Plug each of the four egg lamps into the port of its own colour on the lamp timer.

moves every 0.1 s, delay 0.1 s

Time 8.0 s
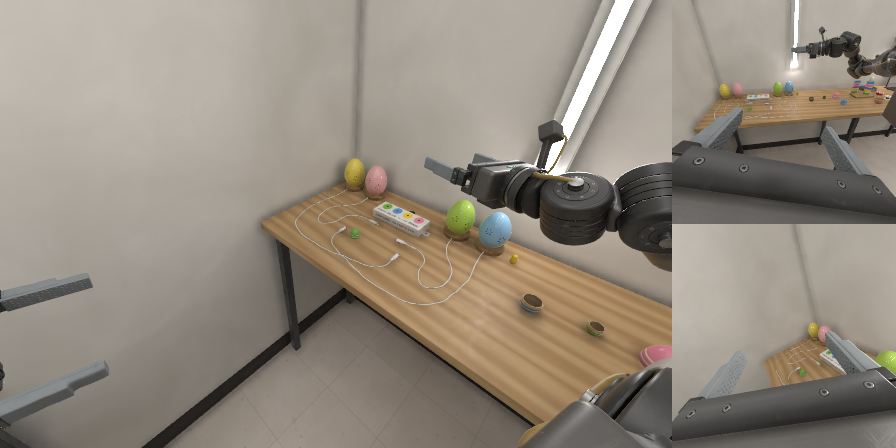C535 R559554379459507591591510540110e639582305 L436569301578514561557523421110e361600216 E472535

hold
R500497500 L500497500
R500491500e500491500 L500491500e500491500
R500482500e500483500 L500482500e500482500
R500475499e500475500 L500475499e500476500
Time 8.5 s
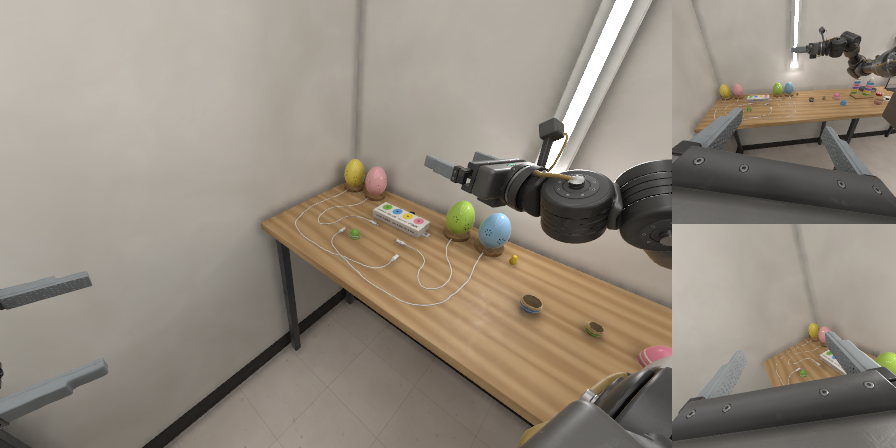C535 R559553379459507591591510540110e639581305 L436569301578514561557523421110e361600216 E472535

R500472499e501471501 L500473499e499474502
R500474499e501473501 L500474500e499475502
R500477500e500477500 L500477500e500477501
R500481501e499482499 L500481500e501480499
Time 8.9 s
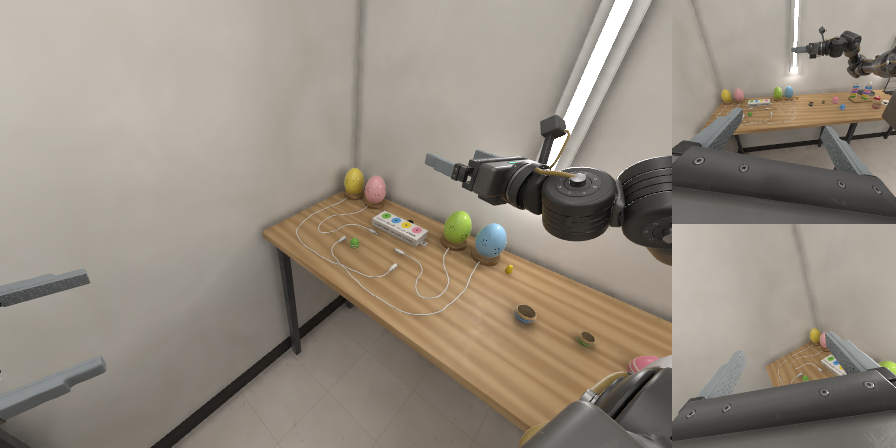C535 R559552379459507591591510540110e639580305 L436568301578514561557523421110e360599217 E472535

R500485500e499487498 L500485500e502483497
R500493499 L500493500e501491497
hold
hold
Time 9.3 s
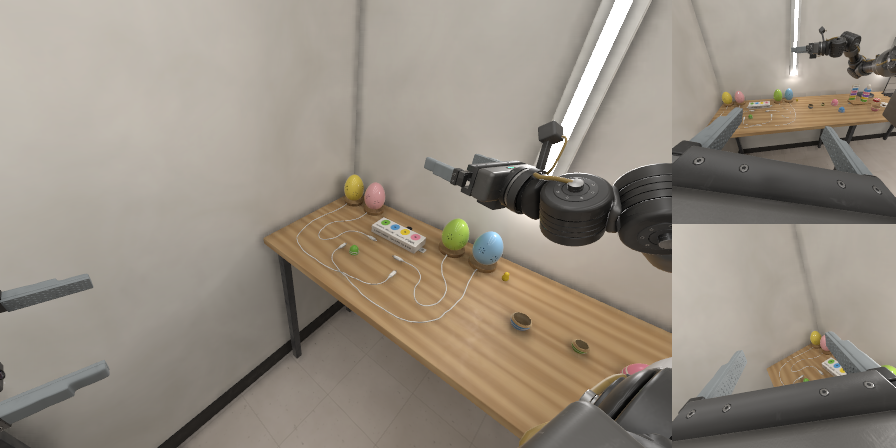C535 R559554379459507591591510540110e639582305 L436570301578514561557523421110e361600216 E472535

R500499501
hold
hold
E508504
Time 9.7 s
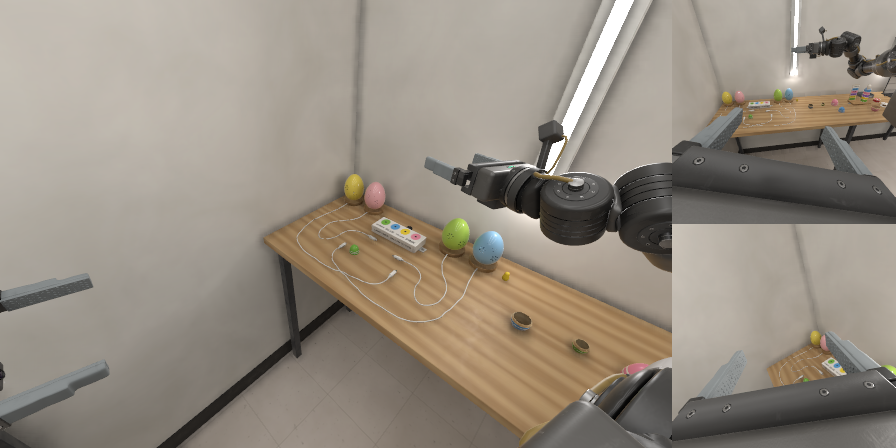C535 R559554379459507591591510540110e639582305 L436569301578514561557523421110e361600216 E472535

E532514
E565527
E595540
E610547
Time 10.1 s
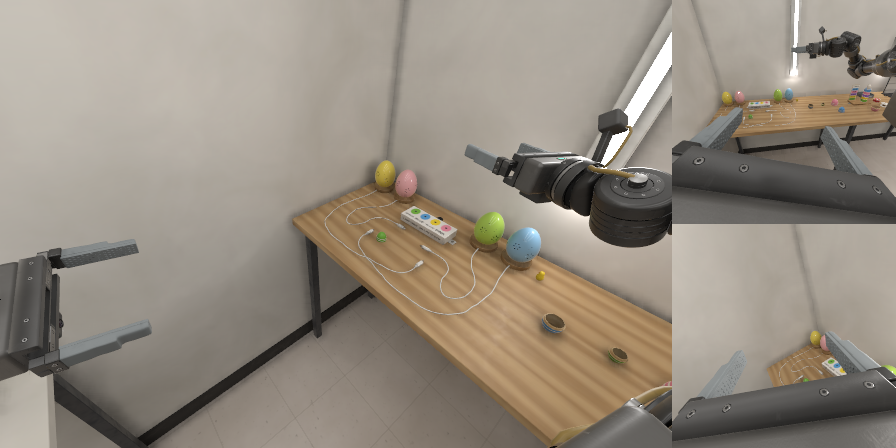C541 R590552365480507598598510519110e653580274 L453567314589514543539523411110e362598248 E485540

E605545
E582535
hold
hold
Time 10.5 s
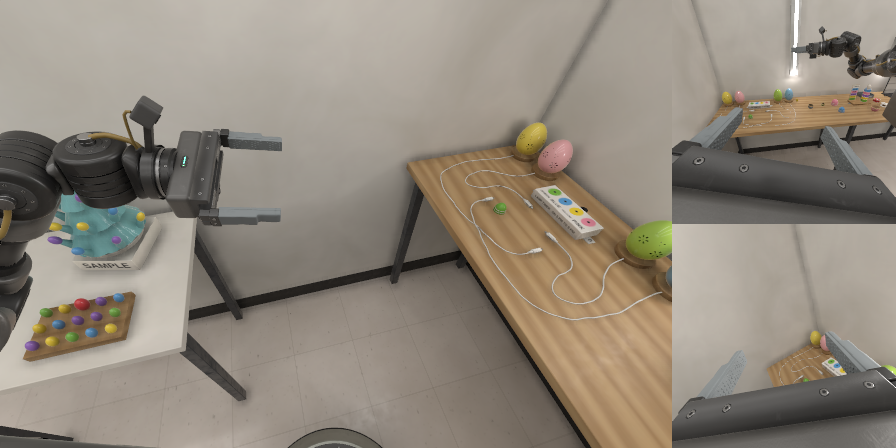C550 R635548324518507598598510482110e660576217 L490564329599514506503523403110e380594302 E507550

hold
hold
hold
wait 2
B500500498
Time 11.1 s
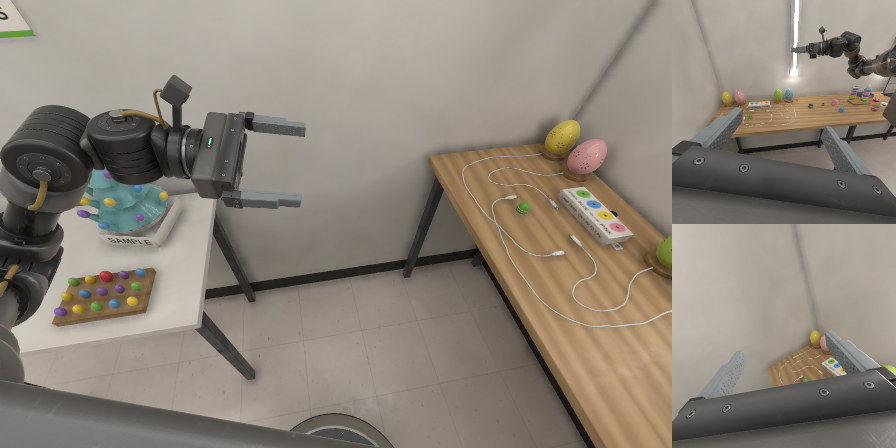C551 R638548321520507598597510479110e659576213 L492563329599514503500523403110e382594305 E508550

B501500490
B503500478
B504500464
R502501500e500497496 L502500500 B506500452
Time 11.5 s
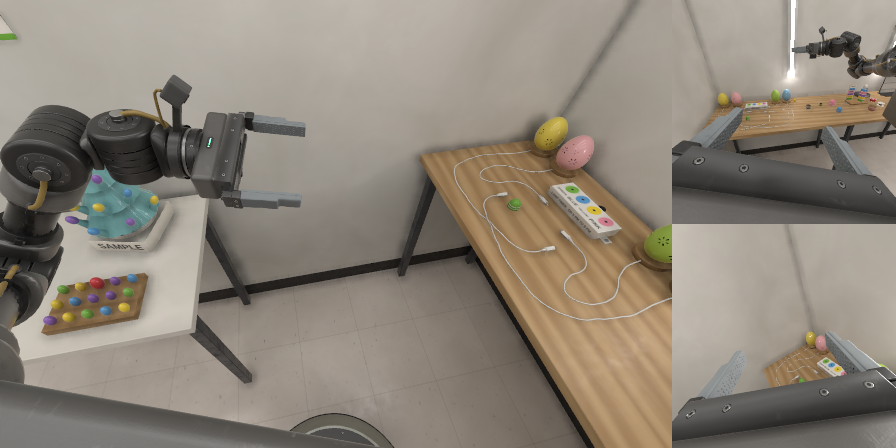C551 R638548321520507598597510479110e660576213 L492563329599514503500523403110e382594305 E508550

R502501499e500496495 B507500442
R502500498e499496496 L502499500 B508500433
B508499428
B509499425
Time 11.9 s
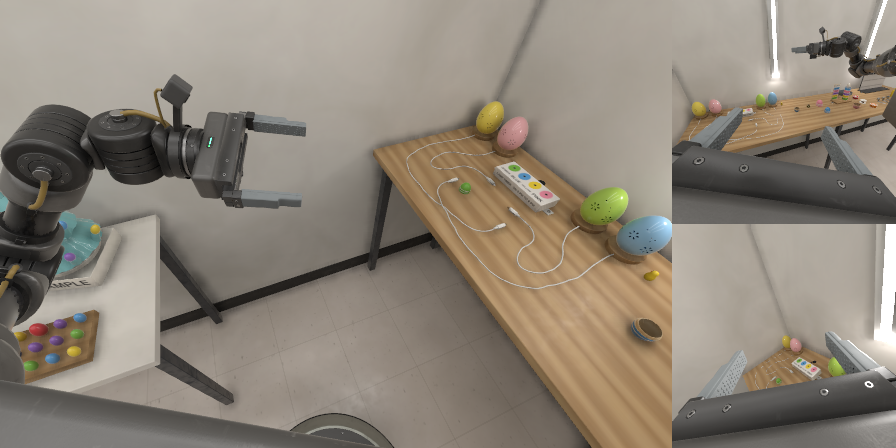C551 R638548320520507598597510479110e659575211 L493563329599514503500523403110e382594305 E508550

B509499423
B509499424
B509499429
L500500499 B508499433
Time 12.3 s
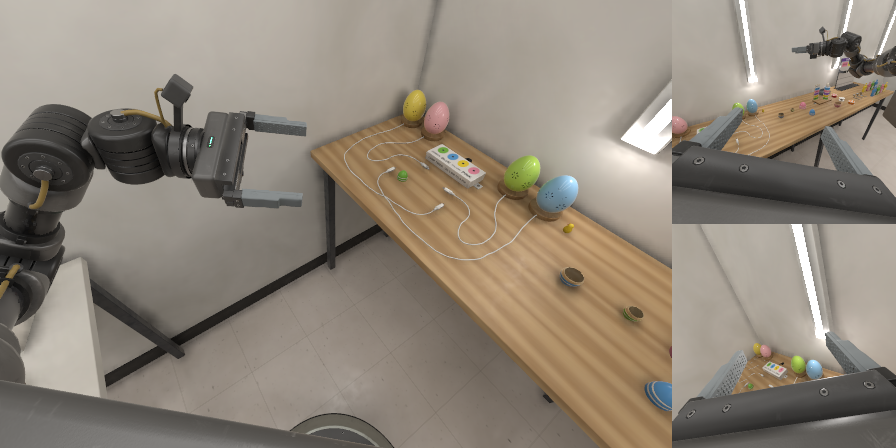C551 R638548320520507598597510479110e659575212 L493563329599514503500523403110e382594305 E508550

B507500442
L499500499 B506500452
R499499500 B505500463
R498499501 B503500474
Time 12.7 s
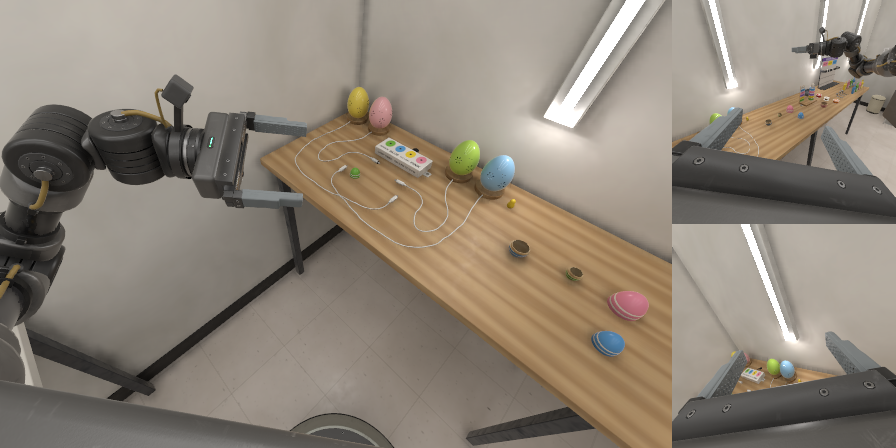C551 R638548321520507598597510479110e659575212 L493563329599514503500523403110e382594305 E508550

Re500501504 L498500500 B501500488
R498499501e500504507 B505500497
B514500498
R499501502 B526500495
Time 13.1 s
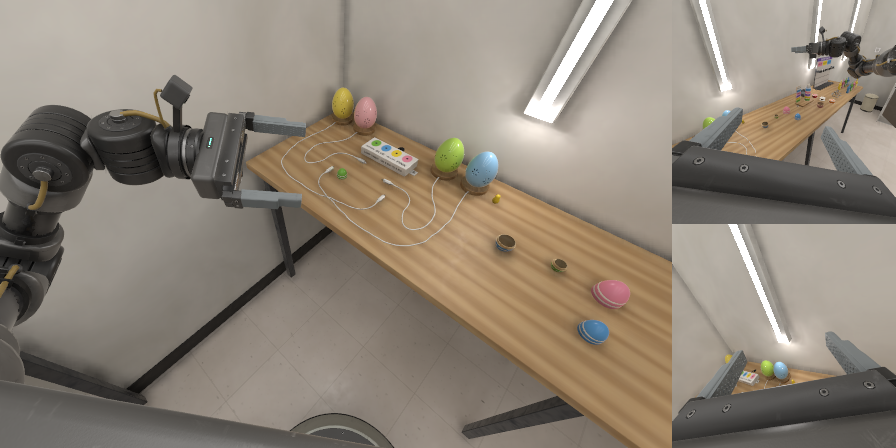C550 R638547321520506598597510479110e659576215 L492563330599514503500524403110e382594307 E508550

B537500491
B547499489
B555499487
B560499487
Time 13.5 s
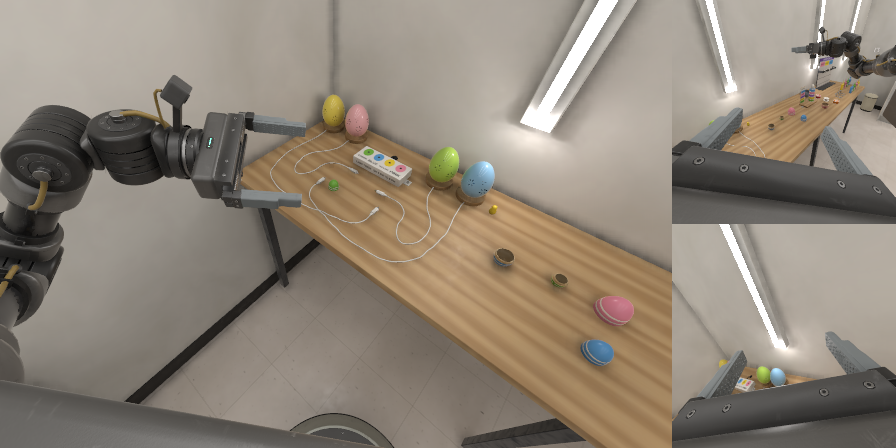C551 R638548321520507598597510479110e659576214 L492563329599514504500523403110e382594305 E508550

B564499486
B566499484
B566499485
B564499485
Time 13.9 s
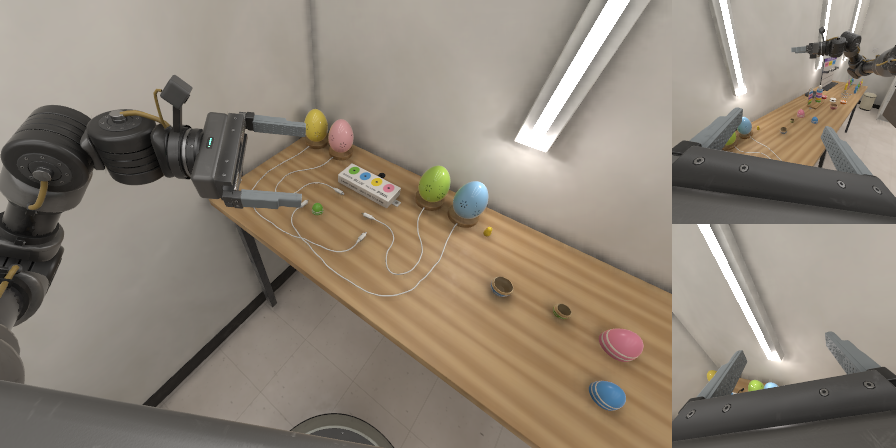C551 R638548321520507598597510479110e659576213 L492563329599514503500523403110e382594305 E508550

B560499486
B552499488
B543500491
B533500493
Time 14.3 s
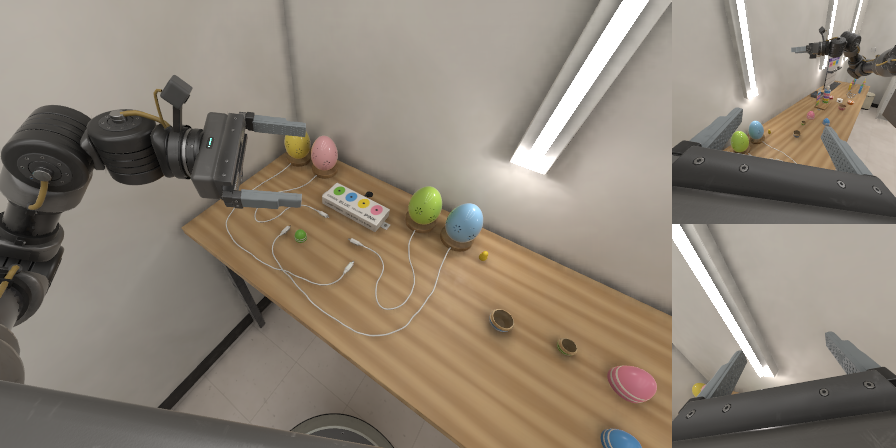C551 R638548321520507598597510479110e659576212 L492564329599514503500523403110e382594304 E508550

B521500495
B511500496
hold
hold
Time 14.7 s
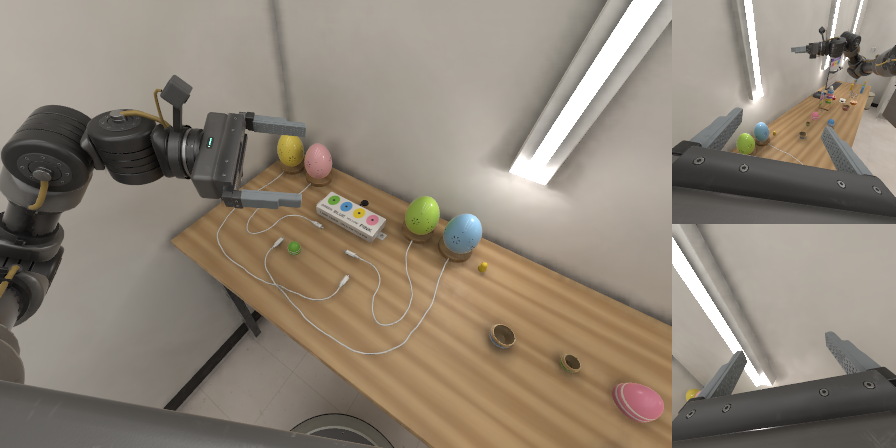C551 R638548321520507598597510479110e659576213 L492563329599514503500523403110e382594305 E508550

L499499498
hold
hold
hold
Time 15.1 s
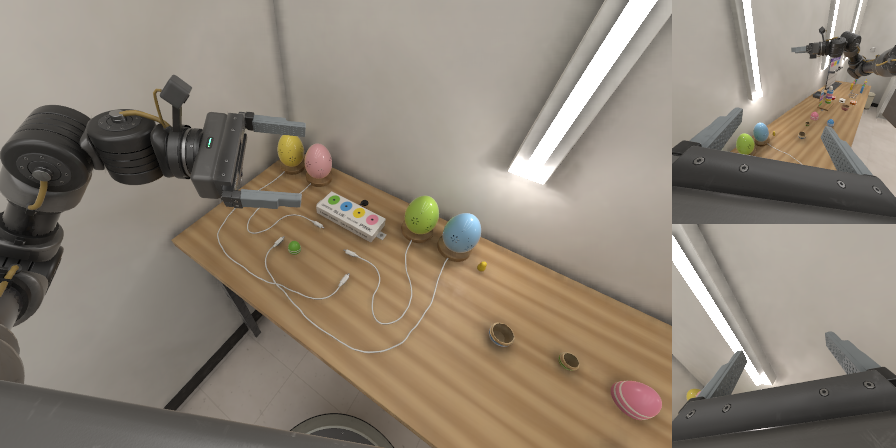C551 R638548321520507598597510479110e659576213 L492563329599514503500523403110e382594305 E508550

hold
hold
R496505501499498499500e499497495
R491514503496496499495e500496493
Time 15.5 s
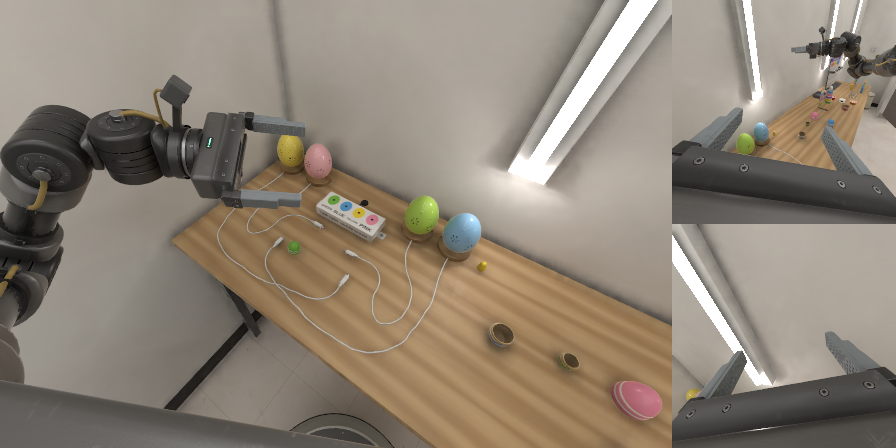C551 R637549321520507598597510480110e659576213 L492563329599514503500523403110e382594305 E508550

R483527506493492497500e498501494
R475538508490489496490
R468549510487485494500
R465553511486483493495
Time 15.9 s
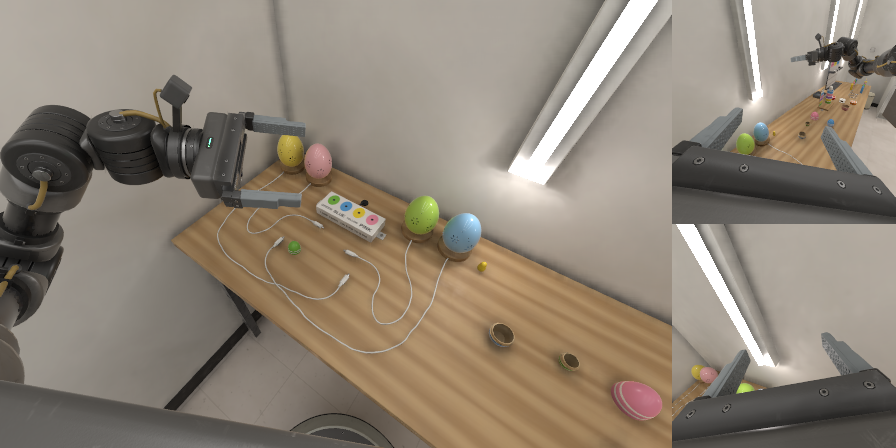C551 R628563324506520598600502493100e659576212 L492563329599514503500523403110e382594305 E508550

R463556512486482492500
R463556511487482491496
R466551509488482492500
R470547508489484492500
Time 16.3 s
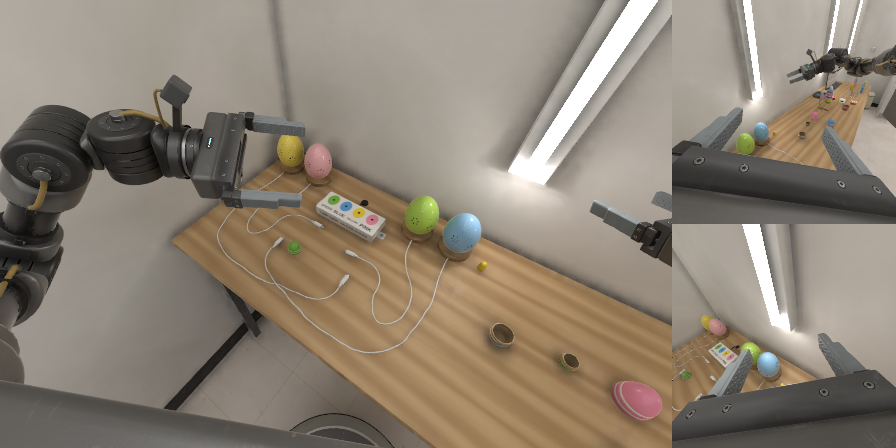C551 R613586329485538591598492519091e660574216 L492563329599514503500523403110e382594305 E508550

R471546507490484491495
R468551508489482490500
R464553510489480490495
R461551511490481490500
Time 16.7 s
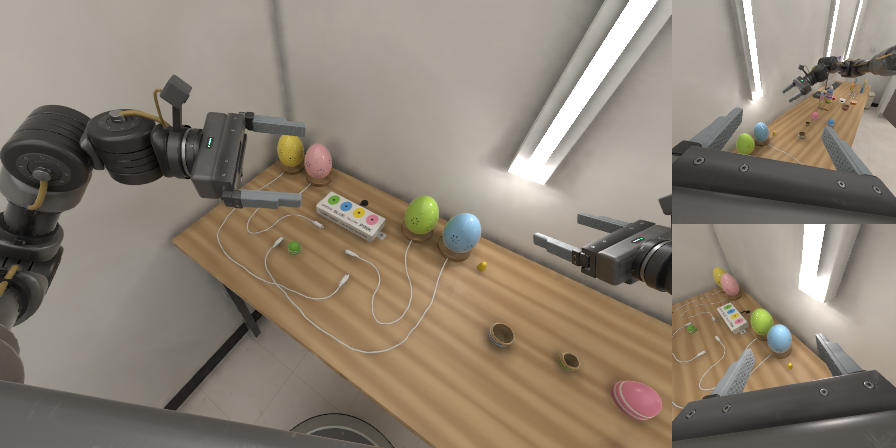C551 R600607332471554579588484544081e658582230 L492563329599514503500523403110e382594305 E508550

R456546512493483492495
R451535513496487495500
R444527515499491498496
R440519517501495501500
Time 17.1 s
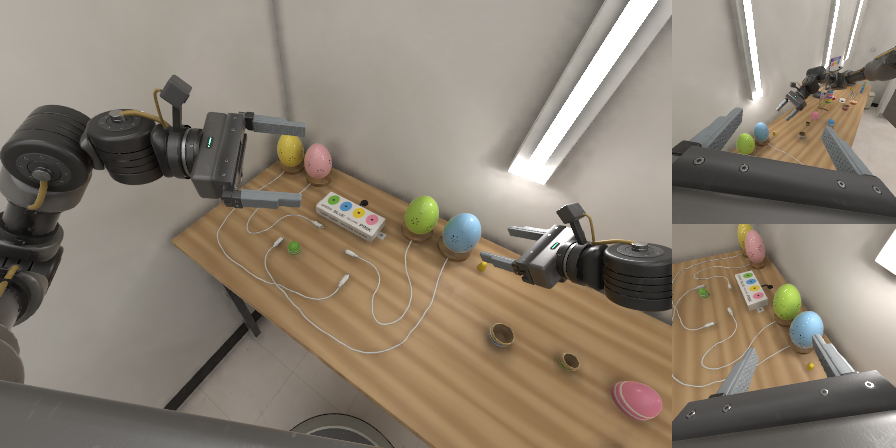C551 R580623338461562568576480562072e647599248 L492563329599514503500523403110e382594305 E508550

R438516518502497503496
R438513518502498504500
R437512516500499504500
R436510515499501503500
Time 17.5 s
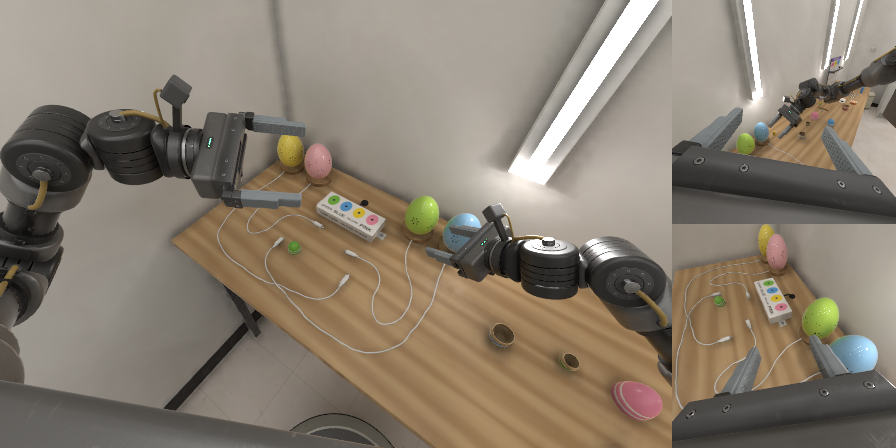C551 R554629345455559568575483564068e629614262 L492563329599514503500523403110e382594305 E508550

R436509515498503502500
R436509515496505502500e441522532
R437509514496505502500
R437509513496505502500
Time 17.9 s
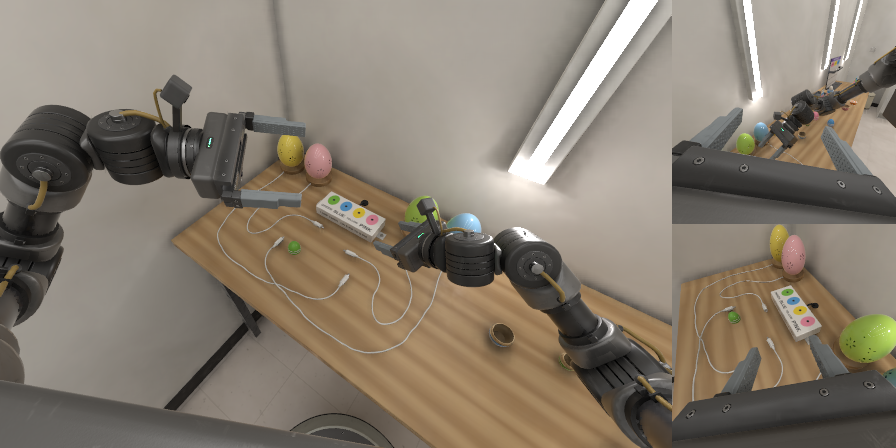C551 R527633352457560567579488561068e605622275 L492563329599514503500523403110e382594305 E508550

R438509513496505502500
R437509514495506502500
R439509514495506502500
R439509513496505502500
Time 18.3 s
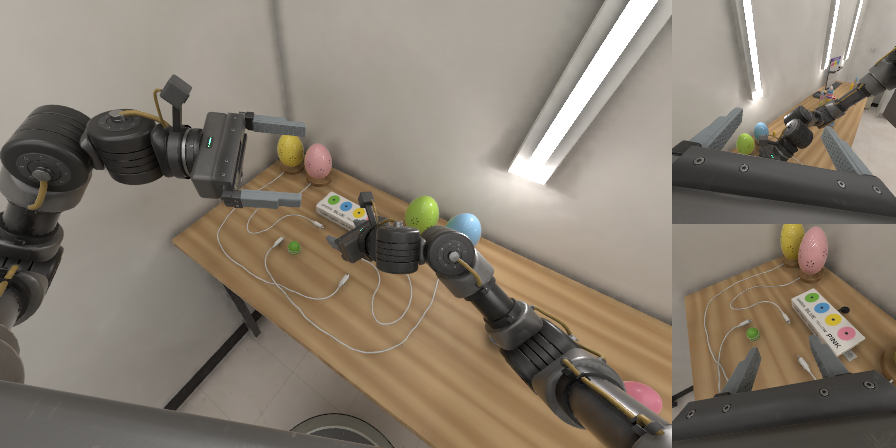C551 R501637358461564566583494555068e582624284 L492563329599514503500523403110e382594305 E508550

R447511512497505502500e461490517
R457514510497505502500e467491513
R467516507497504501500
R477516506498503501500
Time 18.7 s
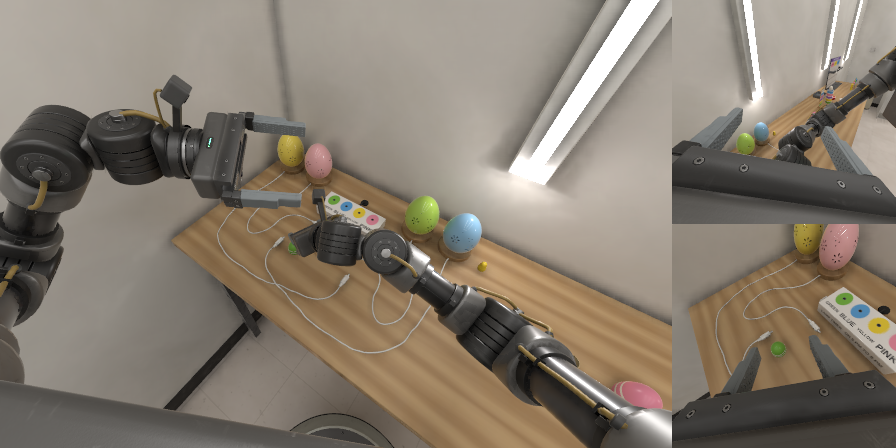C551 R482642362464567565587498550068e567620290 L492563329599514503500523403110e382594305 E508550

R486514504
R493510503500501501500
R497505501
R499502500
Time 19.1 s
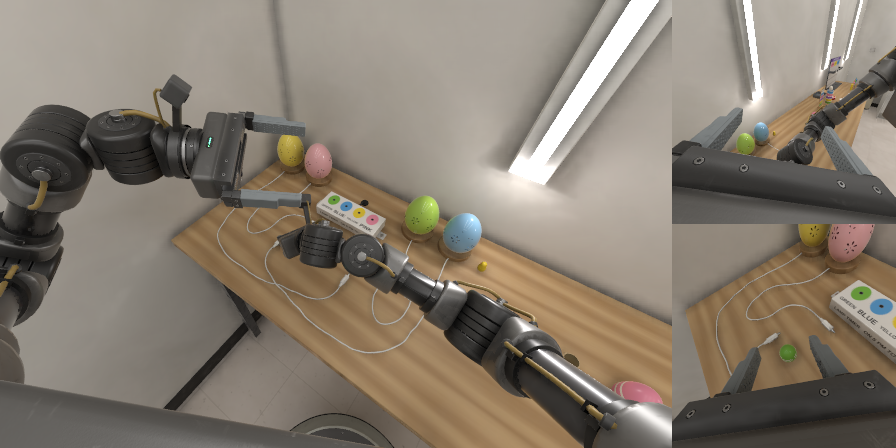C551 R477647363464567565588500548068e564618291 L492563329599514503500523403110e382594305 E508550

R500501500
hold
hold
hold
R499505503
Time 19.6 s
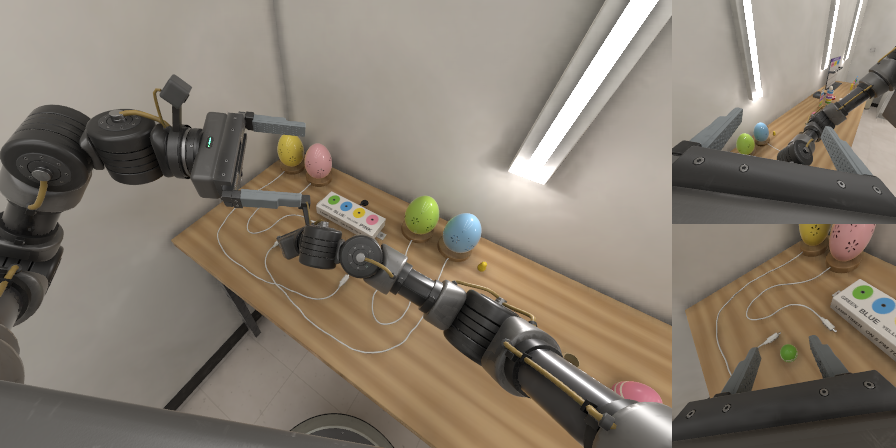C551 R477647363464567565588500548068e564618292 L492563329599514503500523403110e382594305 E508550

R497512506499501500500
R494519509
R492523511500500500496
R493523510500500500500
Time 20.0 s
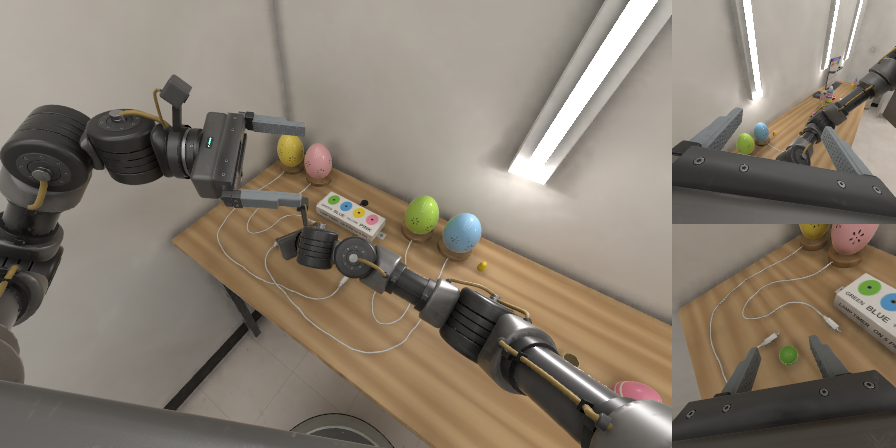C551 R475654367465567565588500548068e561617293 L492563329599514503500523403110e382594305 E508550

R496521506500500500491
R499519502
R500517500500500500497e496504495
R500516499
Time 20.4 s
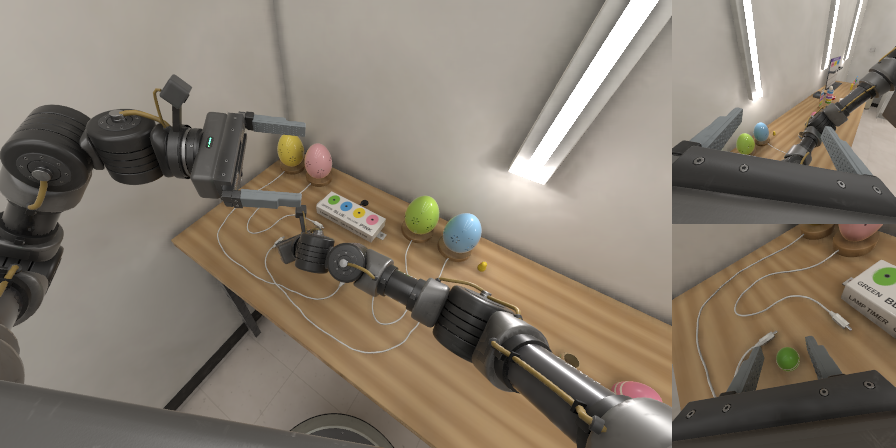C551 R473663368465567565588500548056e558617292 L492563329599514503500523403110e382594305 E508550

R500515500
R501510500
R500505500
hold
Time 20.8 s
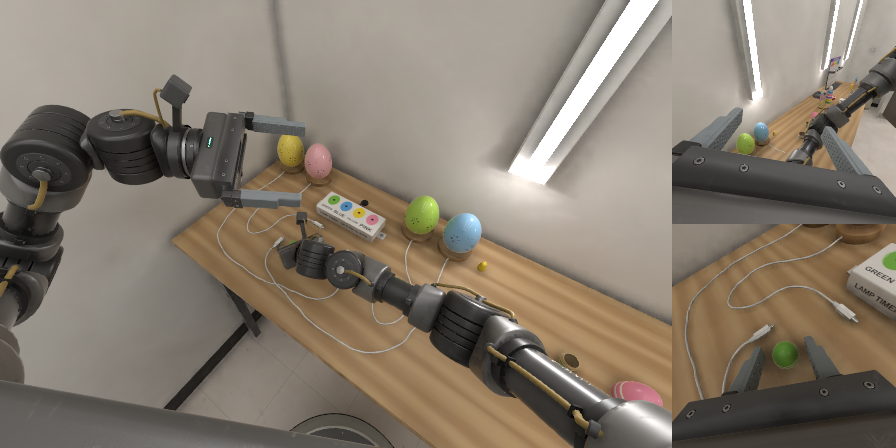C551 R474667368465567565588500548056e557618291 L492563329599514503500523403110e382594305 E508550

hold
hold
R501500500500500500475
R501500500
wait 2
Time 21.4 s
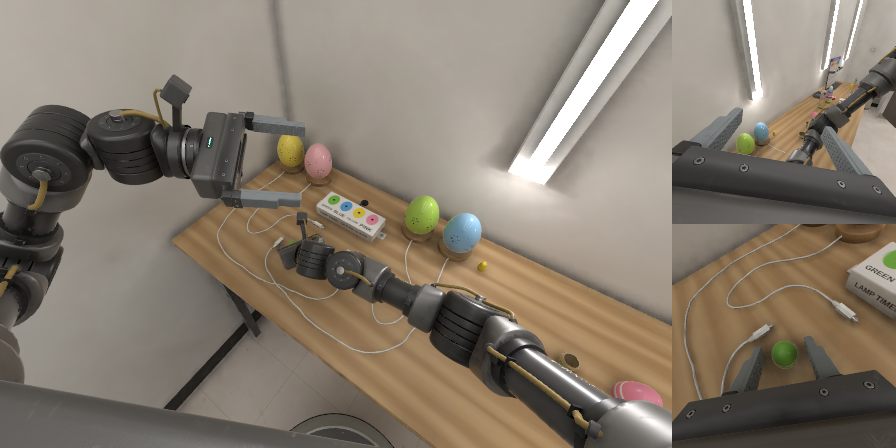C551 R474667368465567565588500548046e557618291 L492563329599514503500523403110e382594305 E508550

hold
hold
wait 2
R501496499
R503491499
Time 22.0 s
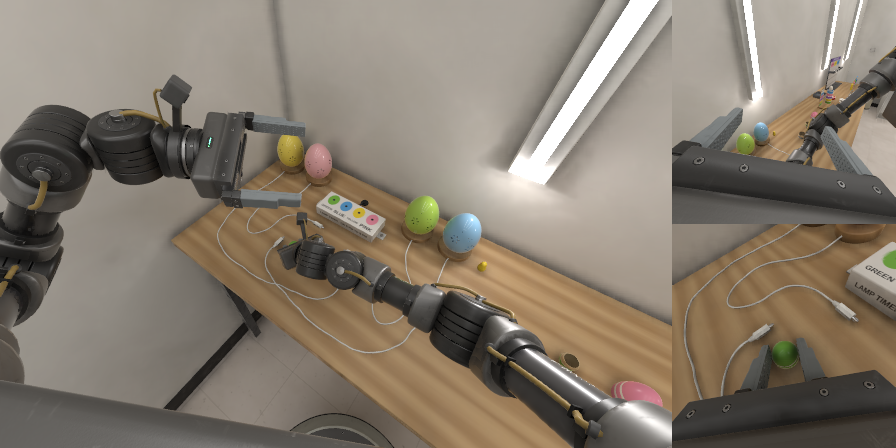C551 R474667368465567565588500548035e558618291 L492563329599514503500523403110e382594305 E508550

R506483498
R509477497501499500500
R518474494502497500500
R529474491502496500500
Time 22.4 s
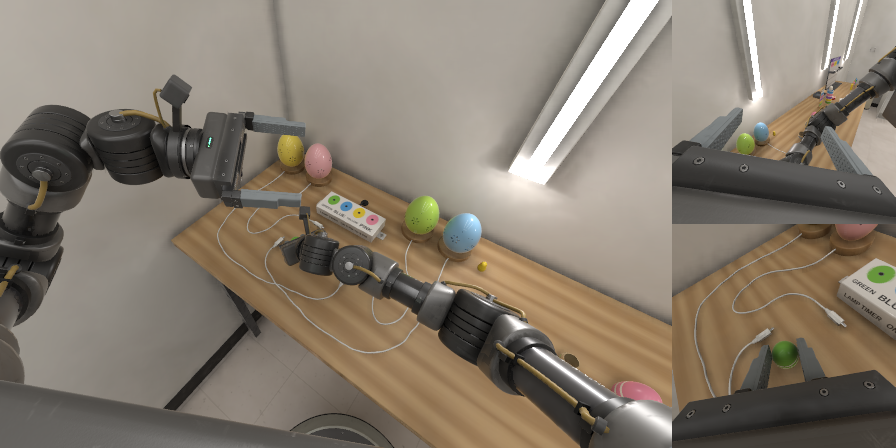C551 R478658367464567565587499549035e565618292 L492563329599514503500523403110e382594305 E508550

R543477488503495500500e548508490
R552481485505493499500e557507486
R560483482506492499500e565504482
R563485480506492499500e568499479
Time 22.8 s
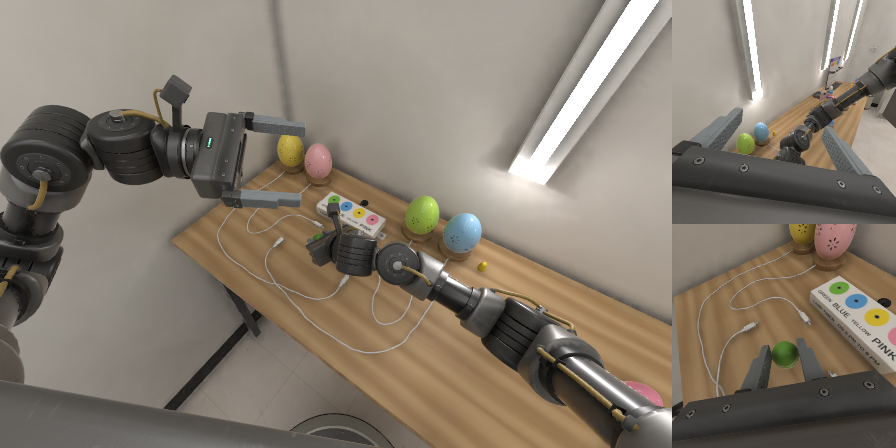C551 R498649361459563566582495556035e587620287 L492563329599514503500523403110e382594305 E508550

R564487480505492499500e567494477
R564491480504492499500
R565494481501493500500
R566498482499494501500
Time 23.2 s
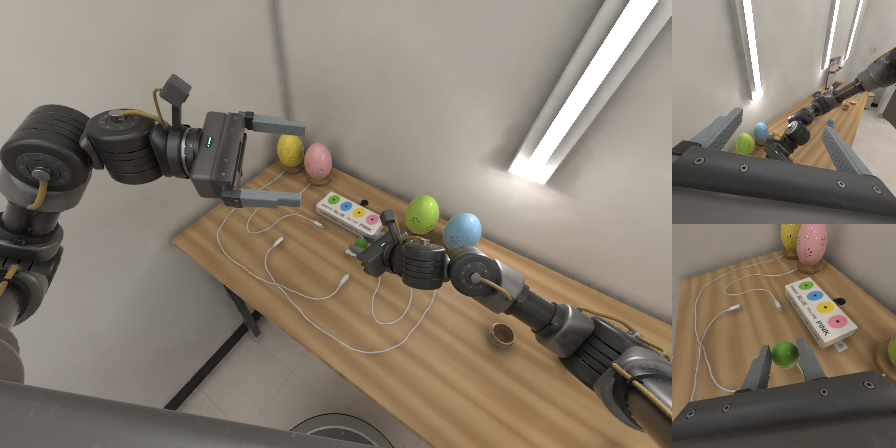C551 R524645353452559565576490564035e614616277 L492563329599514503500523403110e382594305 E508550

R567501481498494501500
R566502481498494501500
R566502481497495501500
R565502482497495501500
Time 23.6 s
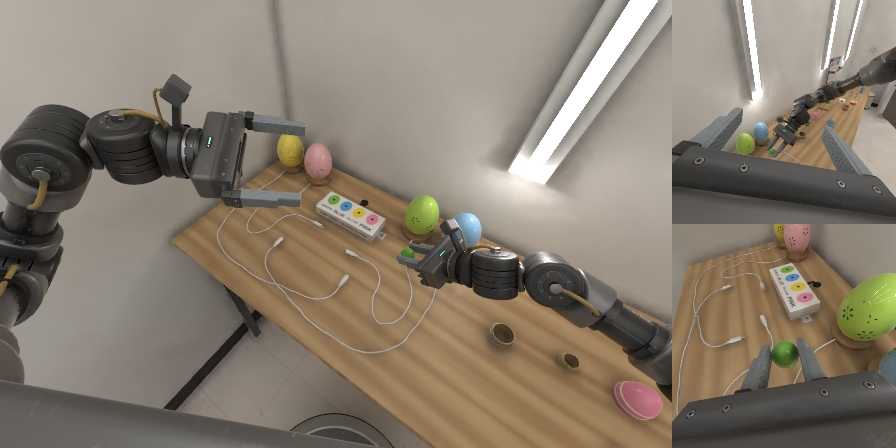C551 R552645345447561559571493570035e637605262 L492563329599514503500523403110e382594305 E508550

R559501483497495501500
R552501485498496501500
R536501490498497501500
R522501494
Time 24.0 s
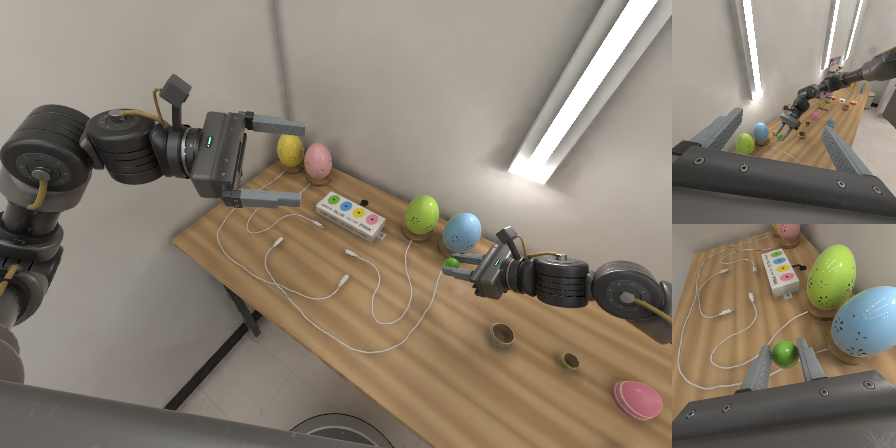C551 R573645339442561554567497575035e648595251 L492563329599514503500523403110e382594305 E508550

R510501498
hold
R501500500
hold
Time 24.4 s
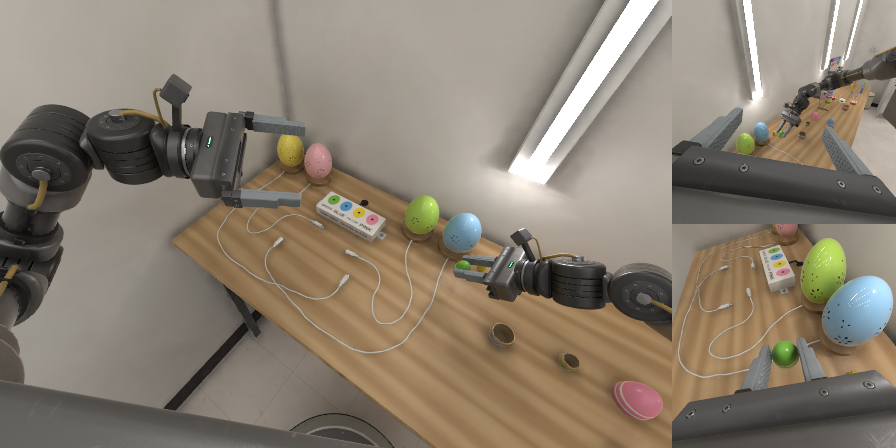C551 R576646338442562553566497575035e650594249 L492563329599514503500523403110e382594305 E508550

hold
hold
hold
L501506504499499502496
L503514509496497504486
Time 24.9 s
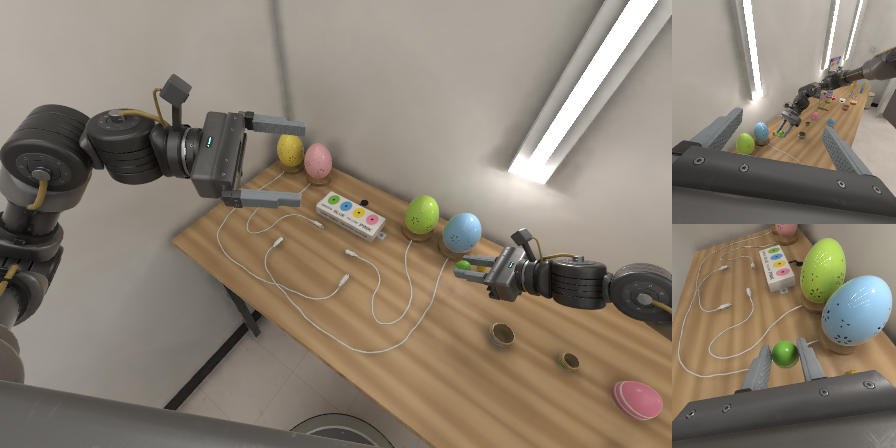C551 R576646338442562553566497575035e650594249 L492563329599514504500523403110e382594305 E508550

L507527517493493508500
L510539525490490512486
L511550532487487515500
L512556536485484516486
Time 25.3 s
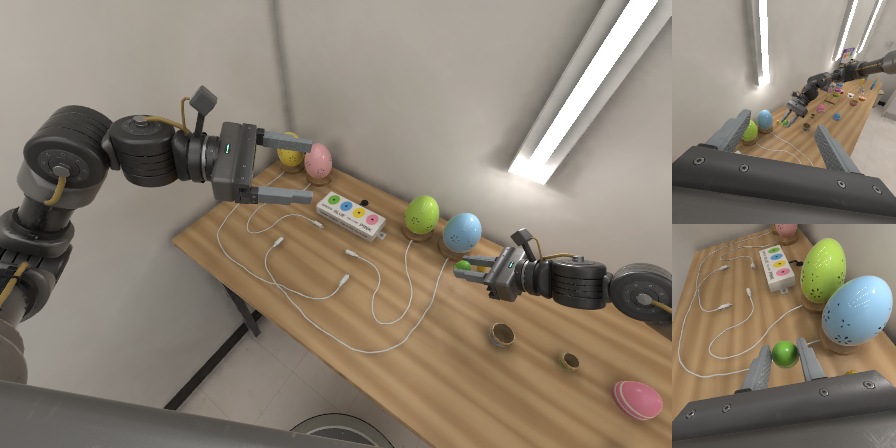C551 R576645338442562553566497575035e650594249 L495576338595528511508513401082e387594309 E508550

L513558537484482516500
L513558537483480514484
L515557537483475509500
L518553536485470503486
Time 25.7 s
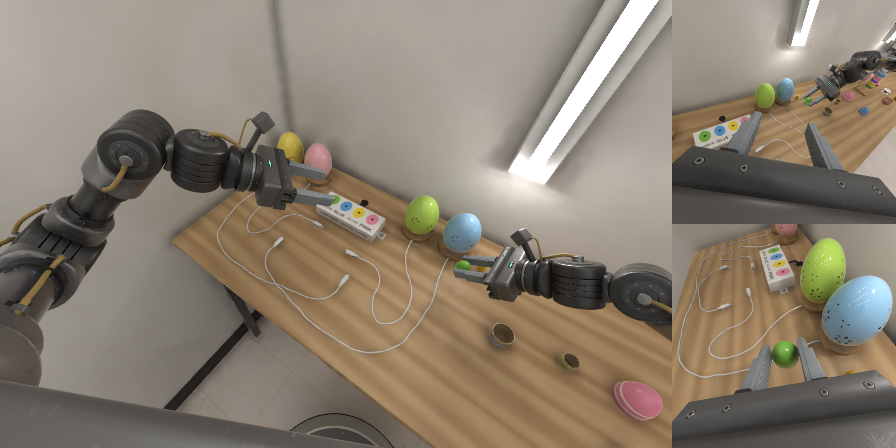C551 R576646338442562553566497575035e650594249 L501600353582551525533493406052e398598315 E508550

L520548532489465498500
L520544528493460497496
L517540518496457500500
L514537508498456503500e551539481
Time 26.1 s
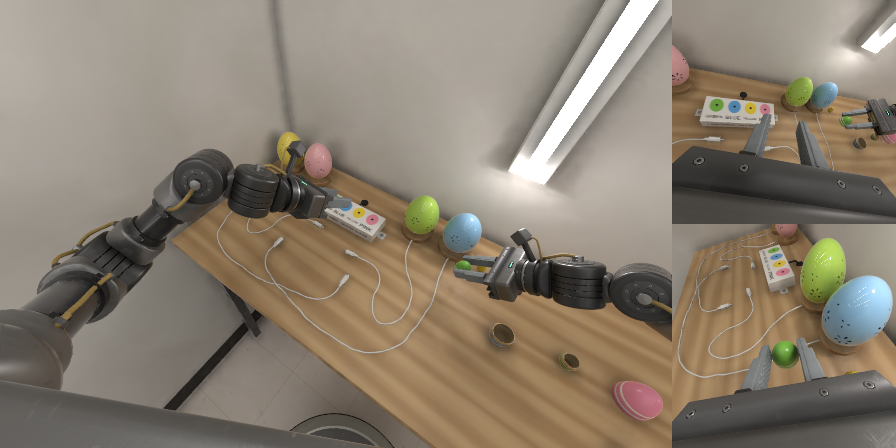C551 R576645338442562553566497575035e650594249 L509619366563555555574480435036e414613311 E508550

L511536498497457507500
L507537492494457510500
L506534490493458510500
L506534489492459508500
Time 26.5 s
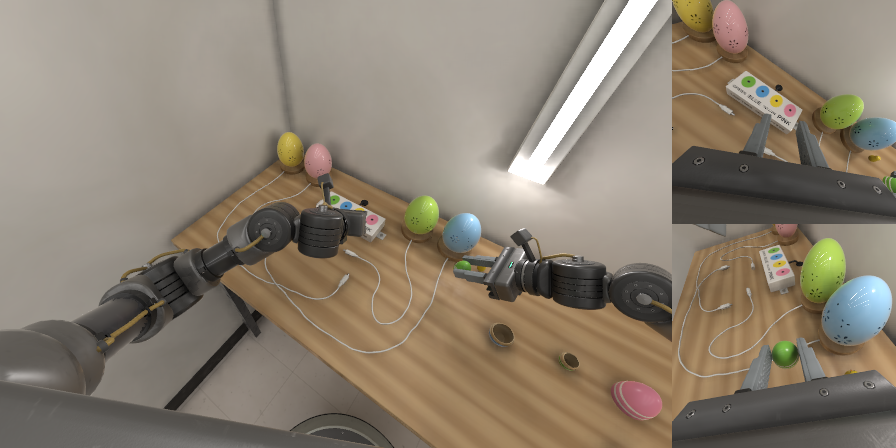C551 R576646338442562553566497575035e650594249 L513635365515564576599488490036e436618311 E508550

L506533488492462506500
L506531488492465504500
L504527490493471502500
L502523493494478501500
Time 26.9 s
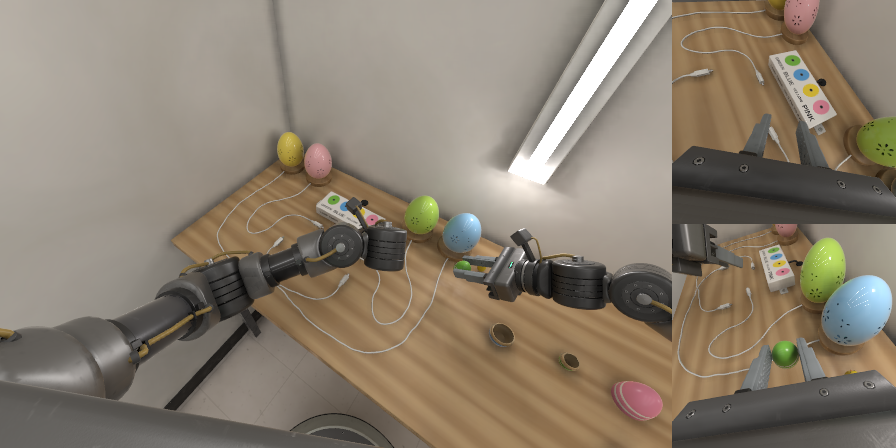C551 R576646338442562553566497575035e649594249 L515648361473571564591497541036e458618308 E508550

L501517495496486500500
R499500500 L501510497498492499500
L500504499
L500501500500499500500
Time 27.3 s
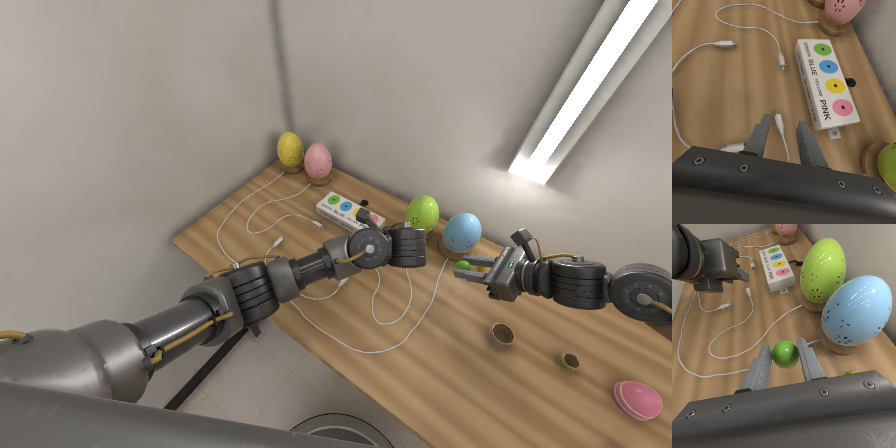C551 R576646338442562553566497575035e649594249 L516654359461574555582500558036e464618306 E508550

hold
L500500500
hold
hold
L497508502
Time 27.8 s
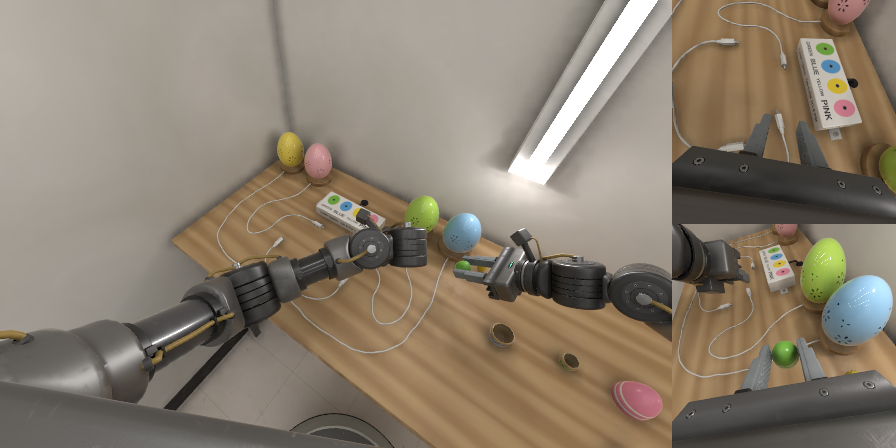C551 R576646338442562553566497575035e649594249 L516655359461574555581500558036e464617306 E508550

L494516506
L493523508
L493526509499500500496
L495524506
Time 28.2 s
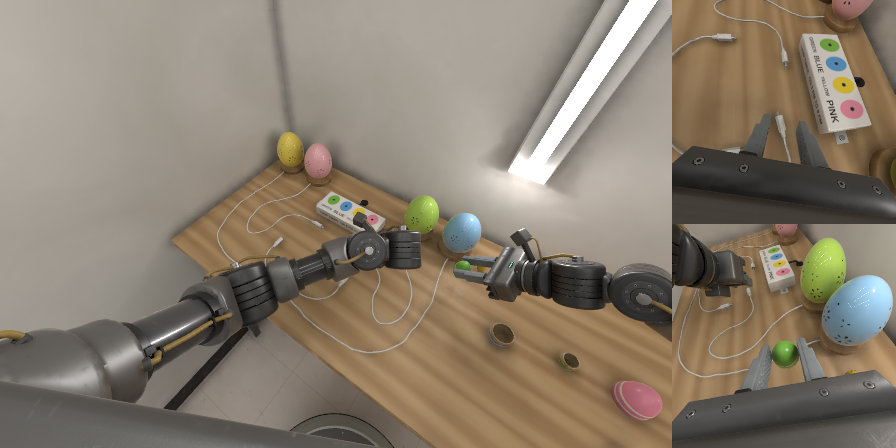C551 R576646338442562553566497575035e650594249 L514662362461574554581500558036e463618307 E508550

L497518503
L499510501
L499505500
L499502500500500499468
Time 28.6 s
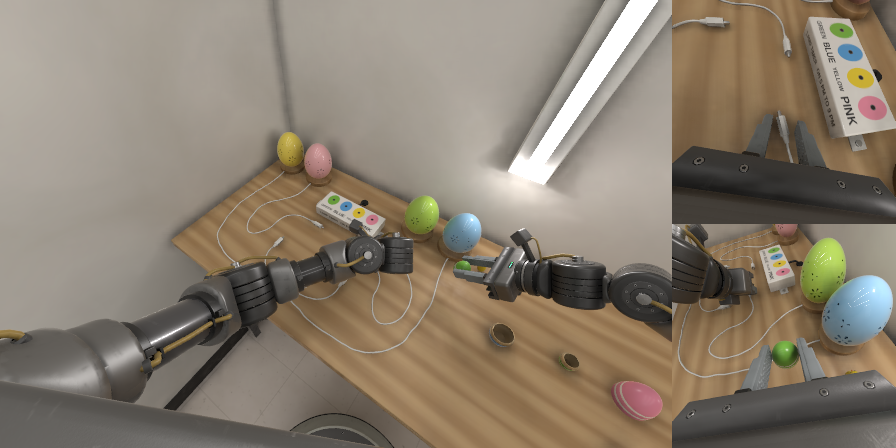C551 R576646338442562553566497575035e649594249 L513668363461574554581500558032e463618307 E508550

hold
L500502501
hold
hold
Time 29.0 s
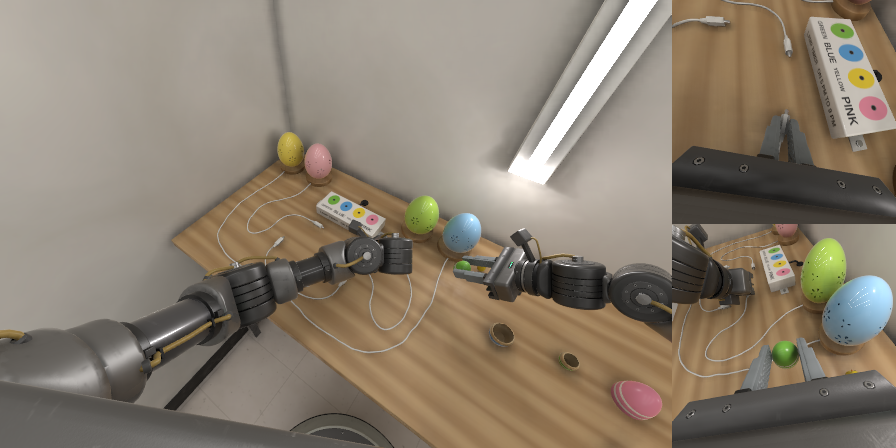C551 R576646338442562553566497575035e650594250 L513668363461575554581500558012e463618307 E508550

hold
L499495501502500498500
L497487503504500496500
L493476507509500492500
L490469511513500487500
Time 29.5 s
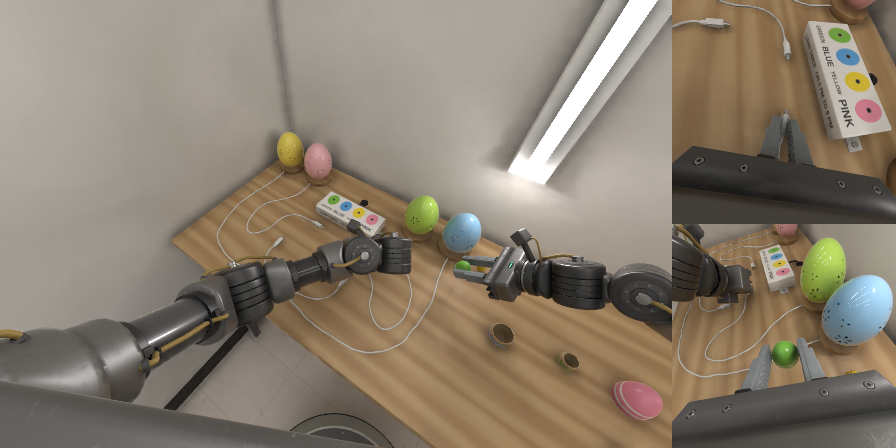C551 R576646338442562553566497575035e649594249 L512665363464574557581495558011e457618308 E508550

L487468514517501479500
L486473516519502472500
L485477518517504465500
L486480519513506461500e428462523
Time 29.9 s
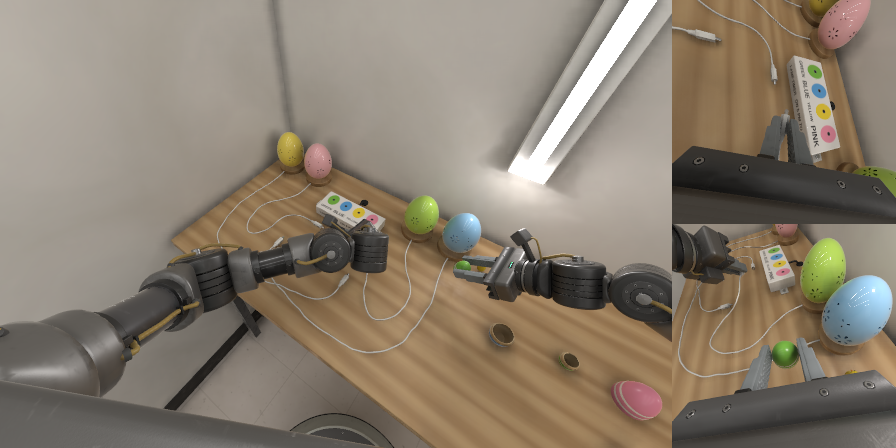C551 R576646338442562553566497575035e649594249 L507652370489565575573454550011e433611317 E508550

L486482518506507457500e429466511
L487482517500507455500e433479495
L490485518492505456500e446493484
L493489521485503458500e462498485
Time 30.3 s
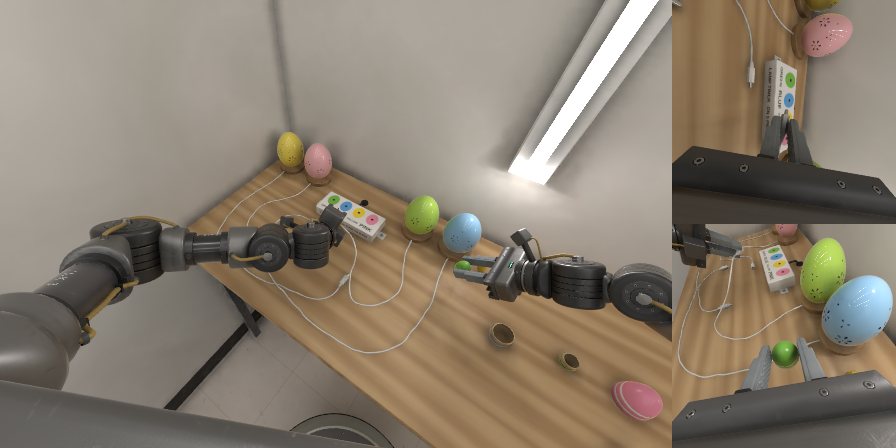C551 R576646338442562553566497575035e650594249 L502645377532554578537417542011e407602317 E508550

L497495526478499463500e481497493
L500500529473495469500
L502502531468492473500
L502503530466490477500
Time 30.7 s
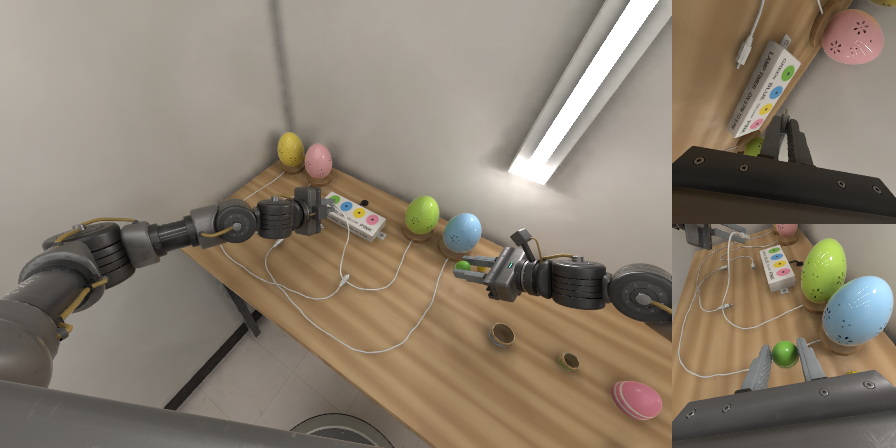C551 R576646338442562553566497575035e650594249 L501643388557554563493427568011e405600317 E508550

L501502531465488480500
L501504529467488483500
L501507527470488486500
L501512522474490489500
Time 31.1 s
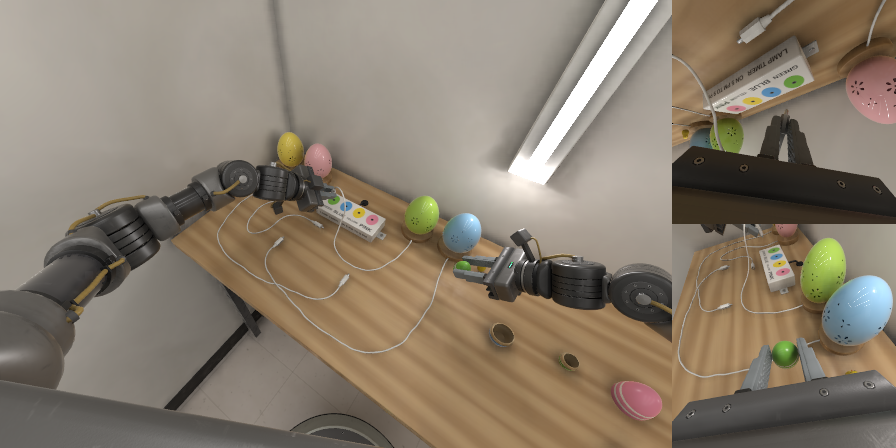C551 R576646338442562553566497575035e650594249 L502645400565562544465473590011e417596324 E508550

L501515515482492494500
L500516510488494497500
L500513506493497498500
L499508503497498499500
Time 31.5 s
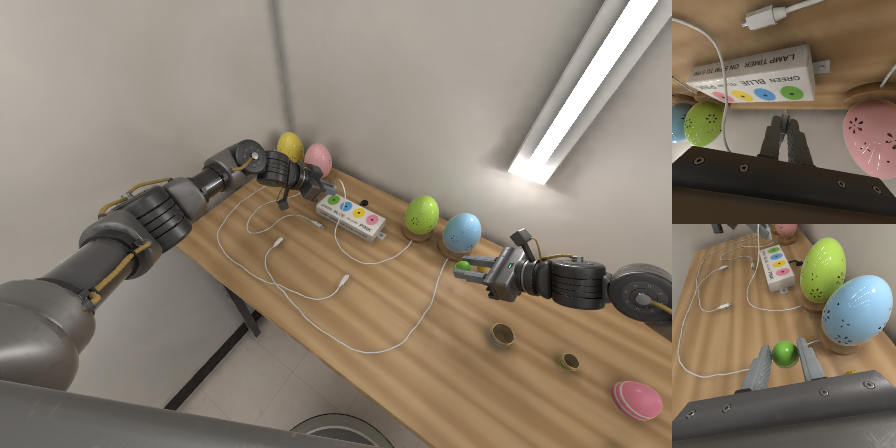C551 R576646338442562553566497575035e649594249 L502651406566566535455499589011e428592328 E508550

L499504501499499500500
hold
L500500500
L500500500
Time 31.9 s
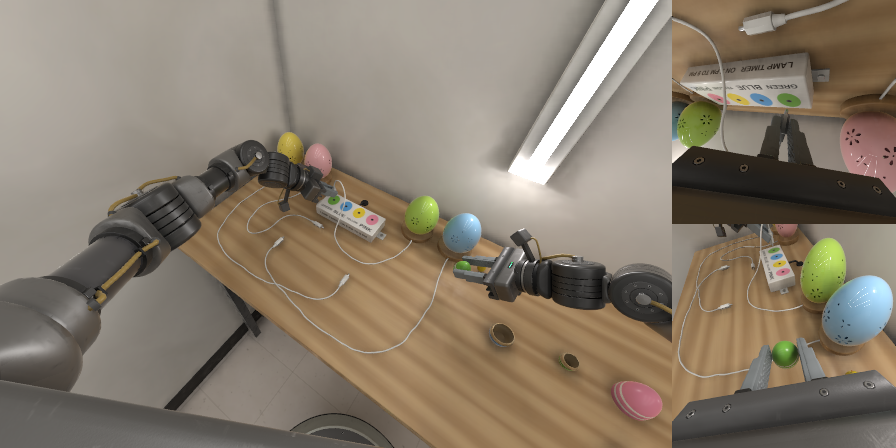C551 R576646338442562553566497575035e649594249 L502652407566567534454500589011e429592328 E508550

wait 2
L500504500
L500507501
L501509501
L500508501
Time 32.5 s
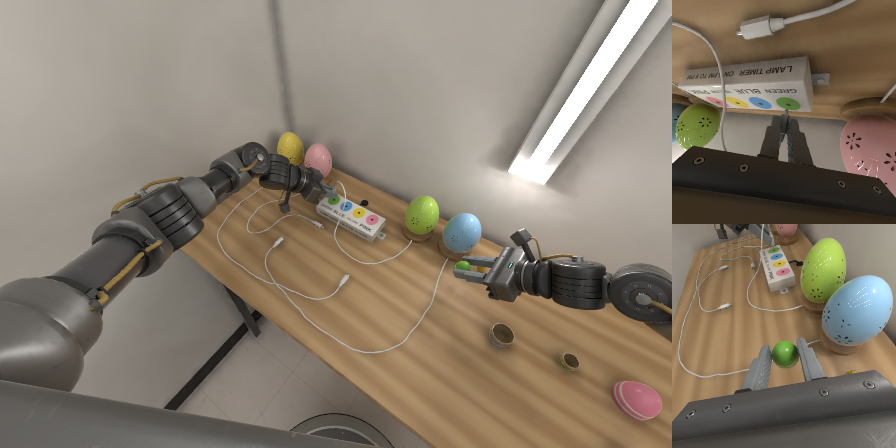C551 R576646338442562553566497575035e650594249 L502655407566567534454500589011e431593328 E508550

L500509500500500501500
L500510500
L499513499
L499518499499500502500
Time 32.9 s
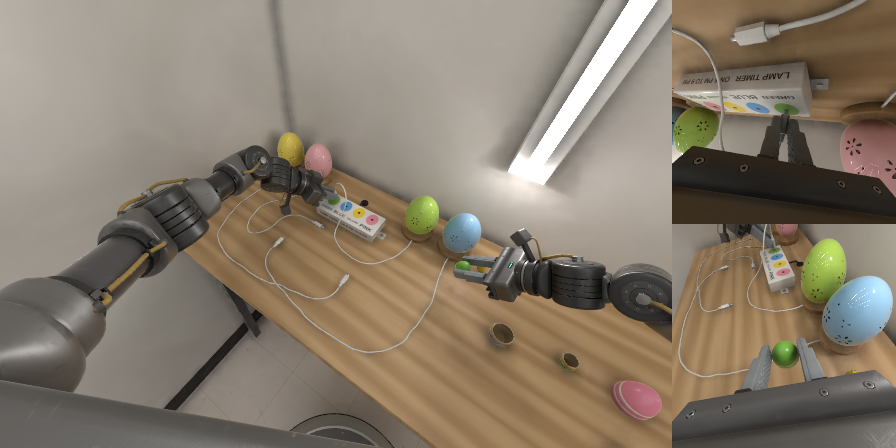C550 R576646338442562554566497575035e650594250 L502657408566566535454499589011e433593329 E508550

L500517500
L500513500498500502500
hold
hold
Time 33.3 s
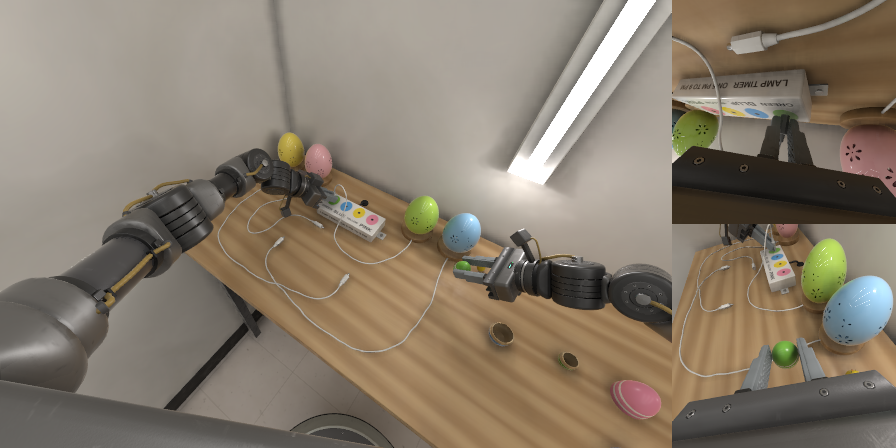C550 R576646339442562554566497575035e650594251 L502658408567566535454500589011e435593330 E508550

hold
L500508500499500502500
L500503500499500501500
L501500500
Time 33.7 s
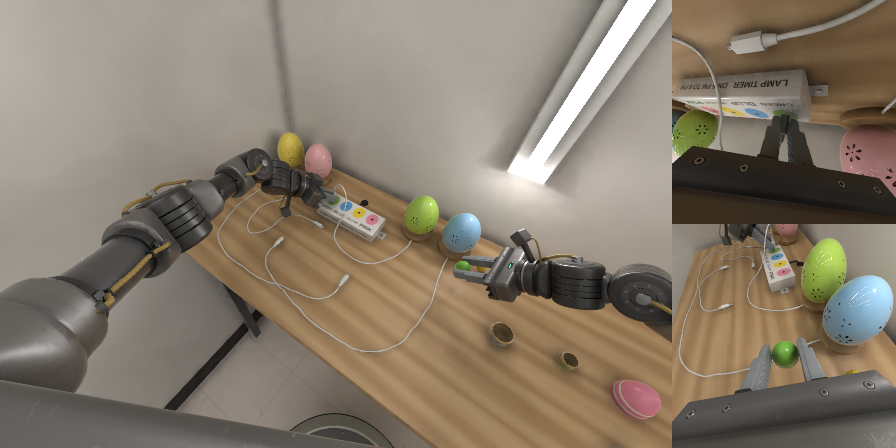C550 R576646338442562553566497575035e650594250 L502658407567566535454500589011e434594329 E508550

L501498500500500500500
hold
hold
L500499500500500500517
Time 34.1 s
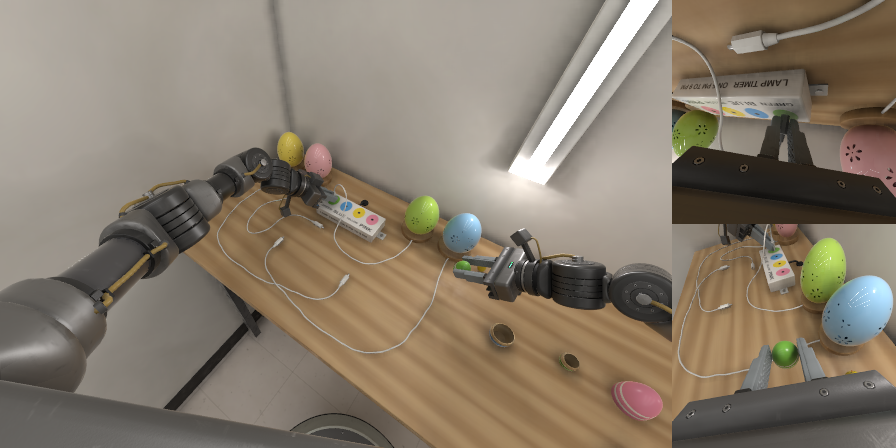C551 R576646338442562553566497575035e650594249 L502658407566567534454500589011e433594328 E508550

L499500500
L496499498
L492498496
L485492493
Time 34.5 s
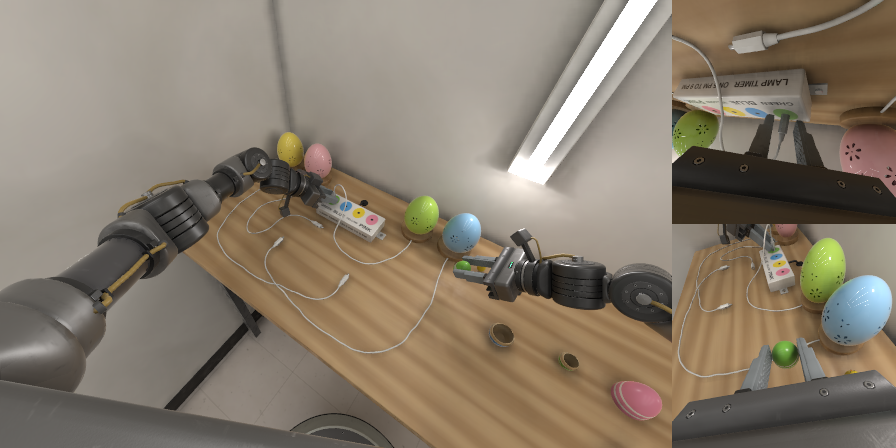C551 R576646338442562553566497575035e649594249 L500657406566567534454500589028e431594328 E508550

L479487489
L473478487501502501500
L472471485504505501504
L477471486509513504500e463486496
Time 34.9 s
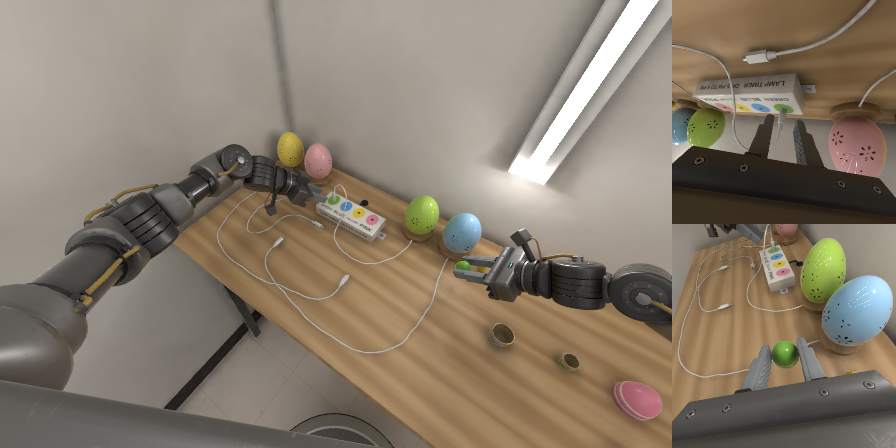C551 R576646338442562553566497575035e650594249 L491649401566567534456497590032e415594324 E508550

L484477488515521506500
L492483492521529508500
L496491493525534509500
L498494494528536509500
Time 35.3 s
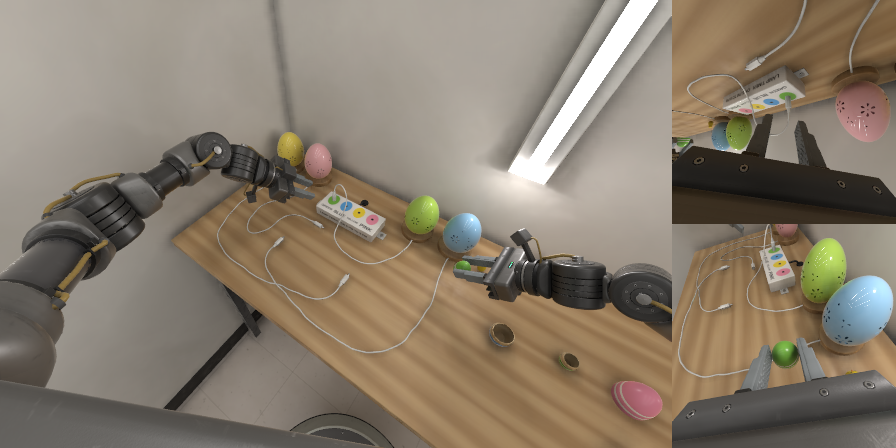C551 R576646338442562553566497575035e650594249 L486642397571565527494468594032e407587325 E508550

L498496494529537508503
L499495494530538507500
L499495495530537506500
L499496495531537505500
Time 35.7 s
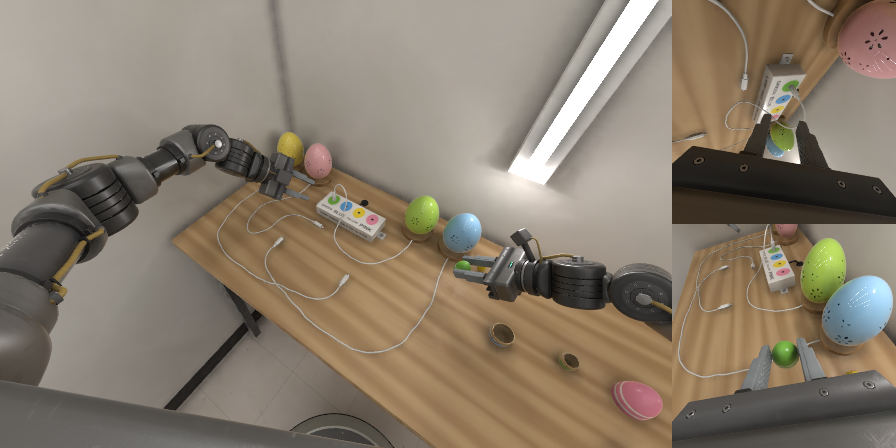C551 R576646338442562553566497575035e650594249 L486640395575564515543435562035e408579329 E508550

L499496494531537504500
L499498494532536503500
L500501495533535503500
L501505495533535503500
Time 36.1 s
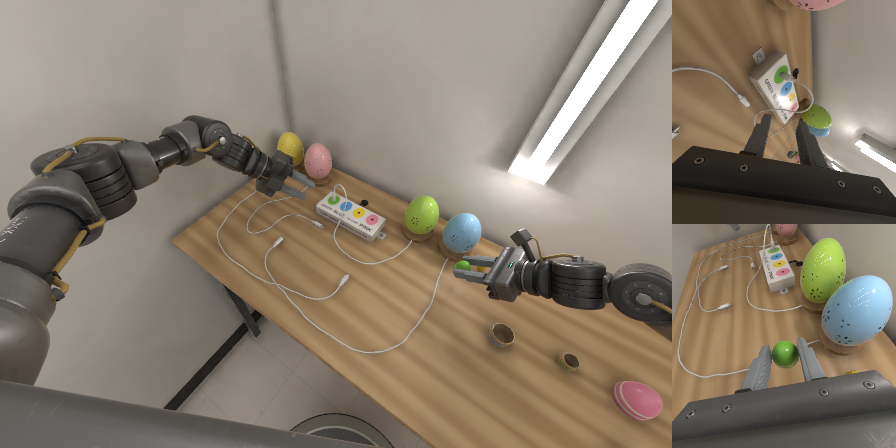C551 R576646338442562553566497575035e650594249 L485639393577564504564423499035e411573331 E508550

L501507495534535503500
L501509495534535503500
L502510495535535503500
L502511495534534502500
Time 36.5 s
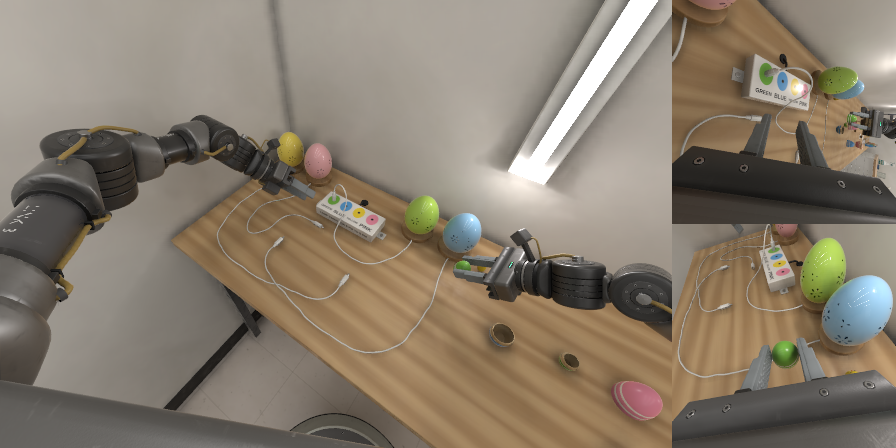C551 R576646338442562553566497575035e650594249 L486643391574567498549443434035e415569333 E508550

L502511495533534501500
L501514495532534501500
L501515496529531501500
L501517497523526500500
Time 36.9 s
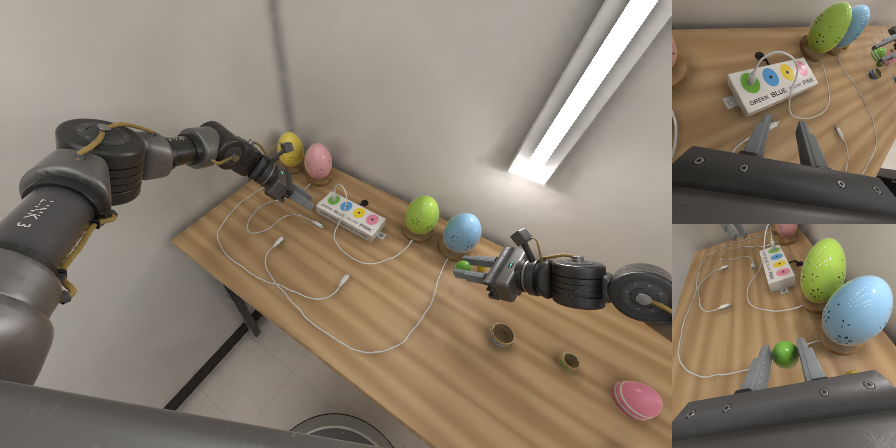C551 R576646338442562553566497575035e650594249 L486648389571570494510482402035e419567335 E508550

L501516497517520500500
L500514498511513500500
L500509499506507500500
hold
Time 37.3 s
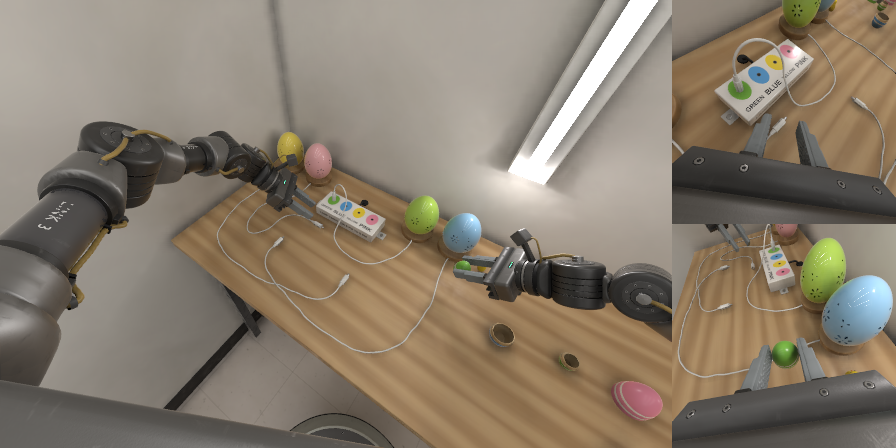C551 R576646338442562553566497575035e650594249 L486654388570571491488499401035e423570335 E508550

L500501500
L500500500500500500500
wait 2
L504508499
L508516499
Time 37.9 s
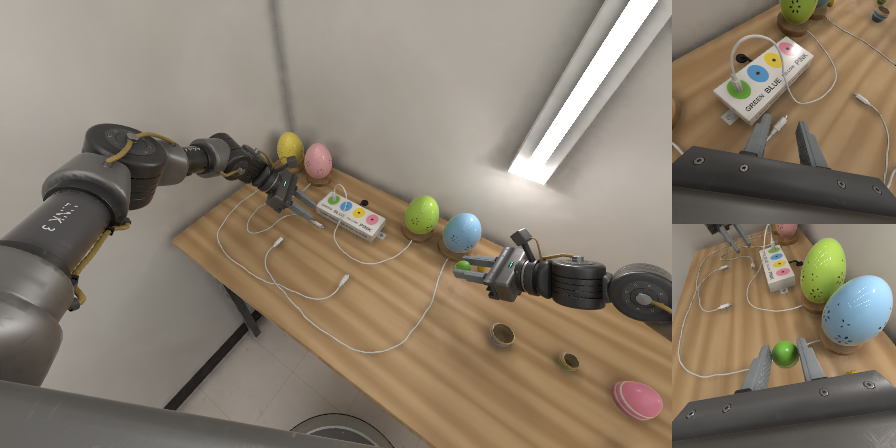C551 R576646338442562553566497575035e650594249 L487654388570571491488500401035e424571335 E508550

L510524499
L510526500500501500497
L507525499
L504519500
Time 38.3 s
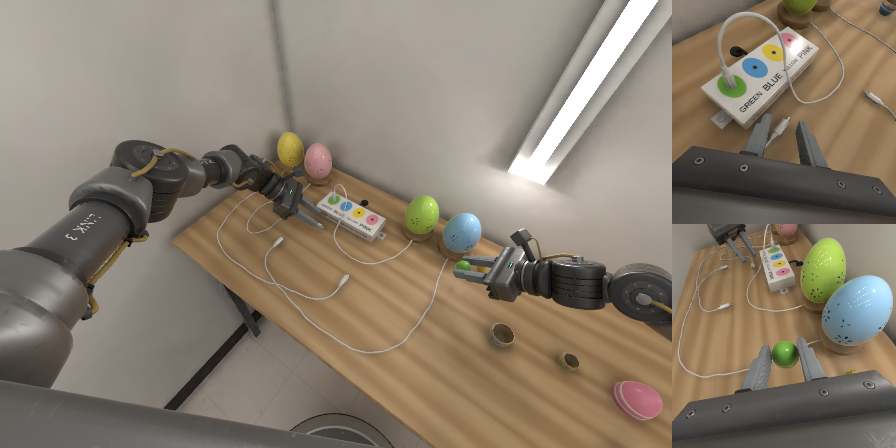C551 R576646338442562553566497575035e650594249 L491664388570571490487500401035e433581333 E508550

L501511500
L501505500
hold
hold
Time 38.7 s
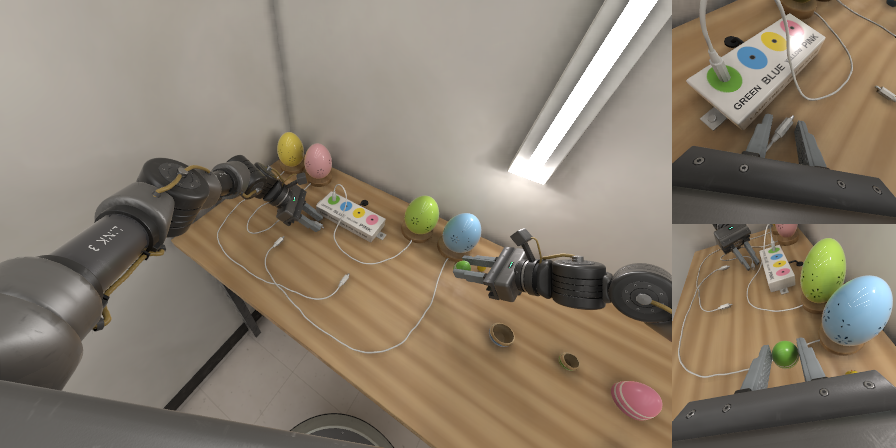C551 R576646338442562553566497575035e650594250 L491668388570571491487500401032e436584333 E508550

hold
L500502500500500500468
hold
hold
L500502500500499501500
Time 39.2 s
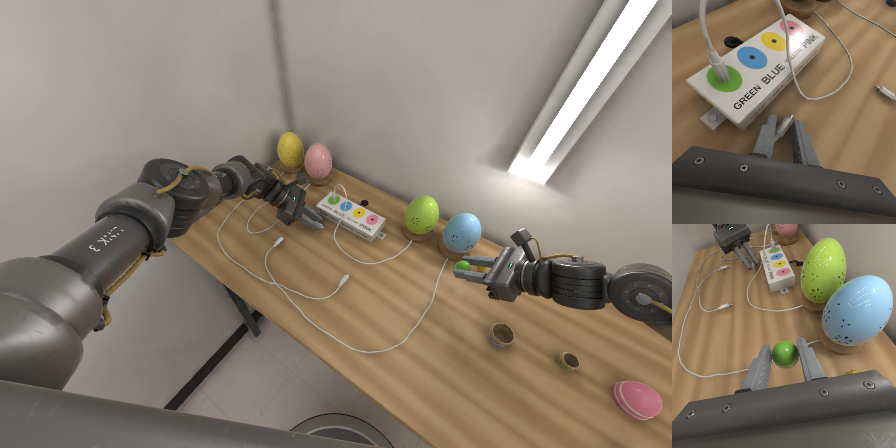C551 R576646338442562553566497575035e650594250 L491668388570571491487500401012e436584333 E508550

hold
hold
hold
hold
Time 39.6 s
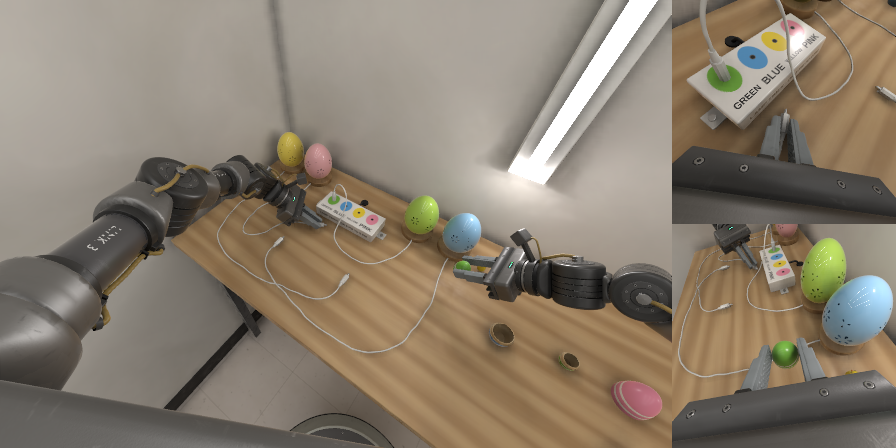C551 R576646338442562553566497575035e650594250 L491668388570571491487500401012e435583333 E508550

L498499500
L496496500
L491492501
L487486501499499500500
L484475501497496500500
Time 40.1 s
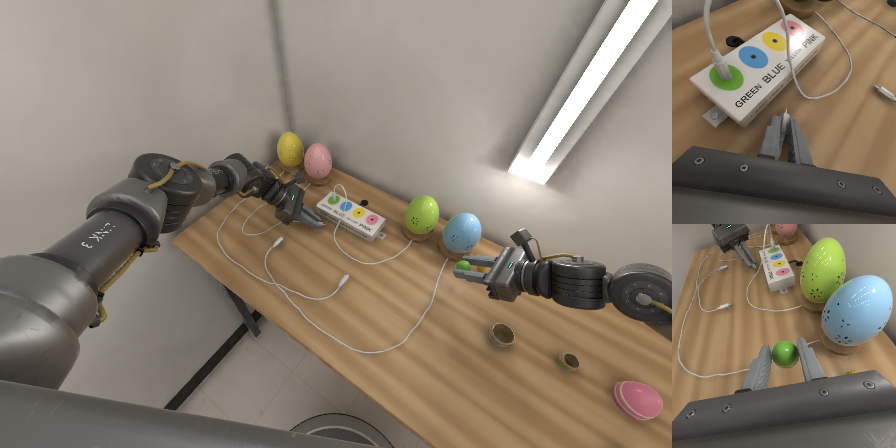C551 R576646338442562553566497575035e649594249 L489666388569571491488500401011e430580333 E508550

L486464501493493500500
L489455502488487500500
L494452503484480500500
L499454503479472499500
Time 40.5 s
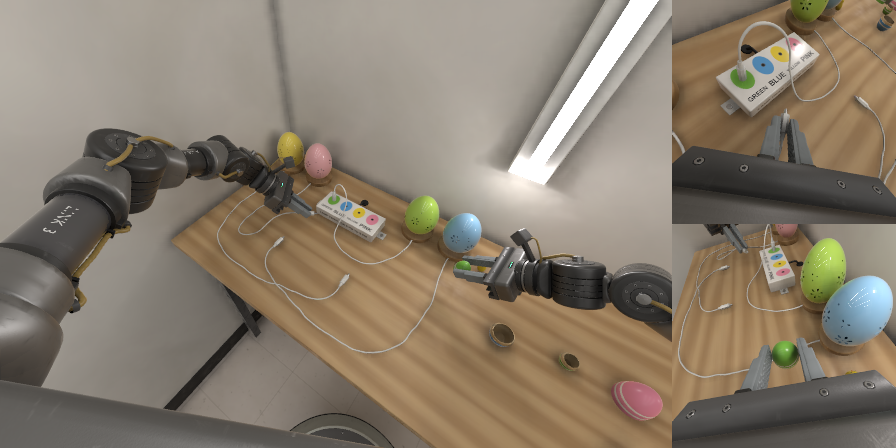C551 R576646338442562553566497575035e650594249 L484651389571571493502488401011e418567335 E508550

L502458503475466498500
L504462504473463496500
L505463505472462494500
L505465504472461493500
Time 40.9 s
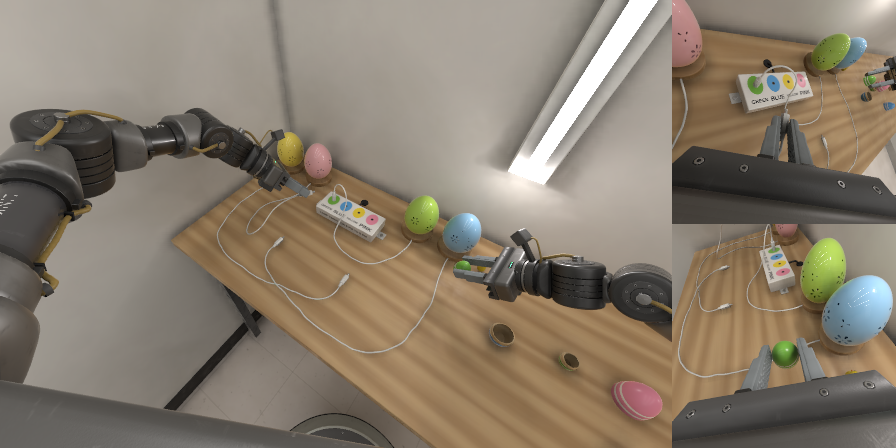C551 R576646338442562553566497575035e650594249 L485634391574567504545455423011e406562332 E508550

L505467503471461492500
L507474498470462491500e481504491
L510484491469464491500
L514498480467466492500
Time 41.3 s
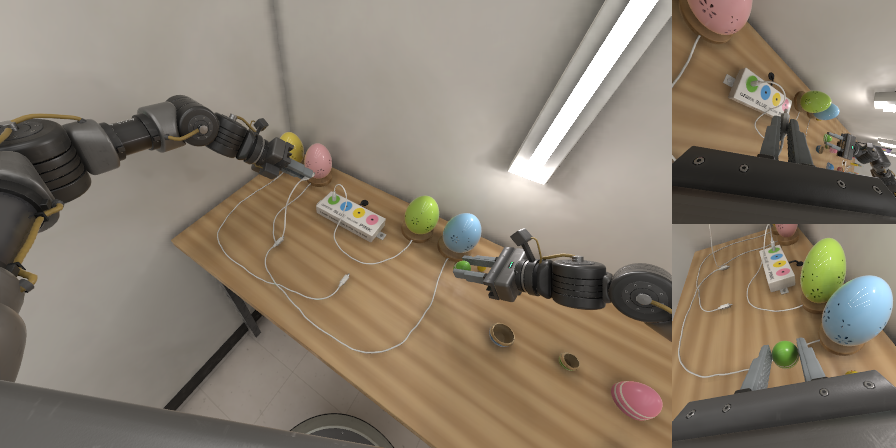C551 R576646338442562553566497575035e650594249 L487622391575563518566427481011e397564328 E508550

L517510471466467492500
L520518465465468493500
L521522464464468493500
L527523473464467493500
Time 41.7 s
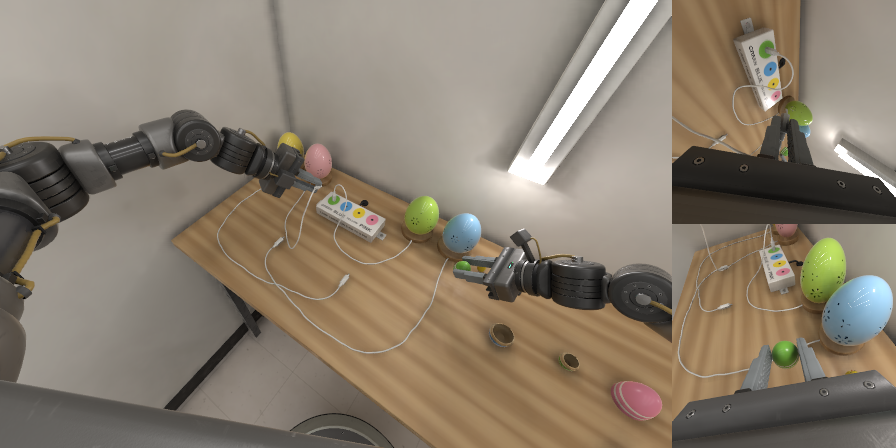C551 R576646338442562553566497575035e650594249 L494626379572566522551428547011e396574325 E508550

L533522485466465492500e524522505
L541520502468464492500
L547519516470462492500
L549518524472463491500
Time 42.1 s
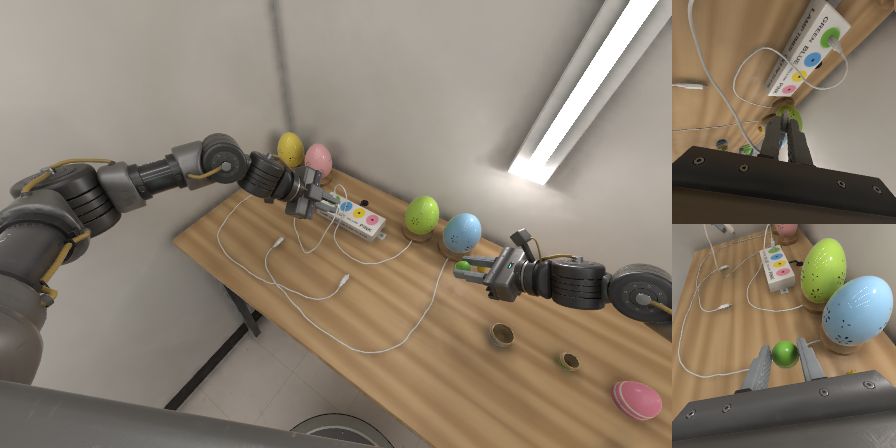C551 R576646338442562553566497575035e650594249 L509635375568569525508459591011e411583328 E508550

L547519526475465491500
L537521522481472492500
L525523516487479494500
L514524511492486496500
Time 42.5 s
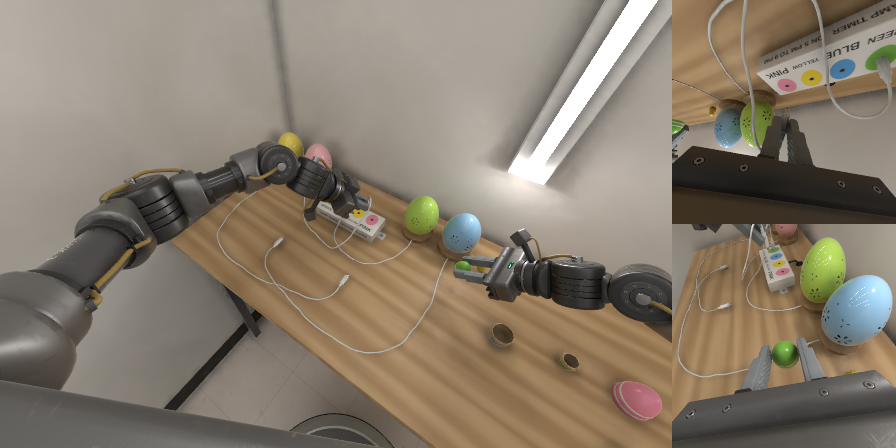C551 R576646338442562553566497575035e649594249 L526644384563570532463491593011e431591329 E508550

L507522506495492497500
L503517504497495498500
L501510502
hold
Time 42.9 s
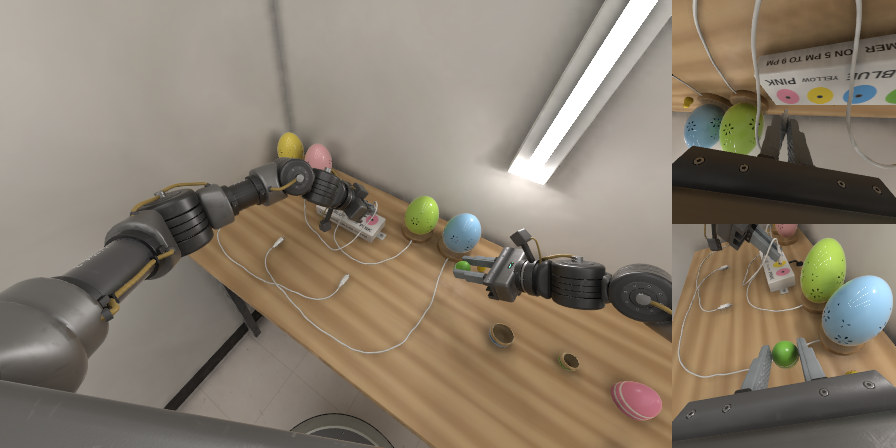C551 R576646338442562553566497575035e650594249 L530652387562570534452500588011e436595327 E508550

L500501500500500500500
hold
hold
hold
L499504500
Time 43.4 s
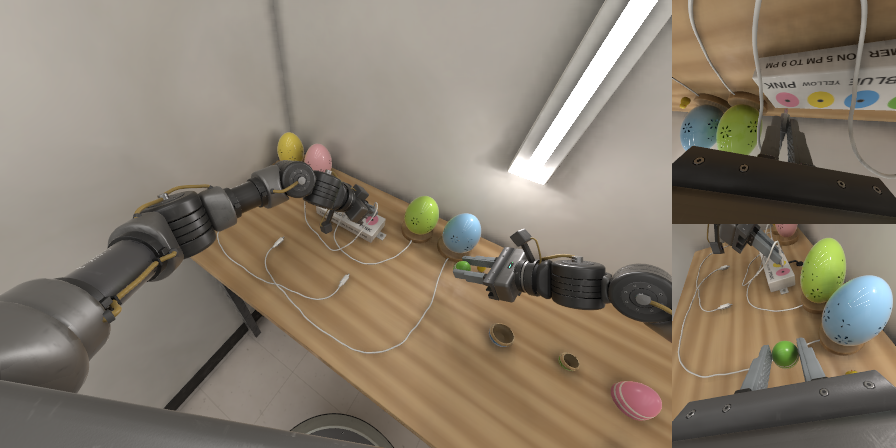C551 R576646338442562553566497575035e649594249 L530652387562570534452500588011e436595327 E508550

L499507499
L500509499
L500508499
L500509500500499500500
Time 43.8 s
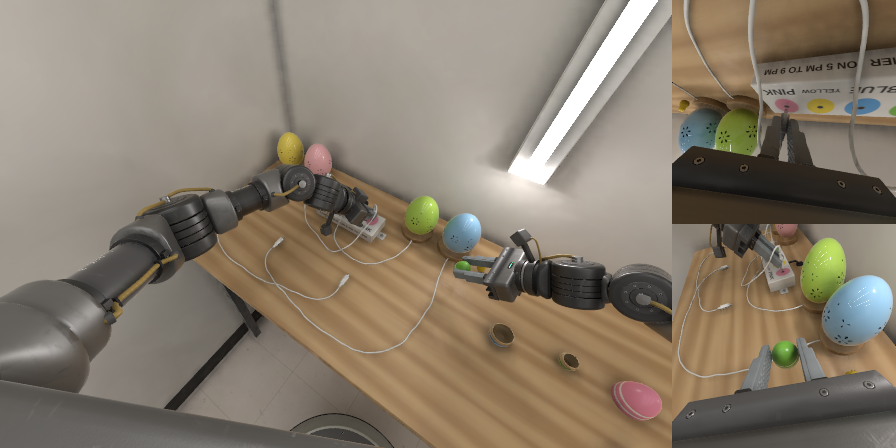C551 R576646338442562553566497575035e649594249 L530656387562570534452500588011e437597327 E508550

L500510500
L499513500499500501500
L499515500
L499516500
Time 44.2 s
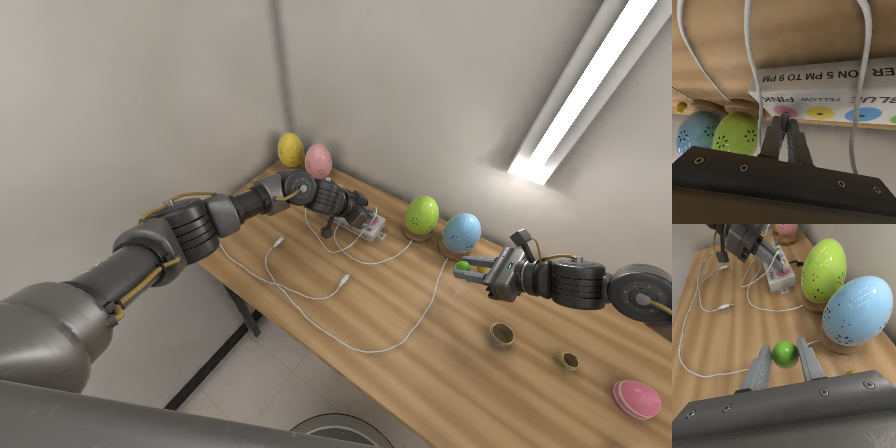C550 R576646338442562553566497575035e650594250 L530658388563570534452500588011e438598327 E508550

L500513500499500503500
L499514500
hold
hold
L500508500498500502500
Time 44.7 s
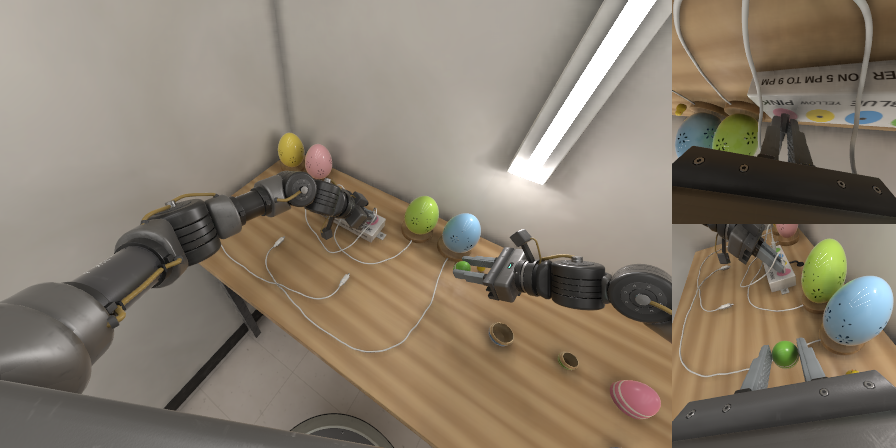C550 R576646338442562553566497575035e650594250 L530658388563570535452499588011e438598327 E508550

L500503500499500501500
L500500500499500500500
L500498500500500500500
Le499496502
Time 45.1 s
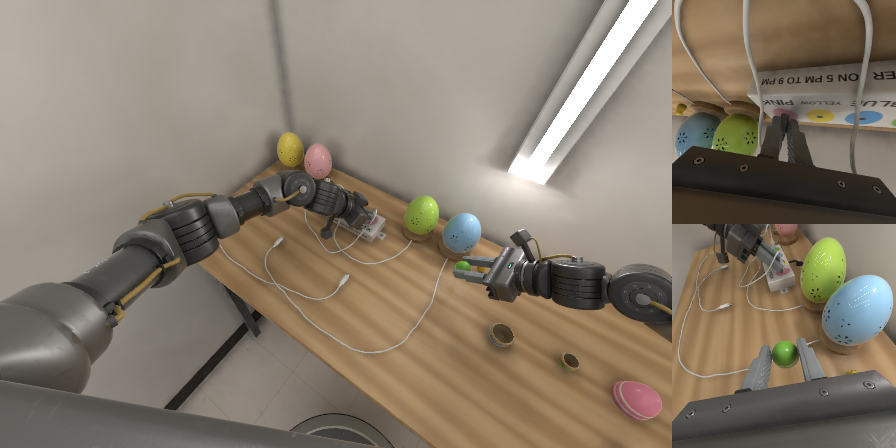C551 R576646338442562553566497575035e649594249 L530658387563570534452500588011e437598326 E508550

hold
hold
hold
L500499500500500500517
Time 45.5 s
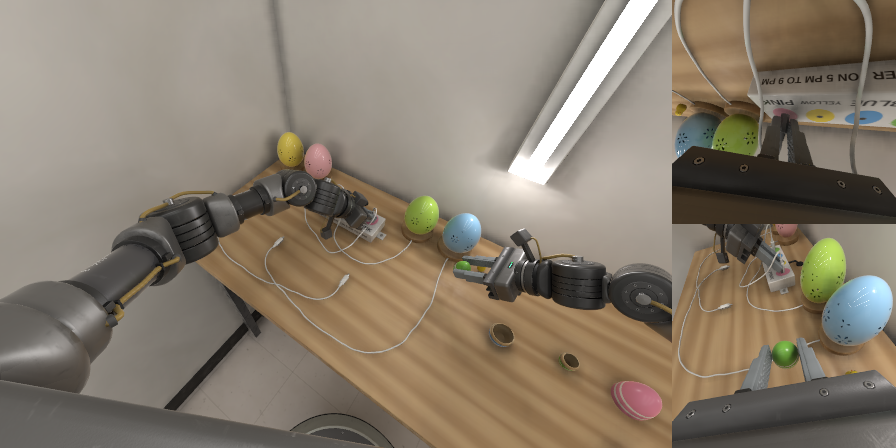C551 R576646338442562553566497575035e649594249 L530658387562570534452500588011e437597326 E508550

L499500500
L496499498
L492497496
L485492492
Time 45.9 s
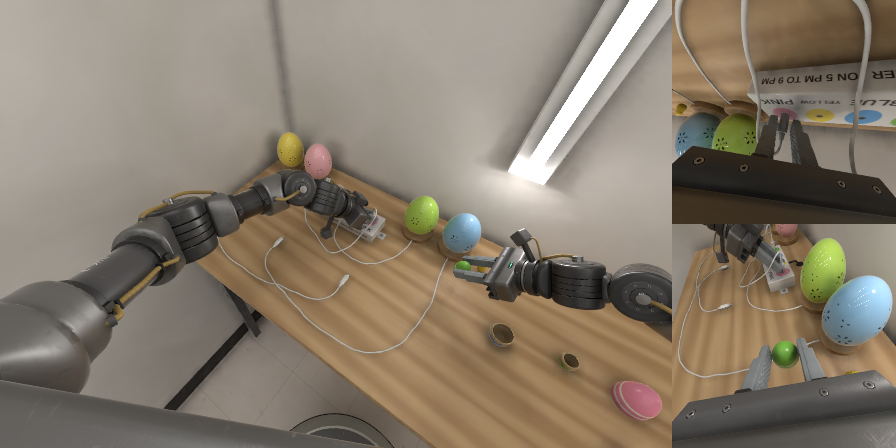C551 R576646338442562553566497575035e649594249 L529658386562570534452500588028e435597326 E508550

L479486488500500500503
L474477484502501501500
L472471481505504502500
L477471480512511505500
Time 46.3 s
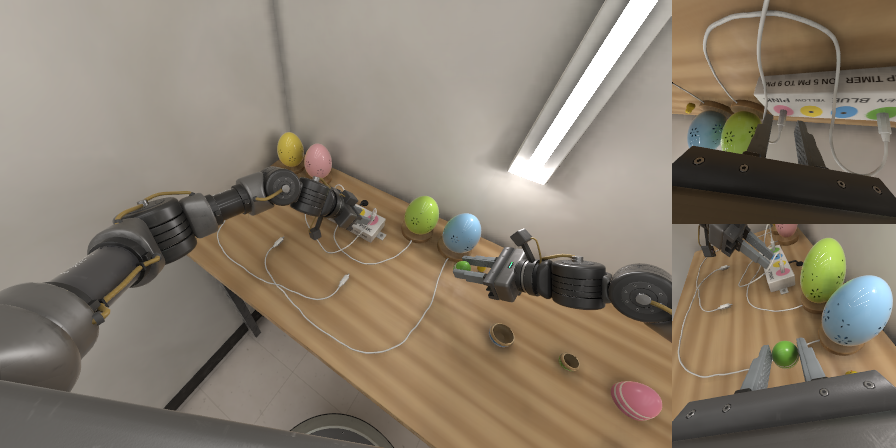C551 R576646338442562553566497575035e650594249 L520650381562570535453497588031e421596325 E508550

L483476479520518509503
L490483478527523513500
L494489478532526516500e480489499
L497493478535528518500
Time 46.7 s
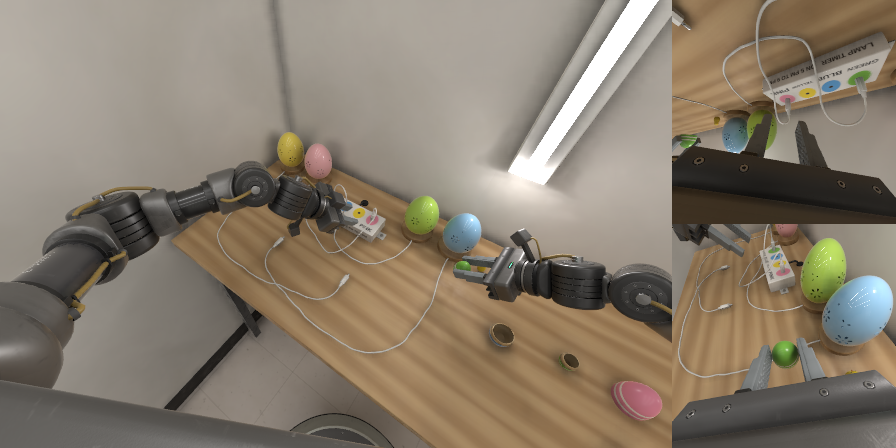C551 R576646338442562553566497575035e650594249 L514641372562567540480464591034e410591324 E508550

L497494478535528520500
L497494477535527521500
L497495477535527522500
L497499476533527525500
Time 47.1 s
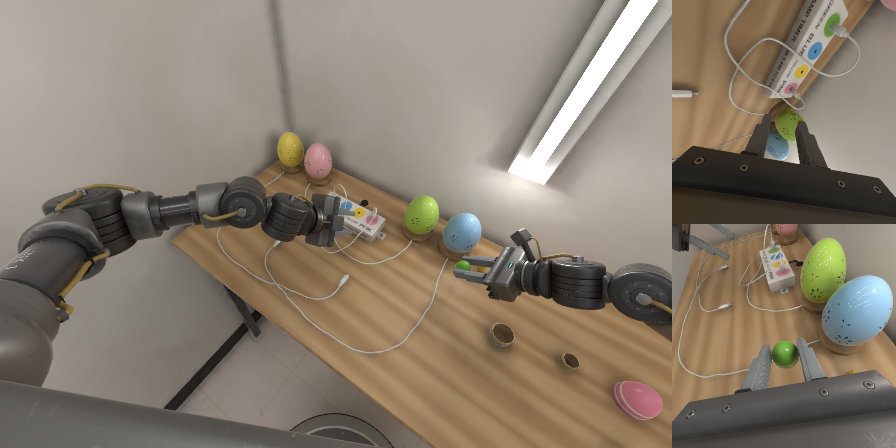C551 R576646338442562553566497575035e650594249 L512638363561562549528425560034e405589323 E508550

L496503476532526527500e499494502
L495508475531526529500e502495503
L494512474529526531500e505498503
L494514473528526532500e509498505
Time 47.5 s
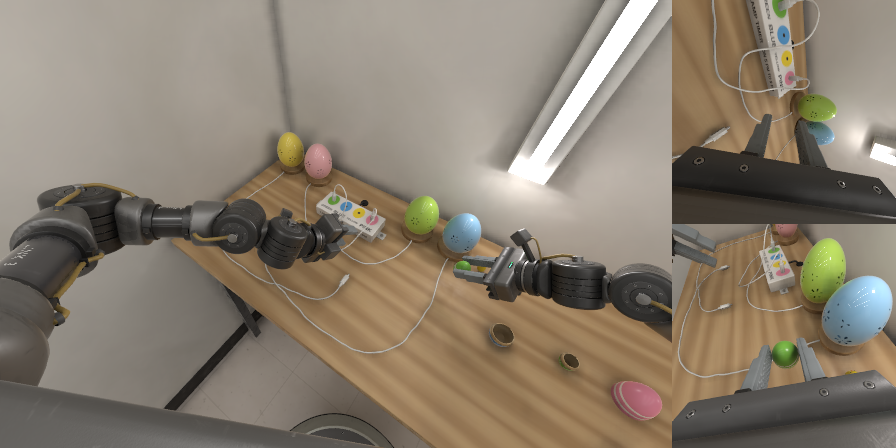C551 R576646338442562553566497575035e649594249 L510641353556562555571430506034e405587324 E508550

L494515473526526532500
L494517475523524531500
L495518478520522528500
L496518483515518523500
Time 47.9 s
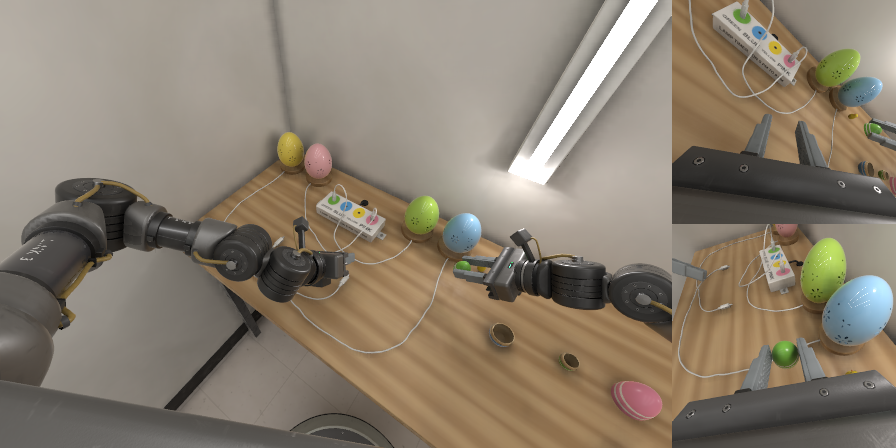C551 R576646338442562553566497575035e650594249 L508647342548565559587473459034e411587327 E508550

L496518488510513517500
L498514493506508510500
L498510496503504505500
hold
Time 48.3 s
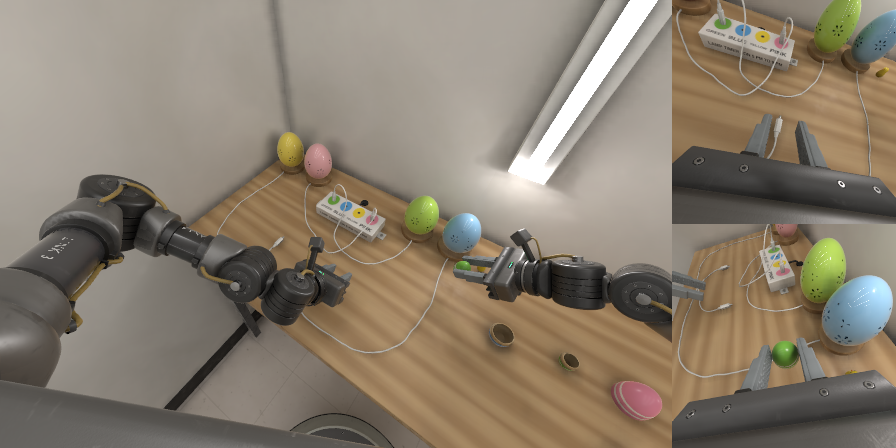C551 R576646338442562553566497575035e649594249 L507653338544567560582498443034e415587328 E508550

L500501499501500501500
hold
hold
hold
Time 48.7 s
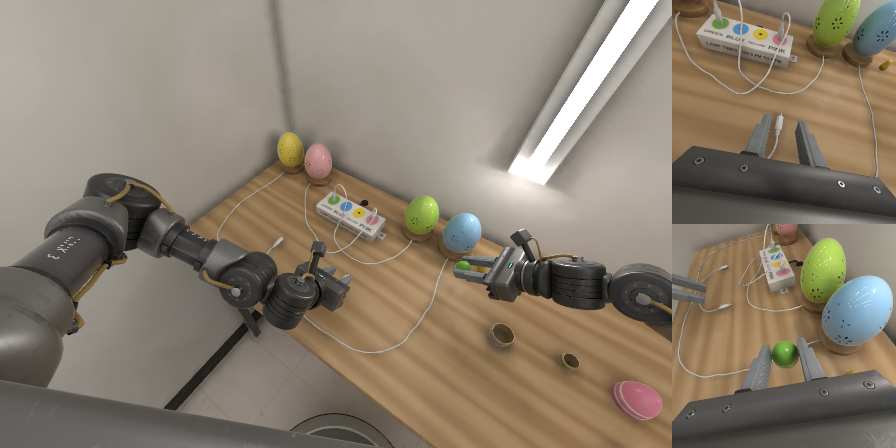C551 R576646338442562553566497575035e650594249 L507654337543567561582500442034e416587328 E508550

L502508504499501500500
L504516507499501500496
L505523509
L505526509500501500493
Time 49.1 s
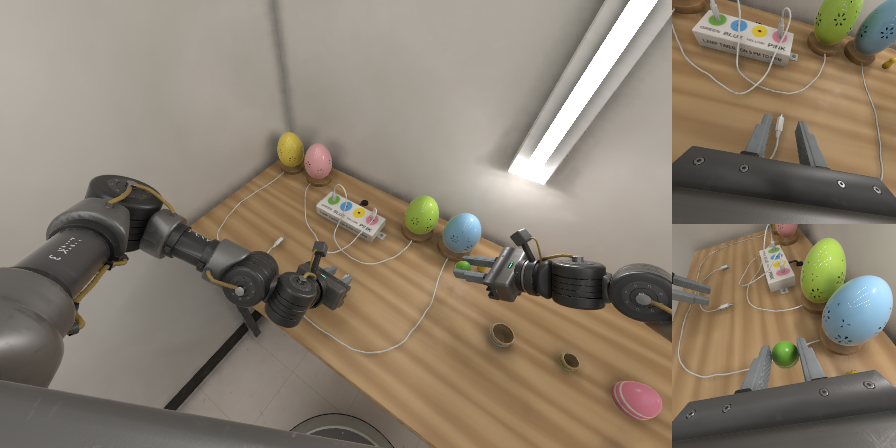C551 R576646338442562553566497575035e650594249 L508658339543567560581500442030e417589328 E508550

L504525507
L502518504
L501511501
hold
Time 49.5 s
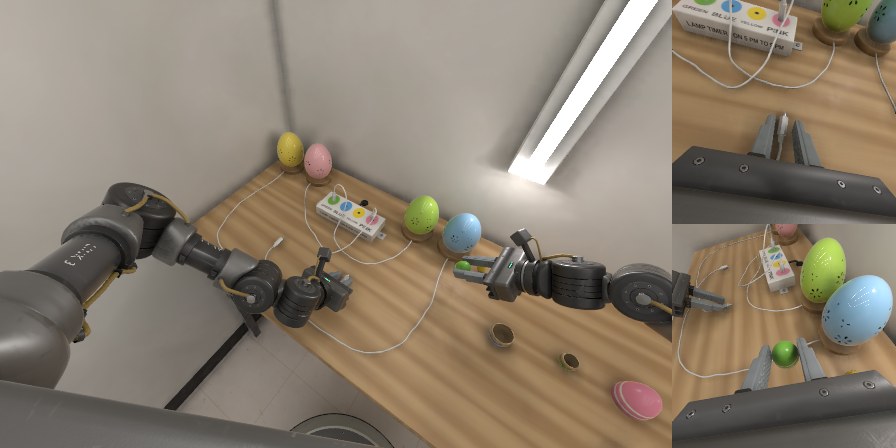C551 R576646338442562553566497575035e649594249 L509667342544567560581500441025e420592327 E508550

L500502500
hold
hold
L500502500499500500475
hold
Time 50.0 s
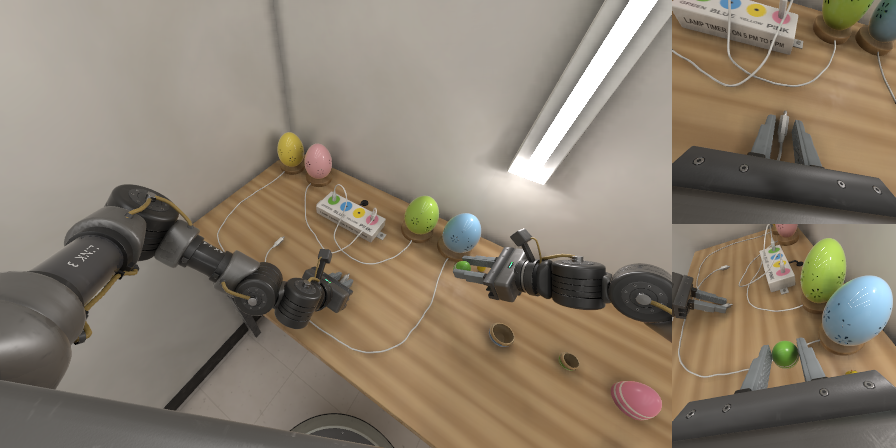C551 R576646338442562553566497575035e650594249 L509668342544567560581500441025e420592327 E508550

hold
hold
hold
hold
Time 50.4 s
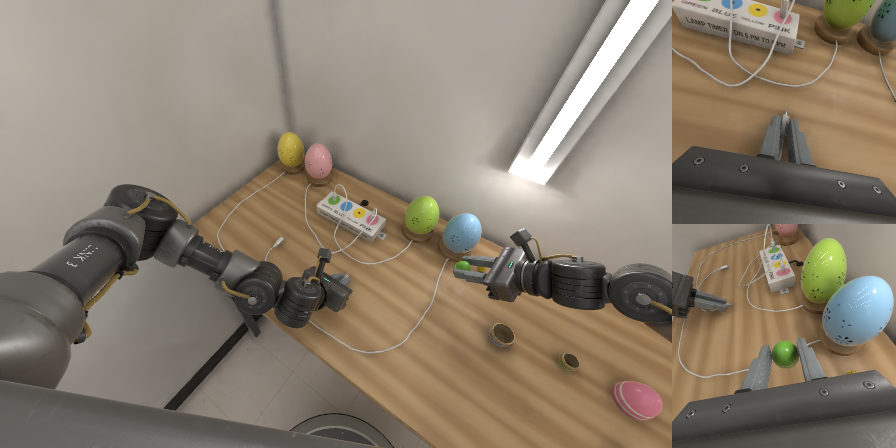C551 R576646338442562553566497575035e650594249 L509668342544567560581500441012e420592327 E508550

hold
hold
hold
L501495502498499498500
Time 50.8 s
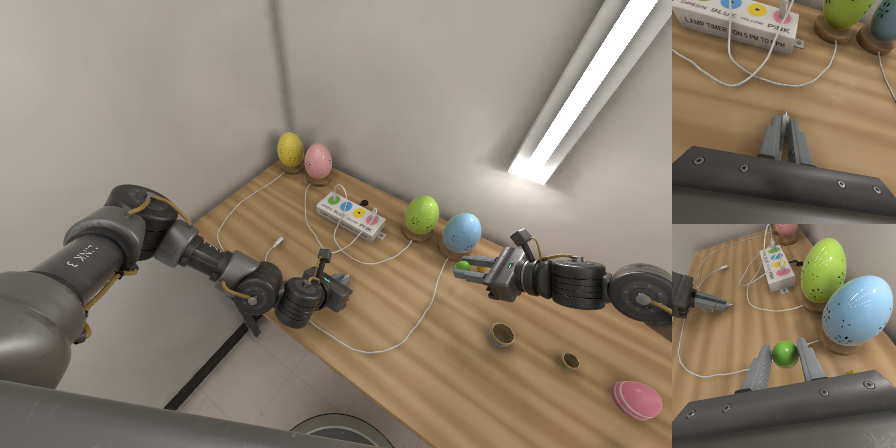C551 R576646338442562553566497575035e650594249 L509668342544567560581500441011e420592327 E508550

L501486505496496496500
L502475512492491491500e486491501
L503467518488486485500e484490500
L504464526483480479500e485491500
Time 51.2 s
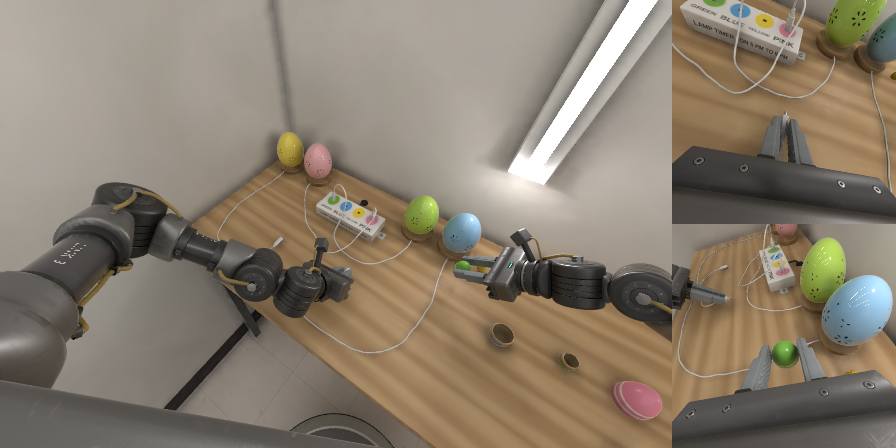C551 R576646338442562553566497575035e649594249 L510659346546568558586483452011e415590327 E508550

L504466531478476476500
L505468535475473474500
L506469537473471473500
L507472536472471474500
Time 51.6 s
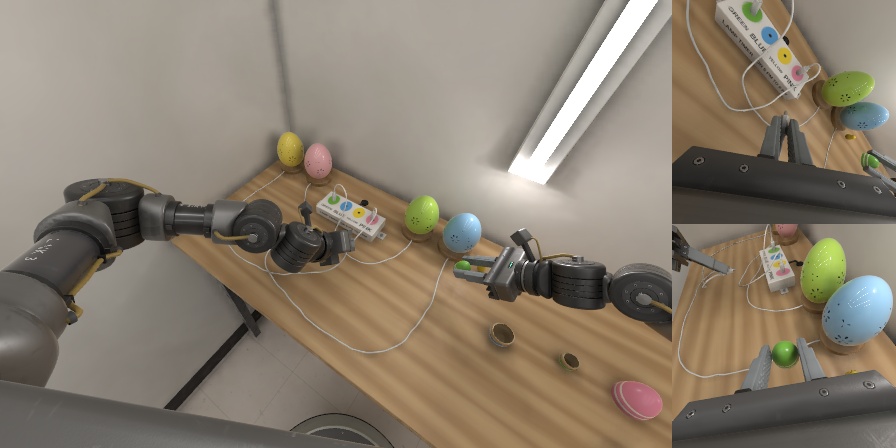C551 R576646338442562553566497575035e650594249 L512645360550569552582443497011e412587327 E508550

L507473536472470474500
L508477535472470475500e511495505
L510482536471469476500e516496506
L512488536471469477500
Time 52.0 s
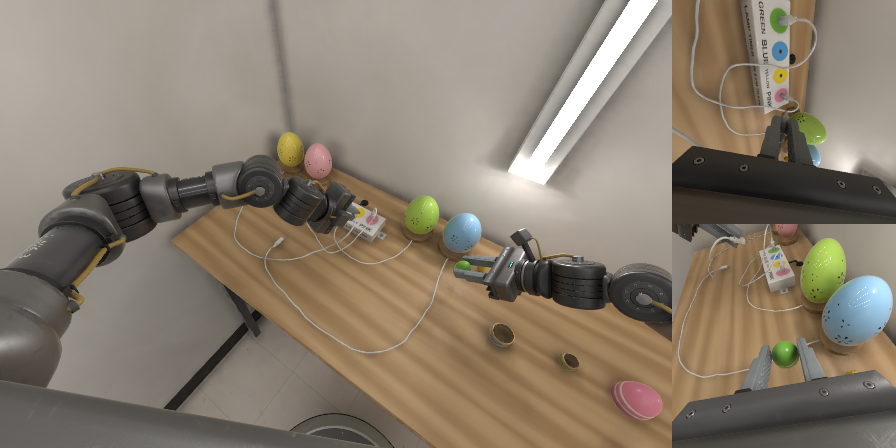C551 R576646338442562553566497575035e650594249 L516636375554570546547429553011e416585329 E508550

L514492535470469478500
L514495534470469480500
L514495535470468480500
L513497533471469482500
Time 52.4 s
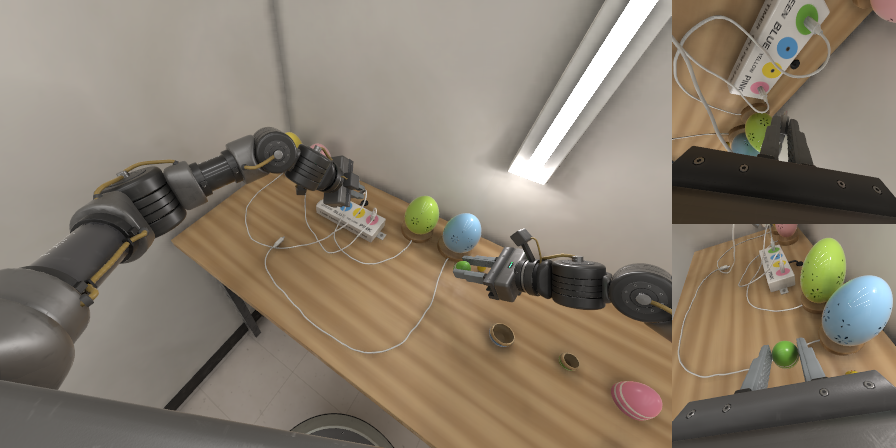C551 R576646338442562553566497575035e650594249 L522633390556572540495455589011e429586331 E508550

L512499530472471484500
L508505522477476487500
L503512512483482491500
L497520502490488495500
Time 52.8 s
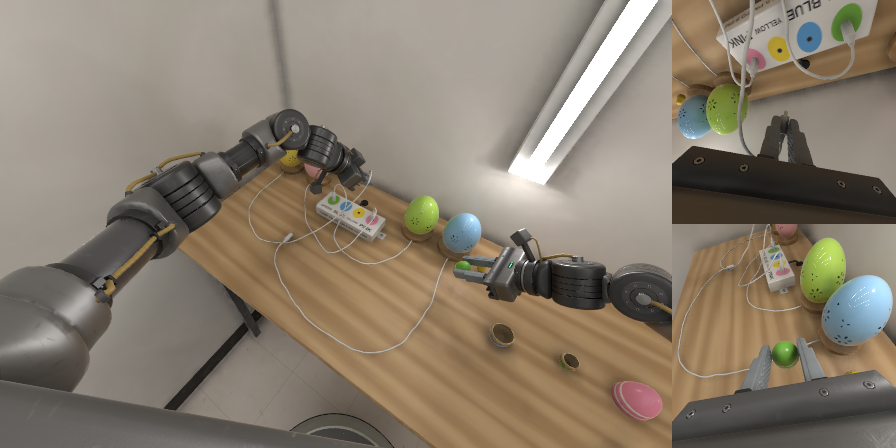C551 R576646338442562553566497575035e649594249 L525635399558574534458491590011e441585332 E508550

L494523495495493497500
L492527491497496498500
L492527490498498498500
L493525490498498499500
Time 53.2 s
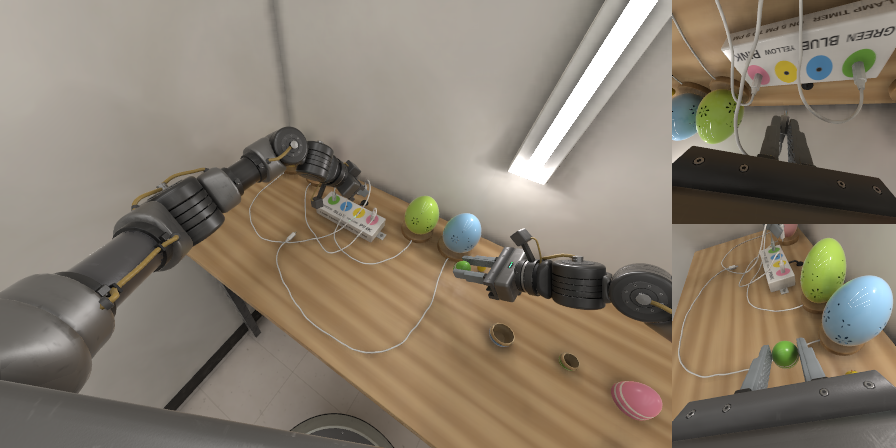C551 R576646338442562553566497575035e650594249 L523646396558574534451498587011e439592329 E508550

L494522491498498499500
L495515494
L497509496
L499504498
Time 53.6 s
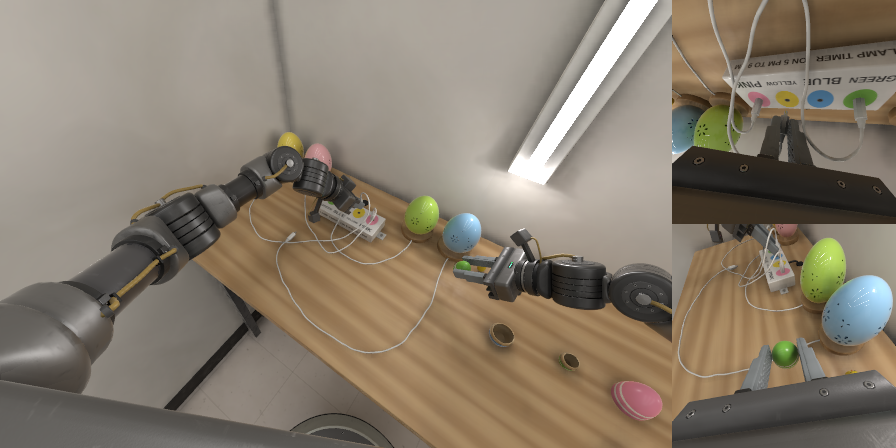C551 R576646338442562553566497575035e650594249 L521653394558574534449500586011e437597326 E508550

hold
hold
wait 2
L499503499500499500500
L499507499
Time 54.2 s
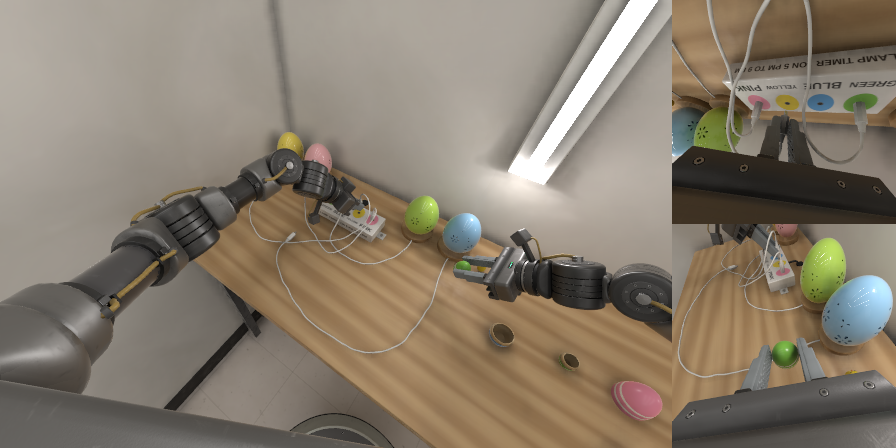C551 R576646338442562553566497575035e650594249 L521653394558574534449500586011e437598326 E508550

L499509499
L500508500
L500509500
L500510500
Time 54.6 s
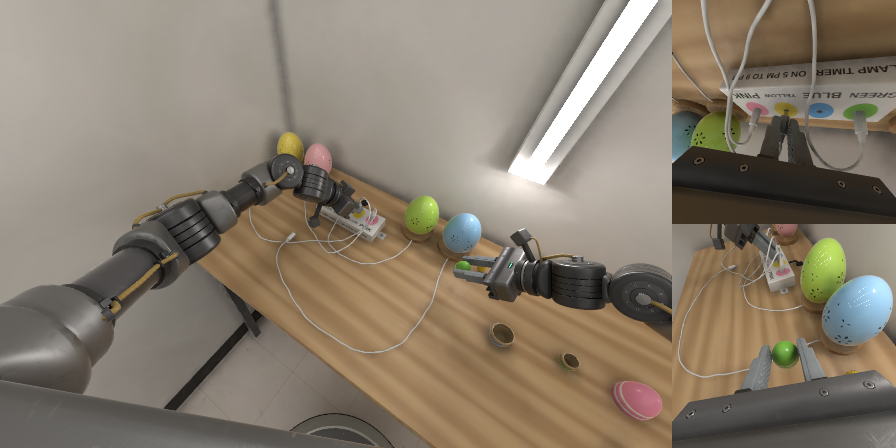C551 R576646338442562553566497575035e650594249 L520656393558574534449500586011e437599325 E508550

L499514499
L499518499499500502500
L499517500498500503500
L499518500
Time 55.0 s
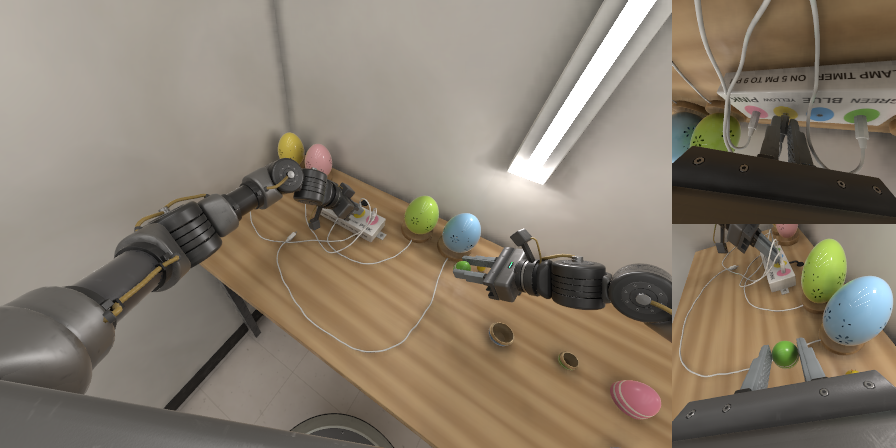C550 R576646339442562554566497575035e650594250 L521658395558573535449500586011e438600326 E508550

hold
L499514499
hold
hold
L499509500498500502500
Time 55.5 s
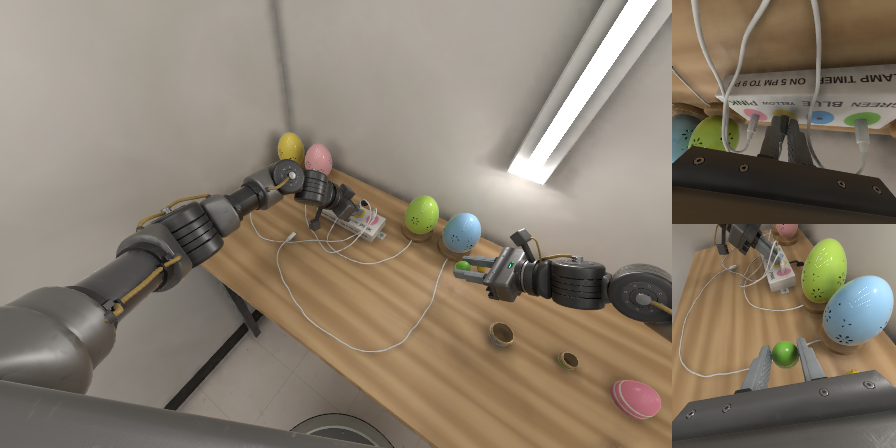C550 R576646338442562553566497575035e650594250 L521659394558574535449500586011e438600326 E508550

L500503500499500501500
L500500500500500500500
L500498500
hold
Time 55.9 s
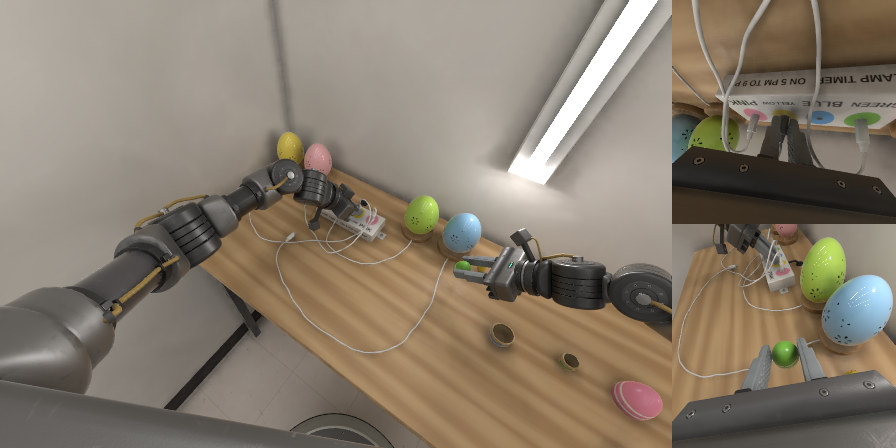C551 R576646338442562553566497575035e650594249 L520658393558574535449500586011e437600324 E508550

hold
hold
L500499500500500500517
L499500500
L497499498
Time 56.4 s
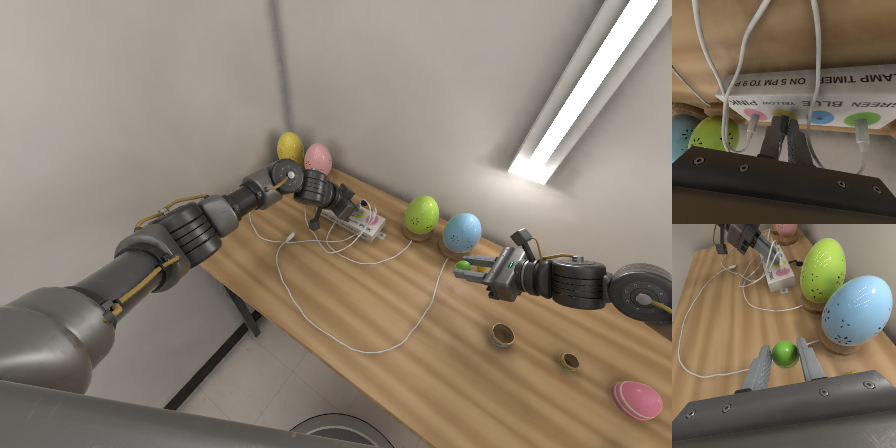C551 R576646338442562553566497575035e650594249 L520658393558574535449500586017e437600325 E508550

L492498495e487500499
L485492491
L479486488
L473478484502501501500
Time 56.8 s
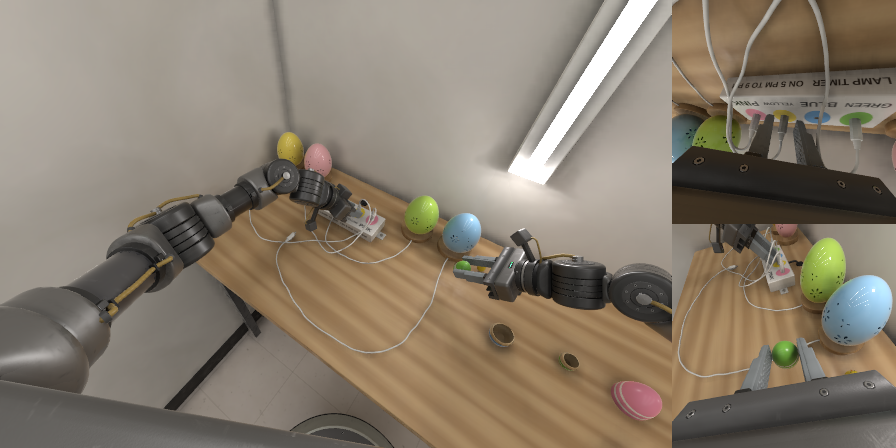C551 R576646338442562553566497575035e649594249 L516656391558574535448500586028e429600324 E508550

L470471483504504502504
L470471483510511506500
L471477485517518510505
L472485486523525515500
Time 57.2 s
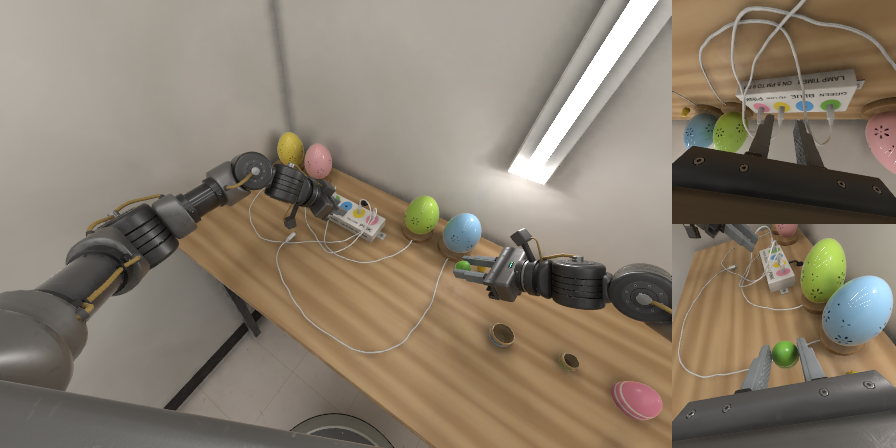C551 R576646338442562553566497575035e650594249 L504645384557573537458487590033e413597322 E508550

L472490488527529518500
L473493489530532520500
L473494489530532521500
L474495489529531522503
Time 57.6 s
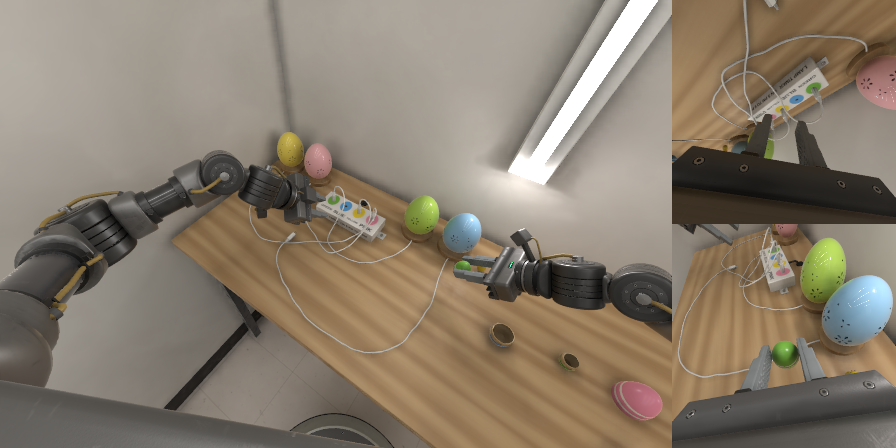C551 R576646338442562553566497575035e650594249 L493641379555572543504447584033e399592319 E508550

L474496489529532524500
L476500491529532525500
L478503493529531525500
L481508494528531525500e482491491
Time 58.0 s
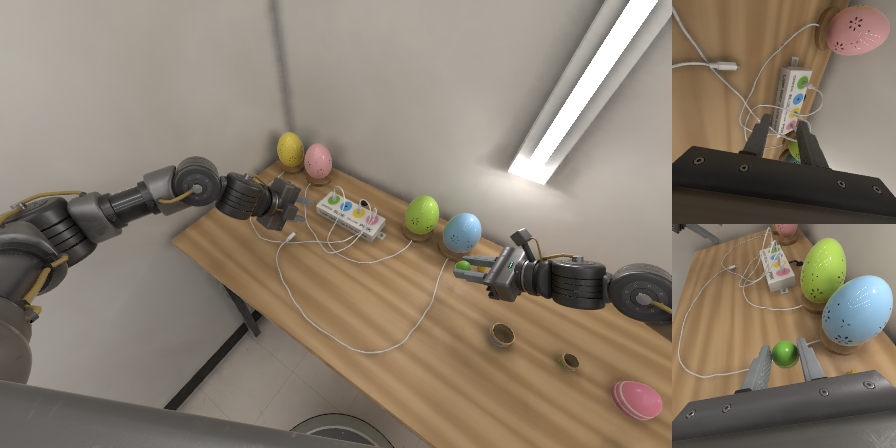C551 R576646338442562553566497575035e650594249 L482640375551571549557430543036e388587315 E508550

L482511495527531526500e485491493
L483512496526531528500e488495493
L483513496526531529500
L485514497524529527500
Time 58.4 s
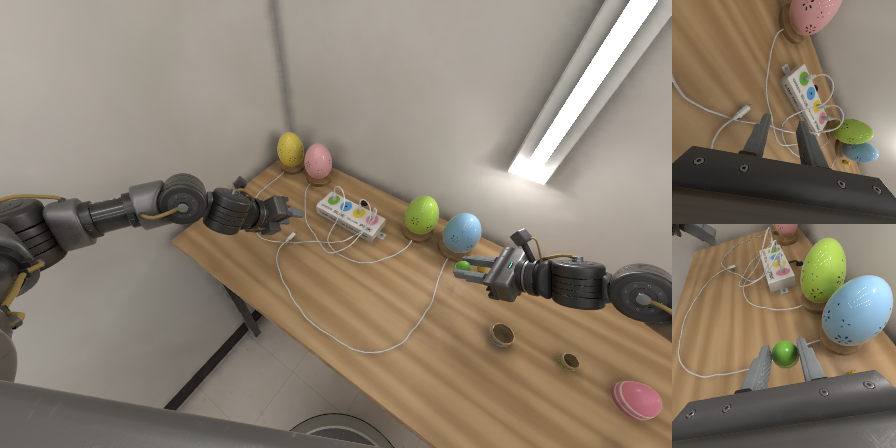C551 R576646338442562553566497575035e650594249 L475644373547570555587453486036e383585312 E508550

L486517497522526525500
L489517498517520520500
L491518498512514515500
L495513499507508509500
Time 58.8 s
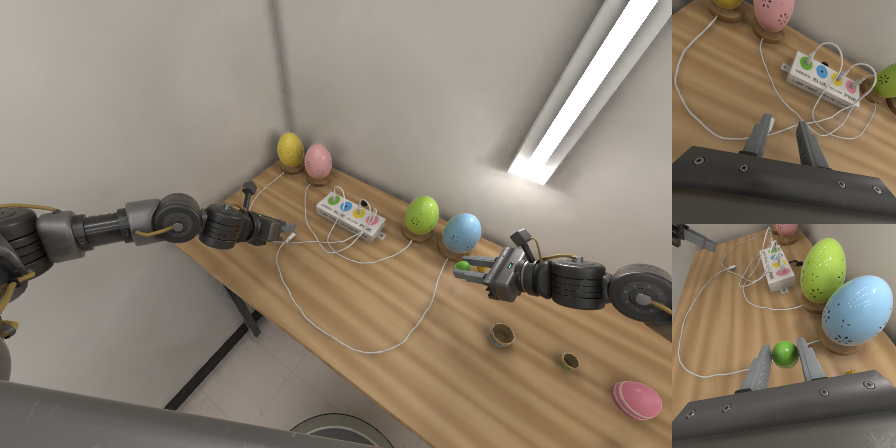C551 R576646338442562553566497575035e650594249 L470651372543568559585491448036e381587309 E508550

L498508499504505505500
L500504499
hold
hold
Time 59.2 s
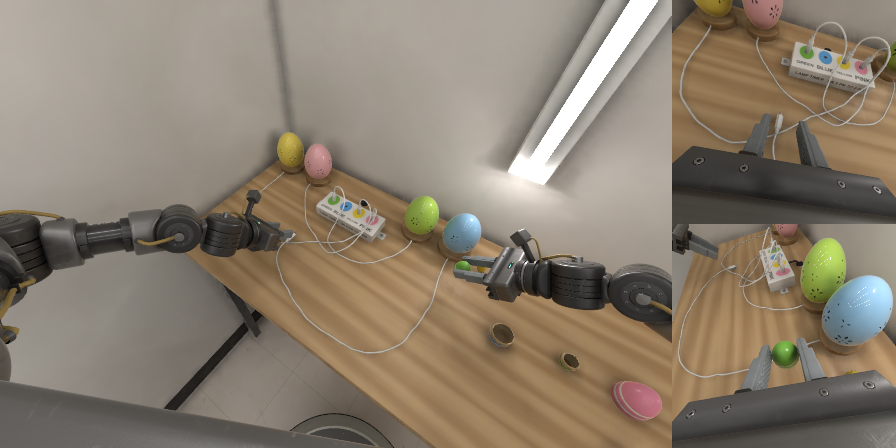C551 R576646338442562553566497575035e649594249 L469654372542568560582499443036e381588308 E508550

hold
L502508504500501500497
L503516508500501501493
L504524510500502501500
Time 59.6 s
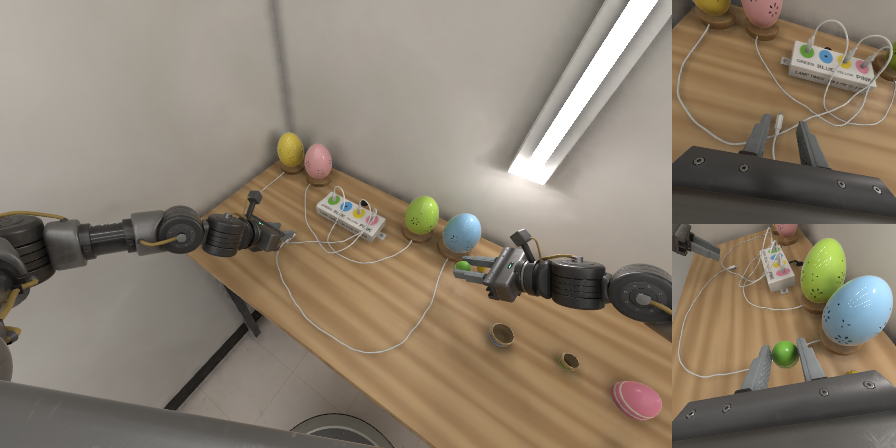C551 R576646338442562553566497575035e650594249 L469658374542568559582500442029e383589309 E508550

L505526510501502500495
L504524507
L502518503
L501510501
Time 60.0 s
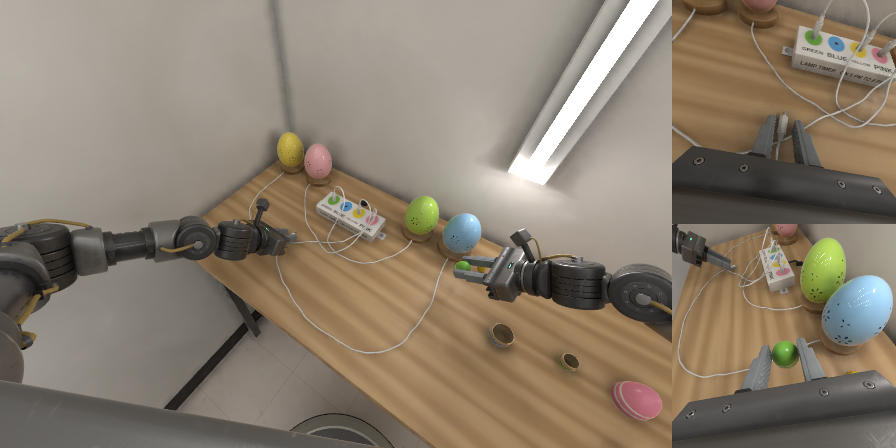C551 R576646338442562553566497575035e649594249 L471667377543568559580500441024e387595309 E508550

L500505500
L500503500500500500476
hold
hold
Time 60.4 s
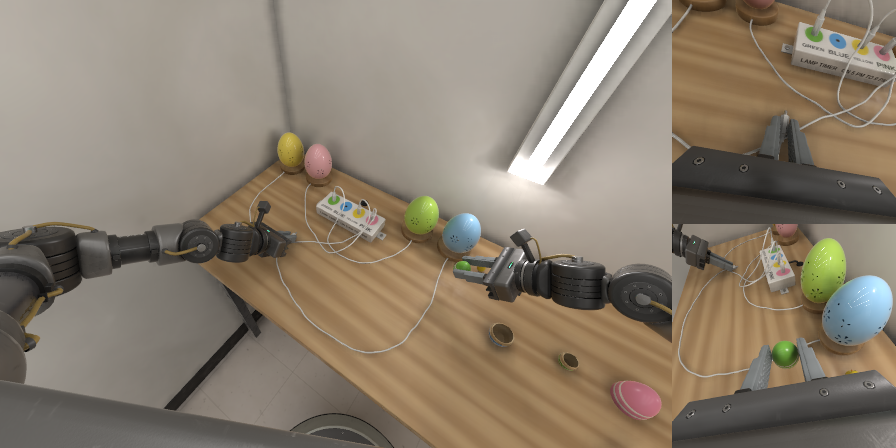C550 R576646338442562553566497575035e649594250 L471668377544567559580500440008e387595310 E508550

hold
hold
hold
hold
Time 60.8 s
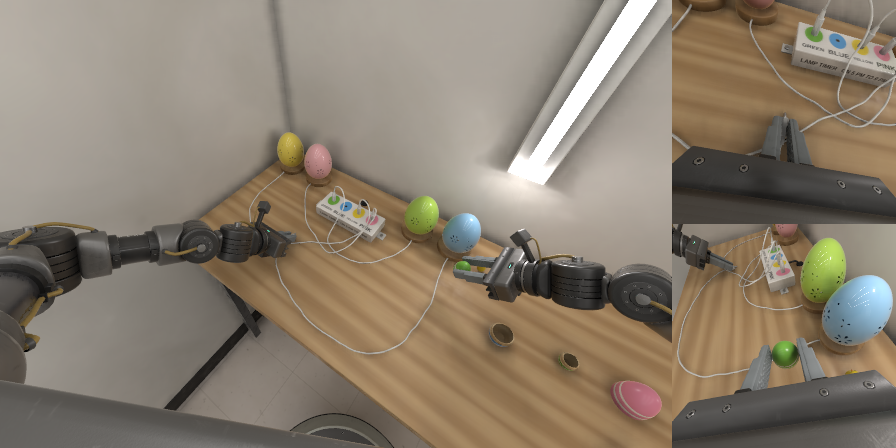C551 R576646338442562553566497575035e649594250 L471668377544567559580500440010e387595309 E508550

L498503501
L498503501499500501500
hold
hold
hold
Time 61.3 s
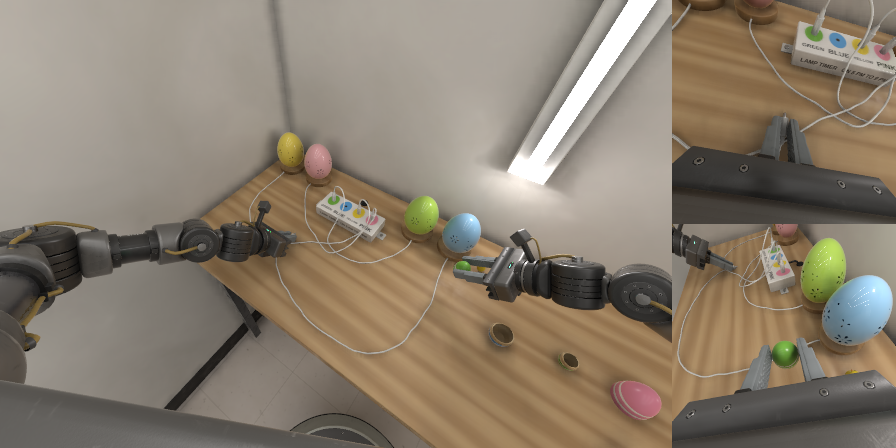C551 R576646338442562553566497575035e649594250 L471668377544568559580500440011e388595310 E508550

L500495501498497499500
L502487501496494495500
L507475503492489489500
L510468503487483484500e499489507
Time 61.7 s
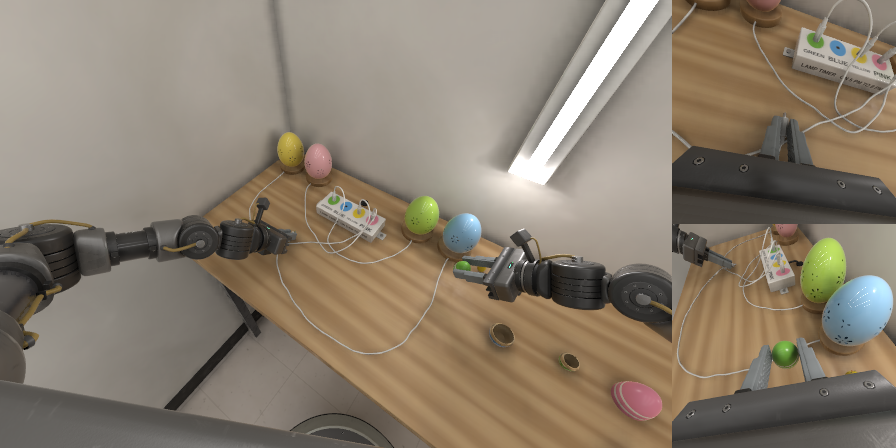C551 R576646338442562553566497575035e650594249 L473663377544568559584490447011e387594309 E508550

L513467505483477479500e503490509
L515470506480474476500
L516475506478472475500
L515478506477471475500
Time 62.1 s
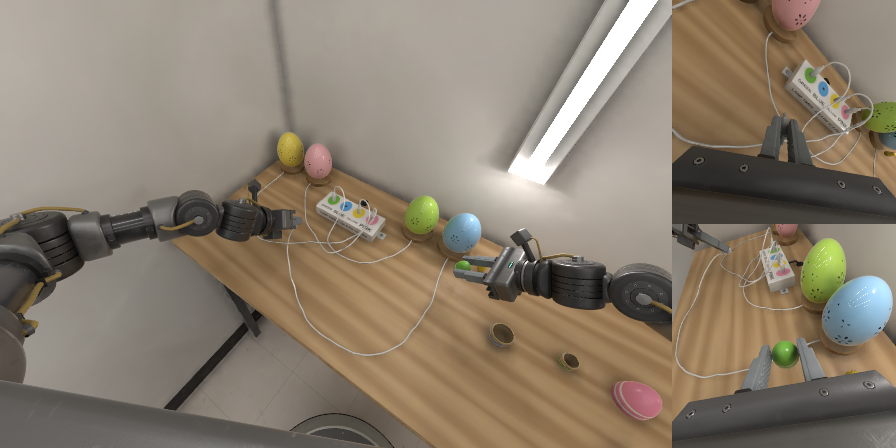C551 R576646338442562553566497575035e649594249 L478650379546569556587453486011e389591313 E508550

L516478507477469474500
L516478507476469474500
L516478507476470475500
L517479507476470476500
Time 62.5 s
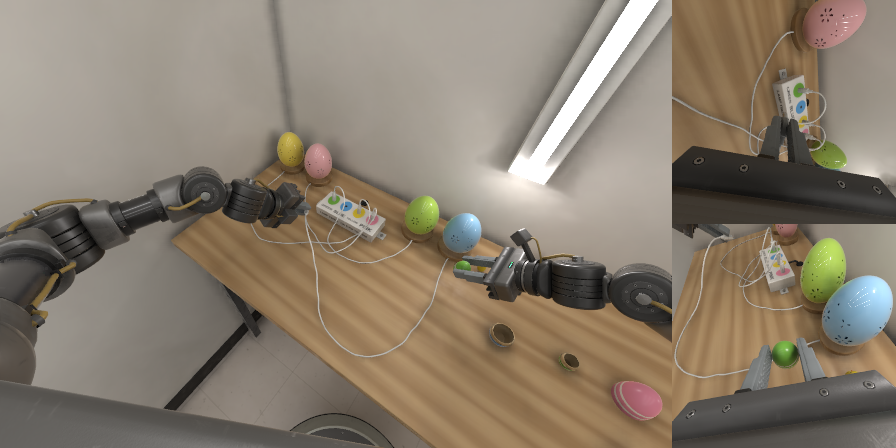C551 R576646338442562553566497575035e650594249 L485641382548570553559430540011e395592317 E508550

L520482511476469476500
L523485516476468476500
L528489523476467477500
L532492528476467478500
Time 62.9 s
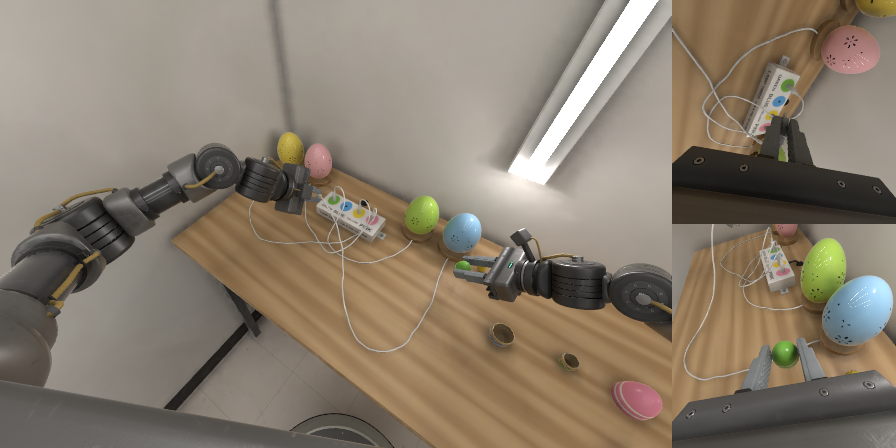C551 R576646338442562553566497575035e650594249 L494635389549571550508439579012e407593322 E508550

L536494531477468478500
L537495532477467478500
L534498531479469480500
L530501527481472482500
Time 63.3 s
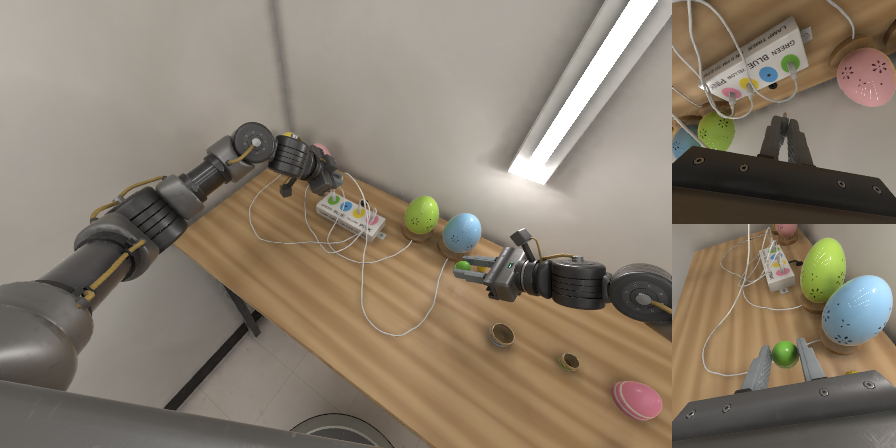C551 R576646338442562553566497575035e649594249 L509633401548573548455473585012e429593328 E508550

L520508518485478486500
L510514508490484491500
L500520499495491495500
L495524494497495497500
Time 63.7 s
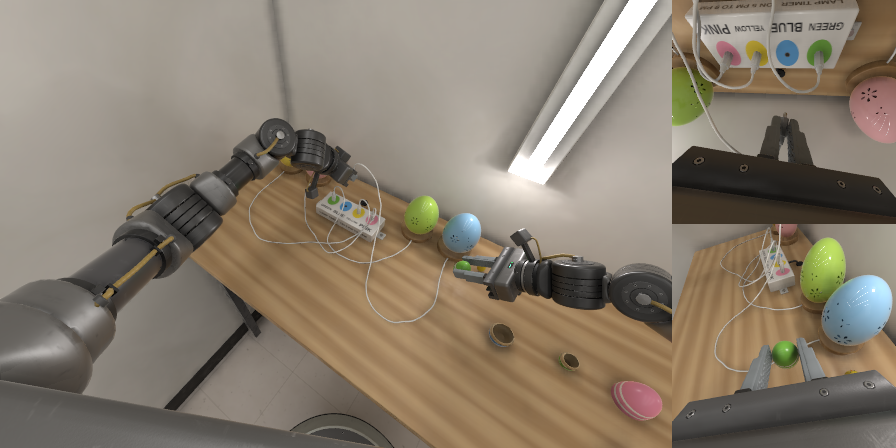C551 R576646338442562553566497575035e649594249 L515639406547574548433495574012e438595327 E508550

L492526491499497498500
L493526490499498498500
L493524490499498498500
L494520492e492510493
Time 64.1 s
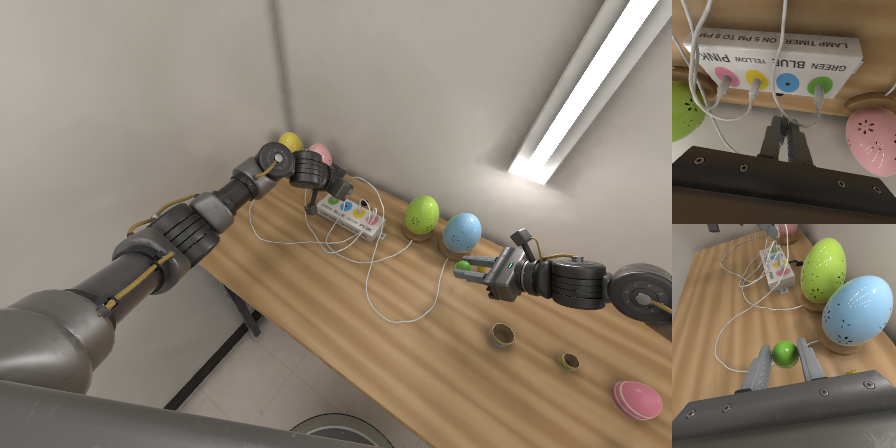C551 R576646338442562553566497575035e650594249 L512649402548573548430499572011e435603323 E508550

L495514495
L497510497499499500500
L499505498
hold
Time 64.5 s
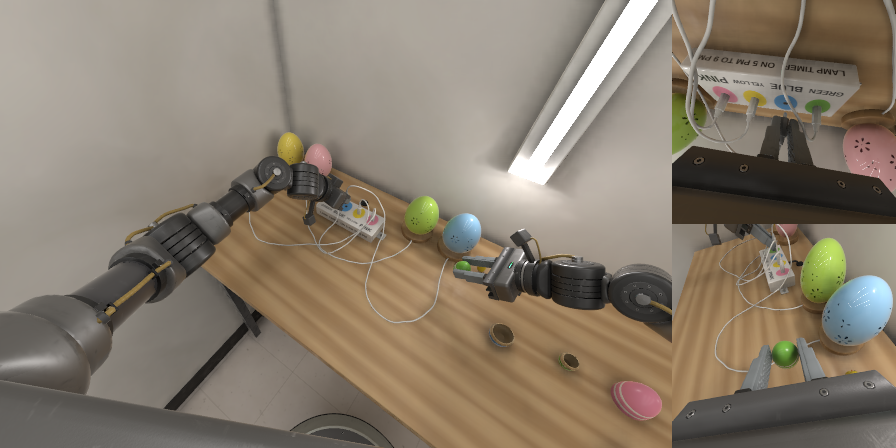C551 R576646338442562553566497575035e650594249 L511654400548574548429500571011e434605322 E508550

hold
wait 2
L500503499
L500507498500501499500
L500509498
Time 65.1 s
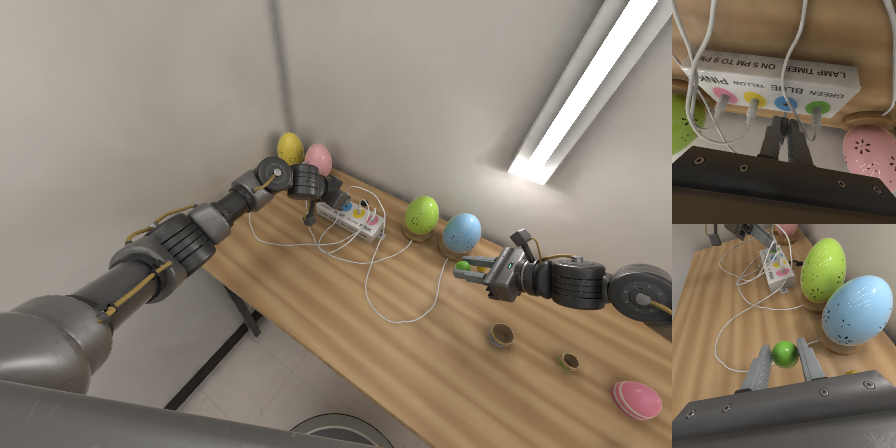C551 R576646338442562553566497575035e649594249 L511655400548574548429500571011e434605321 E508550

L499508500
L500509500
L500510499
L499513499499500501500
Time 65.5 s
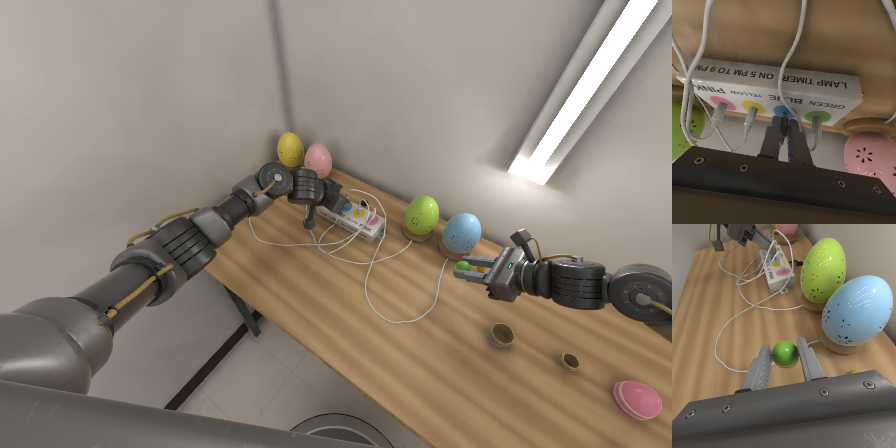C551 R576646338442562553566497575035e650594249 L511657400549573548430500571012e434606321 E508550

L499517499498500502500
L499516500
L499516500
hold
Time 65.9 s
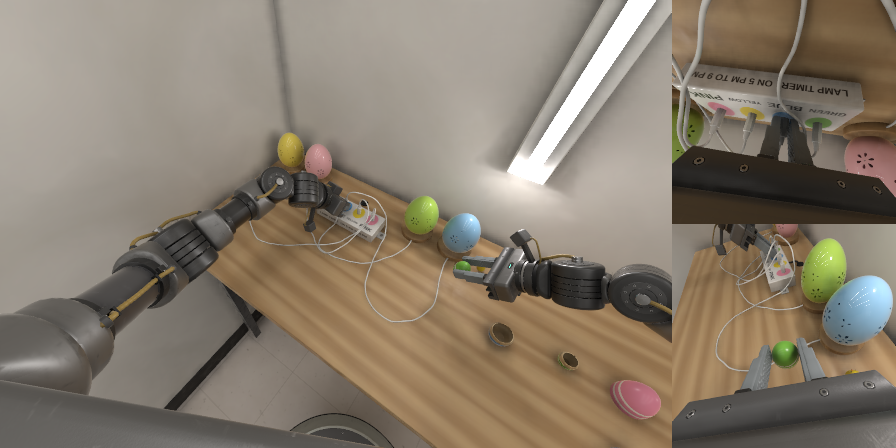C550 R576646338442562553566497575035e649594250 L511660401549573548430500571012e434607321 E508550

hold
hold
L499508500498500502500
L500503500499500501500
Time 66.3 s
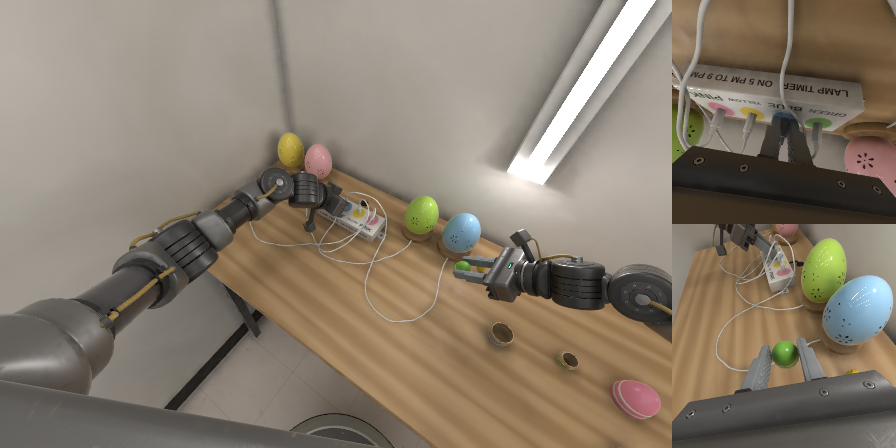C550 R576646338442562553566497575035e650594250 L511660401549573548430500571011e434607321 E508550

L500500500500500500500
L500498501
hold
L500497501
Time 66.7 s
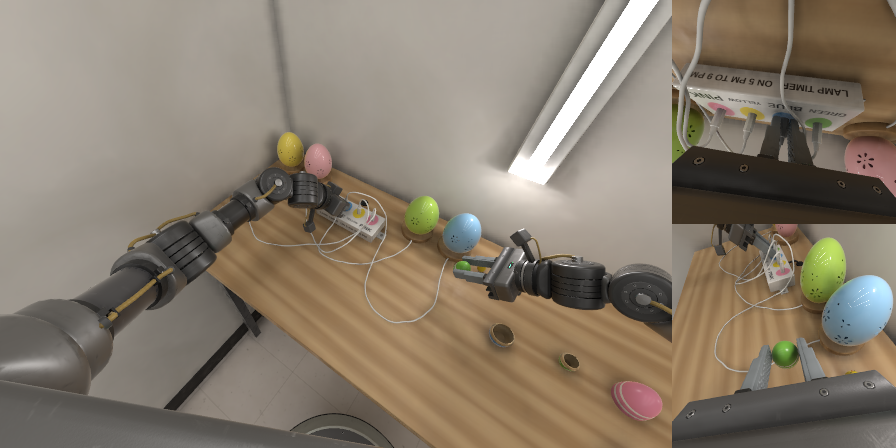C551 R576646338442562553566497575035e650594249 L511659400549573548430500571011e434607320 E508550

hold
hold
hold
L500499500501500500517
L499499499
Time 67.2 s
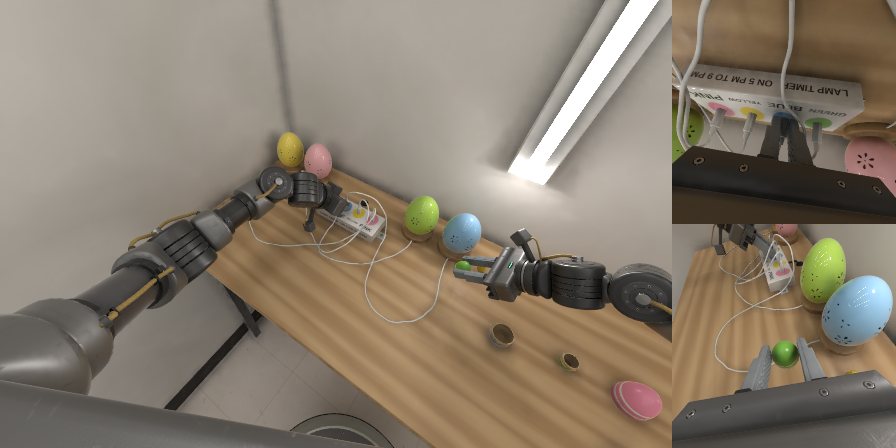C551 R576646338442562553566497575035e649594249 L511659400549573548430500571011e434607320 E508550

L496498496500500500500
L491495491
L483488483
L477481478500500500512
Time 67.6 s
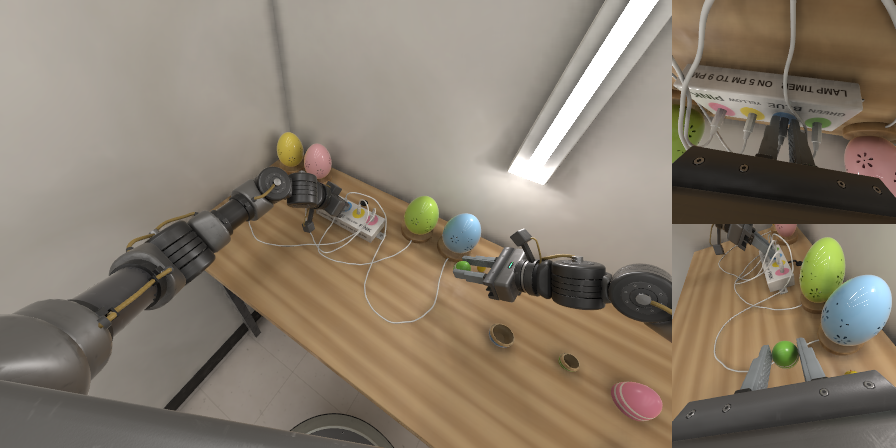C551 R575646338442562553566498575035e649594249 L508658398549573548430500571028e428608318 E508550

L473470478
L471460482500499499509
L468453493501498498500e466486501
L466450503502496498510e470480506
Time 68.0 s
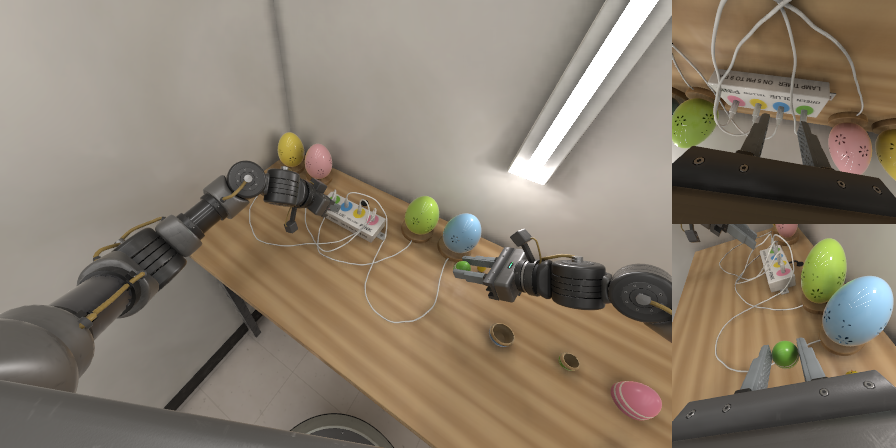C551 R576646338442562553566497575035e650594249 L497644390549572549429500570042e415606316 E508550

L463447511503495497500
L462447515503494497511
L461447518503493497500
L463449517503493497506
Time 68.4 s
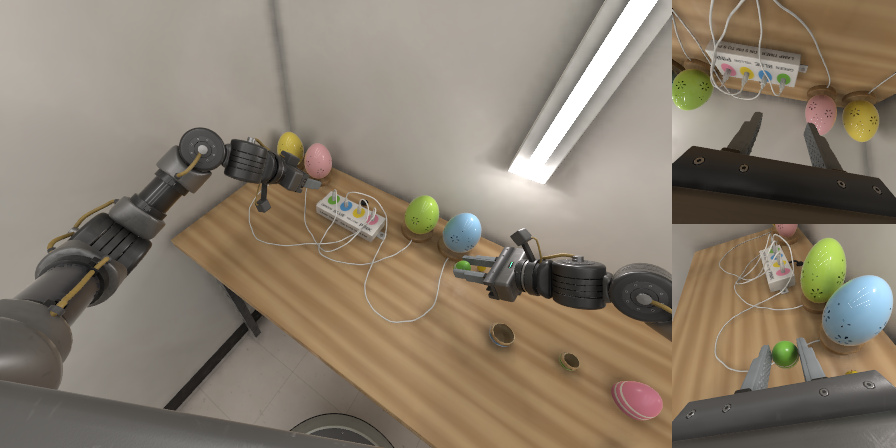C551 R576645338442562553566497575035e650594249 L482622395547568556424500565063e405596319 E508550

L468455515503495498500
L475466511502496498500
L485480507501497499500
L494491503
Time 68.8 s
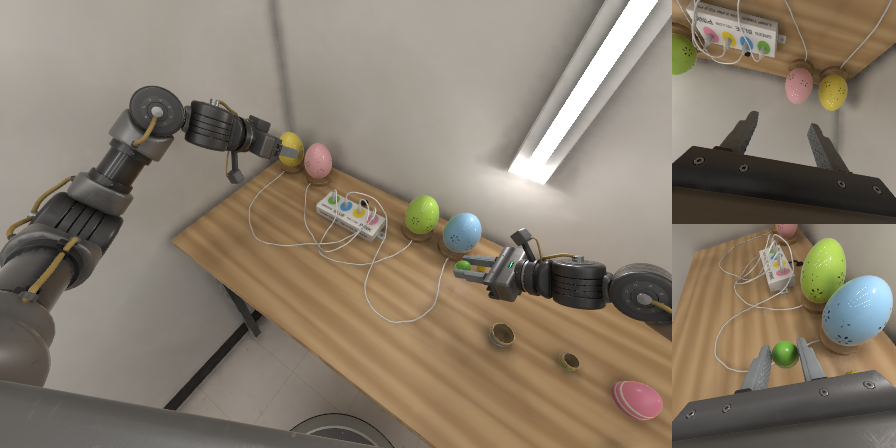C551 R576645338442562553566497575035e650594249 L470605400545564562419500559069e399589321 E508550

L499498501
hold
hold
hold
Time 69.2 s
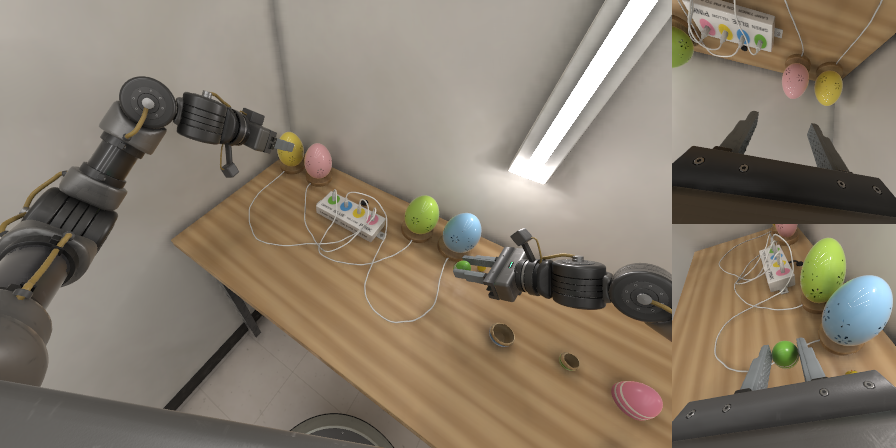C551 R576646338442562553566497575035e650594249 L469604401545564562419500558069e399588321 E508550

R489499502
R476499504501501499500
R458499507502503499500
R445499510503504499500 L499500500
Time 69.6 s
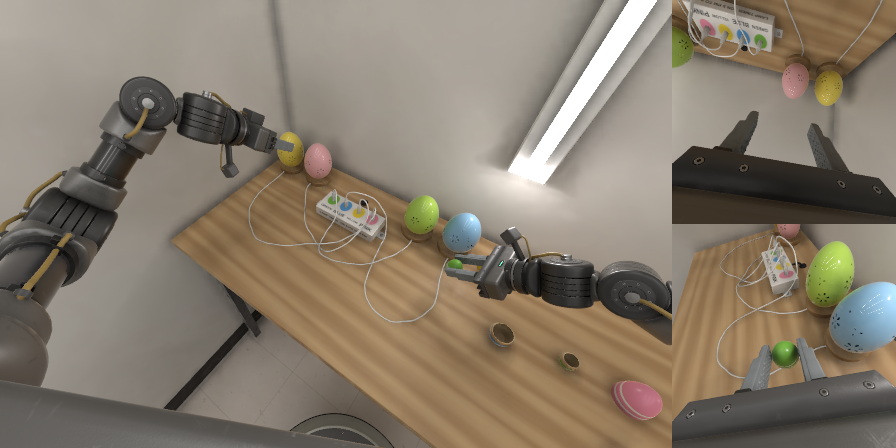C551 R566645340444562555567496574035e645598254 L469604401545564562419500558069e399588321 E508550

R436498512503505499500
R433497512503505499500
R432498512502505499500
R433498512502505499500
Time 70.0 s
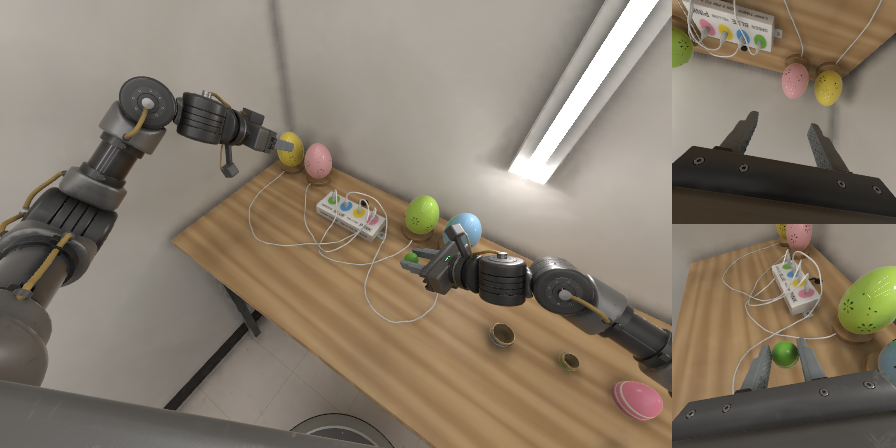C551 R539645345448560561572492569035e629611267 L469604401545564562419500558069e399588321 E508550

R434499512502505499500
R434501512502505499500
R434506513499507499500
R435512515496508500500
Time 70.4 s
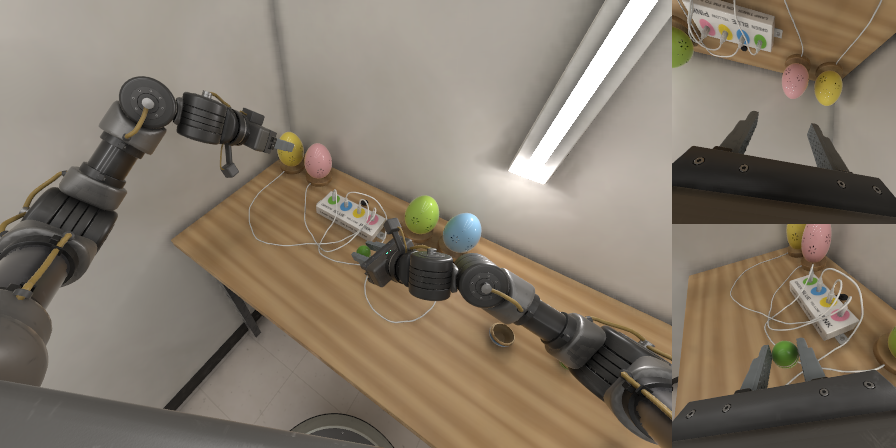C551 R512646350454560565577491563035e604621278 L469604401545564562419500558069e399588321 E508550

R436516517495509501500
R439518517494509501500
R442519516494509501500
R447520515495508502500
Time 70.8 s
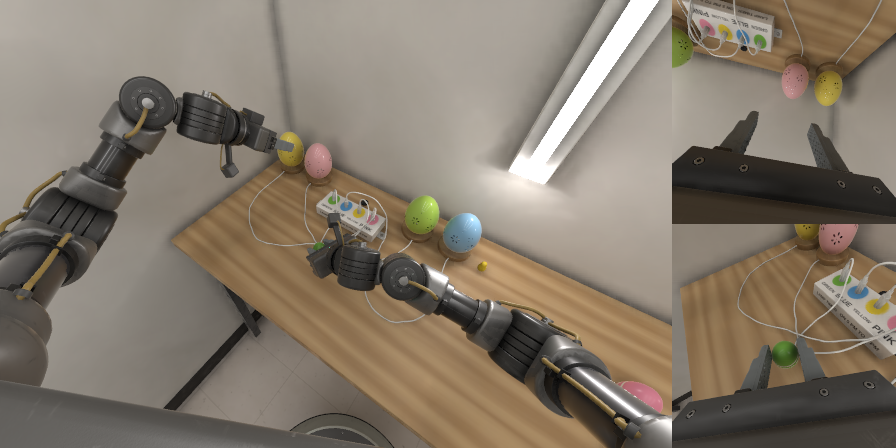C551 R486653357462565565585497553035e576622287 L469604401545564562419500558069e399588321 E508550

R462522513497506501500
R478524512498504501500e469496502
R490524510e482499499
R497521507e490500498
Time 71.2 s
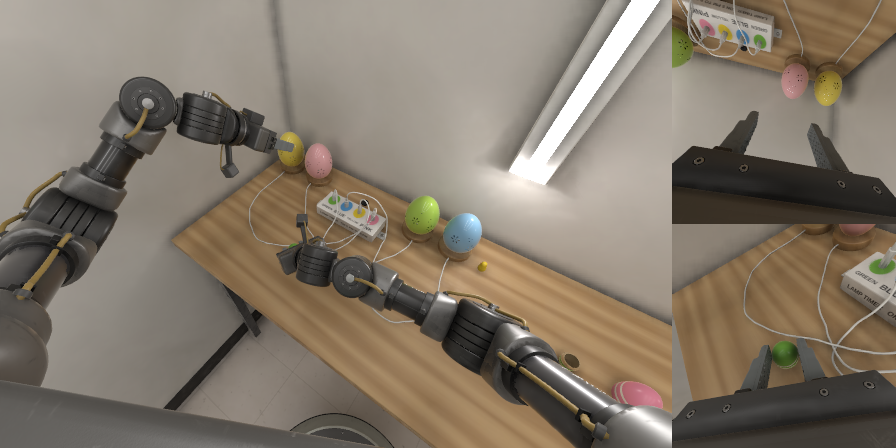C551 R474662362465567565588500547035e561621289 L469604401545564562419500558069e399588321 E508550

R500516504
R500510502
R501506501
hold
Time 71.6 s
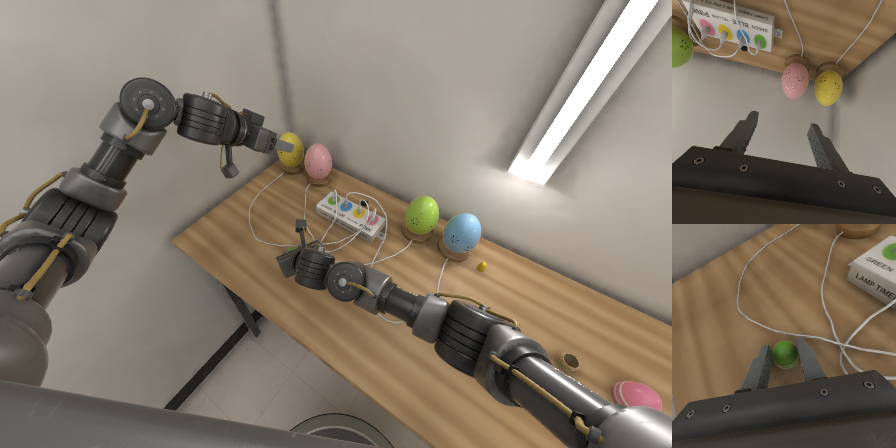C551 R474667363465567565588500548036e560621289 L469604401545564562419500558069e399588321 E508550

hold
R501501500500500500519
hold
hold
hold
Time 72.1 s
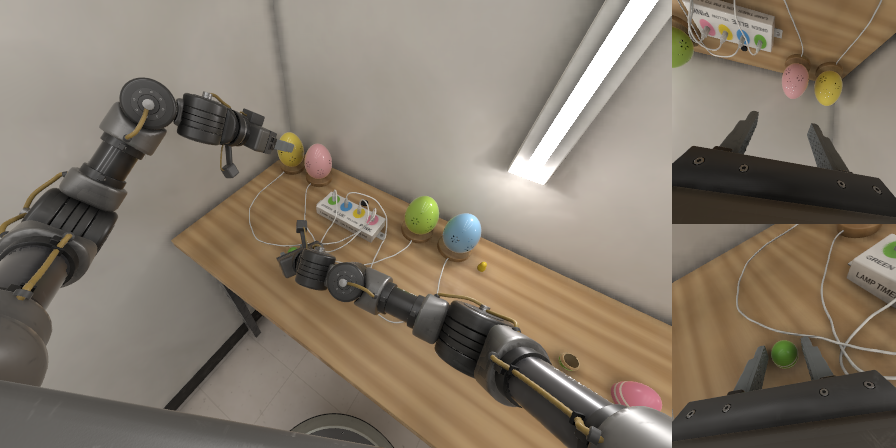C551 R474668363465567565588500548054e560621288 L469604401545564562419500558069e399588321 E508550

R501499499
R502495497
R503490495500500500507
R505482492
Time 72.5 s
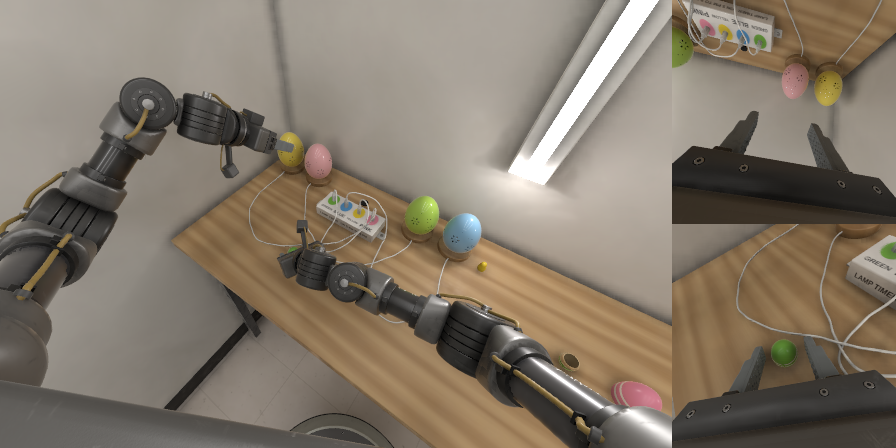C551 R474666362465567565588500548054e561621288 L469604401545564562419500558069e399588321 E508550

R507476489499500500512
R511473487500499500500
R516472486501498499500
R528474486502496499500e529508491
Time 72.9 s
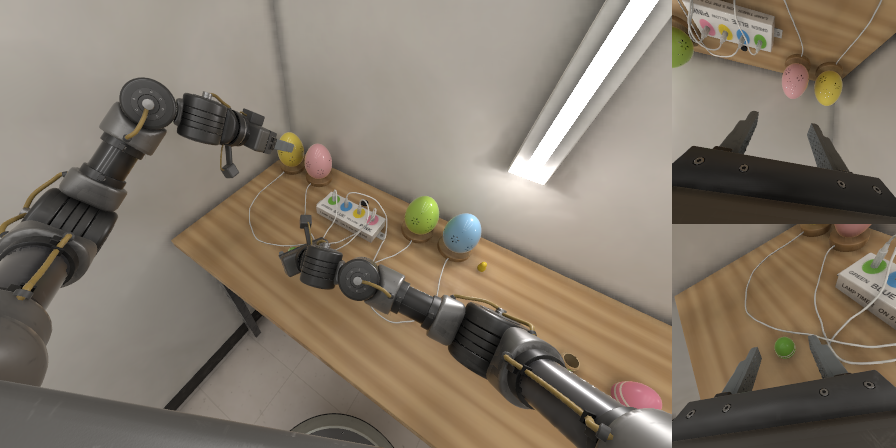C551 R479655357464567565587499549066e568622287 L469604401545564562419500558069e399588321 E508550

R539474486503495499500e538510485
R548475486504493499500e544510482
R552474485505492499500e547507481
R554475485506492499500e547503481
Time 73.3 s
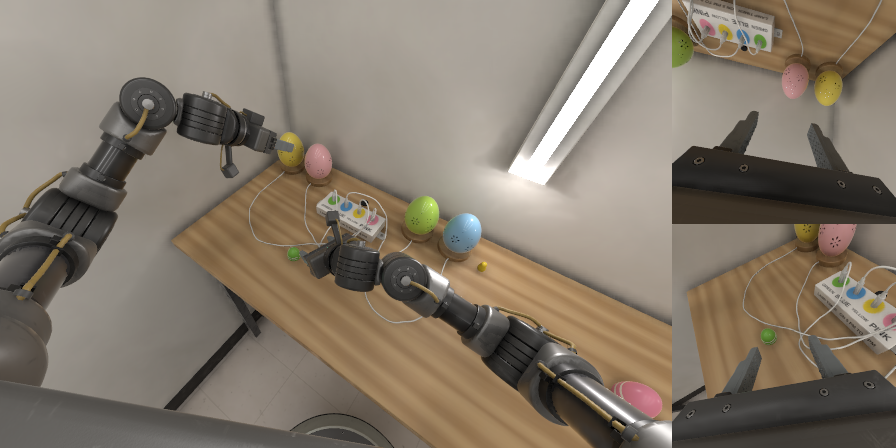C551 R497644351459564565583495556066e585626281 L469604401545564562419500558069e399588321 E508550

R552476485506493499500
R545480487504493499500
R535484490503494499500
R521491495502497499500
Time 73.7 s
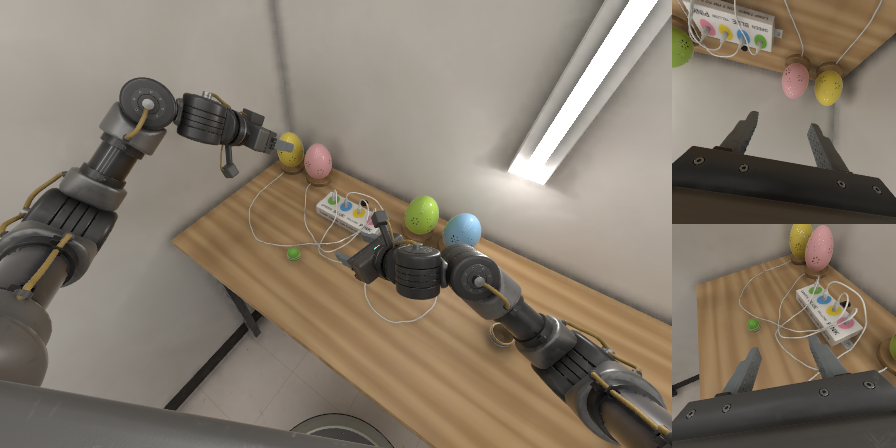C551 R516635346454560566577490563066e602623276 L469604401545564562419500558069e399588321 E508550

R509496498
hold
hold
hold
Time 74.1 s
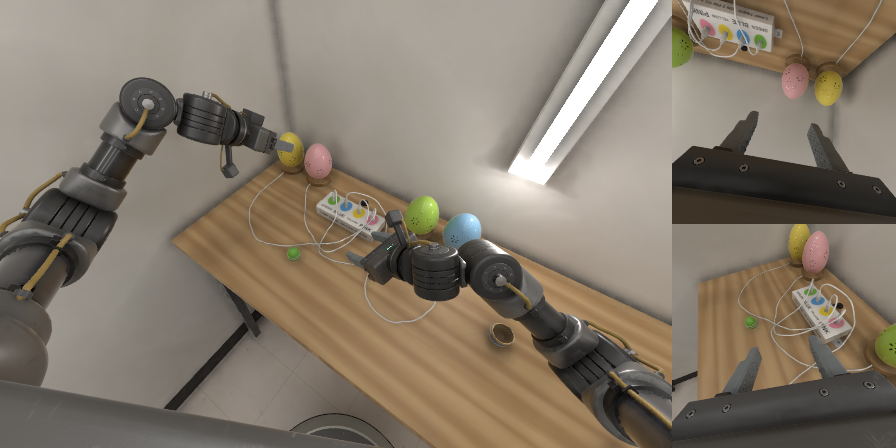C551 R518634345454559566576489564066e605622276 L469604401545564562419500558069e399588321 E508550

hold
hold
hold
hold
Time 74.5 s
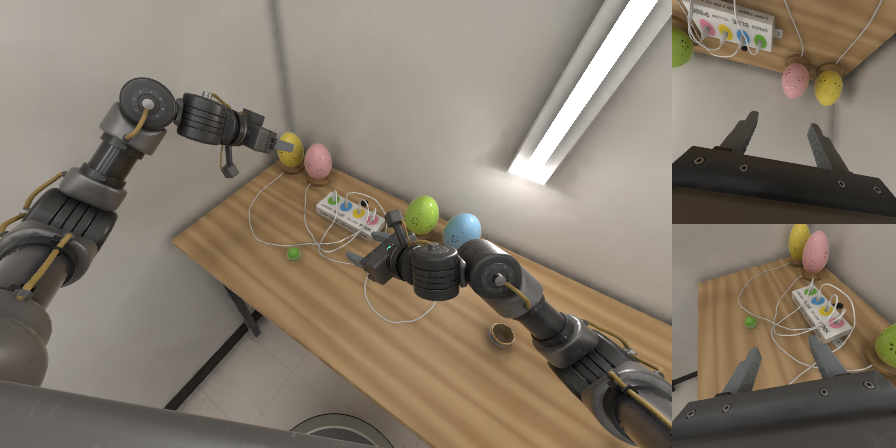C551 R518634345454559566576489564066e605622276 L469604401545564562419500558069e399588321 E508550

hold
hold
hold
hold
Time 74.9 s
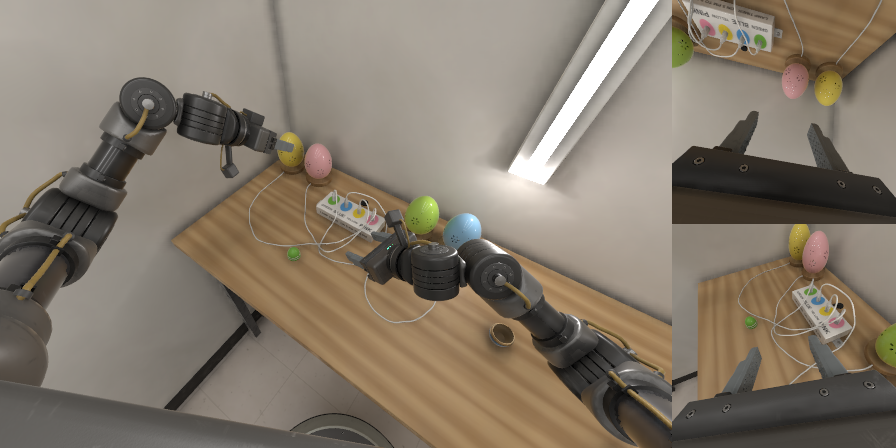C551 R518634345454559566576489564066e605622276 L469604401545564562419500558069e399588321 E508550

hold
hold
hold
hold
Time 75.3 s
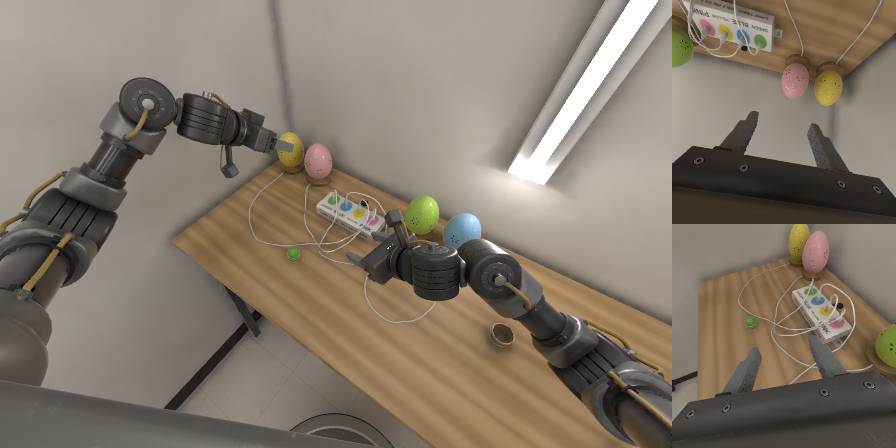C551 R518634345454559566576489564066e605622276 L469604401545564562419500558069e399588321 E508550

done
